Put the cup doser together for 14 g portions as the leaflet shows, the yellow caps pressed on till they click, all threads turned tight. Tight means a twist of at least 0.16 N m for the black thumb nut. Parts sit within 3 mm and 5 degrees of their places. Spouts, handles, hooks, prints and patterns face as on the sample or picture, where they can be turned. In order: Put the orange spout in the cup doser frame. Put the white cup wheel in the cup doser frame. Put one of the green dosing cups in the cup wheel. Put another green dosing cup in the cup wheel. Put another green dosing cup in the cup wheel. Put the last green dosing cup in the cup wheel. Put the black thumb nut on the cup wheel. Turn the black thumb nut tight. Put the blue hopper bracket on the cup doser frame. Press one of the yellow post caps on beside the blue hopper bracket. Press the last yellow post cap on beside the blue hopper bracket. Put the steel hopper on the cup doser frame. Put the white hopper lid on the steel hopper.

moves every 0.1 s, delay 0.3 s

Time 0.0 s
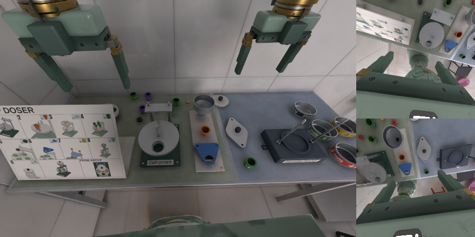C551 R555552335501600500600499507110e609509288 L457544308500600500600500507110e393497275

hold
B501502495
B504506484
R500500500 B508511468
L499500501 B513517454
B516521443
B518523435
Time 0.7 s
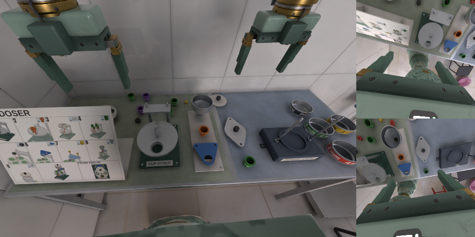C551 R555552335501600501600499507110e609509288 L457544308500600500600500507110e392497276

B518524431
B518524432
B517522438
B515519446
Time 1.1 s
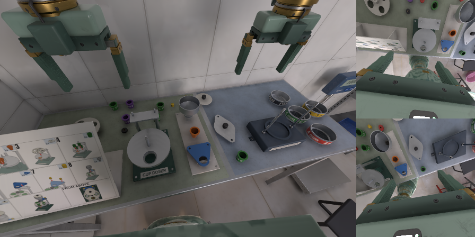C551 R555552335501600500600499507110e609509288 L457544308500600500600500507110e393497275

B512515458
B507510472
B503504488
hold
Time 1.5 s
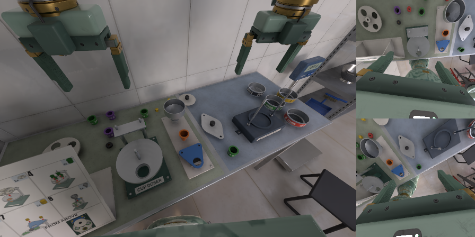C551 R555552335501600500600499507110e609509287 L457544308500600500600500507110e393497275

hold
hold
hold
hold
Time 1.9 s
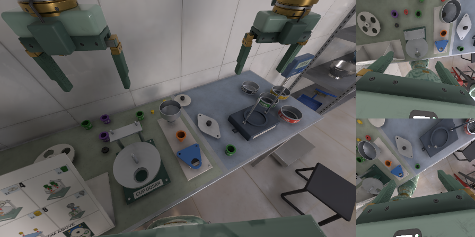C551 R555552335501600500600499507110e609509288 L457544308500600500600500507110e392497275

R498500499500500501500
R495502499499501502500
R490504498498502504500e499502502
R486505497498503506500e499502502
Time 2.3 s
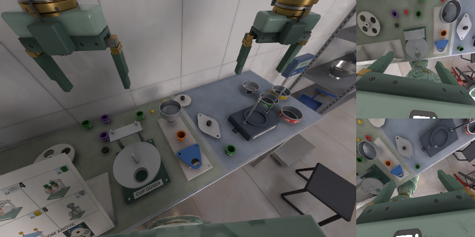C551 R554552335500600500600500507110e609509288 L457544308500600500600500507110e393497275

R482505496497504507500e498502503
R477506495496505509500e496503505
R472507494494506512500e497505505
R468507493492508513500e497507506
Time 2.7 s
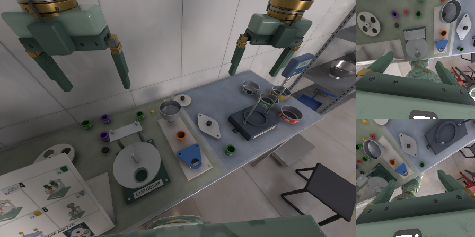C551 R549555334492600497600508503110e608510289 L457544308500600500600500507110e393497275

R464506492491511515500e496505506
R459504490488513517500e496506506
R456501489485515518500e494510509
R453498489482518519500e496512508
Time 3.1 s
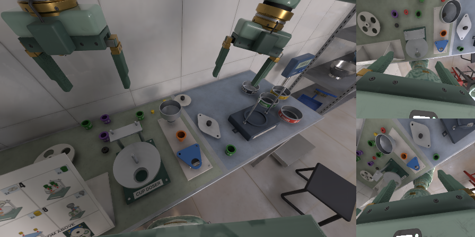C551 R535558331472595488596526488110e606512292 L457544308500600500600500507110e393497275

R451493490479521520500e495511508
R450488492475523520500e493511509
R451484496470525520500e493515509
R452481502466528519500e494515509
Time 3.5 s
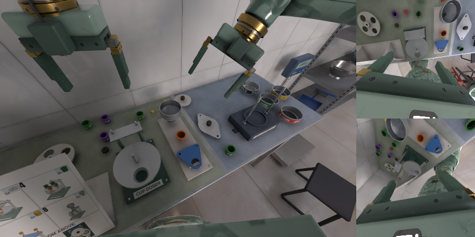C551 R514557326443579477578543455110e604516295 L457544308500600500600500507110e393497275

R455479508461530518500e493516509
R460479515457531517500e494517508
R466483524452531516500e493518508
R472489532448532515500e492519508
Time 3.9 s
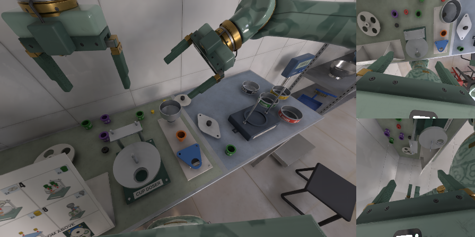C551 R493550327414545475539524411110e600522299 L457544308500600500600500507110e393497275

R478498538445533513500e493520507
R484510542442532512500e492521507
R491523544440532510500
R497537541439532508500
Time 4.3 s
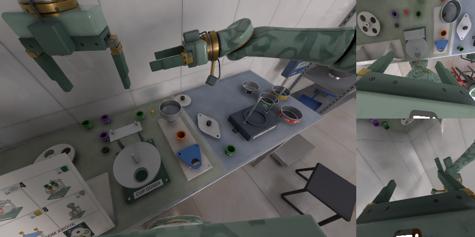C551 R480546340401514500494454411110e596529303 L457544308500600500600500507110e393497275

R501548534440532507500
R503554524444532504500
R504551514452529499500e488514505
R505542507462526494500e487508505
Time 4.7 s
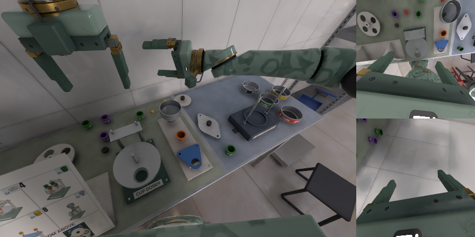C551 R478561357408517535478403490110e592538306 L457544308500600500600500507110e393497275

R509534503469523491500e487505505
R515531499473522490500e489502504
R520530496474522489500e491501503
R522528490474520488500e491501503
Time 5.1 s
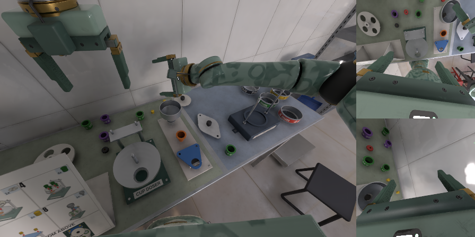C551 R481580361428549549483419556110e587542308 L457544308500600500600500507110e393497275

R523526485475518487500e491501503
R522522480477516487500e491501503
R521517477479514487500e492501503
R520513476481511487500e493501502
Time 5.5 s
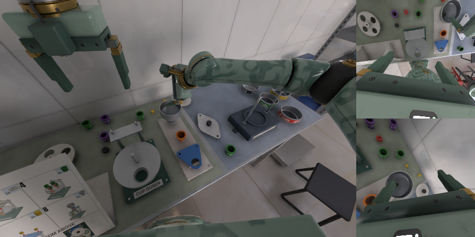C551 R490593357454578543494449586110e584543309 L457544308500600500600500507110e393497275

R519509477483509488500e493501502
R517506478485507489500e493500502
R516504479487505489500e493501502
R514501481489504490500e495501501
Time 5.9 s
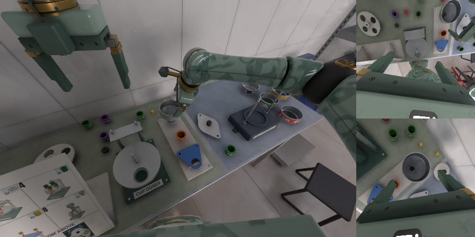C551 R499598347476594524504476597110e581544310 L457544308500600500600500507110e393497275

R512500483490503491500e495501501
R510499486492502492500e495500501
R508499489494501494500e496500501
R506499491495501495500e497500501
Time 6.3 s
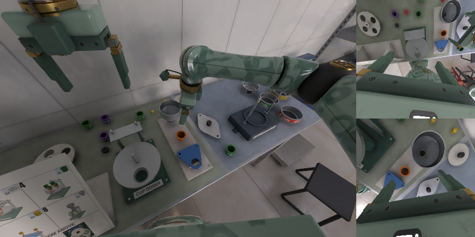C551 R505599339491599508509493599110e579544311 L457544308500600500600500507110e393497275

R505498493497501496500e498500501
R503498496498500498500
R501499498499500499500
hold
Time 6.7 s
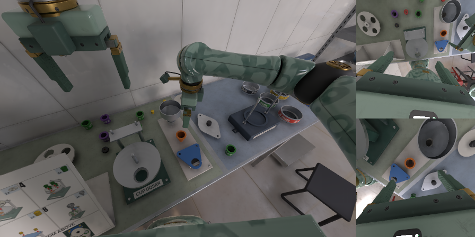C551 R508599335499600501510499599110e577544311 L457544308500600500600500507110e393497275

hold
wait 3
L494505499
L486511499
L474521498500501500500
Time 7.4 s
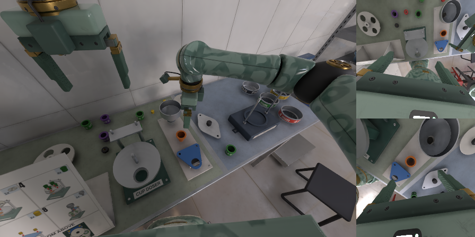C551 R508598334500600500510500599110e577544311 L457544308500600500600500507110e393497275

L464530498500502500500
L458535498500502500500
L455537497500502500500
L454537497500502500500
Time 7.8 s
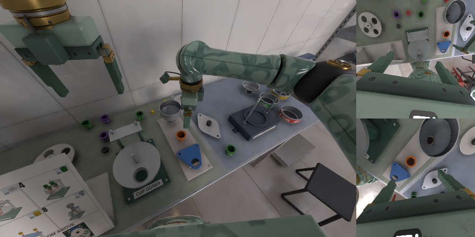C551 R508598334500600500510500599110e577544311 L449551307500600500600500506110e383505272

L454537497500502501500
L454538497500502501500
L455538498500502500500
L454538498500502500500
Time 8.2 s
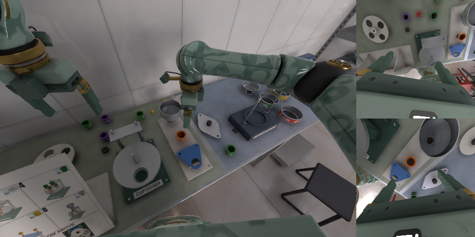C551 R508598334500600500510500599110e577544311 L429568307501600500600499502110e370520261

L454537497500502501500
L457535497
L461532498501501501500
L471523499
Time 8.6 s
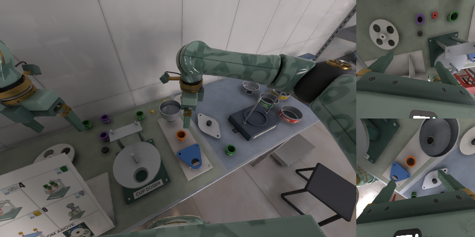C551 R508598334500600500510500599110e577544311 L409585306501600499600499499110e363532247

L482514499500501500500
L492506500
L498501500
hold
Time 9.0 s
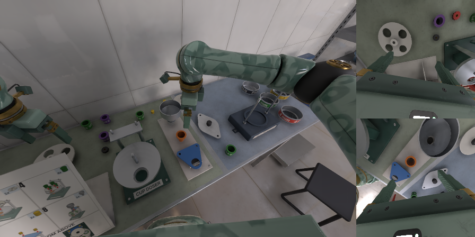C551 R508598334500600500510500599110e577544311 L394597306500600500600500497110e361537240

hold
hold
hold
L501499500
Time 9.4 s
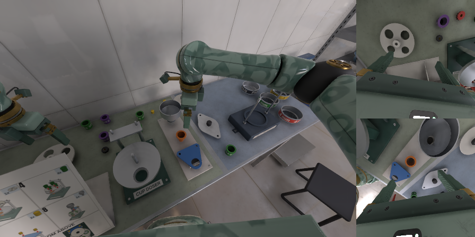C551 R508598334500600500510500599110e577544311 L393598306500600500600500497110e361537240

hold
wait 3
Le499494500
L501499499
Le500493501
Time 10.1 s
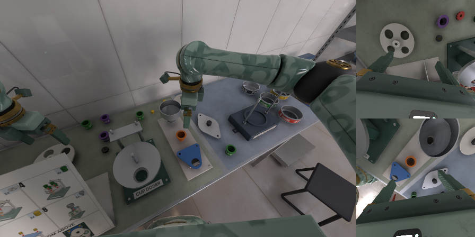C551 R508598334500600500510500599110e577544311 L393598306500600500600500497110e361537240

Re500499500 Le501491501
L500500500
R501500499
hold
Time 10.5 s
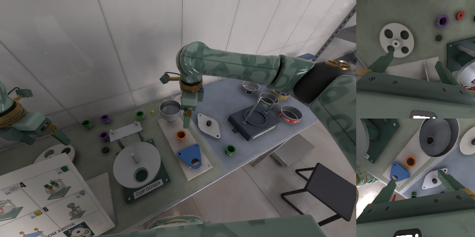C551 R508599335500600500510500599110e577544311 L393598306500600500600500497110e361534241

hold
R498505498500508500500
R496514497499518500500
R493525495499531500500
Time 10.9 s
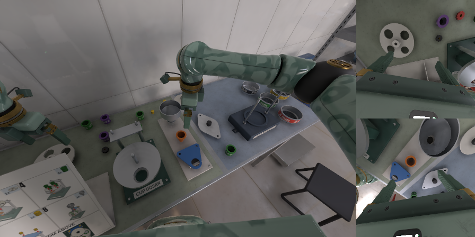C551 R508599334500600500510500599110e577544311 L393598306500600500600500497110e361533241

R490535493499543500460e492515500
R491540493499549500460e490517500
R493539495500548500460e492516499
R496529497500535500486
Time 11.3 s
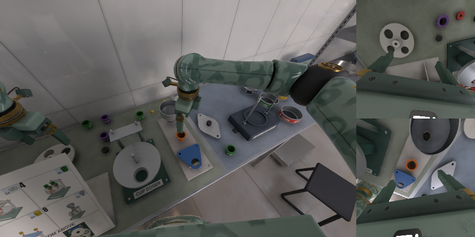C551 R505609332500600499553500585109e575548311 L393598306500600500600500497110e361533241

R499518498500520500500
R500508499500509500500
R500503500
hold
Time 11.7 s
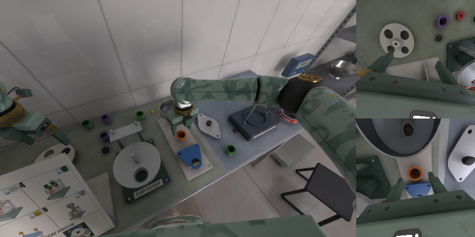C551 R503623331501600500589500546064e572553311 L393598306500600500600500497110e361533241

hold
hold
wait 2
R501499499
hold
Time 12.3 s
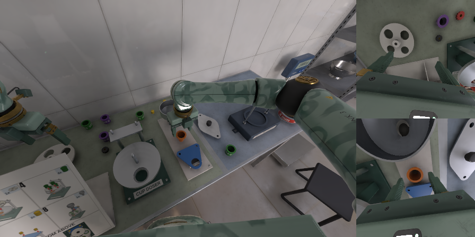C551 R503624331500600500590500544064e572554311 L393598306500600500600500497110e361533241

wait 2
R499505498
R499510497
R500512498
R500512499
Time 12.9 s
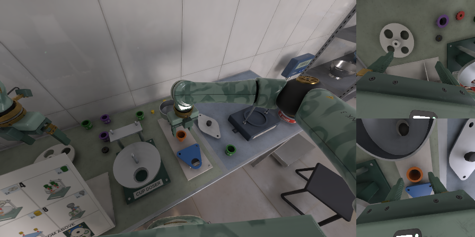C551 R504624331500600500590500544064e572554311 L393598306500600500600500497110e361533241

R500508500
hold
hold
R500500499500500501460
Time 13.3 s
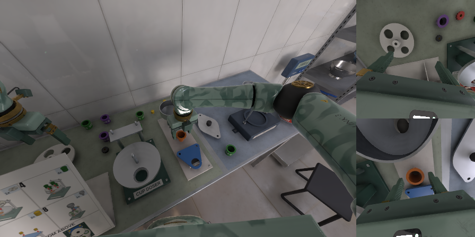C551 R503629330500600499590500544064e571557310 L393598306500600500600500497110e361533241

R501500499500500500460
R501500500500500500460
R500499500501500500490
R500499500501500500490
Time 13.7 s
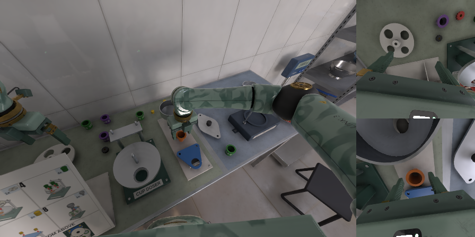C551 R503629330500600499590501544047e571557310 L393598306500600500600500497110e361533241

R500500500500500500490
hold
hold
hold
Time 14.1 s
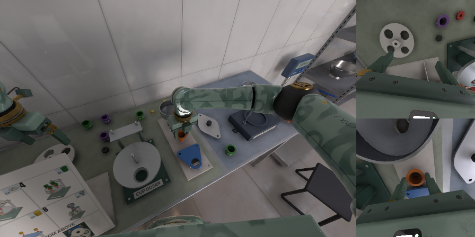C551 R503629330500600500590500544047e571557310 L393598306500600500600500497110e361533241

hold
R501491499
R500481498
R499468497500501500500
R495459493499503500500
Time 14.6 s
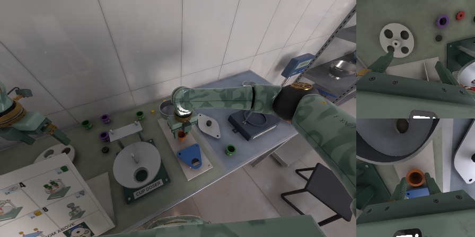C551 R503628330500600500590500544047e572556310 L393598306500600500600500497110e361533241

R486459481499505500500
R477463467500507499500
R472467459500508499500
R470469456499508500500
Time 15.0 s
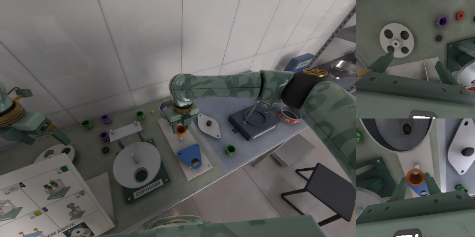C551 R500612326499600500592501540047e571546312 L393598306500600500600500497110e361533241

R469470456499508500500
R468471455499508500500
R467478453499508500500e460478495
R467487453499507500500
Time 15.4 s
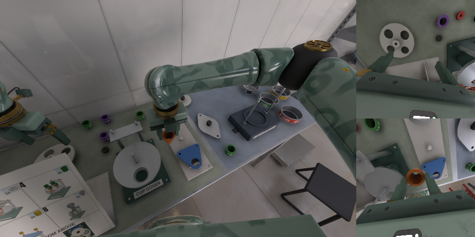C551 R487598308500600501596500529047e559532313 L393598306500600500600500497110e361533241

R470504459499506500500
R475518467499506500500
R485522480500504501500
R494518492500502501500
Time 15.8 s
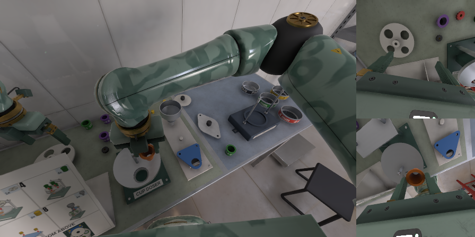C551 R473593289501600500598499518047e541525310 L393598306500600500600500497110e361533241

R499511498
hold
hold
hold
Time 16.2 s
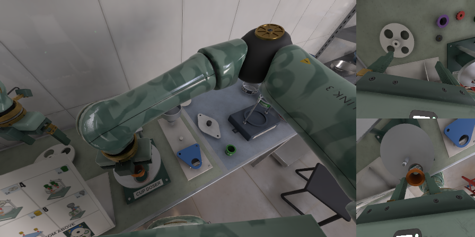C551 R469601283500600500599500514047e535529309 L393598306500600500600500497110e361533241

R501500500
hold
hold
hold
R500504498
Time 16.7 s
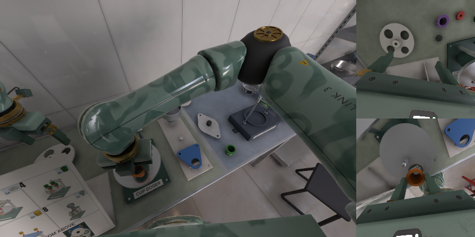C551 R469601284500600500599500514047e535529309 L393598306500600500600500497110e361533241

R501509498
R501513498
R501514499e500514501
R500514500
R500514500
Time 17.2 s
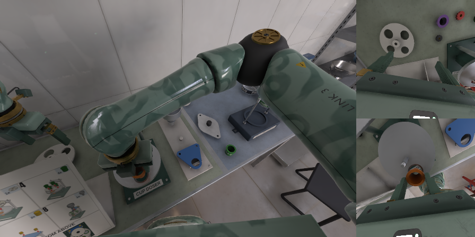C551 R469604283500600500599500514047e535531309 L393598306500600500600500497110e361533241

R501513499
R501510500
R500506500
hold
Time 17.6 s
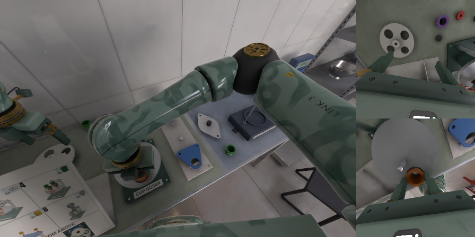C551 R469610283500600500599500514047e534537310 L393598306500600500600500497110e361533241

R501501500
R501500500
hold
hold
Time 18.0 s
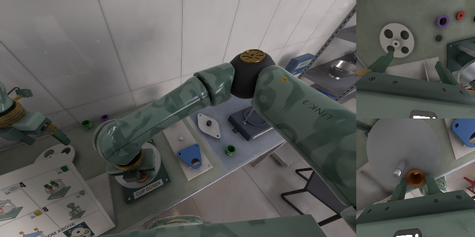C551 R469613283500600500599500514047e534538310 L393598306500600500600500497110e361533241

R501499500500500500510
hold
hold
hold
hold
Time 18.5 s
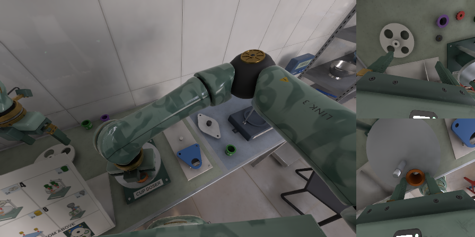C551 R469613283500600500599500514057e535538310 L393598306500600500600500497110e361533241

hold
R500492500 L493505499500501500500
R502484501500499500500 L484512498500503500500
R511483507500496500500 L471522497501504500500
R521485515500492500500 L461530497501505501460
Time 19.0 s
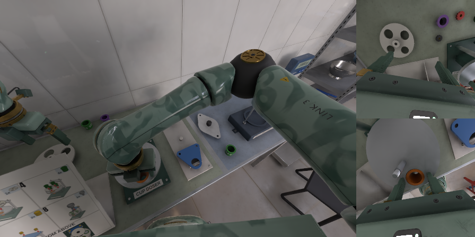C551 R469611283500600500599500514057e534537310 L391599306500600500600500496110e361534240

R535493523500489500500 L462535497500506501460
R546501529501486500500e554508509 L468535497500506500460
R552504529501485500500e559512505 L482528499501504500477
R555503526500484500500 L493520500501502501500
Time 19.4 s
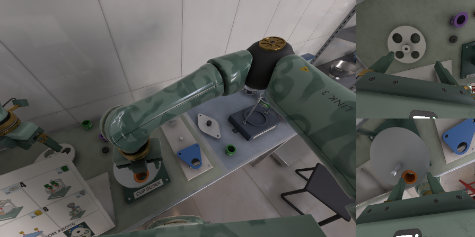C551 R479606290500600500597500524057e546534312 L377612305500600500599500489075e361537237

R557502522500484500500 L499510500
R558502519501484499500 L500504499
R558503519501483499500
R557504520501483499500 L500500499
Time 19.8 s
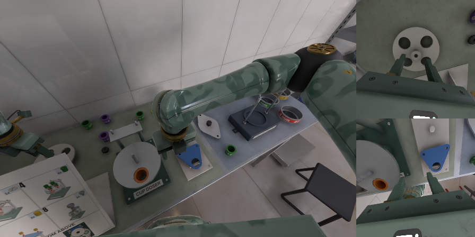C551 R502607301499600500588501547057e574538312 L372621305500600500599500485052e361539238

R557505520501484499500
R557506520500484499500
R555505519500484500500
R550504517501485500500 L500500500
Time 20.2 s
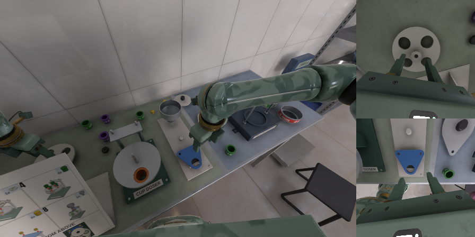C551 R527609309499600500574500567057e599541302 L372621305500600501599500485052e361539238

R537503513501490499500
R523502508501494499500
R510501504
R503500501500499499500
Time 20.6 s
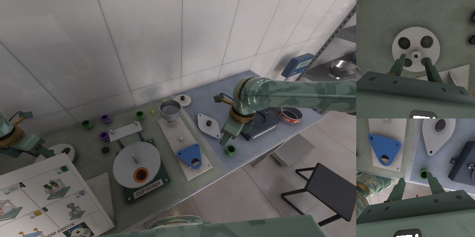C551 R548611316499600500558501581057e615543289 L372621305500600501599500485052e360539238

hold
R500500500500500500500
hold
hold
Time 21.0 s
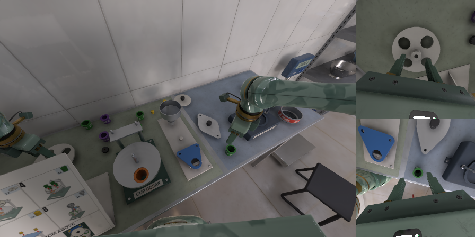C551 R551611317500600500556500583057e616543288 L372622305500600501599500485052e361539238

L501508499
L501517499
L500519500
L500517500
L500511500
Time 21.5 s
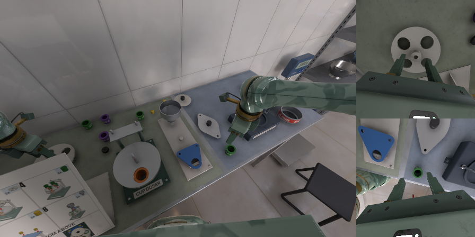C551 R551611317500600500556500583057e616543288 L372625305500600500599500485052e361539239

R500499499
L500500500
L500499500500500500460
L500499499500500500460
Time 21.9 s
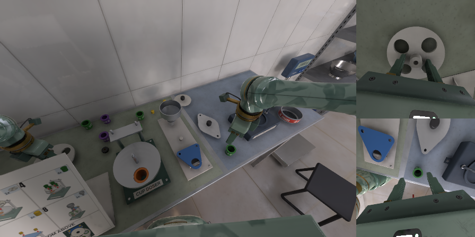C551 R551611317500600500556500583057e616543288 L372631305500600500599500485052e361540242

L500499500500500500460
L500500500500500500490
L500500500500500500490
L500500499500500500490
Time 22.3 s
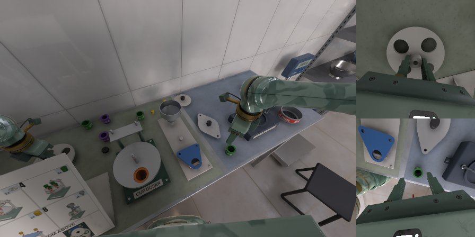C551 R551611317500600500556500583057e616543288 L372630305500600500599500485029e361540241

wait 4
L500492500
L502482500500501500500
L512469502500503500500
L524460503500505500500
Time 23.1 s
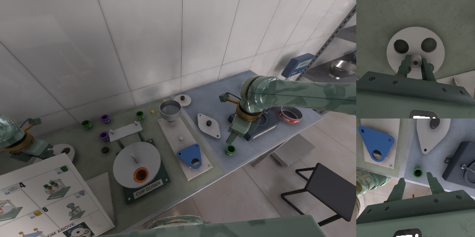C551 R551611317500600500556500583057e617543288 L372629305500600500599500485029e361540241

L535458506500507500500
L543460507500508500500
L546461508499507499500
L547461508499507499500e505483523
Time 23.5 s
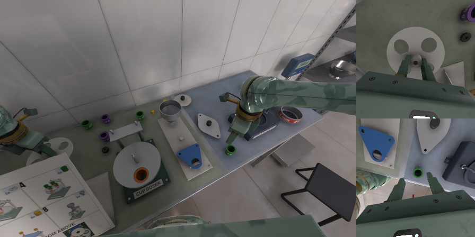C551 R551611317500600500556500583057e616543288 L381614306499600501597501478029e361538239

L548462508500508500500e508479528
L549463507500507500500e512479529
L550465506500507499500e513477529
L551467505500507499500
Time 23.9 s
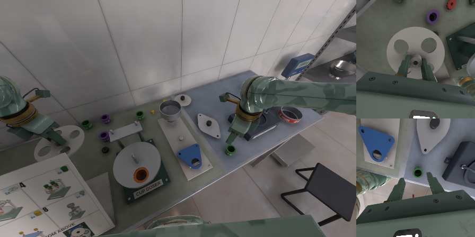C551 R551611317500600500556500583057e616543288 L402597309500600501594501467029e363531248

L553470502500506500500
L555474498500506500500
L556479493500507499500
L556485487500507499500
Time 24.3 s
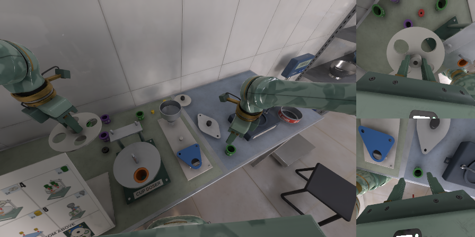C551 R551611317500600500556500583057e616543288 L424583311499600500591501458029e371520262

L555492479500506499500
L553498472500506499500
L546507470500506500500
L537514472500505500500
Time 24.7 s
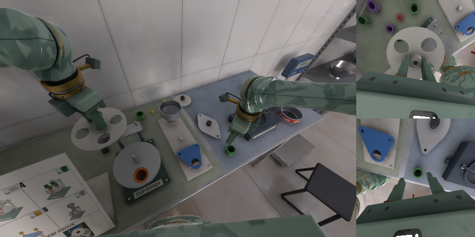C551 R551611317500600500556500583057e616543288 L448577305499600500586501449029e383511275

L522516481499504499500
L509515491
L502510497500501499500
hold
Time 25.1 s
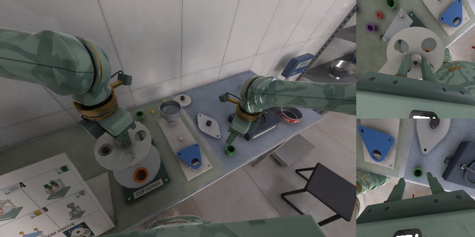C551 R551611317500600500556500583057e616543288 L463582294499600500582501442029e394508284

L501500500
hold
hold
hold
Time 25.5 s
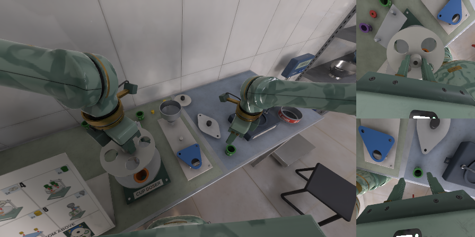C551 R551611317500600500556500583057e616543288 L464585293500600500581500442029e394510285

hold
hold
hold
L499500499
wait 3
L500500499
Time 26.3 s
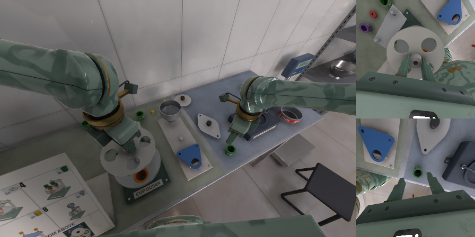C551 R551611317500600500556500583057e616543288 L464585293500600500581500442029e394510285

L499502499
L498504499
L499505499
L500505499
L500505500
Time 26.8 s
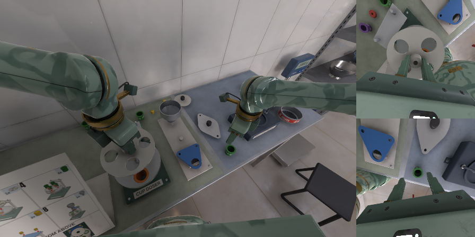C551 R551611317500600500556500583057e616543288 L463586293500600500581500442029e394511285

L500505500
L500505500
L500505499
L500505499
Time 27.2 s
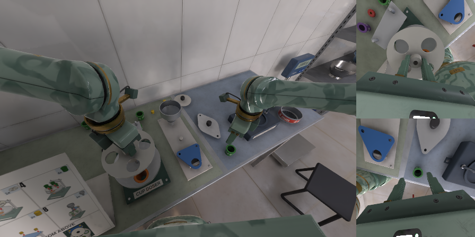C551 R551611317500600500556500583057e616543288 L463589293500600500581500442029e394513286

L500504500
L500499500
hold
hold
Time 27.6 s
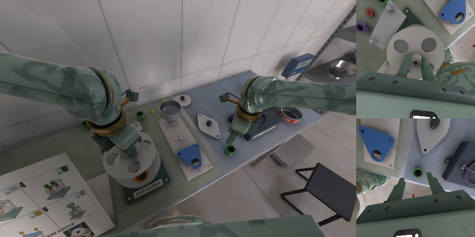C551 R551611317500600500556500583057e616543288 L463590293500600500581500442029e394514287

hold
L500499499
hold
hold
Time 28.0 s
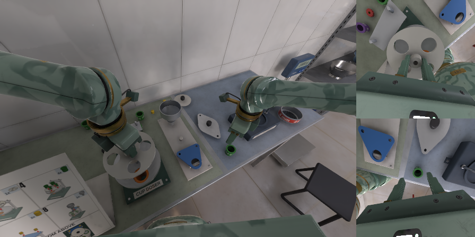C551 R551611317500600500556500583057e616543288 L463590293500600500581500442029e394514287

L501499500
L501498500
L501499500499500500500
L501502500
L501505500
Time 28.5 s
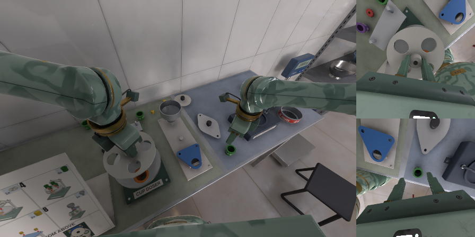C551 R551611317500600500556500583057e616543288 L464590293500600500581500442029e394514287

L500505499
L500505499
L500505499
L500505499
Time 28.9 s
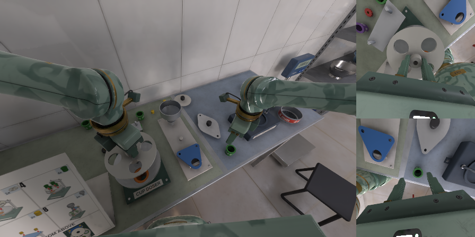C551 R551611317500600500556500583057e616543288 L464592293500600499581500442029e395515287

L500505499
L500505499
L500505499
L500505500
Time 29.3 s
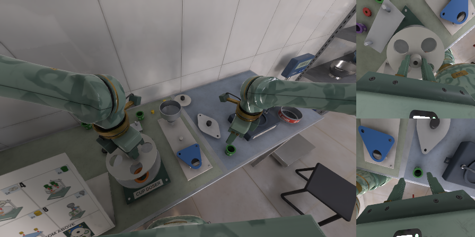C551 R551611317500600500556500583057e616543288 L464594293500600500581500442029e395517288

L500504500
L500504499
L500505499
L500505499
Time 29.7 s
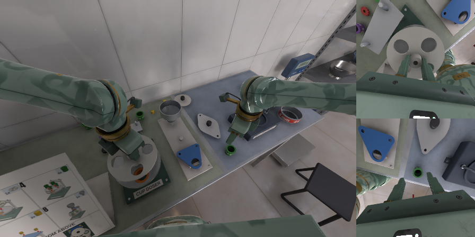C551 R551611317500600500556500583057e616543288 L464597293500600499581500442029e395518289

L500505500
L500505500
L500505499
L500505499
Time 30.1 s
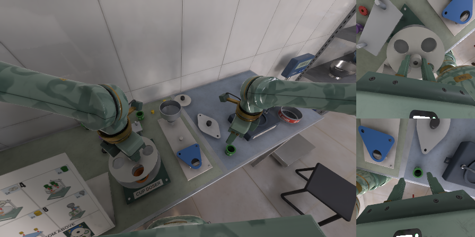C551 R551611317500600500556500583057e616543288 L464599293500600499581500442029e396520289

L500505499
L500504500
L500504500
L500504499
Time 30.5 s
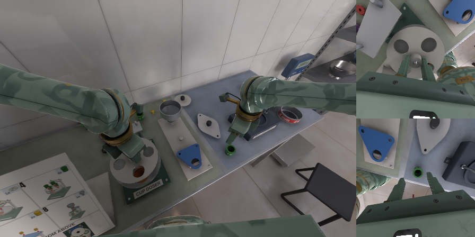C551 R551611317500600500556500583057e616543288 L464602293500600499581500442029e396522290

hold
hold
L500499500
hold
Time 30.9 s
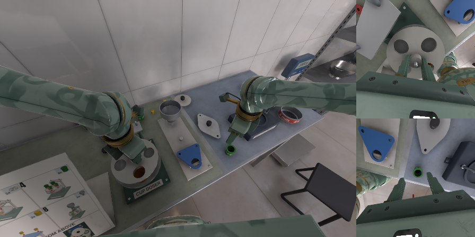C551 R551611317500600500556500583057e616543288 L464603293500600499581500442029e396523290

hold
hold
L500500499500500500516
hold
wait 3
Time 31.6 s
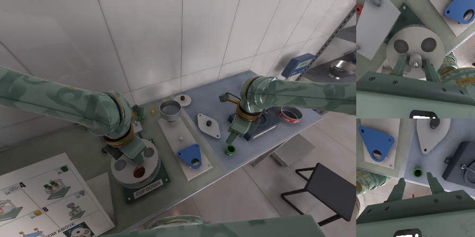C551 R551611317500600500556500583057e616543288 L464603293500600499581500442045e396523290

hold
L500492500
L499484500500499500500
L494476501501496500500
L486472503501493499500
L469477508501490499500
L454486513502487499513
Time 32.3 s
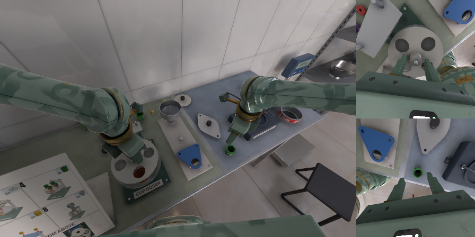C551 R551611317500600500556500583057e616543288 L463599293500600499582500443045e394518288

L447496518503485499500
L446503522503484499500
L446509526503484500500
L448513529503484500500
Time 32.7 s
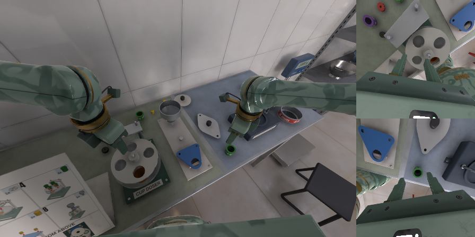C551 R551611317500600500556500583057e616543288 L448590298502600503590499457058e378518273

L451517531503484500500
L453520534503484501500
L455522536504483501500
L458523538504483501500
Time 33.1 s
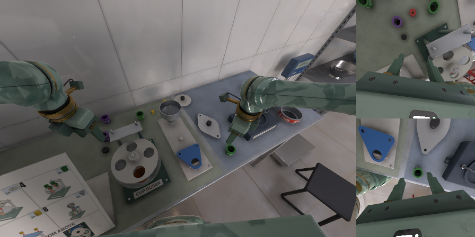C551 R551611317500600500556500583057e616543288 L426594311503600507598499481058e369526260

L460524539504483501500
L461525540504483501500
L461526541504483502500
L462527540504482502500
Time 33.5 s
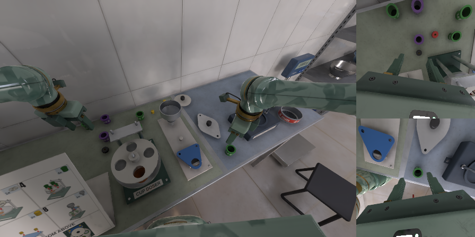C551 R551611317500600500556500583057e616543288 L407604327500599512600499506058e369531262

L466529536504483502500
L471530529504486502500e515514522
L482525518503490502500
L492517508502494502500
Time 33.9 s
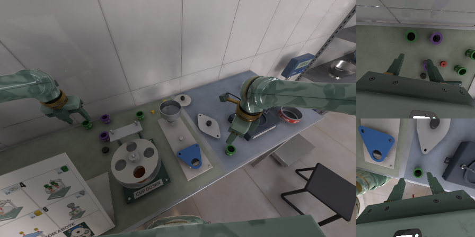C551 R551611317500600500556500583057e616543288 L391616344495599516595499532058e374537271

L498509502
L500504500
L500502500
hold
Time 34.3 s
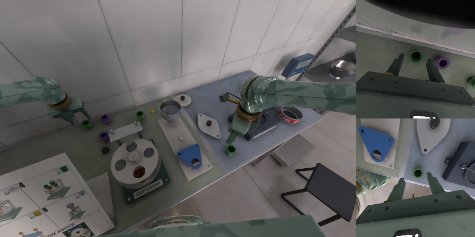C551 R551611317500600500556500583057e616543288 L384625351491598518590500544058e378540276

hold
hold
L502506500
L503512501
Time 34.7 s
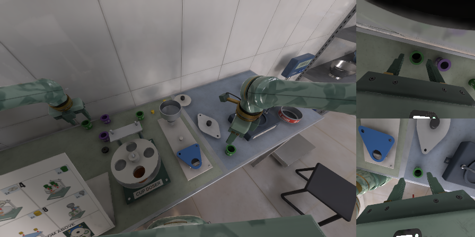C551 R551611317500600500556500583057e616543288 L384626351491598518590500544058e378541276

L503514500
L501512500
L500508499
hold
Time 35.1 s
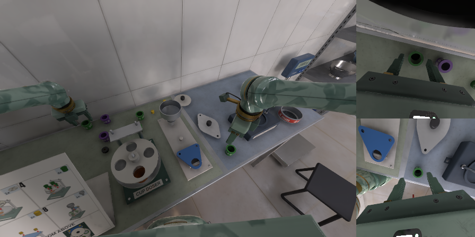C551 R551611317500600500556500583057e616543288 L385630351491598518590500544058e379543277

L500500500
L500500500501500500460
L500500500501500500460
L500499499500500500460
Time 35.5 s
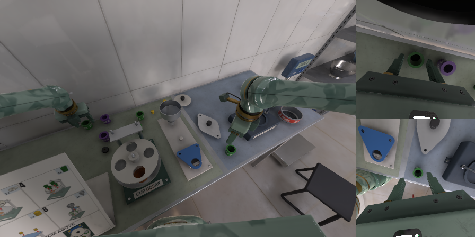C551 R551611317500600500556500583057e616543288 L385632351491598518590500544058e379544278

L500499499500500500490
L500500500500500500490
L500500500500500500490
hold
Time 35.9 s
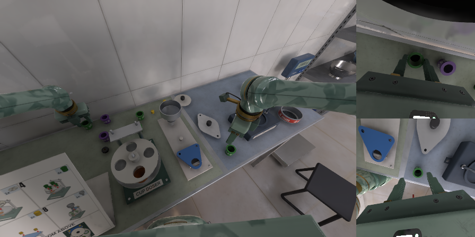C551 R551611317500600500556500583057e616543288 L385632351491598519590500544040e379544277

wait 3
L500491499
L502481498
L512467492
L523458484
L532456477500501500500e489472484
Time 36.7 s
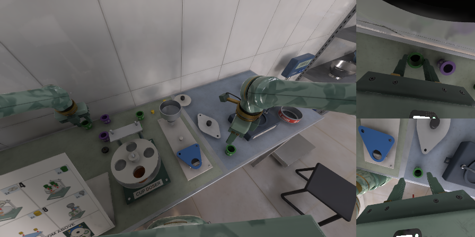C551 R551611317500600500556500583057e617543288 L385630351491598519590500544040e378542276

L538457473
L541459472499501499500
L542460471
L542461471
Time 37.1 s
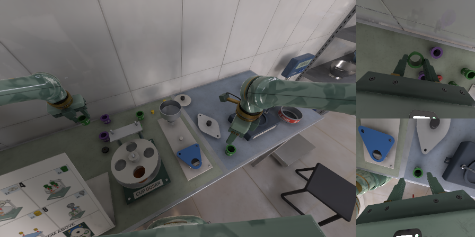C551 R551611317500600500556500583057e616543288 L396613344491598520590500543040e373531270

L543462470499501500500
L545464469
L547466469499501500500e513470506
L549471468
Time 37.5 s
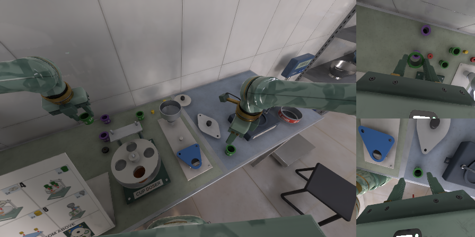C551 R551611317500600500556500583057e616543288 L414595331491598520591499542040e373522266

L551478467499501500500
L553491468
L553505470
L547522477499501499500
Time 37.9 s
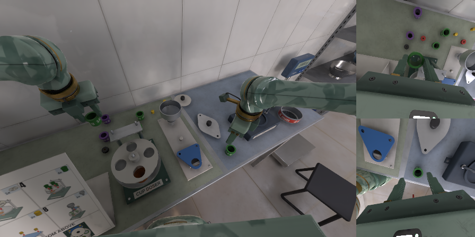C551 R551611317500600500556500583057e616543288 L434581317491598520591500541040e380509270

L537534483
L521532490
L508523496
L502512498
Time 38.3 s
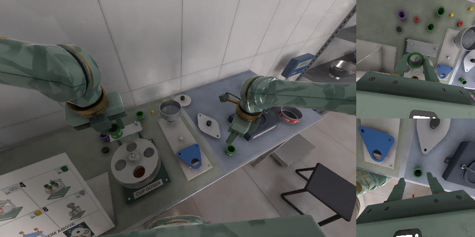C551 R551611317500600500556500583057e616543288 L455586306491598519592501540040e395506284

L501504499
hold
hold
hold
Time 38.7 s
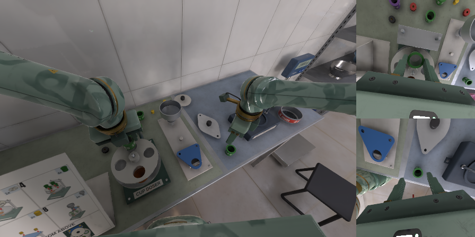C551 R551611317500600500556500583057e617543288 L459595304492598519592500540040e398509287

L500501500
L500502500
L501504499
L501505499
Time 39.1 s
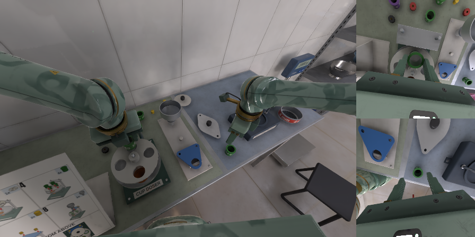C551 R551611317500600500556500583057e616543288 L459595304492598519592500540040e398509287

L500505499
L500505500
L500505499
L500505499
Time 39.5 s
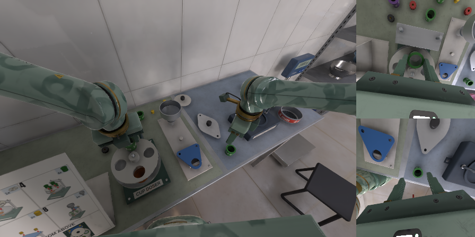C551 R551611317500600500556500583057e616543288 L459597304492598519592500540040e398511288

L500505500
L500505500
L500505500
L500505499
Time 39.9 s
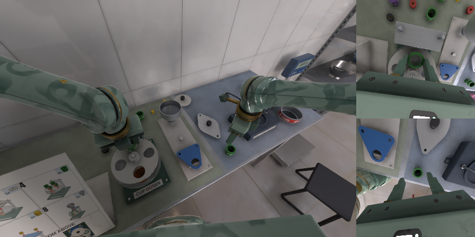C551 R551611317500600500556500583057e616543288 L459600304492598519592500540040e399512289

L500505499
L500505499
L500505500
L500504500
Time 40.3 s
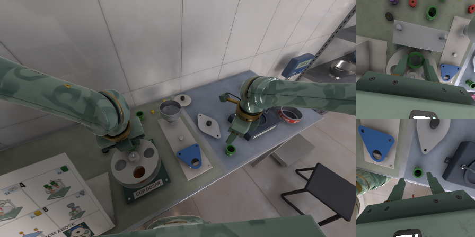C551 R551611317500600500556500583057e616543288 L459602304492598519592500540040e399514290

hold
hold
L500500499501500500510
L500500499500500500506
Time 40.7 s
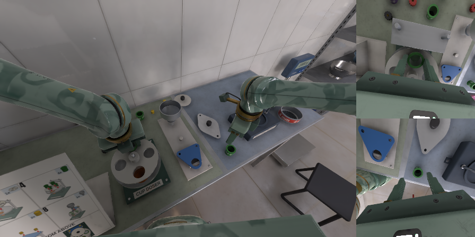C551 R551611317500600500556500583057e616543288 L459604304492598519592500540040e399515291

hold
hold
hold
hold
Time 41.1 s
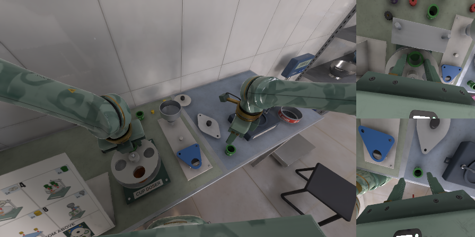C551 R551611317500600500556500583057e616543288 L459604304492598519592500540046e400515291

L500491500500499500500
L501481502499497500500
L504471513498492499500
L505467528497487498500
L500475544496485497500
L493490554496485497511
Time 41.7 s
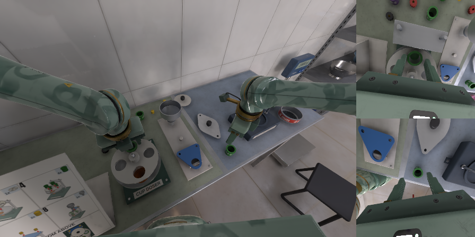C551 R551611317500600500556500583057e616543288 L459599305491598517590500543046e400510289

L485509554497485497500
L481526549497485498500
L482542540497485497500
L486552531498484497500
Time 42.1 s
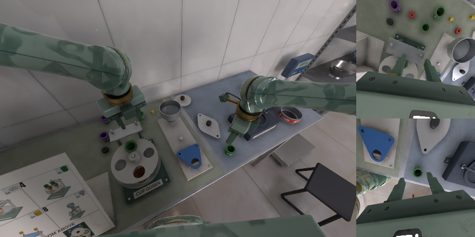C551 R551611317500600500556500583057e616543288 L459591325493599510578500562057e402511290

L490556522498482496500
L493554515498481496500
L496542508499486497500
L498526502500492498500
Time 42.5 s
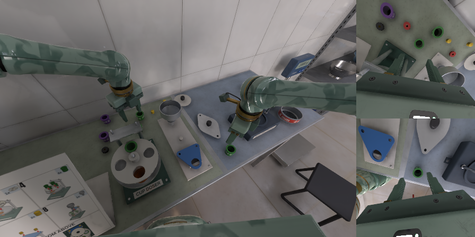C551 R551611317500600500556500583057e616543288 L452609342496600502561501579057e405527296

L500513499501496499500
L500505499
hold
L500501499
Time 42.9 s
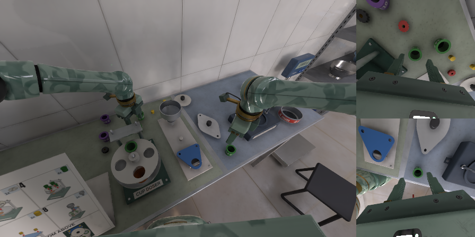C551 R551611317500600500556500583057e616543288 L451625345500600500545500589057e407536298

hold
hold
hold
L500506499
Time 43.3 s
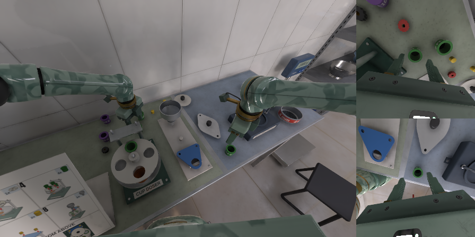C551 R551611317500600500556500583057e616543288 L451626345500600500545500590057e407536298

L501512498
L501514498
L500512500
L500508500
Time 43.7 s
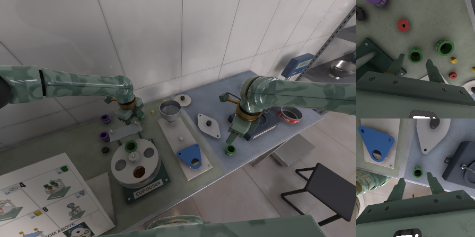C551 R551611317500600500556500583057e616543288 L451629344500600500545500589057e407538298

hold
hold
L500500499500500500460
L500500499500500500460
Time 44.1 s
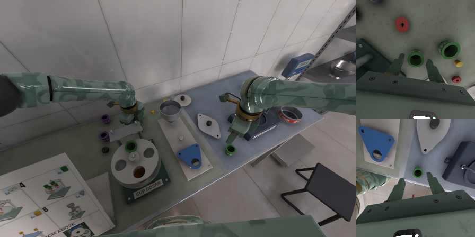C551 R551611317500600500556500583057e616543288 L451632344500600500545500589057e408540298

L500500500500500500460
hold
hold
hold
L500491499500501500500
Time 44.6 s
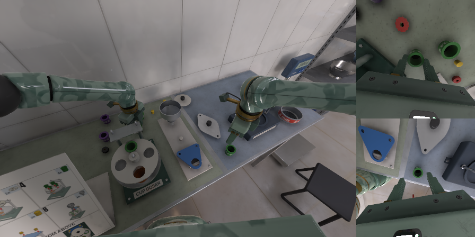C551 R551611317500600500556500583057e616543288 L451632345500600500545500589041e408541298

L502480499500505500500
L512466499500517500500
L524456497500529500500
L535452494499534500500
L541453489499534500500
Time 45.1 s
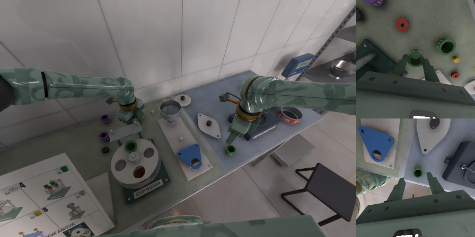C551 R551611317500600500556500583057e617543288 L453624344500600501555499583041e407536298

L541457480500532500500
L537461470500530500500
L529467458500529500500
L520474447499529500500
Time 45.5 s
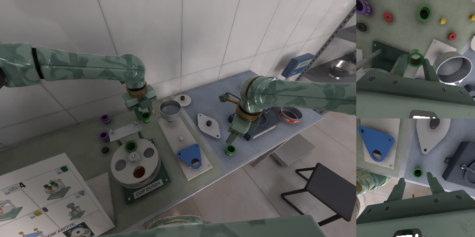C551 R551611317500600500556500583057e616543288 L470604339500600501589500546041e412526299

L509482441499530500500
L500487440499531500500
L493494446499527500500
L489502456499522500500
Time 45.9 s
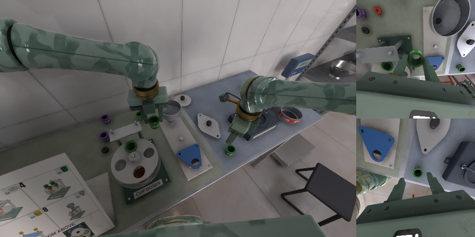C551 R551611317500600500556500583057e616543288 L478592317500600501600500501041e411518297

L492509473499516500500
L496514488499510501500
L499510497499505501500
L500504499
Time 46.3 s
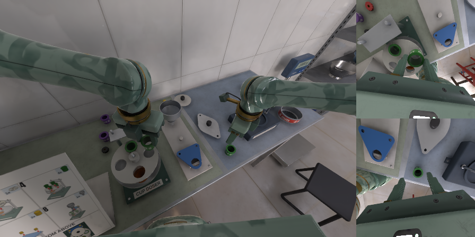C551 R551611317500600500556500583057e617543288 L475592299500600501594500467041e405518294

hold
hold
hold
hold
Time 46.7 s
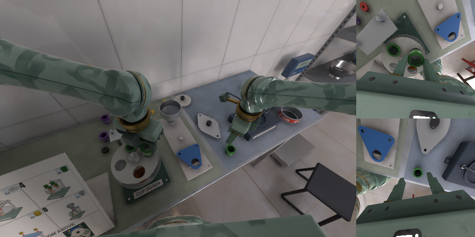C551 R551611317500600500556500583057e616543288 L475595298500600500593501462041e405520295

L499501500
L499503499
L499504499
L499505499
L500505500
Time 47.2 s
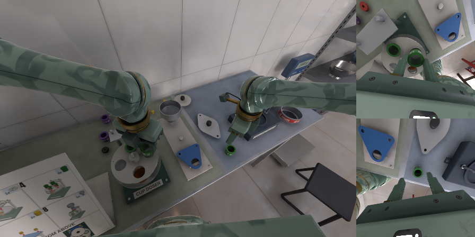C551 R551611317500600500556500583057e616543288 L475596298500600500593500463041e405520295

L500505500
L500505499
L500505499
L500505499
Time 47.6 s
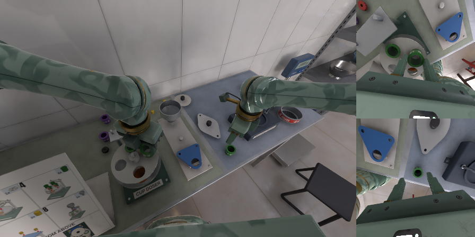C551 R551611317500600500556500583057e616543288 L474598298500600500593500463041e405522295

L500505500
L500505500
L500506499
L500506499
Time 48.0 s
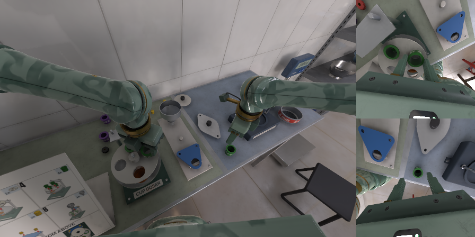C551 R551611317500600500556500583057e616543288 L474600298500600500593500463041e405523296

L500505499
L500505500
L500505500
hold
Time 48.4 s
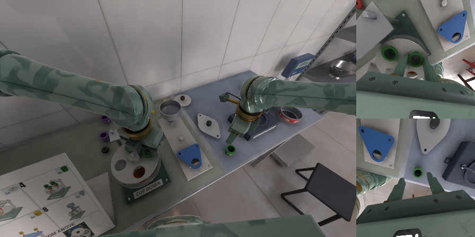C551 R551611317500600500556500583057e616543288 L474603298500600500593500463041e405525296

hold
hold
L500500499500500500510
L500500499500500500506
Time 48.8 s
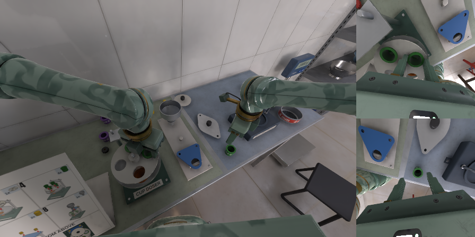C551 R551611317500600500556500583057e616543288 L474604298500600500593500463041e406526296

hold
hold
hold
hold
L500492500
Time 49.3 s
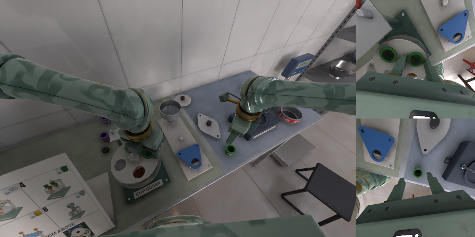C551 R551611317500600500556500583057e616543288 L475604298500600500593500463047e406526297

L499483502
L492473511500500499500
L485467522500499499500
L479471535
L477481546500499501511
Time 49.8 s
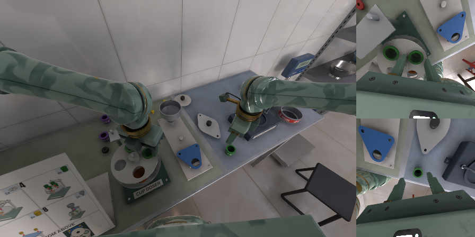C551 R551611317500600500556500583057e616543288 L473598300500600500593500463047e403522294

L479495553
L482507555500499500500
L484518554
L485526552
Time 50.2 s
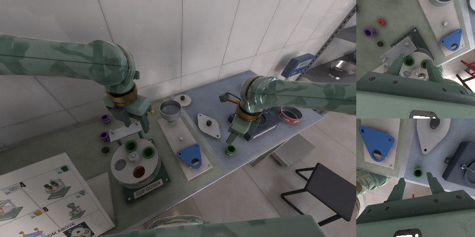C551 R551611317500600500556500583057e616543288 L464589319500600500593500464058e398520291

L485532548501499501500
L484535546
L483537544501499500500
L483539543
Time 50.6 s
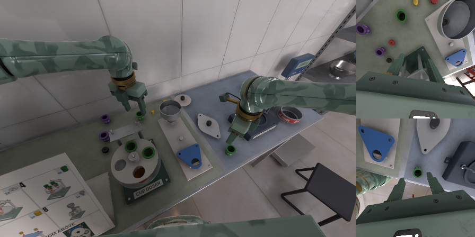C551 R551611317500600500556500583057e616543288 L458599342500600499594499465058e403530296

L485540538502499501500
L488538532502499501500
L494530519
L498520507
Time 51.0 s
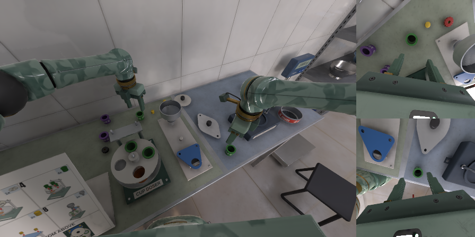C551 R551611317500600500556500583057e616543288 L451616361501600499594499466058e414544300

L500511501
L500505500501499500500
hold
hold
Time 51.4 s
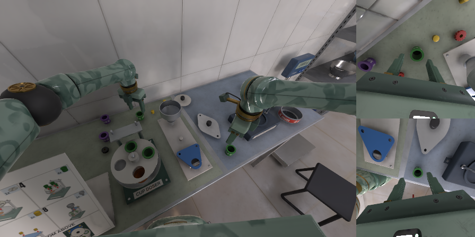C551 R551611317500600500556500583057e616543288 L449625366500600500594499467058e421551301

hold
L502506499
L504512499
L503514499
L501513499
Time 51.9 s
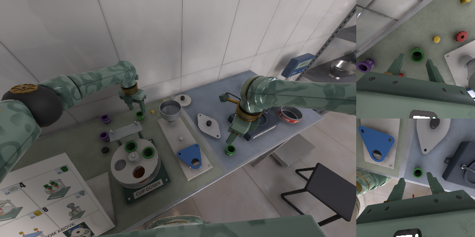C551 R551611317500600500556500583057e616543288 L449626366501600500595499468058e422552301

L500508499500500501500
L500503500
hold
hold
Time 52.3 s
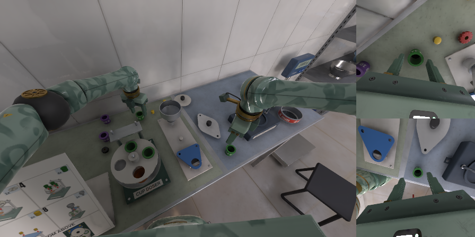C551 R551611317500600500556500583057e616543288 L450632366500600500595500468058e424555301

L501499499500500500460
L500499499500500500460
L500500499500500500460
L500500500500500500490
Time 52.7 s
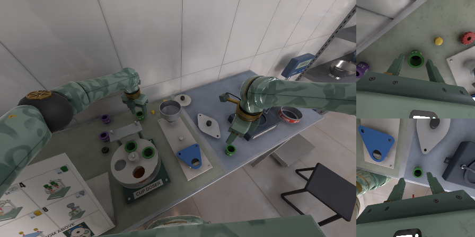C551 R551611317500600500556500583057e616543288 L450632366500600500595500468058e425556301

L500500500500500500490
L500500499500500500490
hold
hold
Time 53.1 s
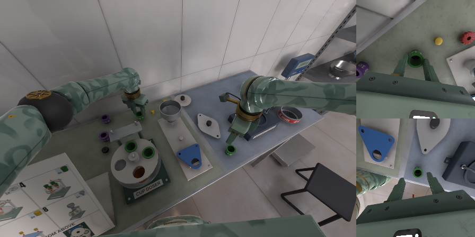C551 R551611317500600500556500583057e616543288 L450632366500600500595500468040e425556301

L500500500
hold
hold
L500492499
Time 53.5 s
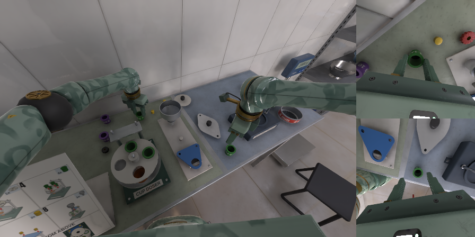C551 R551611317500600500556500583057e616543288 L450632366500600500595500468040e425556301

L500482498
L500468491
L500457481500501500500
L500453470e460464490
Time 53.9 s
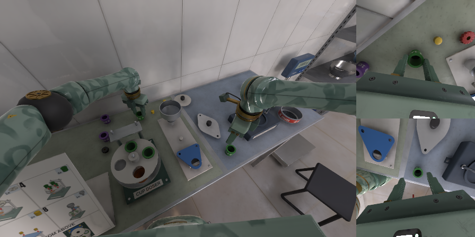C551 R551611317500600500556500583057e616543288 L450630366500600500595500468040e423553301

L500453463499501499500e462464488
L500453460e466466485
L500454460499501500500e472466484
L501455458499501500500e476468483
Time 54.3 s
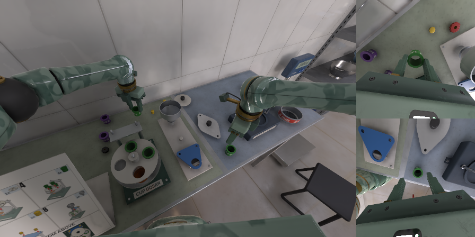C551 R551611317500600500556500583057e616543288 L450612356500600501594501466040e406539298

L502457455
L502462452499501500500
L503469448
L503479444
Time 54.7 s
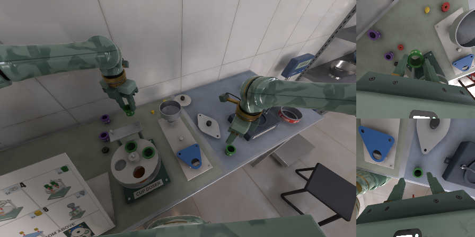C551 R551611317500600500556500583057e616543288 L450593339500600501594500465040e394526290

L504489442498501500500
L505501441
L505512442499501500500
L505523449
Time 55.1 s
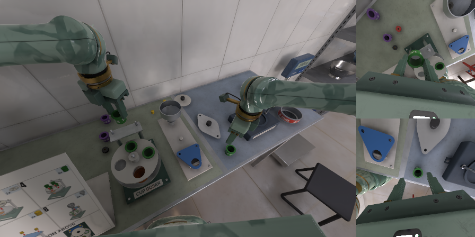C551 R551611317500600500556500583057e616543288 L451581316500600501593501464040e386517281

L505530460
L503526476
L501518490
L501510497500501500500
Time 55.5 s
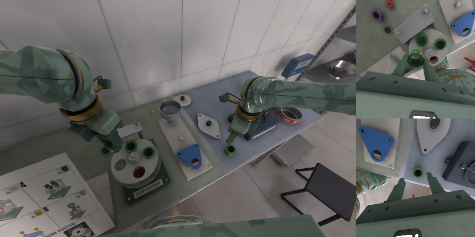C551 R551611317500600500556500583057e616543288 L453588293500600501593501463040e383520279

L500504499
hold
hold
hold
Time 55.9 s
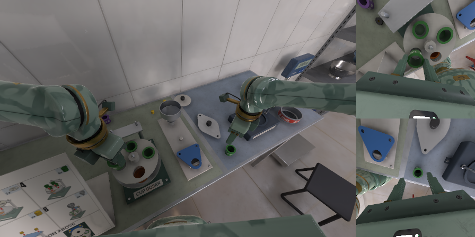C551 R551611317500600500556500583057e616543288 L453595288500600500593500462040e383523280

L500501500
L500503501
L500505501
L500505500
L500505499
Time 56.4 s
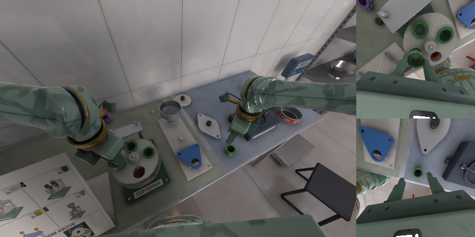C551 R551611317500600500556500583057e616543288 L453596288500600500593500462040e383524280

L500505499
L500505499
L500505500
L500505500
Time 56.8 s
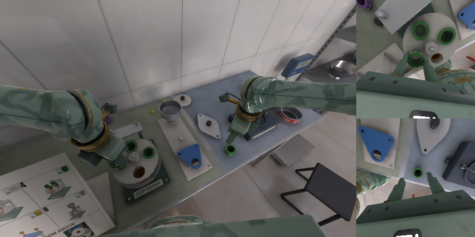C551 R551611317500600500556500583057e616543288 L453598288500600500593500462040e383525281

L500505499
L500505499
L500505499
L500506500
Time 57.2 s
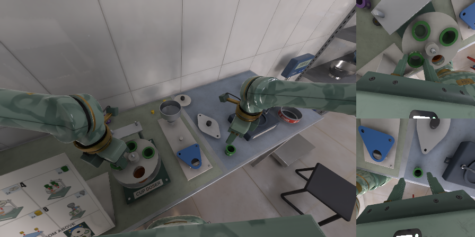C551 R551611317500600500556500583057e616543288 L453601288500600500593500462040e383527281

L500506500
L500505500
L500504499
hold
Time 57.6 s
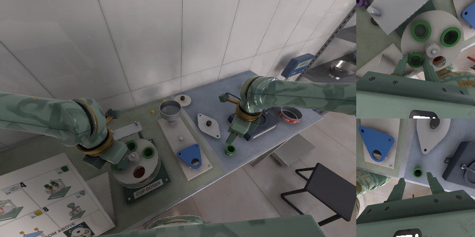C551 R551611317500600500556500583057e616543288 L453603288500600500593500462040e384529282

L500501500
hold
hold
L500500500
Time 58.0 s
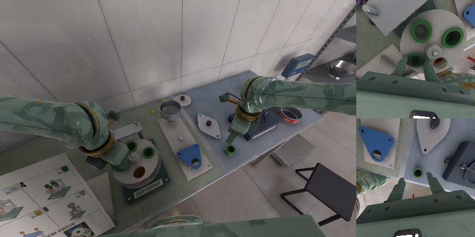C551 R551611317500600500556500583057e616543288 L453605288500600500593500462040e384530282

L500499499500500500510
L500499499500500500507
hold
hold
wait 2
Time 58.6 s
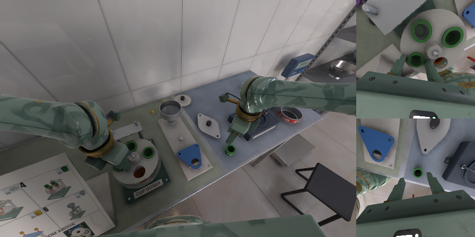C551 R551611317500600500556500583057e616543288 L453605288500600500593500462047e383530282

R504506498500498500500 L500492500500501500500
R509514496500496500500 L499484501500503500500
R513524494500494500500 L492480506500507500500
R514531493500492500500 L483480514500512500500
R509527495501493500500 L471486524500518500500
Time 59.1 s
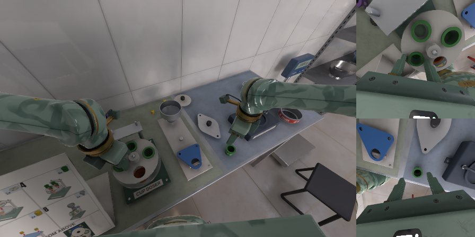C551 R553614316500600500553500585057e618545286 L453601289500600500592500460047e383527281

R503518498501496500500 L460495531500521500500
R500509500 L453504533500523500500
R500504500 L451512531500525501500
L451520527500525501500
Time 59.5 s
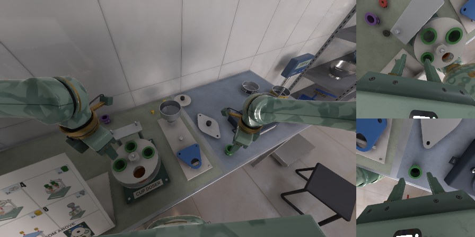C551 R557626314500600500545500589057e619550283 L441595299501600500579499439047e374527271

L452525523501525501500
L453526519501525501500
L457524515501524501500
L469518511501518500500
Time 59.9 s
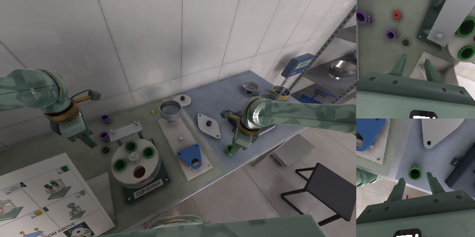C551 R557627314500600500545500589057e619551283 L420603311501600500551499414047e368536261

R500500500 L481511506501511500500
L491506502500505501500
hold
L500500500
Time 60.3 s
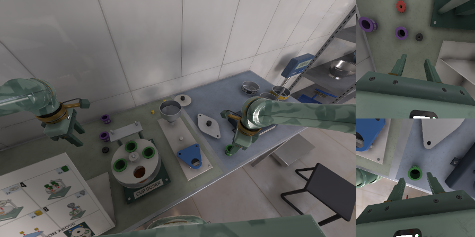C551 R557627315500600500545500589057e619551283 L406611316501600500526500403047e366540257

hold
R500500499
R499506499
R499512499
R499514499
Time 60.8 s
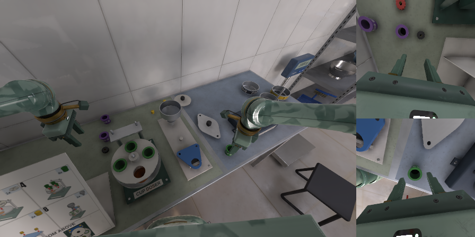C551 R557627315500600500545500589057e619551283 L405611317500600500525500403047e366540257

R500513499
R500508500
R500503500
hold
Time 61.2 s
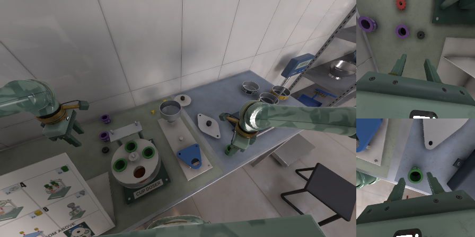C551 R556632314500600500545500589057e618554284 L406611317500600500525500403047e366540257

hold
R500499499500500500460
R500499500500500500460
R500500500500500500460
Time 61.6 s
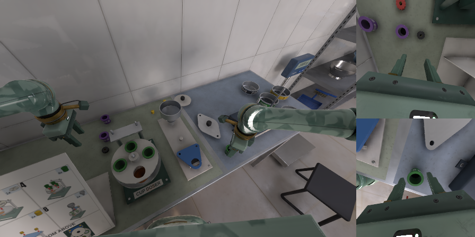C551 R556633314500600500545500589057e618554284 L406611317500600500525500403047e366540257

R500500500500500500490
R500500499500500500490
R500500499500500500490
hold
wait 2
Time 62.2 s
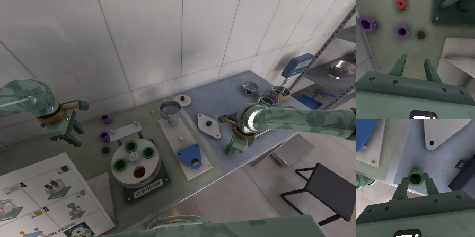C551 R556633314500600500545500589041e618554284 L406611317500600500525500403047e366540257

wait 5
R500492499
R498482499
R487470496500499500500
R475462491499498500500
R463461487499498500500
R454465484499498500500
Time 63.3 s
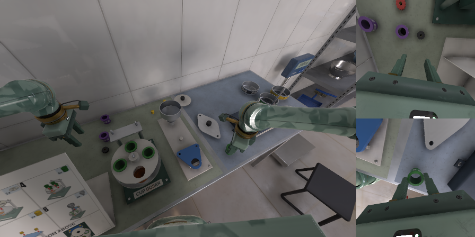C551 R555628314500600500545500589041e618551285 L405611317500600500525500403047e366540257

R449469483500497500500
R448472482500497500500
R447474482499498500500
R446476482499498500500
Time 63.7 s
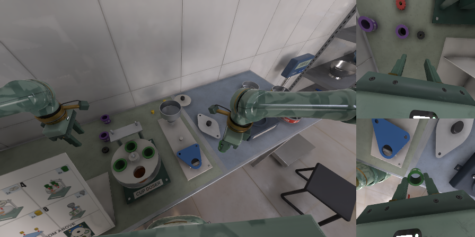C551 R538612309500600500542500591041e606544297 L406611317500600500525500403047e366540257

R445478483500498500500
R445478483500497501500
R444480483499497501500
R444482482499498501500
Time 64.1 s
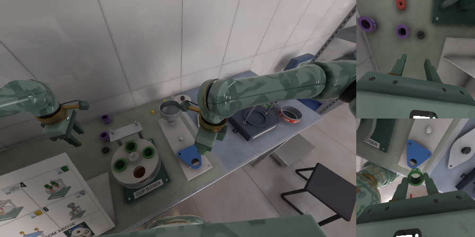C551 R514601301501600500539499592041e582535310 L406611317500600500525500403047e366540257

R444485479500498501500
R445489476500498501500e441493496
R452498476500498501500
R460506478
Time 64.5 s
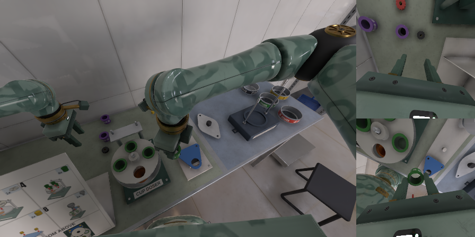C551 R490592294501600500535500593041e556527313 L406611317500600500525500403047e366540257

R476511486500499501500
R490513494
R498509499
R500504501
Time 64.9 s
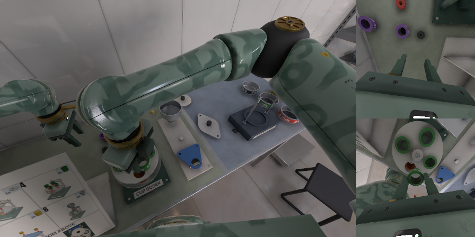C551 R471592284501600500533499594041e537527309 L406611317500600500525500403047e366540257

hold
hold
hold
hold
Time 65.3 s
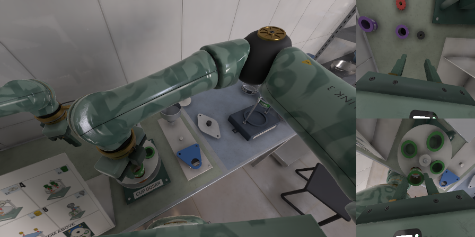C551 R469596283500600500533500595041e536529310 L406611317500600500525500403047e366540257

R500502499
R500504499
R500505500
R500505500
R500506500
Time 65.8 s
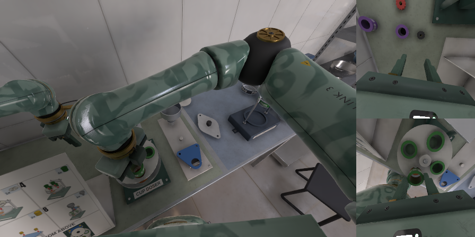C551 R469597283500600500533500594041e536530310 L406611317500600500525500403047e366540257

R500506500
R500505500
R500505500
R500505499
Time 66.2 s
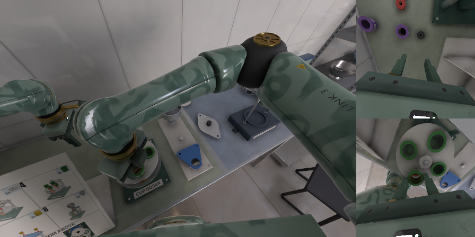C551 R469599284500600500533500595041e536532310 L406611317500600500525500403047e366540257

R500505499
R500505499
R500505500
R500505500
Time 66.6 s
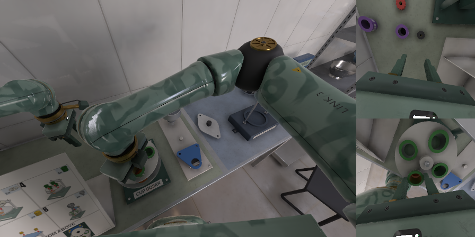C551 R469602283500600500533500595041e535534310 L406611317500600500525500403047e366540257

R500505500
R500505500
R500504499
hold
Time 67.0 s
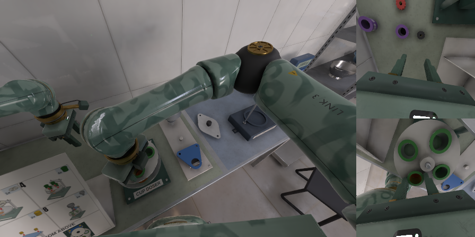C551 R469604283500600500533500595041e535535310 L406611317500600500525500403047e366540257

hold
R500500500
R500499500500500500510
R500499500500500500506
hold
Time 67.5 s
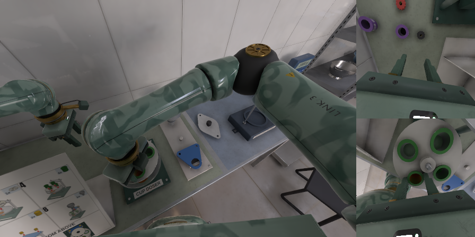C551 R469605283500600501533499595041e535536310 L406611317500600500525500403047e366540257

hold
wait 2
R500492499e503499501 L505504500
R502484500499499500500 L511510501500501500500
R510482505499498500500 L520520502500502500500
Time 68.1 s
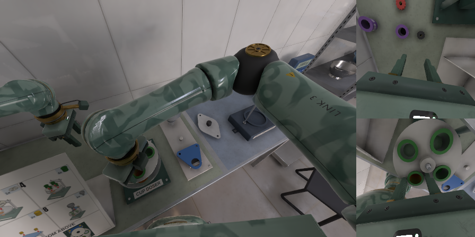C551 R469605284501600501533499595047e535536310 L406611317500600500525500403047e366540257

R520485511500497500500 L527527503500503500500
R534495517500496500500 L524530502500503500500
R547504521500495500500 L517529501501502500500
R554510521500494500500 L509523501501502500500
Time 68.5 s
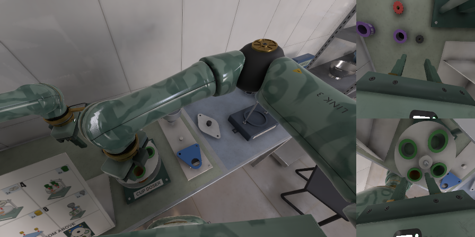C551 R472599285500600500531500595047e541532311 L412618317500600500523500403047e370544264

R556513520500494500500e560516500 L503515500
R556516520500494500500e563520495 L500507500
R555518520501494500500e561519489 L500503499
R553518519501494499500e556518484
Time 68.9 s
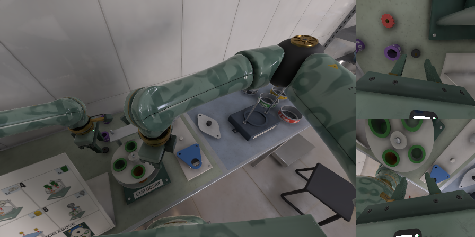C551 R492601294500600500523500597047e565536313 L418629318500600500519500402047e372549267

R548516518500494499500e549513482
R536512513500495499500e537510484 L500500500
R522507508e522507489
R510503504501499500500e509502495
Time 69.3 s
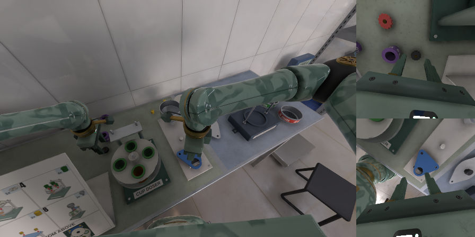C551 R516609302499600500514500599047e590544306 L418631318500600500519500402047e372549267

hold
hold
hold
L500507499
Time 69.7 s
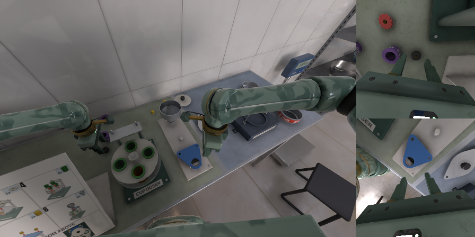C551 R524611305499600500510500599047e596546303 L418631318500600500519500402047e372549268

L500515499
L500518499
L500516500
L500510499
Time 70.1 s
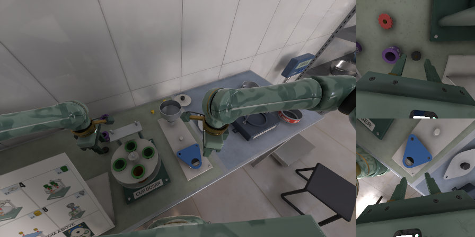C551 R524611305500600500510500599047e596545303 L418633318500600500519500402047e373551268

hold
hold
L500500500500500500460
L500500500500500500460
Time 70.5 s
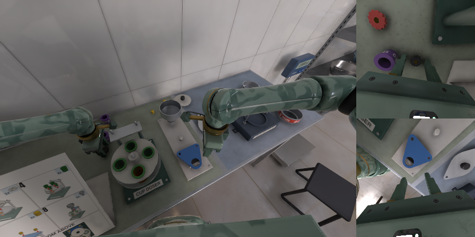C551 R524611305500600500510500599047e596545303 L418639318500600500519500402047e374553268

L501500499500500500467
hold
hold
hold
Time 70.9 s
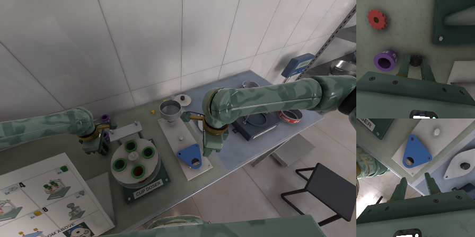C551 R524611305500600500510500599047e596545303 L418639318500600500519500402027e374553268

L500491500500499500500e499492500
L500479499500495500500
L501463494500484500500
L503450488500473500500
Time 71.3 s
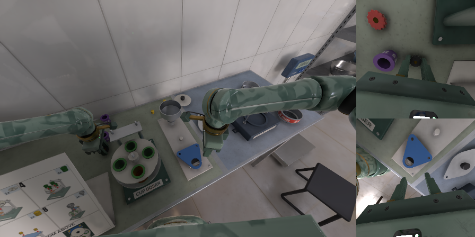C551 R524611305500600500510500599047e596546303 L418638318500600500520500402027e374552269

L508442485500468500500
L514441482499467499500
L523443481499468499500
L532447482499469500500
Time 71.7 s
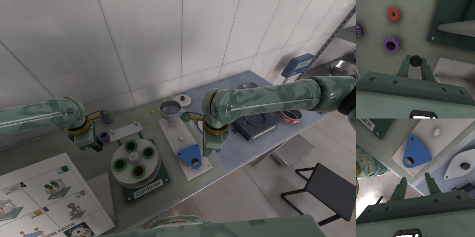C551 R524612306500600500510500599047e596546303 L420618314500600501552501415027e370543264

L542456480499470500500e513468519
L549465478499470500500
L555475477499470500500
L558485478499470499500
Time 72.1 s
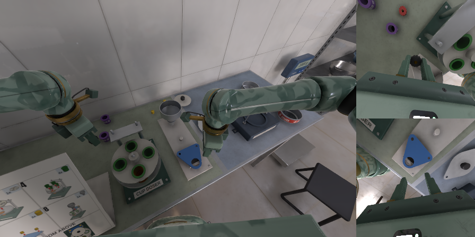C551 R524612306500600500510500599047e596546303 L433595305500600501585500448027e372530267

L554495481500473499500
L545503485500477499500
L528510491500483499500
L512513496500489499500
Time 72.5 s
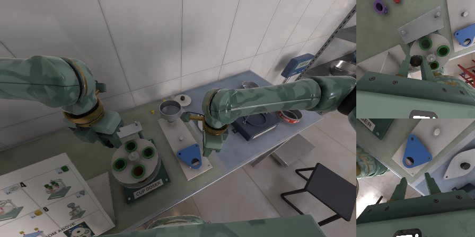C551 R524611306500600500510500599047e596546303 L456588296499600500599501489027e387517282

L504510498
L501504499
hold
hold
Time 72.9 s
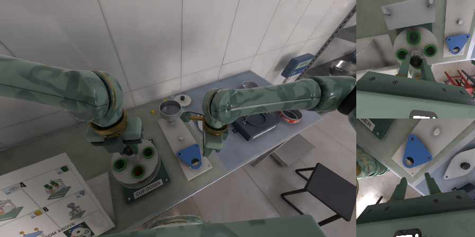C551 R524611306500600500510500599047e596546303 L464593293500600500600500507027e394517288

hold
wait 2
L500501499
L500503499
L501504499
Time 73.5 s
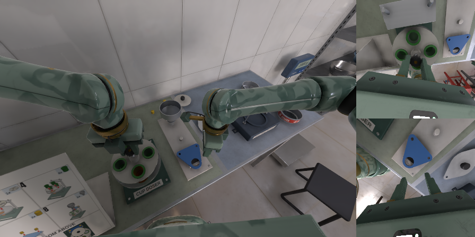C551 R524611306500600500510500599047e596546303 L464593293500600500600500507027e394517288

L501505500
L500505500
L500505499
L500505499
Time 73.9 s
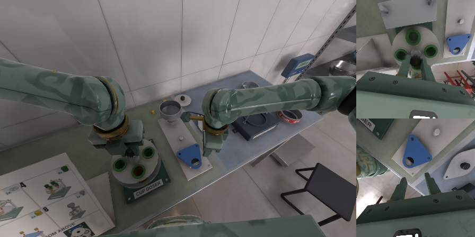C551 R524611306500600500510500599047e596546303 L464595293500600500600500507027e395518288

L500505500
hold
hold
L499500499500505500500
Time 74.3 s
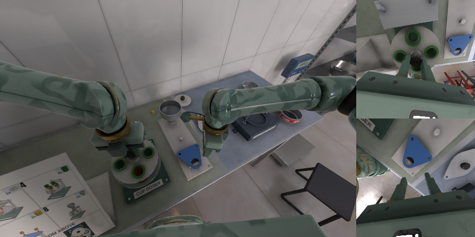C551 R524611306500600500510500599047e596546303 L464597293500600500600500507027e395520289

L499501499500524500500
L499501499500543500500
L499501499500552500500
L500501499500553500500
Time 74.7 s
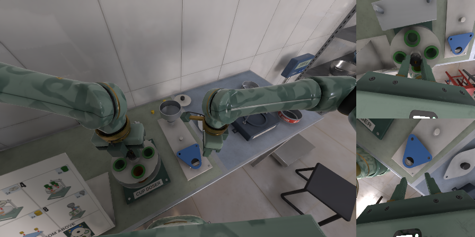C551 R524611306500600500510500599047e596546303 L464597293500600500600500491027e394521289

L500501499500553500500
L500501499500554500500
L499501499500554501500
L499501499500553501500
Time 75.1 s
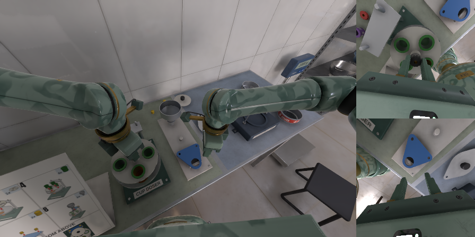C551 R524611306500600500510500599047e596546303 L464597293501600500564500423027e393527289

L499501499500553500500
L499501499500553500500
L499501499500553501500
L499501498500554501500
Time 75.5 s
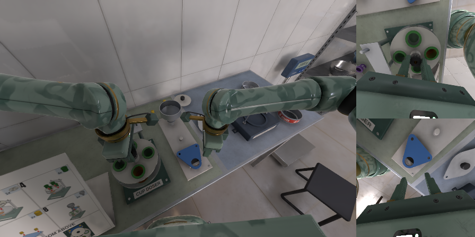C551 R524611306500600500510500599047e596546303 L464597293501600500488500401027e391533289

L499502498500554500500
L499501498500553500500
L499501498500553501500
L499501498500554500500
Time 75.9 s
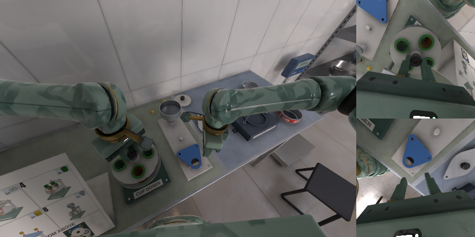C551 R524611306500600500510500599047e596546303 L464597293501600500420500440027e391538289

L499501498500554500500
L499501498500553501500
L499502498500553500500
L499501498500554500500
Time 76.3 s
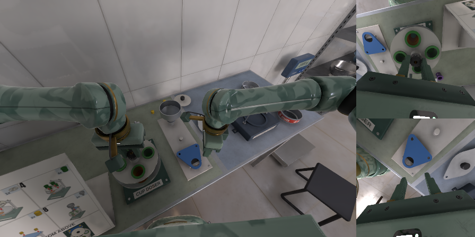C551 R524611306500600500510500599047e596546303 L464597293500600500401500516027e391544288

L499501498500554501500
L498501498499553500500
L498501498499553500500
L498502498500554501500
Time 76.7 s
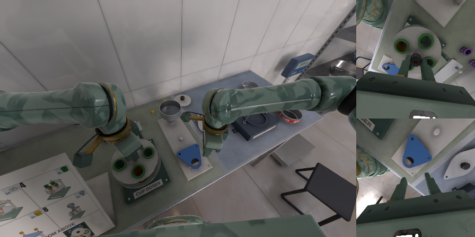C551 R524612306500600500510500599047e596546303 L464597293500600500443500582027e392550288

L498501498500554501500
L498501498500548501500
L498501498500529500500
hold
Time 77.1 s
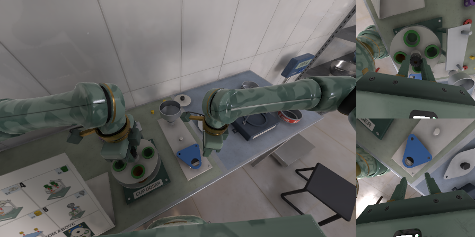C551 R524612306500600500510500599047e596546303 L464597293501600500520500598027e392556287

hold
L499500499
hold
hold
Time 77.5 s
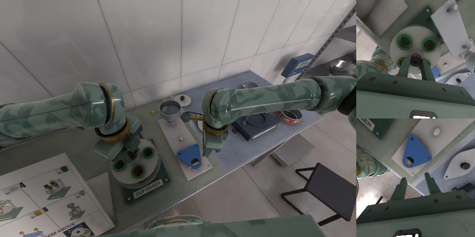C551 R524611306500600500510500599047e596546303 L464598293501600500544499590027e393559287

hold
hold
L500500499
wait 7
L500500499500500500512
hold
hold
L500499500
L500500500500496500500
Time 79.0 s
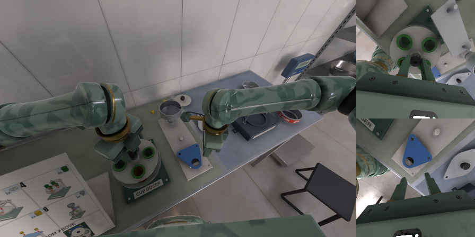C551 R524611306500600500510500599047e596546303 L464598293501600500544500590039e393559287

L499502499500477501500
L497504499500456501500
L498503499500446501500
L499500499500445500500
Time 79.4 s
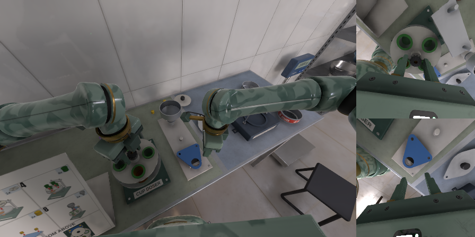C551 R524611306500600500510500599047e596546303 L464598293500600500537500593039e393557287

L500499500501445500500e497486501
L500499500501445500500
L500499499501445500500
L500500499500444500500
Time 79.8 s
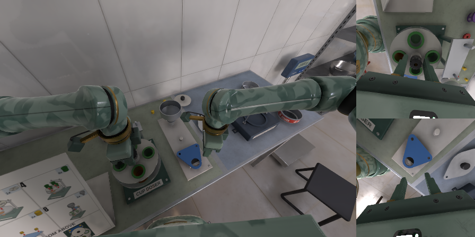C551 R524611306500600500510500599047e596546303 L463599293499600500459500591039e391550288

L500500500500444500500
L500499500501445500500
L500499499501445500500
L501499499500445500500e500488501
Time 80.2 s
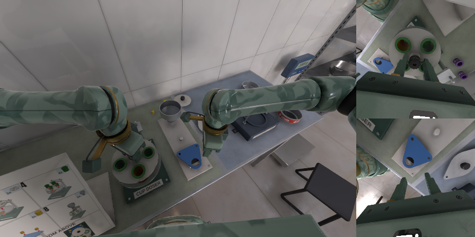C551 R524612306500600500510500599047e596546303 L463599293499600499404500529039e391543289

L501499499500445500500
L500500500500444500500
L500500500501444500500
L500499499501445501500
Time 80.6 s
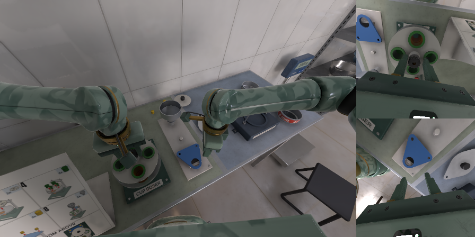C551 R524612306500600500510500599047e596546303 L463599293500600499414500448039e391537289

L500499499500445500500
L500499500500445500500
L500499500500445500500
L501499499500444500500
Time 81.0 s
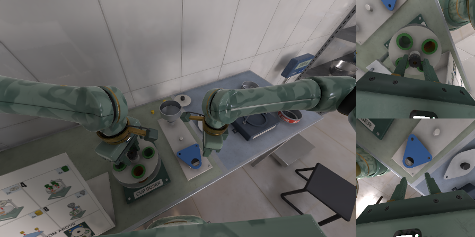C551 R524612306500600500510500599047e596546303 L463599293499600500482500402039e392530289

L501500499501444500500e502487500
L500500500501445500500
L500499500500445500500
L500499500500445500500
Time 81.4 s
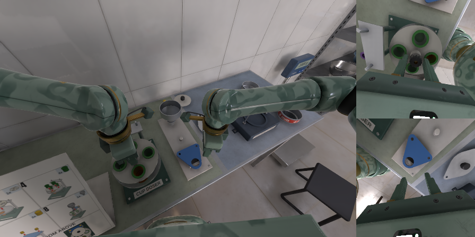C551 R524612306500600500510500599047e596546303 L464599293499600500562500422039e394523289

L500499499500445500500
L500499499501445500500
L500500499501444500500e506487499
L500500500500448500479
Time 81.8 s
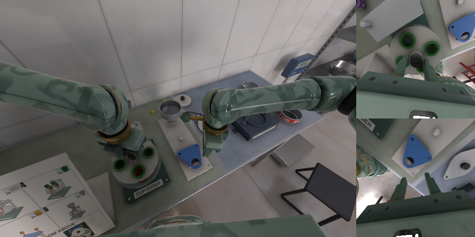C551 R524611306500600500510500599047e596546303 L463599293499600500600501494039e396516289

L500499500500468500500
hold
hold
L500499497500504500500
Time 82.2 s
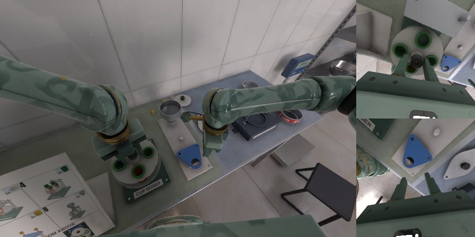C551 R524611306500600500510500599047e596546303 L463599294499600500575501566029e399511289

L500499497499524500500
L499500497499546500500
L499500497499555500500
L499500497499557500500
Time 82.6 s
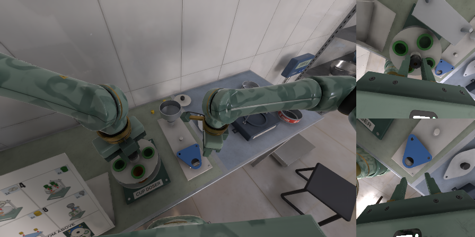C551 R524611305500600500510500599047e596546303 L464599293499600500577500564028e399512288

L499500497499557500500
L498500497499557501500e493517501
L498500497499557501500
L497500497499557501500
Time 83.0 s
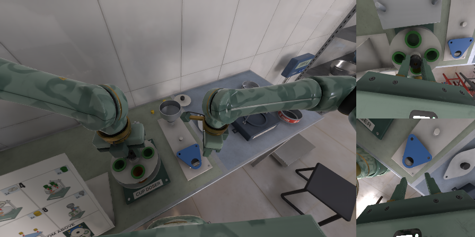C551 R524611305500600500510500599047e596546303 L464599294500600500599500489028e396518289

L497500497499557501500
L497500497499557501500
L497500497499557501500
L497500498499558501500
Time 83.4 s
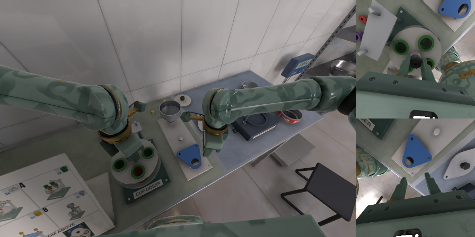C551 R524611305499600500510500599047e596546303 L464599293500600500558500419027e393525289

L496500498499558500500e495519498
L496500498499557500500e495519498
L496500498500557501500e497516499
L497500499500557500500
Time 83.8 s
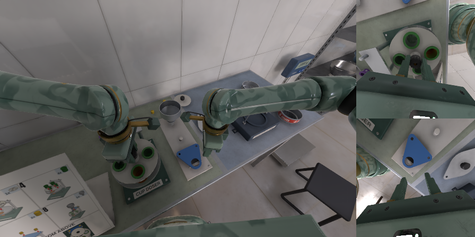C551 R524611306499600500510500599047e596546303 L464599293500600500477500403027e392532289

L497500499499557500500
L497500499500557501500
L497500499500557501500
L497500499499557500500
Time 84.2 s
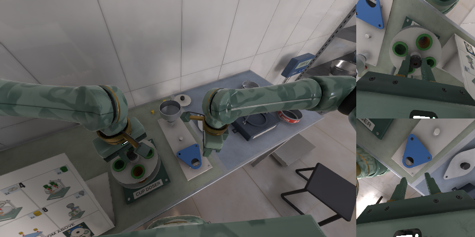C551 R524611306500600500510500599047e596546303 L464599293500600500412500453027e391539289

L497500499499557500500
L498500499499557501500e500519498
L498500499499557501500
L498500499499557500500
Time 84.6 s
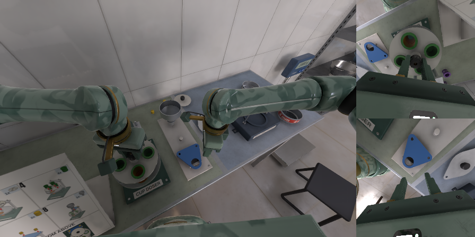C551 R524611305500600500510500599047e596546303 L464599293500600500406500535027e391545288

L498500499499557500500
L498500498499557500500
L498500498499557500500
L498501498499553500500
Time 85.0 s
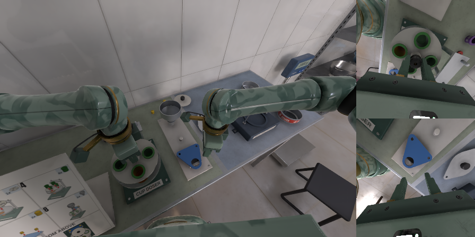C551 R524612306500600500510500599047e596546303 L464599293500600500464500593027e392553288

L498500498499534500500
hold
hold
hold
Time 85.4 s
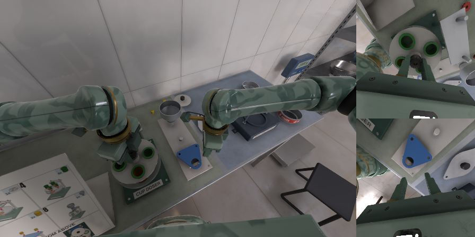C551 R524612306500600500510500599047e596546303 L464599294500600500540500592027e392558287

L499500499500500500500
hold
hold
hold
L500500499500500500500
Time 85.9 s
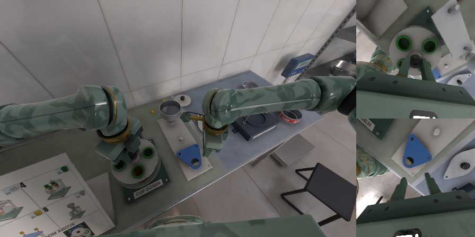C551 R524612306500600500510500599047e596546303 L464599294500600501543500590027e393558287

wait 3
L500500499500500500511
hold
hold
L500499500
L500499500500496500500
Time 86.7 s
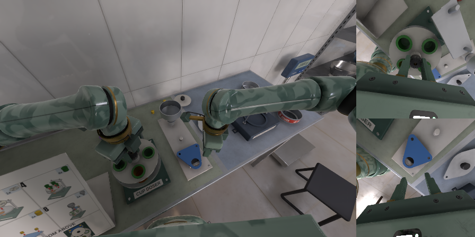C551 R524612306500600500510500599047e596546303 L464599294500600501543500590038e393558287

L499499499499476500500
L498499498500455500500
L499499499501446501500
L500499499500444500500
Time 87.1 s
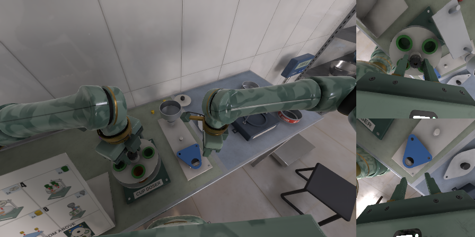C551 R524612306500600500510500599047e596546303 L464599294500600500536500593038e392557287

L500499499500444500500
L500499500501445500500e499487501
L500500500501445500500
L500500499501445500500
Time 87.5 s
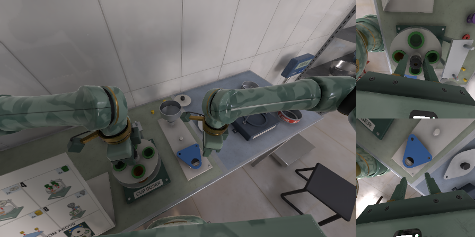C551 R524612306500600500510500599047e596546303 L463599293499600499457500590038e391548288

L500499499501445500500
L501499499500445500500
L500499500500444500500
L500499500501444500500
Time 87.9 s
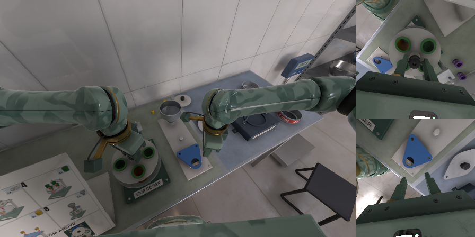C551 R524612306500600500510500599047e596546303 L463599293499600500404499528038e391542289

L500499500501445500500
L500499499500445500500
L500500500500445500500
L500500500500445500500e504489501
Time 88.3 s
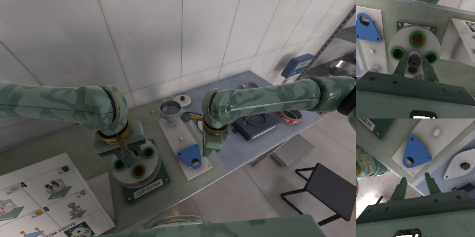C551 R524612306500600500510500599047e596546303 L463599293500600500416500446038e392535289

L500499499500444500500
L500499499500444500500
L501499500501445500500
L501499499501445500500
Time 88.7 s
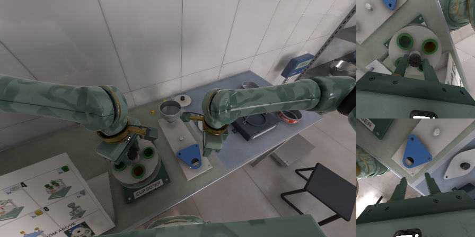C551 R524612306500600500510500599047e596546303 L463599293500600499484499401038e392529289

L500499499500445500500
L500500500500444500500
L500500500500444500500e505488500
L500499500500445500500
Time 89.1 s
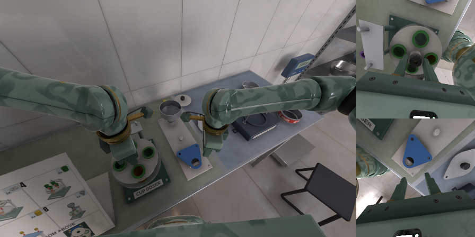C551 R524611306500600500510500599047e596546303 L463599293500600500563500423038e394522289

L500499499500445500500
L500499499501445500500
L501499499501445500500
L500500500500450500480
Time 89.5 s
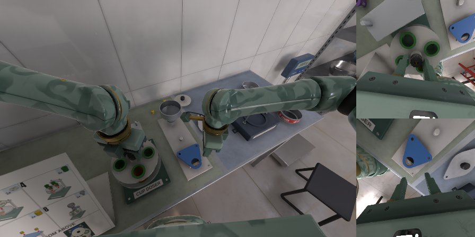C551 R524612306500600500510500599047e596546303 L463599293499600500600501497038e397516289

L500500500500470500500
hold
L499499498500499500500
L499499498500506500500
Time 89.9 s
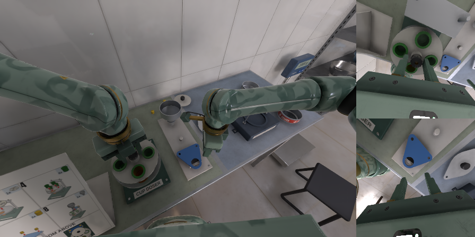C551 R524612306500600500510500599047e596546303 L464599294499600500575500566028e400510289

L499499498500526500500
L499499498499547500500e490516501
L499500498499556500500
L499500497499557500500
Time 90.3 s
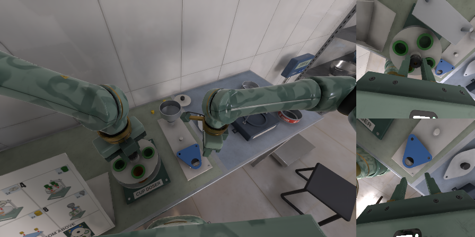C551 R524612306500600500510500599047e596546303 L464599294499600500578501563028e399511288

L498500497499557500500
L498500497499557500500
L498500497499557500500
L498500498500557501500
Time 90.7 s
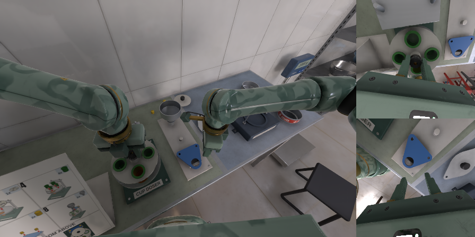C551 R524612306500600500510500599047e596546303 L464599294500600500599500487028e396518289

L498500498500557501500
L497500498499557501500
L497500498499557501500e495518500
L497500498499557500500
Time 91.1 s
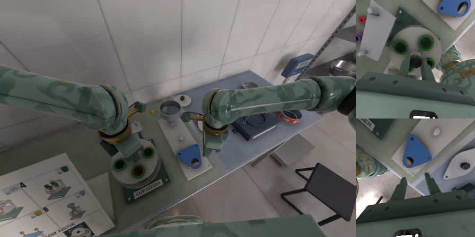C551 R524612306500600500510500599047e596546303 L464599293500600500556500417027e394524289

L497500498500557500500
L497500498500557501500
L497500498499557501500
L497500498499557500500
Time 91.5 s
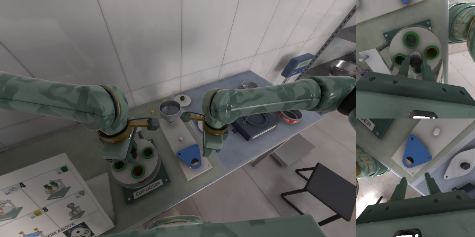C551 R524612306500600500510500599047e596546303 L464599293500600500475500403027e392531289

L497500498499557500500
L497500498499557501500
L497500498499557501500
L497500498499557500500e498519497
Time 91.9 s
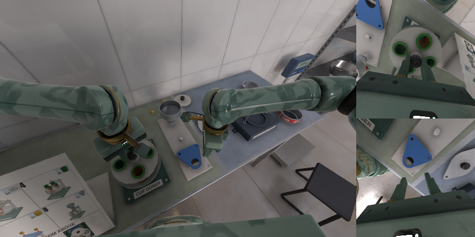C551 R524612306500600500510500599047e596546303 L464599293500600500411500454027e391537289

L497500498499557500500
L497500498499557501500
L498500498499557501500
L498500498499557501500
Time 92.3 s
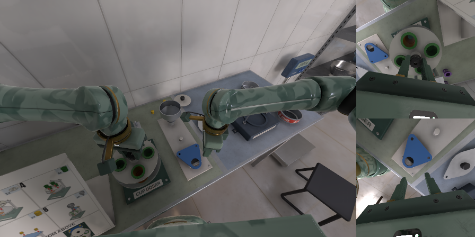C551 R524612306500600500510500599047e596546303 L464599293500600500407500537027e391545288

L498500498499558500500
L498500498499558500500e501520496
L498500498499557500500
L498500498499551500500
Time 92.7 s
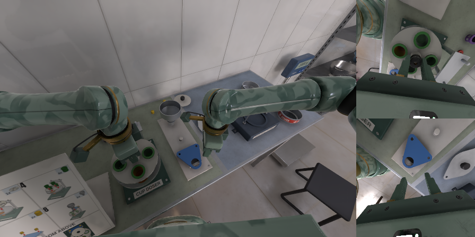C551 R524612306500600500510500599047e596546303 L464599293500600500466500594027e392551288

L498500498499531500500
hold
L498500498499503501500
hold
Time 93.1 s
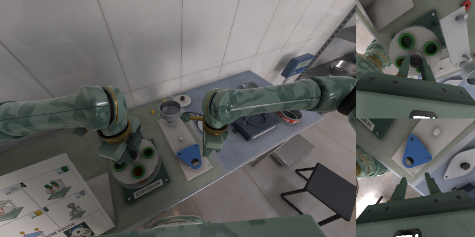C551 R524612306500600500510500599047e596546303 L464599294500600500540500592027e392558287

hold
L500500499500500500500
hold
hold
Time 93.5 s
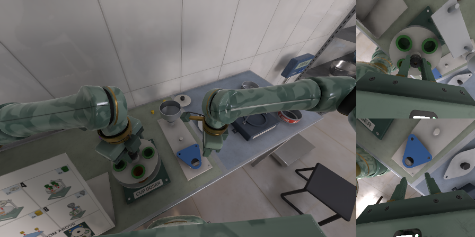C551 R524612306500600500510500599047e596546303 L464599294500600500544500590027e393558287

hold
L500500499500500500500
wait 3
L500500499500500500511
hold
hold
L500499500
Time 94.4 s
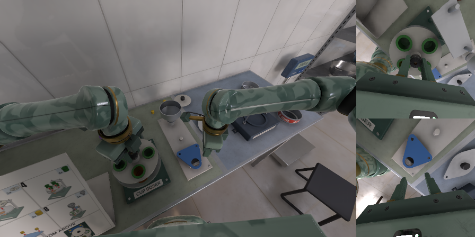C551 R524612306500600500510500599047e596546303 L464599294500600500544500590027e393557287

hold
L499499499500484500500
L498499498500461500500
L498499499500448500500
L499499499500445500500
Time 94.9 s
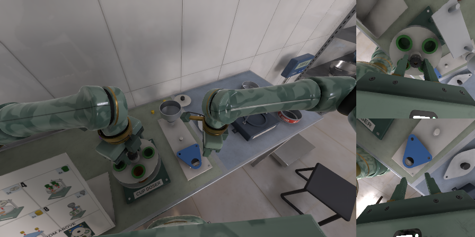C551 R524612306500600500510500599047e596546303 L464599294500600500541500591038e393556287

L500500500500445500500
L500500500501445500500
L500499499501444500500e499487501
L500499499501444500500
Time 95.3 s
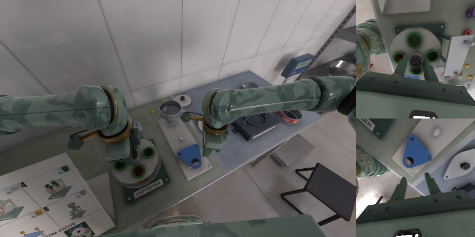C551 R524612306500600500510500599047e596546303 L463599293499600499465500594038e391549288

L500500499500445500500
L501499500500445500500
L501499500501445500500
L500499500501445501500
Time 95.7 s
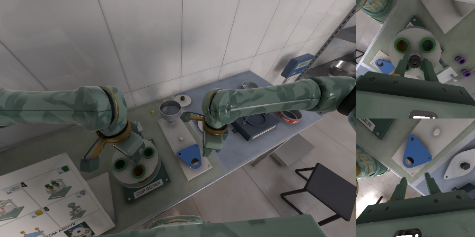C551 R524612306500600500510500599047e596546303 L463599293500600500407500536038e391542289

L500499499500445500500
L500499500500444500500
L500500500500444500500
L500500499501445500500e501489500
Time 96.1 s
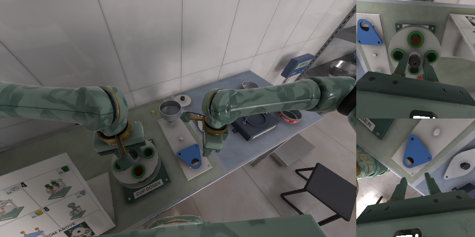C551 R524612306500600500510500599047e596546303 L463599293499600500411499454038e392535289

L500499499501445500500
L500499499500445500500
L500499500500444500500
L500500500500444500500
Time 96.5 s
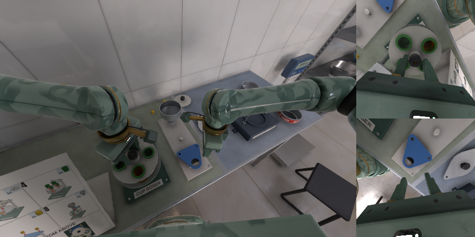C551 R524612306500600500510500599047e596546303 L463599293499600500476500403038e392529289

L500500500500445500500
L500499499500445500500
L501499499501445500500
L501499499501445500500
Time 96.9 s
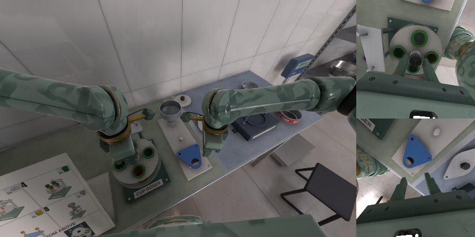C551 R524612306500600500510500599047e596546303 L463600293500600499557500418038e394523289

L500499500500444500500
L500499500500444500500e505487499
L500500500500445500500
L500500499500446500480
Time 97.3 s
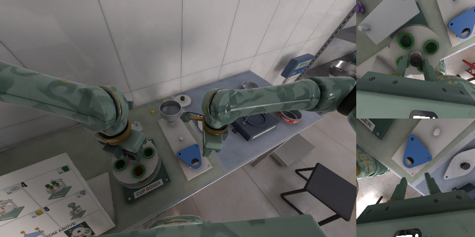C551 R524612306500600500510500599047e596546303 L463599293499600500599501488038e397515289

L500499499500461500500
L500499499500484500500
L499499498
hold
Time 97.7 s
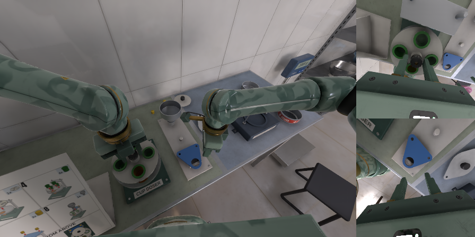C551 R524612306500600500510500599047e596546303 L464599294499600500577501563027e400510289

L499499498500517500500
L499499498500540500500
L499499498500553500500
L499499498500557500500
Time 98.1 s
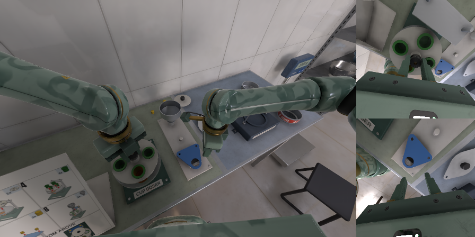C551 R524612306500600500510500599047e596546303 L464599294500600500575501567027e399510289

L498499498499558500500e492520501
L498499498499557500500
L498499498499557500500
L498499498499557500500
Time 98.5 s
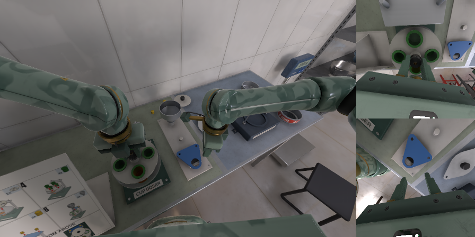C551 R524612306500600500510500599047e596546303 L464599294500600500600500496027e396517289

L498499498499557500500
L498499498499557500500
L498500498499557500500
L497500498499557501500
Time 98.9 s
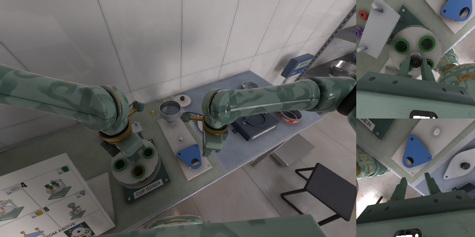C551 R524612306500600500510500599047e596546303 L464600294500600500563500422027e394524289

L497500498499557501500
L497500498499557500500
L497500498499558500500
L497500498499557501500e498518500
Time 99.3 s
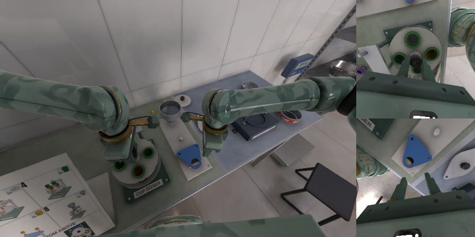C551 R524612306500600500510500599047e596546303 L464600294500600500484500401027e392530290

L497500498499557501500
L497500498499557500500
L497500499499557500500
L497500499499557501500
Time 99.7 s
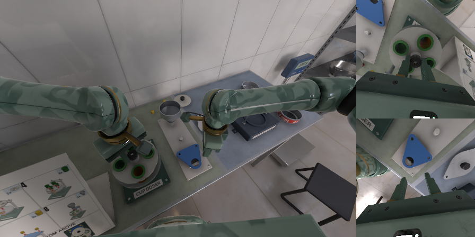C551 R524612306500600500510500599047e596546303 L464599293500600500415500447027e391537289

L498500499499557501500
L498500498499557500500
L498500498499557500500
L498500498499558501500
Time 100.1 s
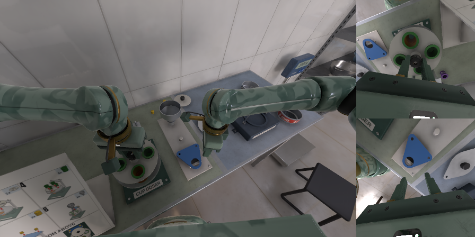C551 R524612306500600500510500599047e596546303 L464599293500600500404500529027e391543289

L498500498499557500500e501519497
L498500498499557500500
L498500498499557500500
L498500498499556500500
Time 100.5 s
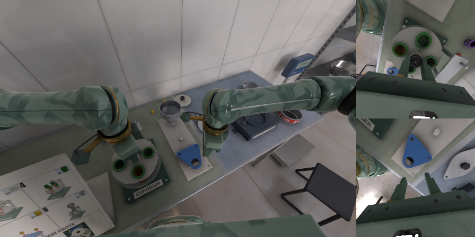C551 R524612306500600500510500599047e596546303 L464599293500600500458500591027e391550288

L498500498499540501500
L498500498499518501500
hold
hold
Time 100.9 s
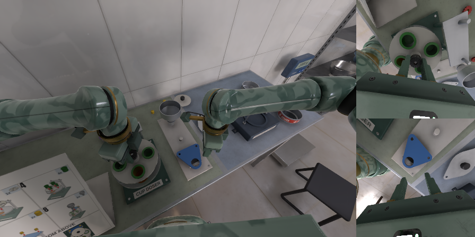C551 R524612306500600500510500599047e596546303 L464599293500600500537500593027e392556287

L500500499500500500500
hold
hold
hold
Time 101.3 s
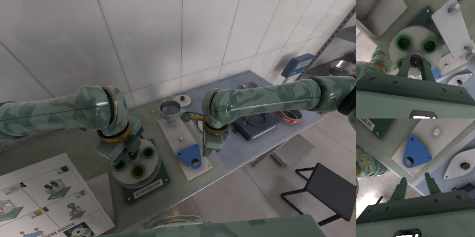C551 R524612306500600500510500599047e596546303 L464599294500600501544500590027e393556287

L500500499500500500500
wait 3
L500500499500500500512
hold
hold
L500499500
L500499500500499500500
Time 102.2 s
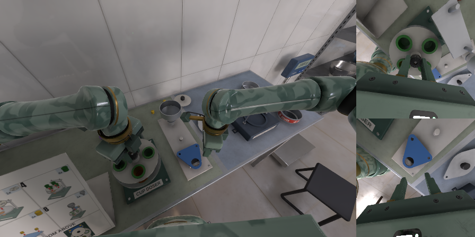C551 R524612306500600500510500599047e596546303 L464599294500600500543500590039e393556287

L499499499499482500500
L498499498500460500500
L498499499501448500500
L499499499500445500500
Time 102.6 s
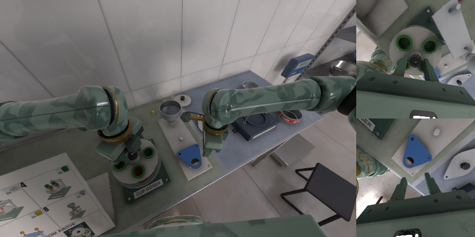C551 R524612306500600500510500599047e596546303 L464599293500600500533501594039e392555287

L500499500500444500500
L501499500501444500500
L501499500501444500500
L500499499500445500500e500487501
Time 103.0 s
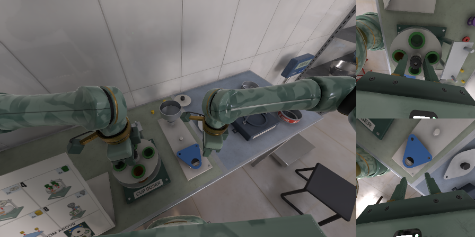C551 R524612306500600500510500599047e596546303 L463599293500600499454500589039e391547288

L500499499500445500500
L500499500501445501500
L500500500501445501500
L500500500501445500500
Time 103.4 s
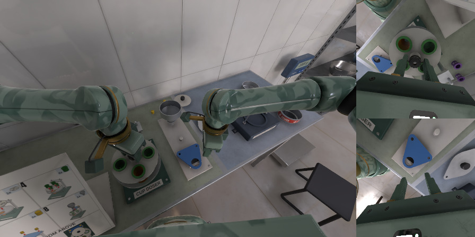C551 R524612306500600500510500599047e596546303 L463599293500600499403500524039e391541289

L500499499500444500500
L500499499500444500500
L500499500501445500500e501489500
L500499500501445500500
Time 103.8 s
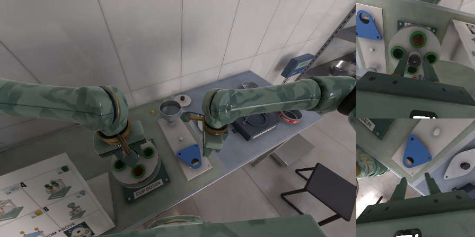C551 R524612306500600500510500599047e596546303 L463599293499600500418499443039e392534289

L500500499500445500500
L501499499500445500500
L501499500500444500500
L500499500501444500500
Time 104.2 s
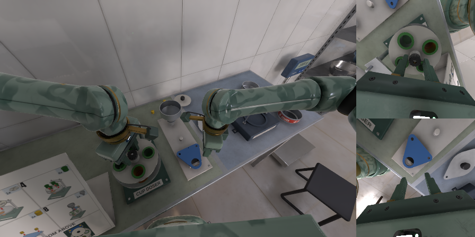C551 R524612306500600500510500599047e596546303 L463599293499600500488500401039e393528289

L500500500501445500500
L500500499500445500500
L500499499500445500500
L500499500500445500500
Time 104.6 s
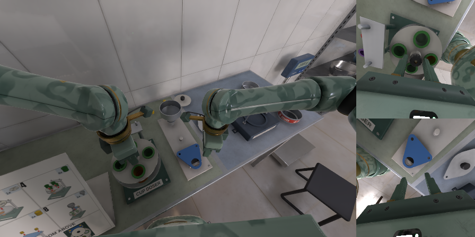C551 R524612306500600500510500599047e596546303 L464599293499600500567500426039e395521289

L500499500500445500500
L500499499501444500500e506488499
L500500499501444500500
L500500499500446500479
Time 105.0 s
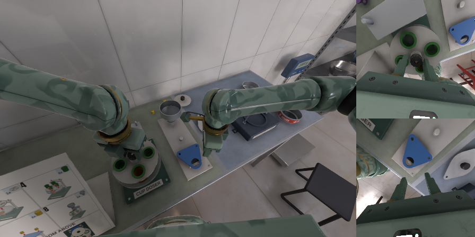C551 R524612306500600500510500599047e596546303 L463599293499600499600501500039e398514289

L500499500500464500500
L498499498500486501500
hold
L499499499500502500500
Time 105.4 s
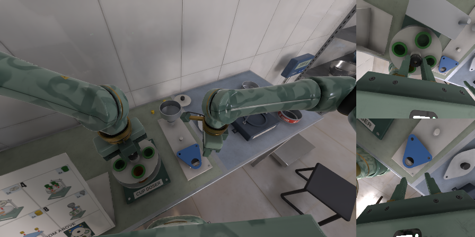C551 R524612306500600500510500599047e596546303 L463599293499600500574501567027e400509288

L499499499500520500500
L498499499500542500500
L498499498499554500500
L498499498499557500500
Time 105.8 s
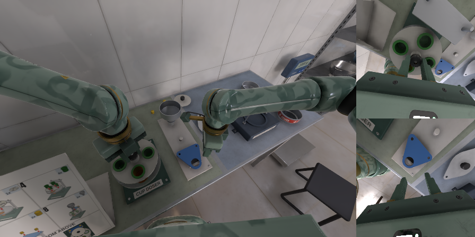C551 R524612306500600500510500599047e596546303 L464599293500600500580500560027e400510289

L498499498499557500500
L498500498499557501500
L498500498499557500500
L498500498499557500500
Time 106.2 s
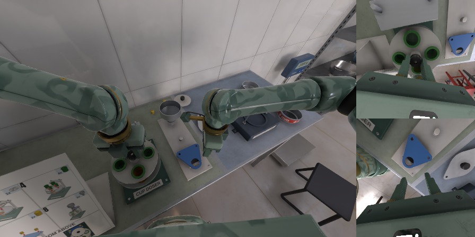C551 R524612306500600500510500599047e596546303 L464599293500600500599500483027e397516289

L498500498499557501500
L498500498499557501500e495518501
L498500498499557500500
L498500498499557500500
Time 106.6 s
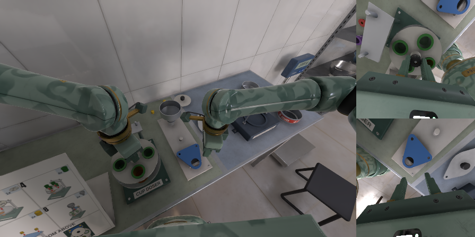C551 R524612306500600500510500599047e596546303 L464599293500600500553500415027e394522289

L498500498499557501500
L498500498499557501500
L498500498499558500500
L500500499500493500500
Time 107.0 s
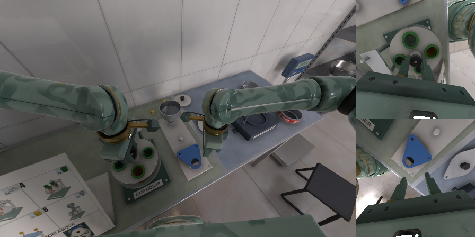C551 R524611306500600500510500599047e596546303 L464599293500600500471500404027e393529289

hold
hold
L500499499
hold
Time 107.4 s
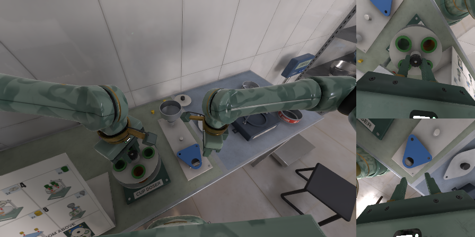C551 R524611306500600500510500599047e596546303 L464599294500600500458500409028e393530290

hold
L500499499500504500500
L500499499500509500500
L500499499500508500500
hold
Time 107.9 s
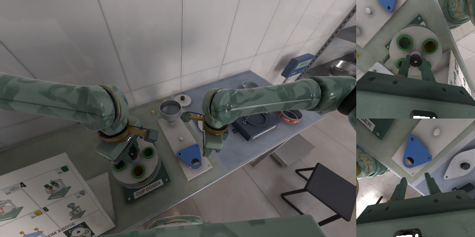C551 R524611306500600500510500599047e596546303 L464599294500600500457500410027e393530289

hold
L500499499500502500511
hold
L500499499500501500500
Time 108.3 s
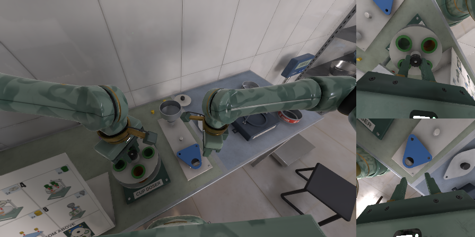C551 R524611306500600500510500599047e596546303 L464599294500600500451500413027e392530289

hold
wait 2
R496503502500495500500 L500492499
R490509505500489500500 L499482499500499500500
R481517509500480500500 L493475502500495500500
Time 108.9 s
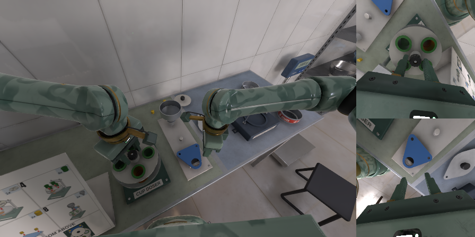C551 R524611306500600500510500599047e596546303 L464599293500600500450500413038e392530289

R476524512501474500528 L483472504500490500500
R478528510501473500500 L467475509500485500500
R485528507501476500500 L453481514500482500500
R492522504501483500500 L445485514500480500500
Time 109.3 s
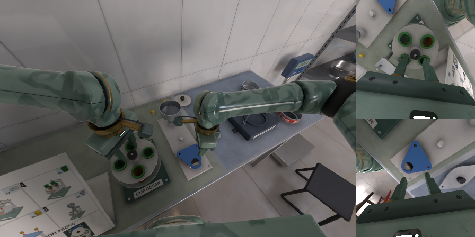C551 R517619309500600500482500598061e588552306 L460589294500600500457500410038e389523285

R498515501500490500500 L443486511499479500500
R500508499500495501500 L442488504499479500500
R500503500 L441489498500479501500
R500501500 L443490492500480501500
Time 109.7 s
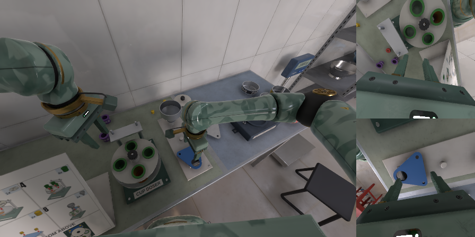C551 R513629311501600499457501590075e584560306 L438582300501600500486500401038e373522267

L449492489500481501500
L463494491500486501500
L477496494499491501500
L489499497
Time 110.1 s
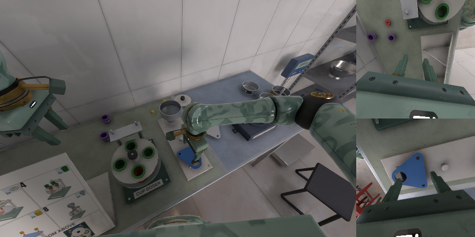C551 R513630312500600500455500589075e584561306 L414577298501600500516500401038e363528245

L496500499500499501500
hold
hold
R500506499
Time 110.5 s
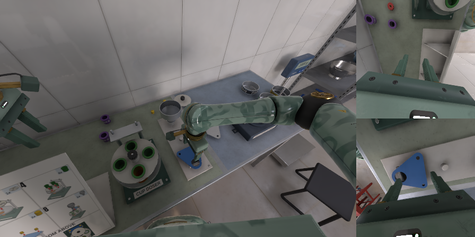C551 R513630312500600500455500589075e584561305 L407576297500600500524500403038e361530240

R499512499
R499514499
R500513499
R500509500
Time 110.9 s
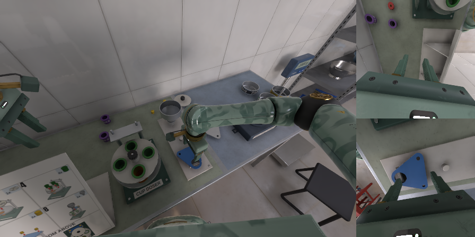C551 R512632311500600500455500589075e584563305 L407576297500600500524500403038e361530240

hold
hold
R501500499501500499460
R501500499500500499460
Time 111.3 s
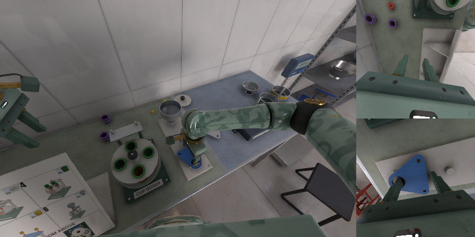C551 R512636311500600500455500589075e583565304 L407576297500600500524500403038e362530240

R500499500500500500460
R500499500500500500490
R500500499500500500490
R500500499500500500490
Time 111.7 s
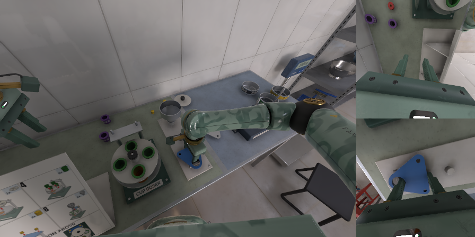C551 R512636311500600500455500589059e583565304 L407576297500600500524500403038e362530240

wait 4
R500490500
R498479500
R491464501
R482451502
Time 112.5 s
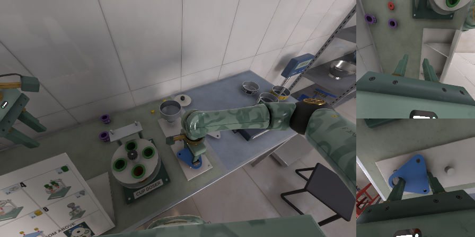C551 R512635311500600500455500589059e583564305 L407576297500600500524500403038e362530240

R473445504
R467446503
R461449502
R457452500
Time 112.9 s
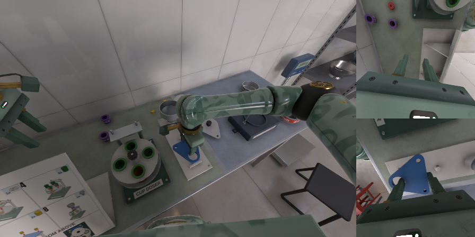C551 R505616313500600500455500590059e577551310 L407576297500600500524500403038e361530240

R451458499
R446465498500500501500e448481499
R442474499e444489494
R441481500e442490488
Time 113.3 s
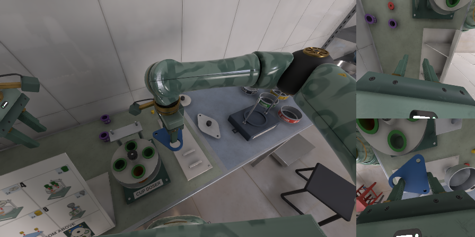C551 R486595314501600500456500590059e558536313 L407576297500600500524500403038e361530240

R446490501
R456500502
R473510503
R489514503
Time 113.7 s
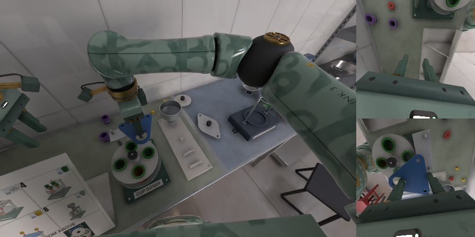C551 R461587314501600500456501590059e533532309 L407577297500600500524500403038e362530241

R498510501
R501504500
hold
hold
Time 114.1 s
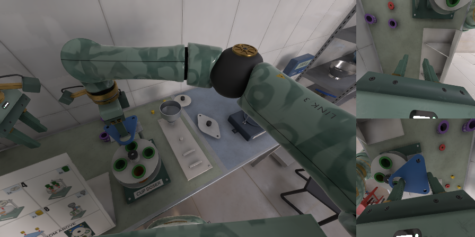C551 R453591314500600500456500590059e526535306 L407577297500600500524500403038e362530240

hold
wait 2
R501501500
R501503501500501500500
R501505501500502500500
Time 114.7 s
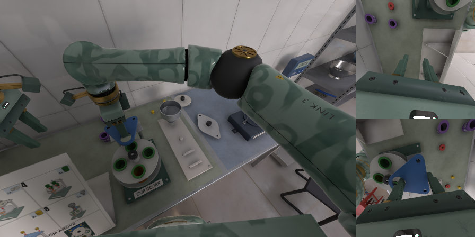C551 R454591314500600500456500590059e526535306 L407577297500600500524500403038e362530240

R501505500
R501505499
R501505499
R501505500
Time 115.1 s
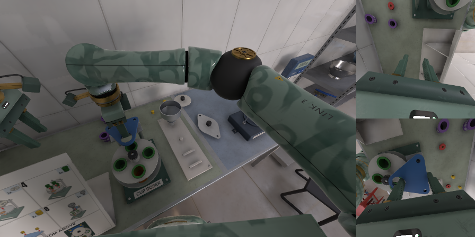C551 R454593315500600500457500590059e526537306 L407577297500600500524500403038e362530240

R500505500
R500505500
R500505500
R500505500
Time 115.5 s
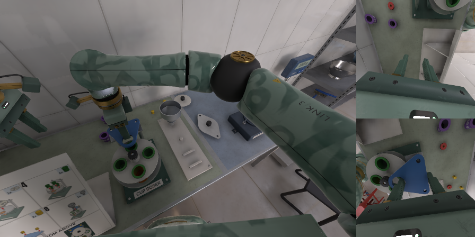C551 R454595315500600500457500590059e526538306 L407577297500600500524500403038e362530240

R501505500
R501504500
R500503500
hold
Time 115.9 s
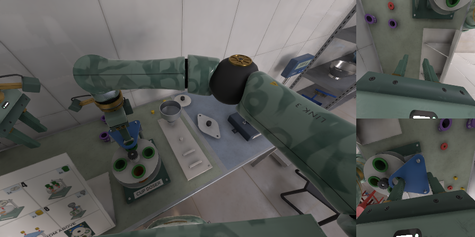C551 R454598315500600500457500590059e526540306 L407577297500600500524500403038e362530241

hold
R500500500500500500500
hold
hold
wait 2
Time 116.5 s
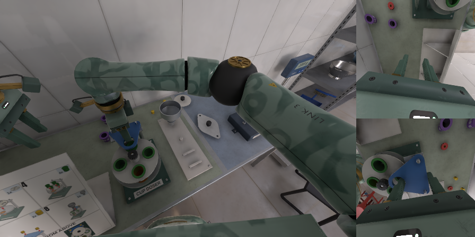C551 R454599315500600501457499590059e526540306 L407577297500600500524500403038e362530241

hold
hold
hold
hold
R500500500500500500512
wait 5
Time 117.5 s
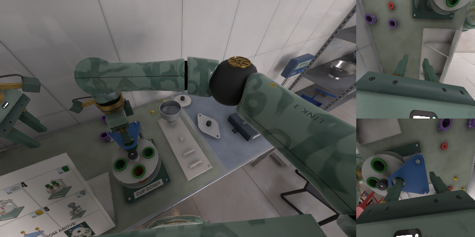C551 R454599315500600501457500590071e526540306 L407577297500600500524500403038e362530240

R501491499
R502483500499501500500 L501499500
R509481505499504500500 L507497502
R519484511500507500500 L515493506
R534493519500509500500 L529488513
R546502525500512500500 L540484518
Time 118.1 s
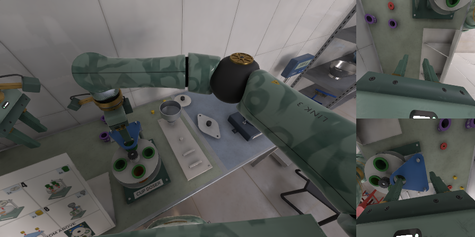C551 R455594315500600500458500591071e528536307 L407577297500600500524500403038e362529242

R552507529500514500500 L545482521
R553509529499515500500 L544482519
R553510528499515500500 L532486513
R553510529500515500500 L520491508
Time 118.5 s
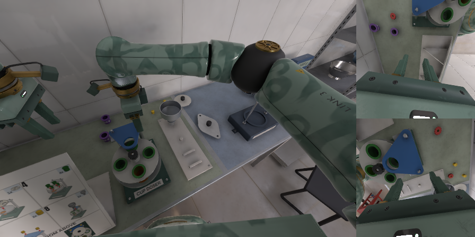C551 R471592324500600500473500596071e545535312 L421571303500600500524500403038e368520257

R550510528500515500500 L509496504
R545509525500514499500
R533507518500510499500
R521504511500506500500
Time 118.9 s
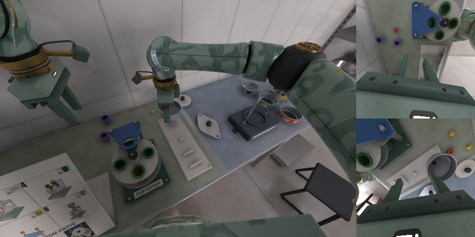C551 R494597337499600500496500600071e565538313 L434566309500600500524500403038e375515266

R510501505 L500499499
hold
hold
hold
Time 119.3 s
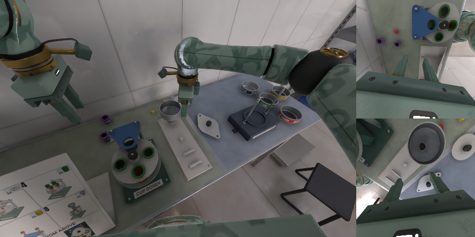C551 R507600344499600500510501599071e573539312 L434566309500600500524500403038e375515266

hold
hold
B503500507
B507500518
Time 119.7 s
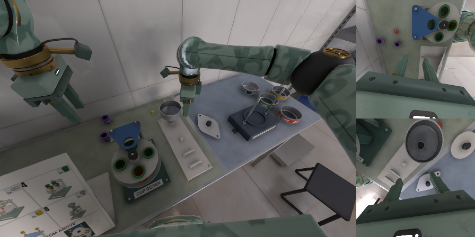C551 R508600344500600500510500600071e573539312 L434566309500600500524500403038e375515266

B512501530
B516502540
B519502549
B521502554
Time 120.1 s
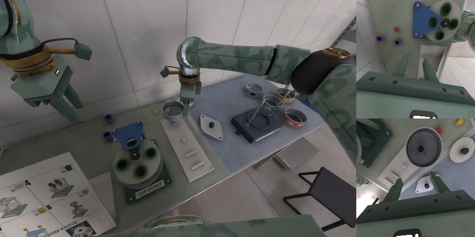C551 R507600344499600500510500600071e572539312 L434566309500600500524500403038e374515266

B522502557
R500500500 B522502556
B520502552
B518502545
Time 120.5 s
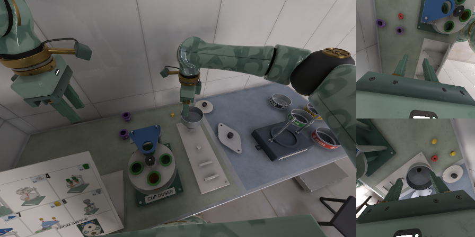C551 R507600344500600500510500600071e573539312 L434566309500600500524500403038e375515266

B514501537
B510501526
B505500513
hold
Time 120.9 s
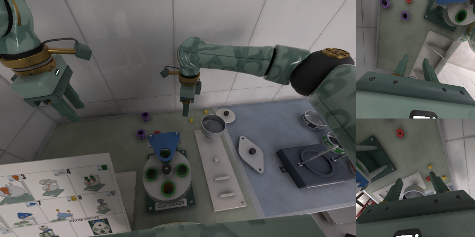C551 R508600344500600499510501600071e573539312 L434566309500600500524500403038e375515266

hold
hold
hold
R501500500
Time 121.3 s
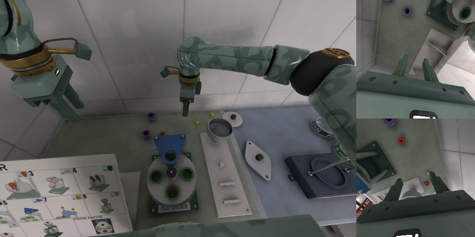C551 R507600344500600500510500600071e572539312 L434566309500600500524500403038e374515266

R507504503500504502500
R514509507501509504500
R526517514502516506500
R537524520503522509468
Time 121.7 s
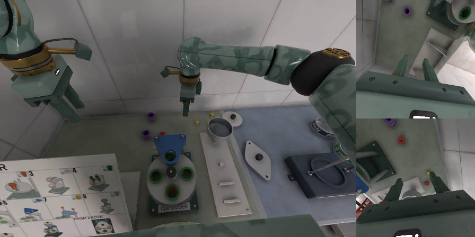C551 R509601345498600500512501599071e574540312 L434566309500600500524500403038e375515266

R544528523504525511500
R547530525505527511500
R547530526506527510500
R545530527507526509500
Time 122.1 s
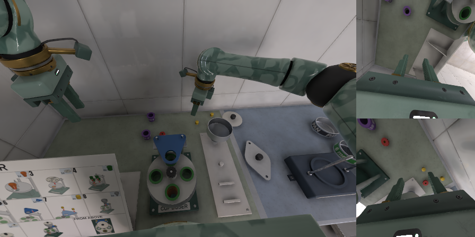C551 R523611353487599506541500591039e589547307 L434566309500600500524500403038e375515266

R537526531508524508500
R528522532507520506500
R515519522505514504500
R505516510503508502500
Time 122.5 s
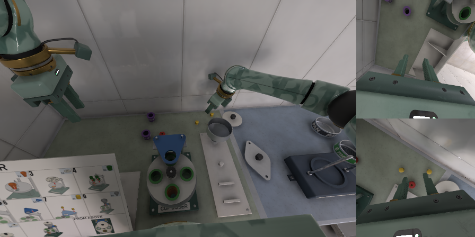C551 R542624365479595523573500568039e600556299 L434566309500600500524500403038e374515266

R501509503502504501500
R499503500
R499501500
hold
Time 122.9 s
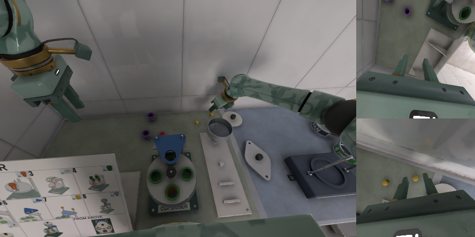C551 R547631371479593530582500557039e600560298 L434566309500600500524500403038e375515266

hold
hold
R500507496
R499514493
R500518495
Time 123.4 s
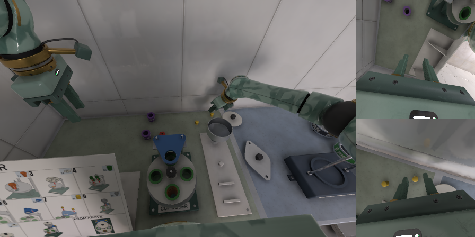C551 R546631371479593531583500556039e600560298 L434566309500600500524500403038e375515266

R500516499
R500511499
hold
R500500500
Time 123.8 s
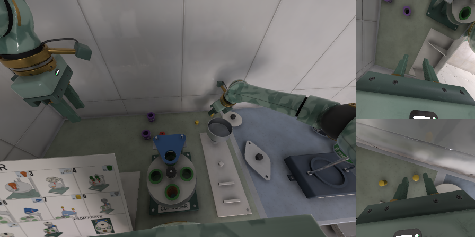C551 R546638369479593531582500557039e599564297 L434566309500600500524500403038e375515266

R500499500500500500462
hold
hold
hold
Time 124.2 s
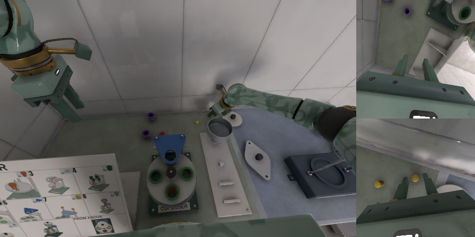C551 R546639369479593531582500557039e598564297 L434566309500600500524500403038e375515266

hold
hold
R500491499
R499480498
R495464492e512480499
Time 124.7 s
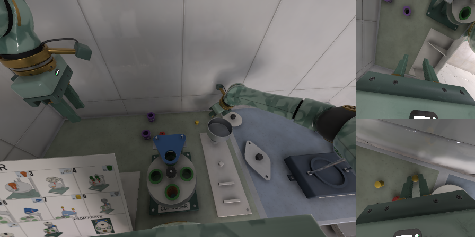C551 R546639369479593531582500557017e599564297 L434566309500600500524500403038e375515266

R491453483e516473498
R483452471
R475457462499501500500
R470462458
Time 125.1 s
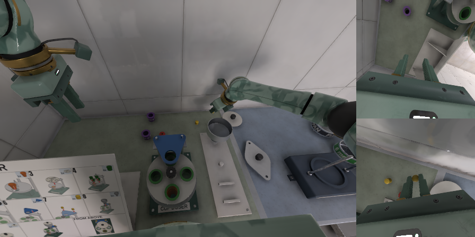C551 R544625366479593532583500556017e603557296 L434566309500600500524500403038e375515266

R466466456
R465470454
R465471453498500500500
R465472452
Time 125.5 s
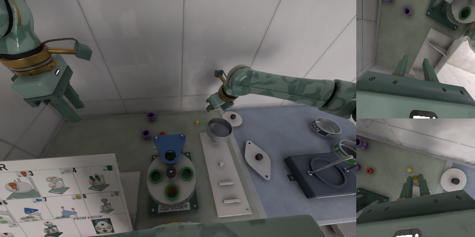C551 R532608349479592532583499555017e606548296 L434566309500600500524500403038e375515266

R466472451
R466472451
R467474452499501499500
R471482457
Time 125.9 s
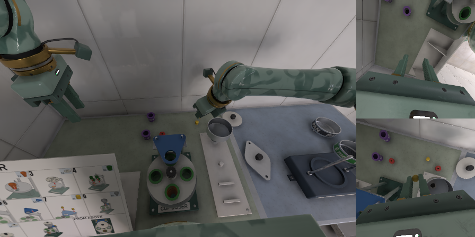C551 R517595329479592532584500555017e600541302 L434566309500600500524500403038e375515266

R477491465
R486502479
R494510491
R498508497
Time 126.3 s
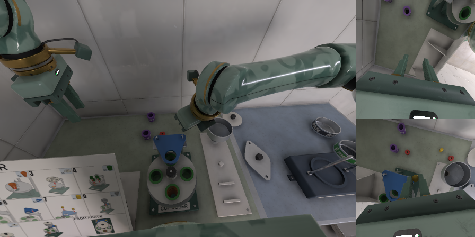C551 R504587311480593532584499554017e586530308 L434566309500600500524500403038e375515266

R500503499
hold
R500500499
hold
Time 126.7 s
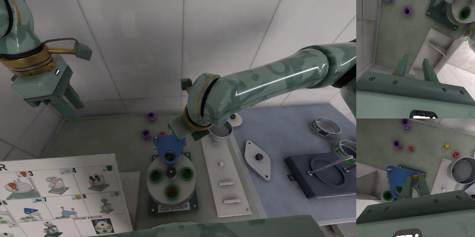C551 R503590309480593532584500554017e584532309 L434566309500600500524500403038e375515266

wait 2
R500500500
R499501500
R499503500
R499504500
R500505499
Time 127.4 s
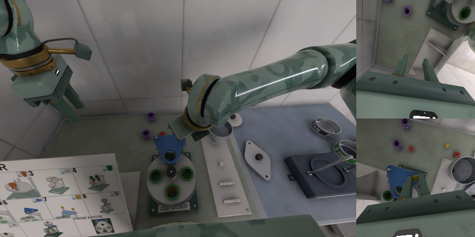C551 R502590309480593532584500554017e583532309 L434566309500600500524500403038e375515266

R500505499
R500506500
R500506500
R500504500
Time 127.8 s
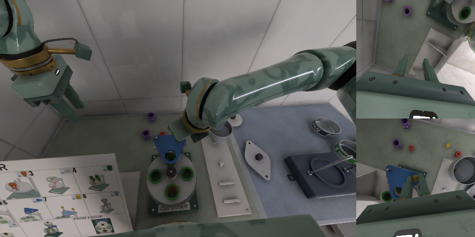C551 R502592309480593532584500554017e583534310 L434566309500600500524500403038e375515266

R500502500
hold
hold
R500503500
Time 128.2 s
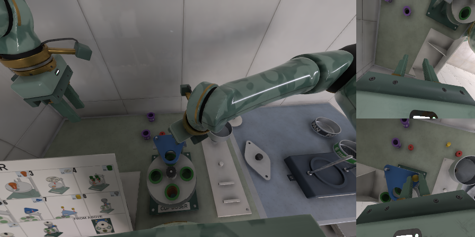C551 R502594309480593532584500554017e583535310 L434566309500600500524500403038e375515266

R500505501
R500508501
R500510501
R499510500
R500509500
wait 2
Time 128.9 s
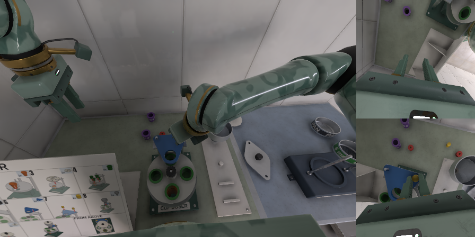C551 R502595309479592533584500554018e583536310 L434566309500600500524500403038e375515267

hold
R500504500499500500512
R500500500500500500500
hold
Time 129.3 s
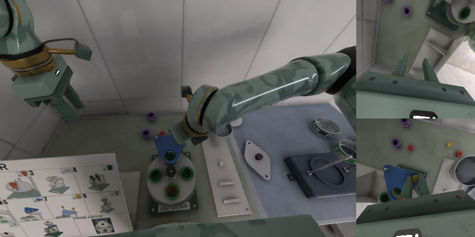C551 R502595309479592533584500554017e583536310 L434566309500600500524500403038e375515267

R500497498
hold
hold
hold
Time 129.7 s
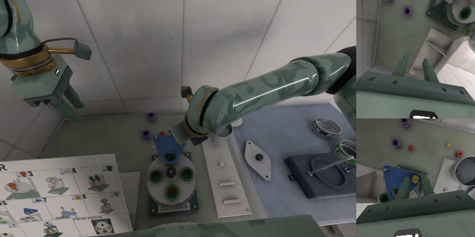C551 R502595309479592533584500554029e583536309 L434566309500600500524500403038e375515266

R500491500 L496500504
R500483500 L491499510
R502479507499503499500 L484499519
R505482517497507498500 L477500527
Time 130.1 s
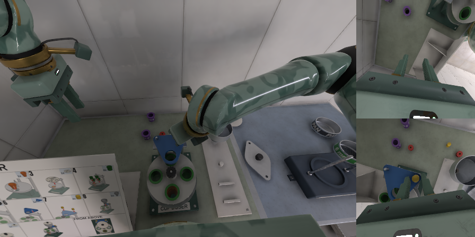C551 R502594308479592533584500554029e583534309 L434566309500600500524500403038e375515266

R510496531495511498500 L474500531
R515513543494513498509 L475499530
R519527546492515497500 L482499523500499501500
R521535544492517497500 L489500514
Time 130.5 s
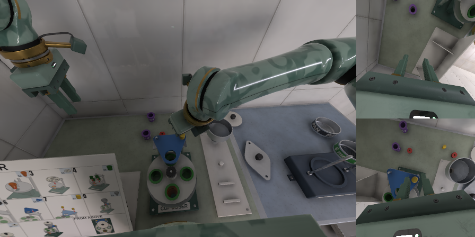C551 R504587314483593531588500548029e585529308 L426566319501600500524499403038e375517267

R521540541492518498500 L494500506
R520542540491518498500 L498499501
R520543540490519498500
R519543539491519499500
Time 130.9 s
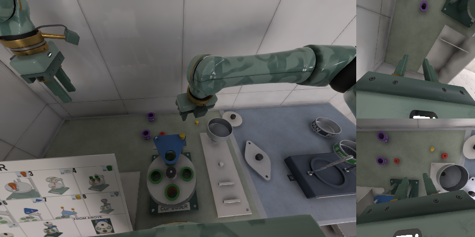C551 R512599333494597522597500525038e587538308 L419566327500600499525499403038e376518269

R517544534492518500500
R514542528493517501500
R508532516495512501500
R503521506497507501500
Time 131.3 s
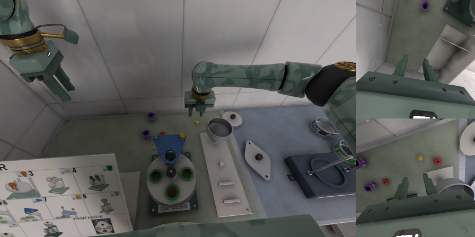C551 R521618350500600508600500497038e580549310 L418566328500600500525500403038e376518269

R500511501
R500504500
R500502499
hold
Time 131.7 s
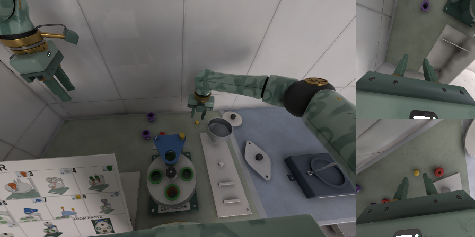C551 R524631356500600499598500482038e576555310 L418566328500600500525500403038e376518269

hold
hold
R501507498
R501515497
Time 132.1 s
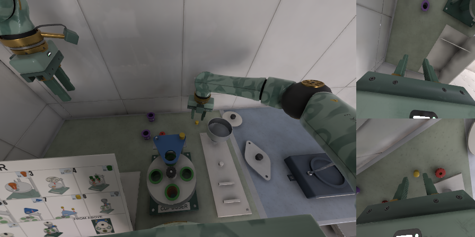C551 R524632356500600500598500482038e576555309 L418566328500600500525500403038e376518269

R501518498
R501516499
R500510499
hold
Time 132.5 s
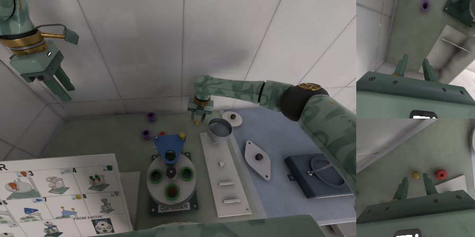C551 R524637355500600500598500482038e575558309 L418566328500600500525500403038e376518269

R500500500
R500499500500500499462
hold
hold
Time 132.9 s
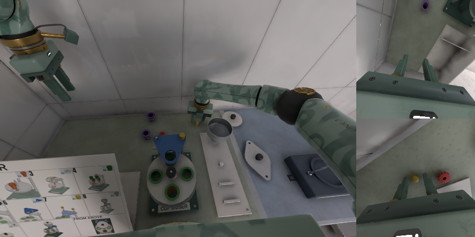C551 R524640355500600500598500482038e574560309 L418566328500600500525500403038e376518269

hold
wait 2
R500492500
R499483498500499501500
R492470491500496501500
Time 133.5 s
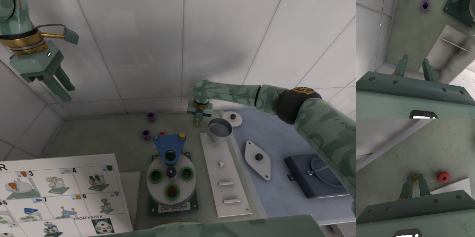C551 R524640355500600500598500482018e574560309 L418566328500600500525500403038e376518269

R484461484500493500500
R477459475500492499500
R471460468499491500500
R469461465499491500500
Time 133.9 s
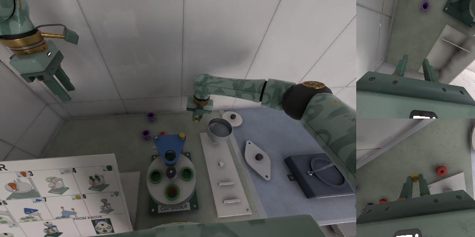C551 R521628352500600501599500487018e577553310 L418566328500600500525500403038e376518269

R468462464499490500500
R468463463499490500500
R468464463499491500500
R468465462499491499500
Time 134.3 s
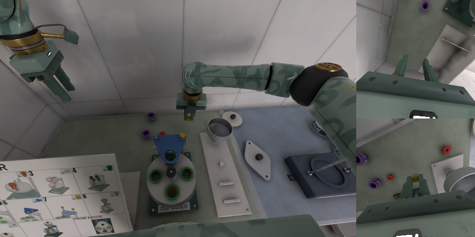C551 R508611338500600501600500501018e575543312 L418566328500600500525500403038e376518269

R467466461499490499500
R468467461500491500500
R470471462500492500500
R476481467499493500500
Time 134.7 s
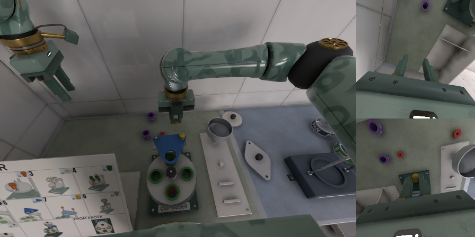C551 R494596323500600500599500515018e565532313 L418566328500600500525500403038e376518269

R482493474499495500500
R489504485
R496510494500499501500
R499508498500499501500
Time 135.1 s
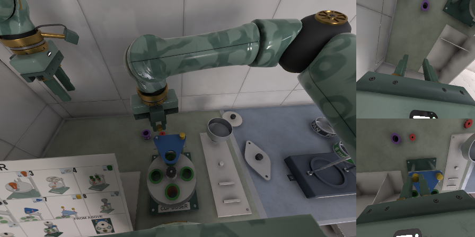C551 R483587309501600500597499525018e555524312 L419566328500600500525500403038e376518269

hold
hold
R500500500
R501501500
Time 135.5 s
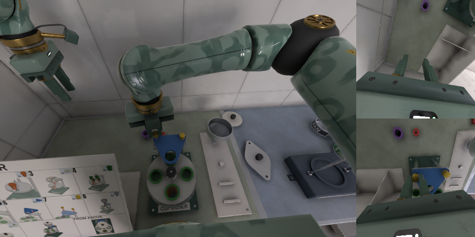C551 R481590307500600500596500526018e553526312 L418566328500600500525500403038e376518269

hold
hold
R500499499
hold
hold
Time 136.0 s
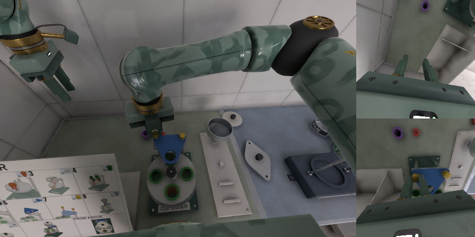C551 R481590307500600500597500526018e554527312 L418566328500600500525500403038e376518269

hold
R501501499
R501503499
R501504499
R501505499
R500505499
R500505500
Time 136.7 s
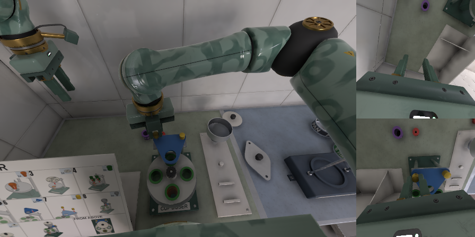C551 R482592307500600500596500526018e554527313 L418566328500600500525500403038e376518269

R500505500
R500505500
R500504500
hold
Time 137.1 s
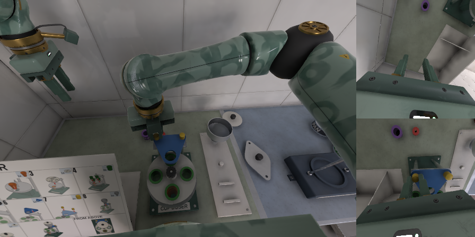C551 R482594307500600500596500526018e554529313 L418566328500600500525500403038e376518269

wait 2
R500504500
R500506500
R501508500e500509501
R501510500
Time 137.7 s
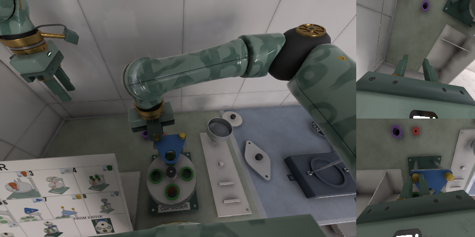C551 R482595307500600500596500526018e554529313 L418566328500600500525500403038e376518269

hold
hold
hold
R500503500500500500512
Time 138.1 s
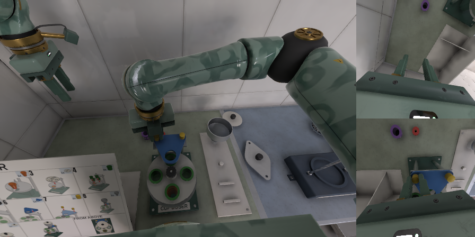C551 R482596307499600501596500526018e554531313 L418565328500600500525500403038e376518269

R500499500
R500490500
R500482499
R500486499499500499500
hold
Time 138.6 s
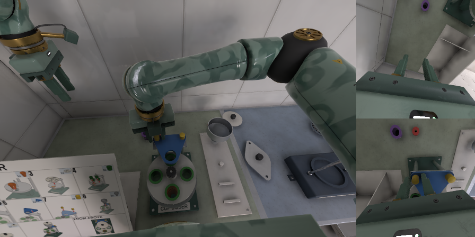C551 R482595307499600501596500526030e554530313 L419565327500600499525500403038e376518269

R500499501500500500500
hold
R501499499500500500471
hold
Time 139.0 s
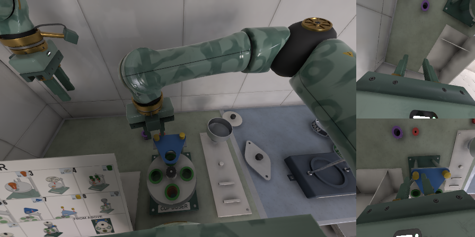C551 R482591307500600500596500526030e554527313 L419565328500600500525500403038e376518269

hold
hold
hold
hold
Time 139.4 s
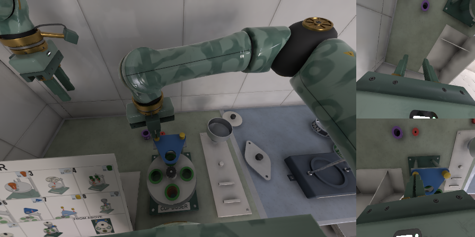C551 R482591307500600500597500526000e554527313 L419565328500600500525500403038e376518269

R500501499
R500504499
R500505500
R500505500
R500507500
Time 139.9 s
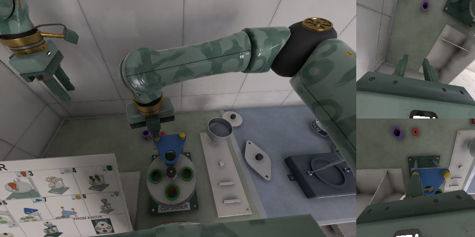C551 R482592307500600500597500526000e554528313 L419565328500600500525500403038e376518269

R500509500
R500511500
R501513500
hold
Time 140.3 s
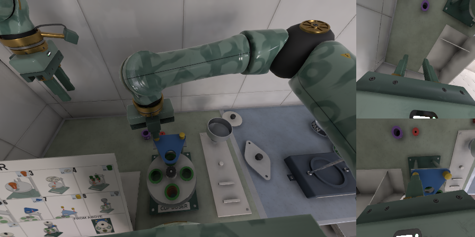C551 R482592307500600500597500526000e553528313 L418565328500600500525500403038e376518270

hold
R501499500500499500500
R503487501500498500500
R513480504500496500500
R526481508501495500500e525493499
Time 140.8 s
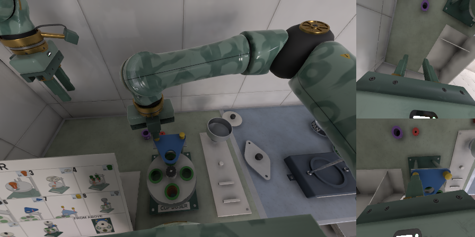C551 R482592307500600500596500526000e554528313 L418566328500600500525500403038e376518270

R539489514501493500500e540502499
R548495520500490500540
R552500522499489500540
R553502521500490500540
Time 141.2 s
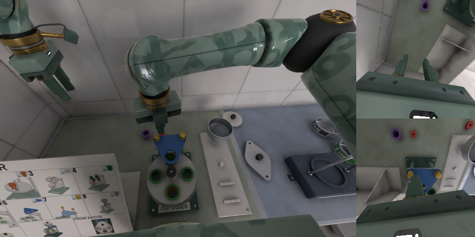C551 R490586310500600501595500533000e565525312 L419566328500600500525500403038e376518269

R553507519500490499540
R553513519500489499540
R552518519501489499536
R550522517501490499500e538525480
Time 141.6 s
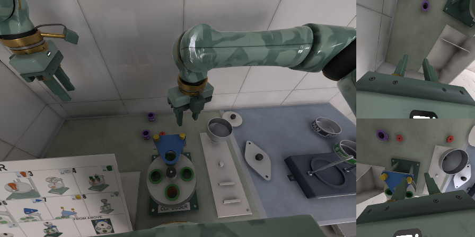C551 R512586319499600500588501547060e587530308 L418566328500600500525500403038e376518269

R543526514500491500500
R534529511500492500500
R520524506501494499500
R507516502501497499500
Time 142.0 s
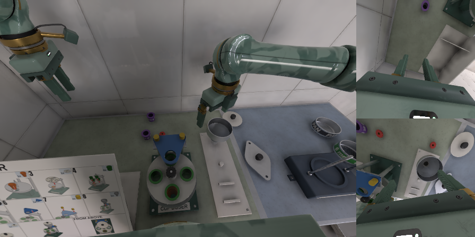C551 R535594326499600500579500561110e604540299 L418565328500600500525500403038e376518269

R501508500
R500503500
R500501500500500500500
hold
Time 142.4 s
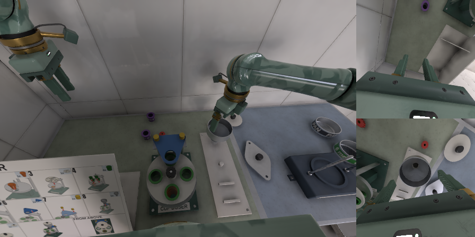C551 R542604329500600500575500567110e607545296 L418565328500600500525500403038e376518269

hold
hold
R500505498
R500512497
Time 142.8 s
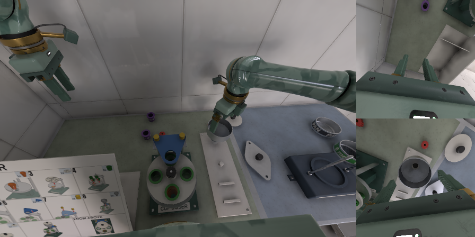C551 R542604329500600500575500567110e607546296 L418565328500600500525500403038e376518269

R501518497
R501521499
R500519499
R500513499
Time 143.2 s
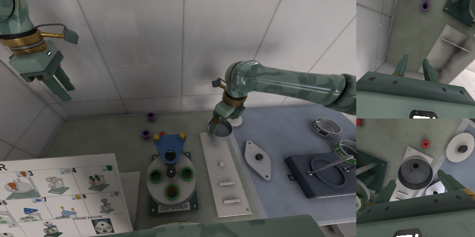C551 R542609328500600500575500567110e607548296 L418565328500600500525500403038e376518269

R500507500
hold
hold
R500500499500500500460
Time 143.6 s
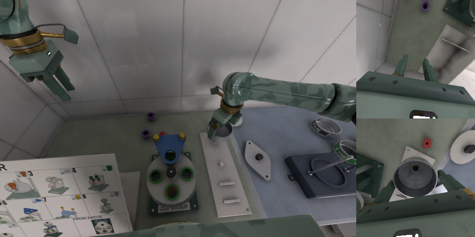C551 R542615328500600500575500567110e607552295 L418565328500600500525500403038e376518269

R500500499500500500460
R500500499500500500460
R500500499500500500490
R500500499500500500490
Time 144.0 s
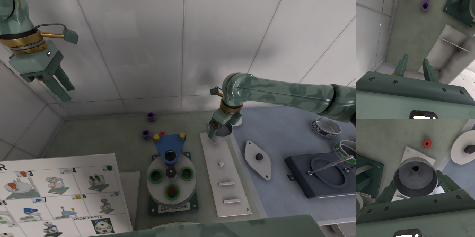C551 R542616328500600500575500567100e607552295 L418565328500600500525500403038e376518269

R500500500500500500490
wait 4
R500492499
R500482499
R499468499500499500500
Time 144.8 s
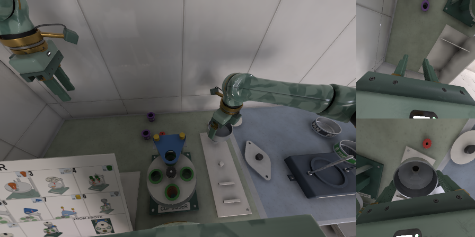C551 R542616328500600500575500567100e607552295 L418565328500600500525500403038e376518269

R497457496500498500500
R489454487500497500500
R479456477500495500500
R472459470499494500500
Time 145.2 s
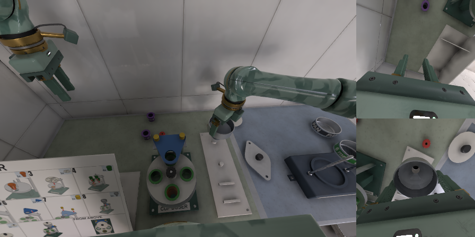C551 R542606327500600500574500567100e607545296 L418565328500600500525500403038e376518269

R469461466499493500500
R467462465500493500500
R466463465500494500500
R463465466499494500500
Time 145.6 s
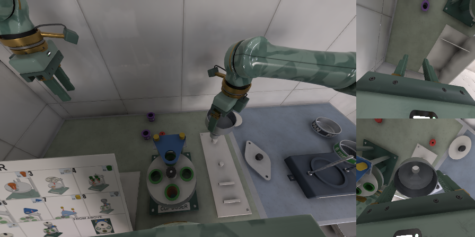C551 R532587318500600500569500573100e602532300 L418565328500600500525500403038e376518269

R460468467499494500500e460472512
R455474469500494500500e454475511
R452481473500494500500
R455492480500495501500
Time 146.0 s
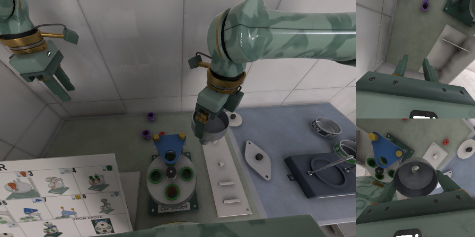C551 R517572304500600500562500579100e587518306 L418565328500600500525500403038e376518269

R463503486500496501500
R478510493
R491512497499498501500
R498508499
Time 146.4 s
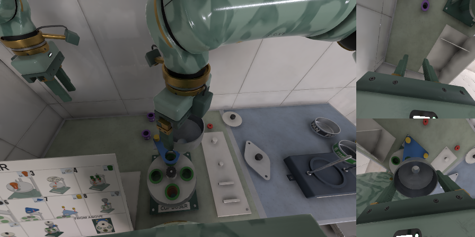C551 R498567294500600501555499583100e567513309 L419566328500600500525500403038e376518270

R500503499500500500500
hold
hold
hold
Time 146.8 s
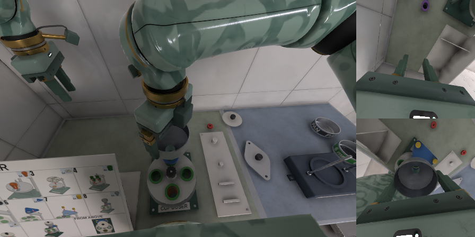C551 R494571293500600500553500585100e564516310 L418566328500600500525500403038e376518269

R500500500
hold
hold
hold
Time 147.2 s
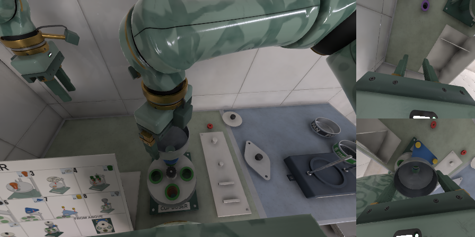C551 R494571293500600500554500584100e564516310 L418566328500600500525500403038e376518269

R500500500
R500501501
R500503502
R500504501
R500505500
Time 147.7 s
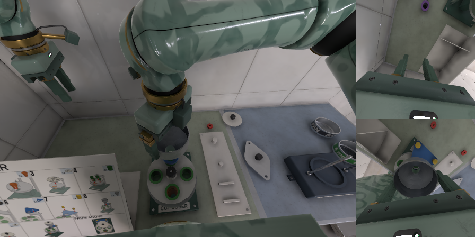C551 R493572293500600500554500584100e564516310 L418566328500600500525500403038e376518269

R500505500
R500504500e500507502
R500504499
R500505499
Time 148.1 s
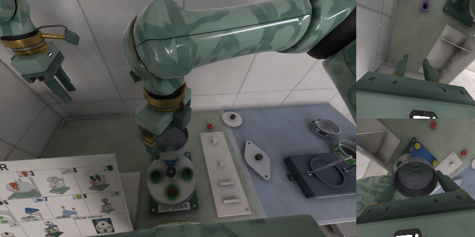C551 R493574294500600500554500584100e564518311 L418566328500600500525500403038e376518269

R500505499
R501504499
R501504500
R500505500
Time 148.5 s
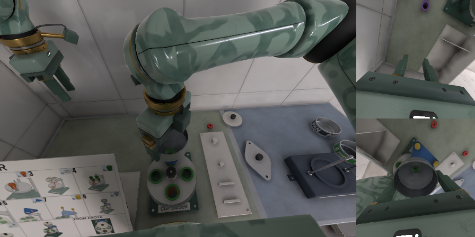C551 R493576293500600500554500584100e564520311 L418566328500600500525500403038e376518269

R500505499
R500505499
R501505500
R501504500
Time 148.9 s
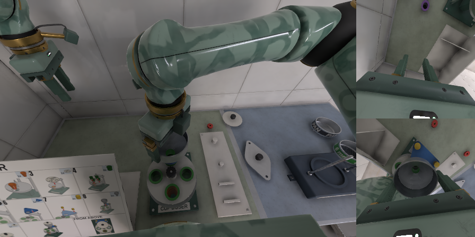C551 R493579293500600500554500584100e564522312 L418566328500600500525500403038e376518269

hold
R500502500
hold
R500499500
hold
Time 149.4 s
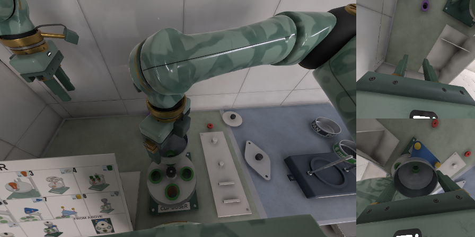C551 R493580293500600500553500584100e564523312 L418566328500600500525500403038e376518269

hold
hold
hold
hold
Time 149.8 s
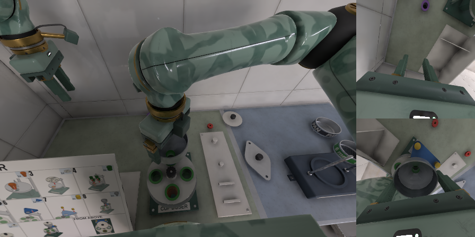C551 R493580293500600500553500584100e564523312 L418566328500600500525500403038e376518269

R500500500500500500510
hold
hold
hold
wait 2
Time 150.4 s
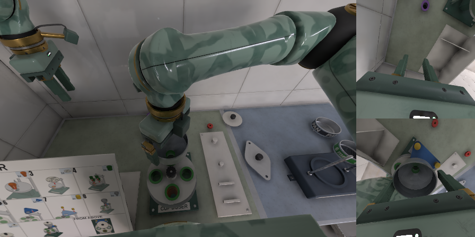C551 R493580294500600500554500584110e564523312 L418566328500600500525500403038e376518269

R501491499
R501482500
R504474503501501500500
R509471507501502500500
R523477519500504500500
R536488531500506500460
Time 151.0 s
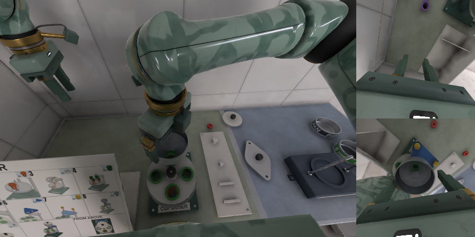C551 R494573294500600500554500584110e565517310 L419566328500600500525500403038e376518269

R544499537500507500460e547512493
R546508539500507500460
R544516539500507500479
R543523538500507500500
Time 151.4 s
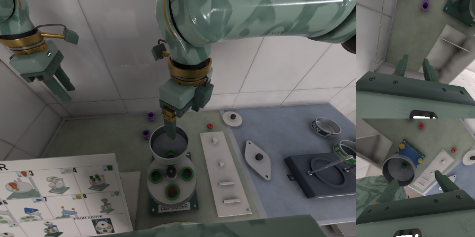C551 R508567306500600500561500579070e581516307 L418566328500600500525500403038e376518269

R542528537501507499500
R541532536501507499500
R540534536501508500500
R539535535501508500500
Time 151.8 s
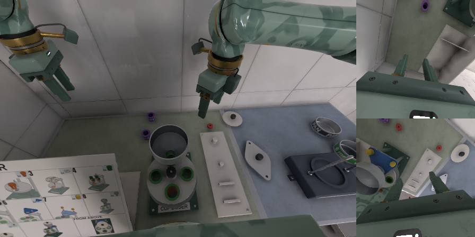C551 R527576323499600500569500573056e597526302 L418565328500600500525500403038e376518269

R538537534501507499500
R537538534501508499500
R537538534501508500500
R537538534501508500500
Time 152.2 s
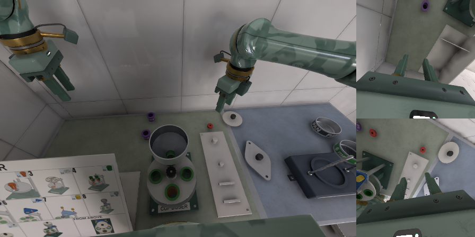C551 R544592338500600500576500564049e605538298 L418565328500600500525500403038e376518269

R538539534501508500500
R537539533501508500500
R533540530501507499500
R527540525502507499500
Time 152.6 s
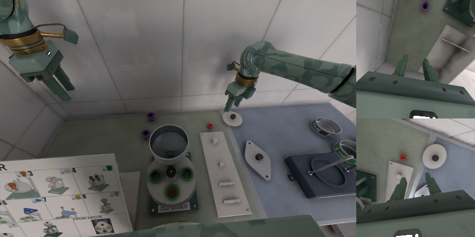C551 R561608352499600499584501555049e607547296 L418565328500600500525500403038e376518269

R516532516502505500500
R506521507501503500500
R501511502
hold
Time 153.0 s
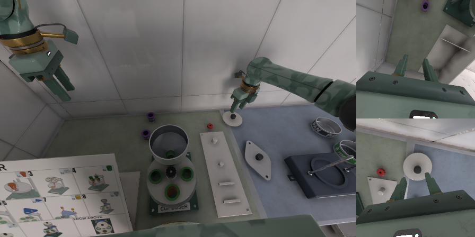C551 R573624362499600500589501546049e603555297 L418565327500600500525500403038e376518269

R500501500
hold
hold
hold
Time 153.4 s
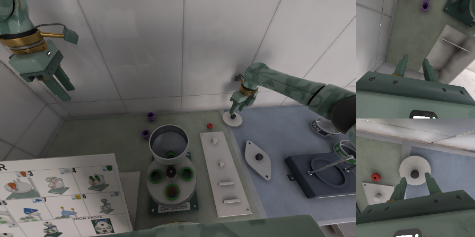C551 R573627363500600500589500545049e602557298 L418565328500600500525500403038e376518269

R499504498
R500510497
R500516497
R500519498
R500516499
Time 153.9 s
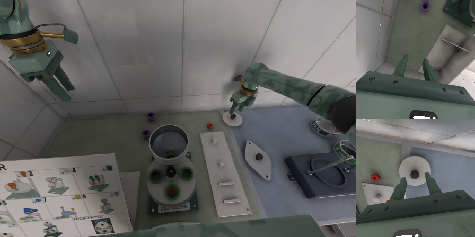C551 R573629362500600500589500545049e602558297 L418565328500600500525500403038e376518269

R500511500
R500506500
R500502500
hold
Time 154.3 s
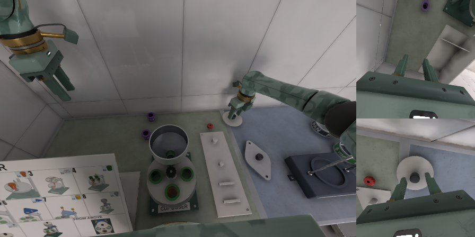C551 R573636362500600500589500545049e600561297 L418565328500600500525500403038e376518269

R500500499
R500500499500500500460
R500499499500500500460
R500499500500500500460
R500499500500500500490
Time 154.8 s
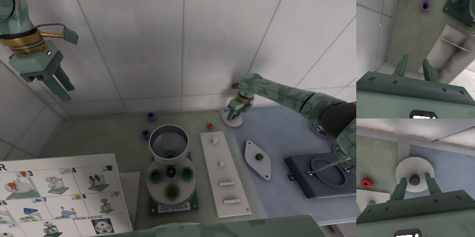C551 R573638362500600500589500545049e600562297 L418565328500600500525500403038e376518269

R500499500500500500490
R500499499501500500490
hold
hold
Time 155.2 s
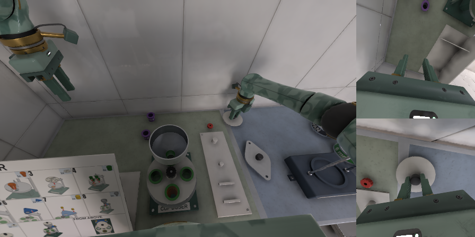C551 R573638362500600500589500545025e600562297 L418565328500600500525500403038e376518269

hold
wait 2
R500491500
R498481499500499500500
R491468492500497500500
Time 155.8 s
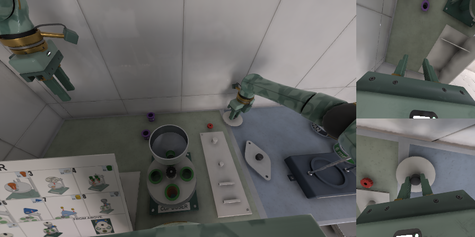C551 R573637362500600501589500545025e600562297 L418565328500600500525500403038e376518269

R484457484500495500500
R475454477499493500500
R469456472499493500500
R466458469499493500500
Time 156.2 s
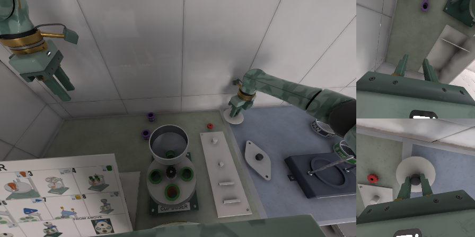C551 R570627360500600501588499548025e605556296 L418565327500600500525500403038e376518269

R465458468499493500500
R465458468499493500500
R465458468498493500500
R464459468498493500500
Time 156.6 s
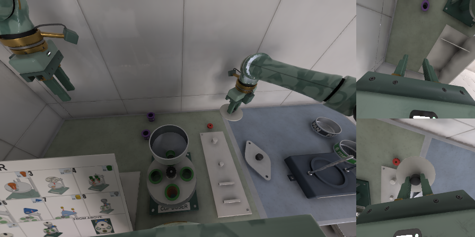C551 R557608348500600502582499557025e608547295 L418565328500600499525500403038e376518269

R464460468499493500500
R464460467499493500500
R464460466499493500500
R462462466499493500500
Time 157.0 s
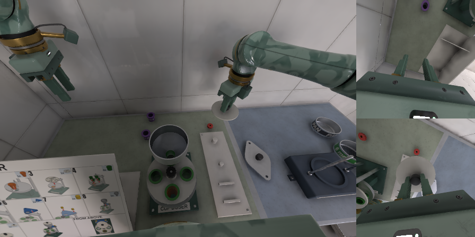C551 R541590335500600501576499565025e604536299 L418565328500600500525500403038e376518269

R461464465499493500500
R460468464499493500500
R458472462499493500500
R456479460499493500500
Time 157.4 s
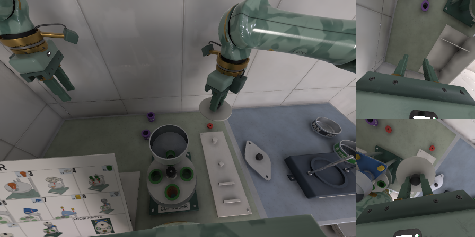C551 R525573321500600501569499573025e594523303 L418565328500600500525500403038e376518269

R455488459499494500500e455483508
R458499462500495500500
R464509467500495501500
R477514479499496501500
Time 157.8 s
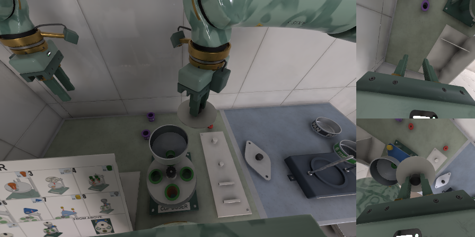C551 R507563305501600501561499579025e576511307 L418565328500600500525500403038e376518269

R489514491499498501500
R497509497
R500503499
hold
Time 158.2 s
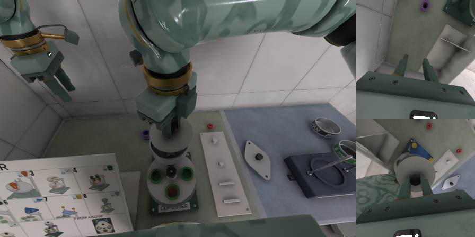C551 R494567294501600500556499583025e565513309 L419566328500600500525500403038e376518269

R500500500
hold
hold
R500500499
hold
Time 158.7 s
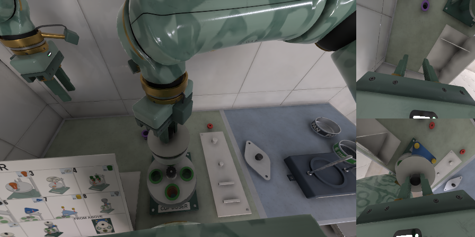C551 R494569294500600500556500583025e564514309 L419566328500600500525500403038e376518269

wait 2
R500500499
R499501498
R499503498
R500505499
R501505500
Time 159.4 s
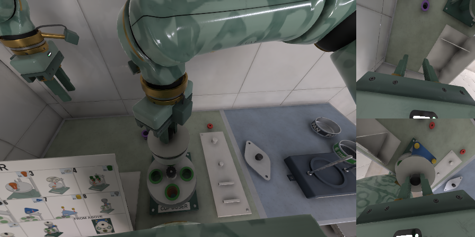C551 R493569293500600500556500583025e564514310 L418566328500600500525500403038e376518269

R501505500
R500505500
R500505499
R500503499
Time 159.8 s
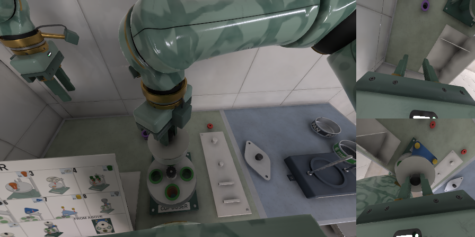C551 R493572293500600500556500583025e564515310 L418566328500600500525500403038e376518269

R500499500
hold
hold
hold
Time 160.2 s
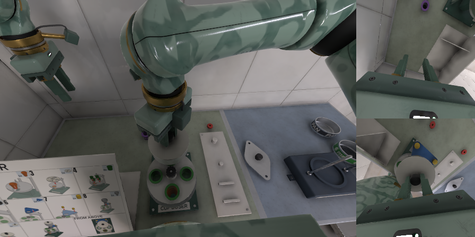C551 R493572293500600500556500583025e564516310 L418566328500600500525500403038e376518269

hold
hold
R500500499500500500516
hold
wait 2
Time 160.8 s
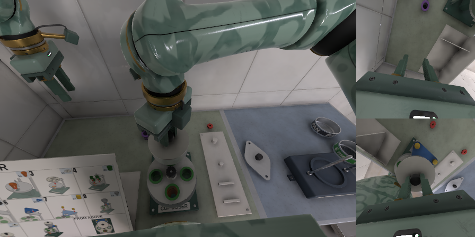C551 R493572293500600500556500583026e564516310 L418566328500600500525500403038e376518269

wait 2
R500493499
R500485499
R502476501
R507472504
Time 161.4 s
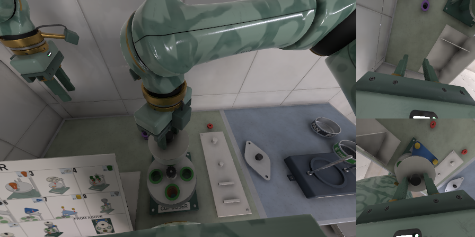C551 R493572293500600500556500583041e564515310 L418566328500600500525500403038e376518269

R517478510
R528487517
R539493522
R546495525e546511492
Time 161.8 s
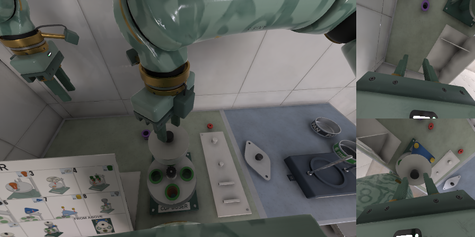C551 R495562295500600500556500583041e569508307 L419566328500600500525500403038e376518269

R546497524
R541499521
R529500516
R518500510
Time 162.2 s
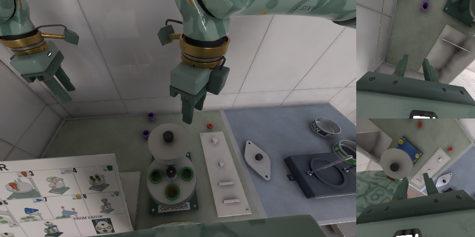C551 R513559305500600500556500583041e588512303 L418566328500600500525500403038e376518269

R508499504501500500500
hold
hold
R500500500
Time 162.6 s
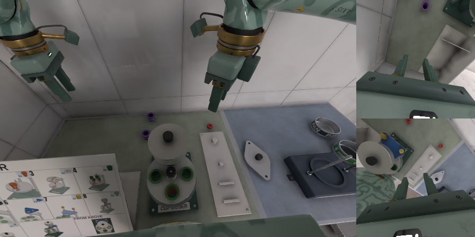C551 R524559311500600500556500583041e596514300 L418566328500600500525500403038e376518269

hold
hold
R500500499
hold
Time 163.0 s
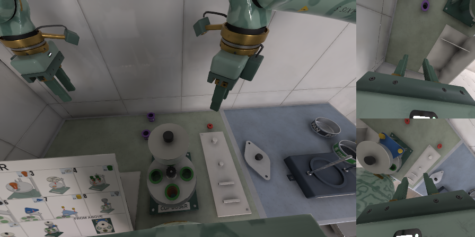C551 R524559311500600500556500583041e596514300 L418566328500600500525500403038e376518269

hold
hold
hold
hold
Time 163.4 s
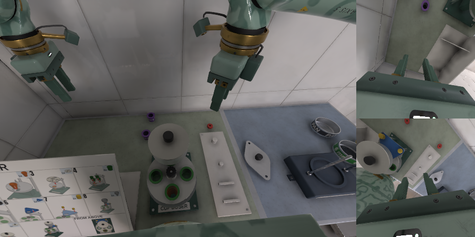C551 R524559311500600500556500583041e596514300 L418566328500600500525500403038e376518269

hold
hold
hold
hold
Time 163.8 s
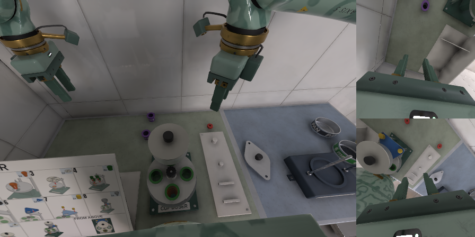C551 R524559311500600500556500583041e596514300 L418566328500600500525500403038e376518269

done
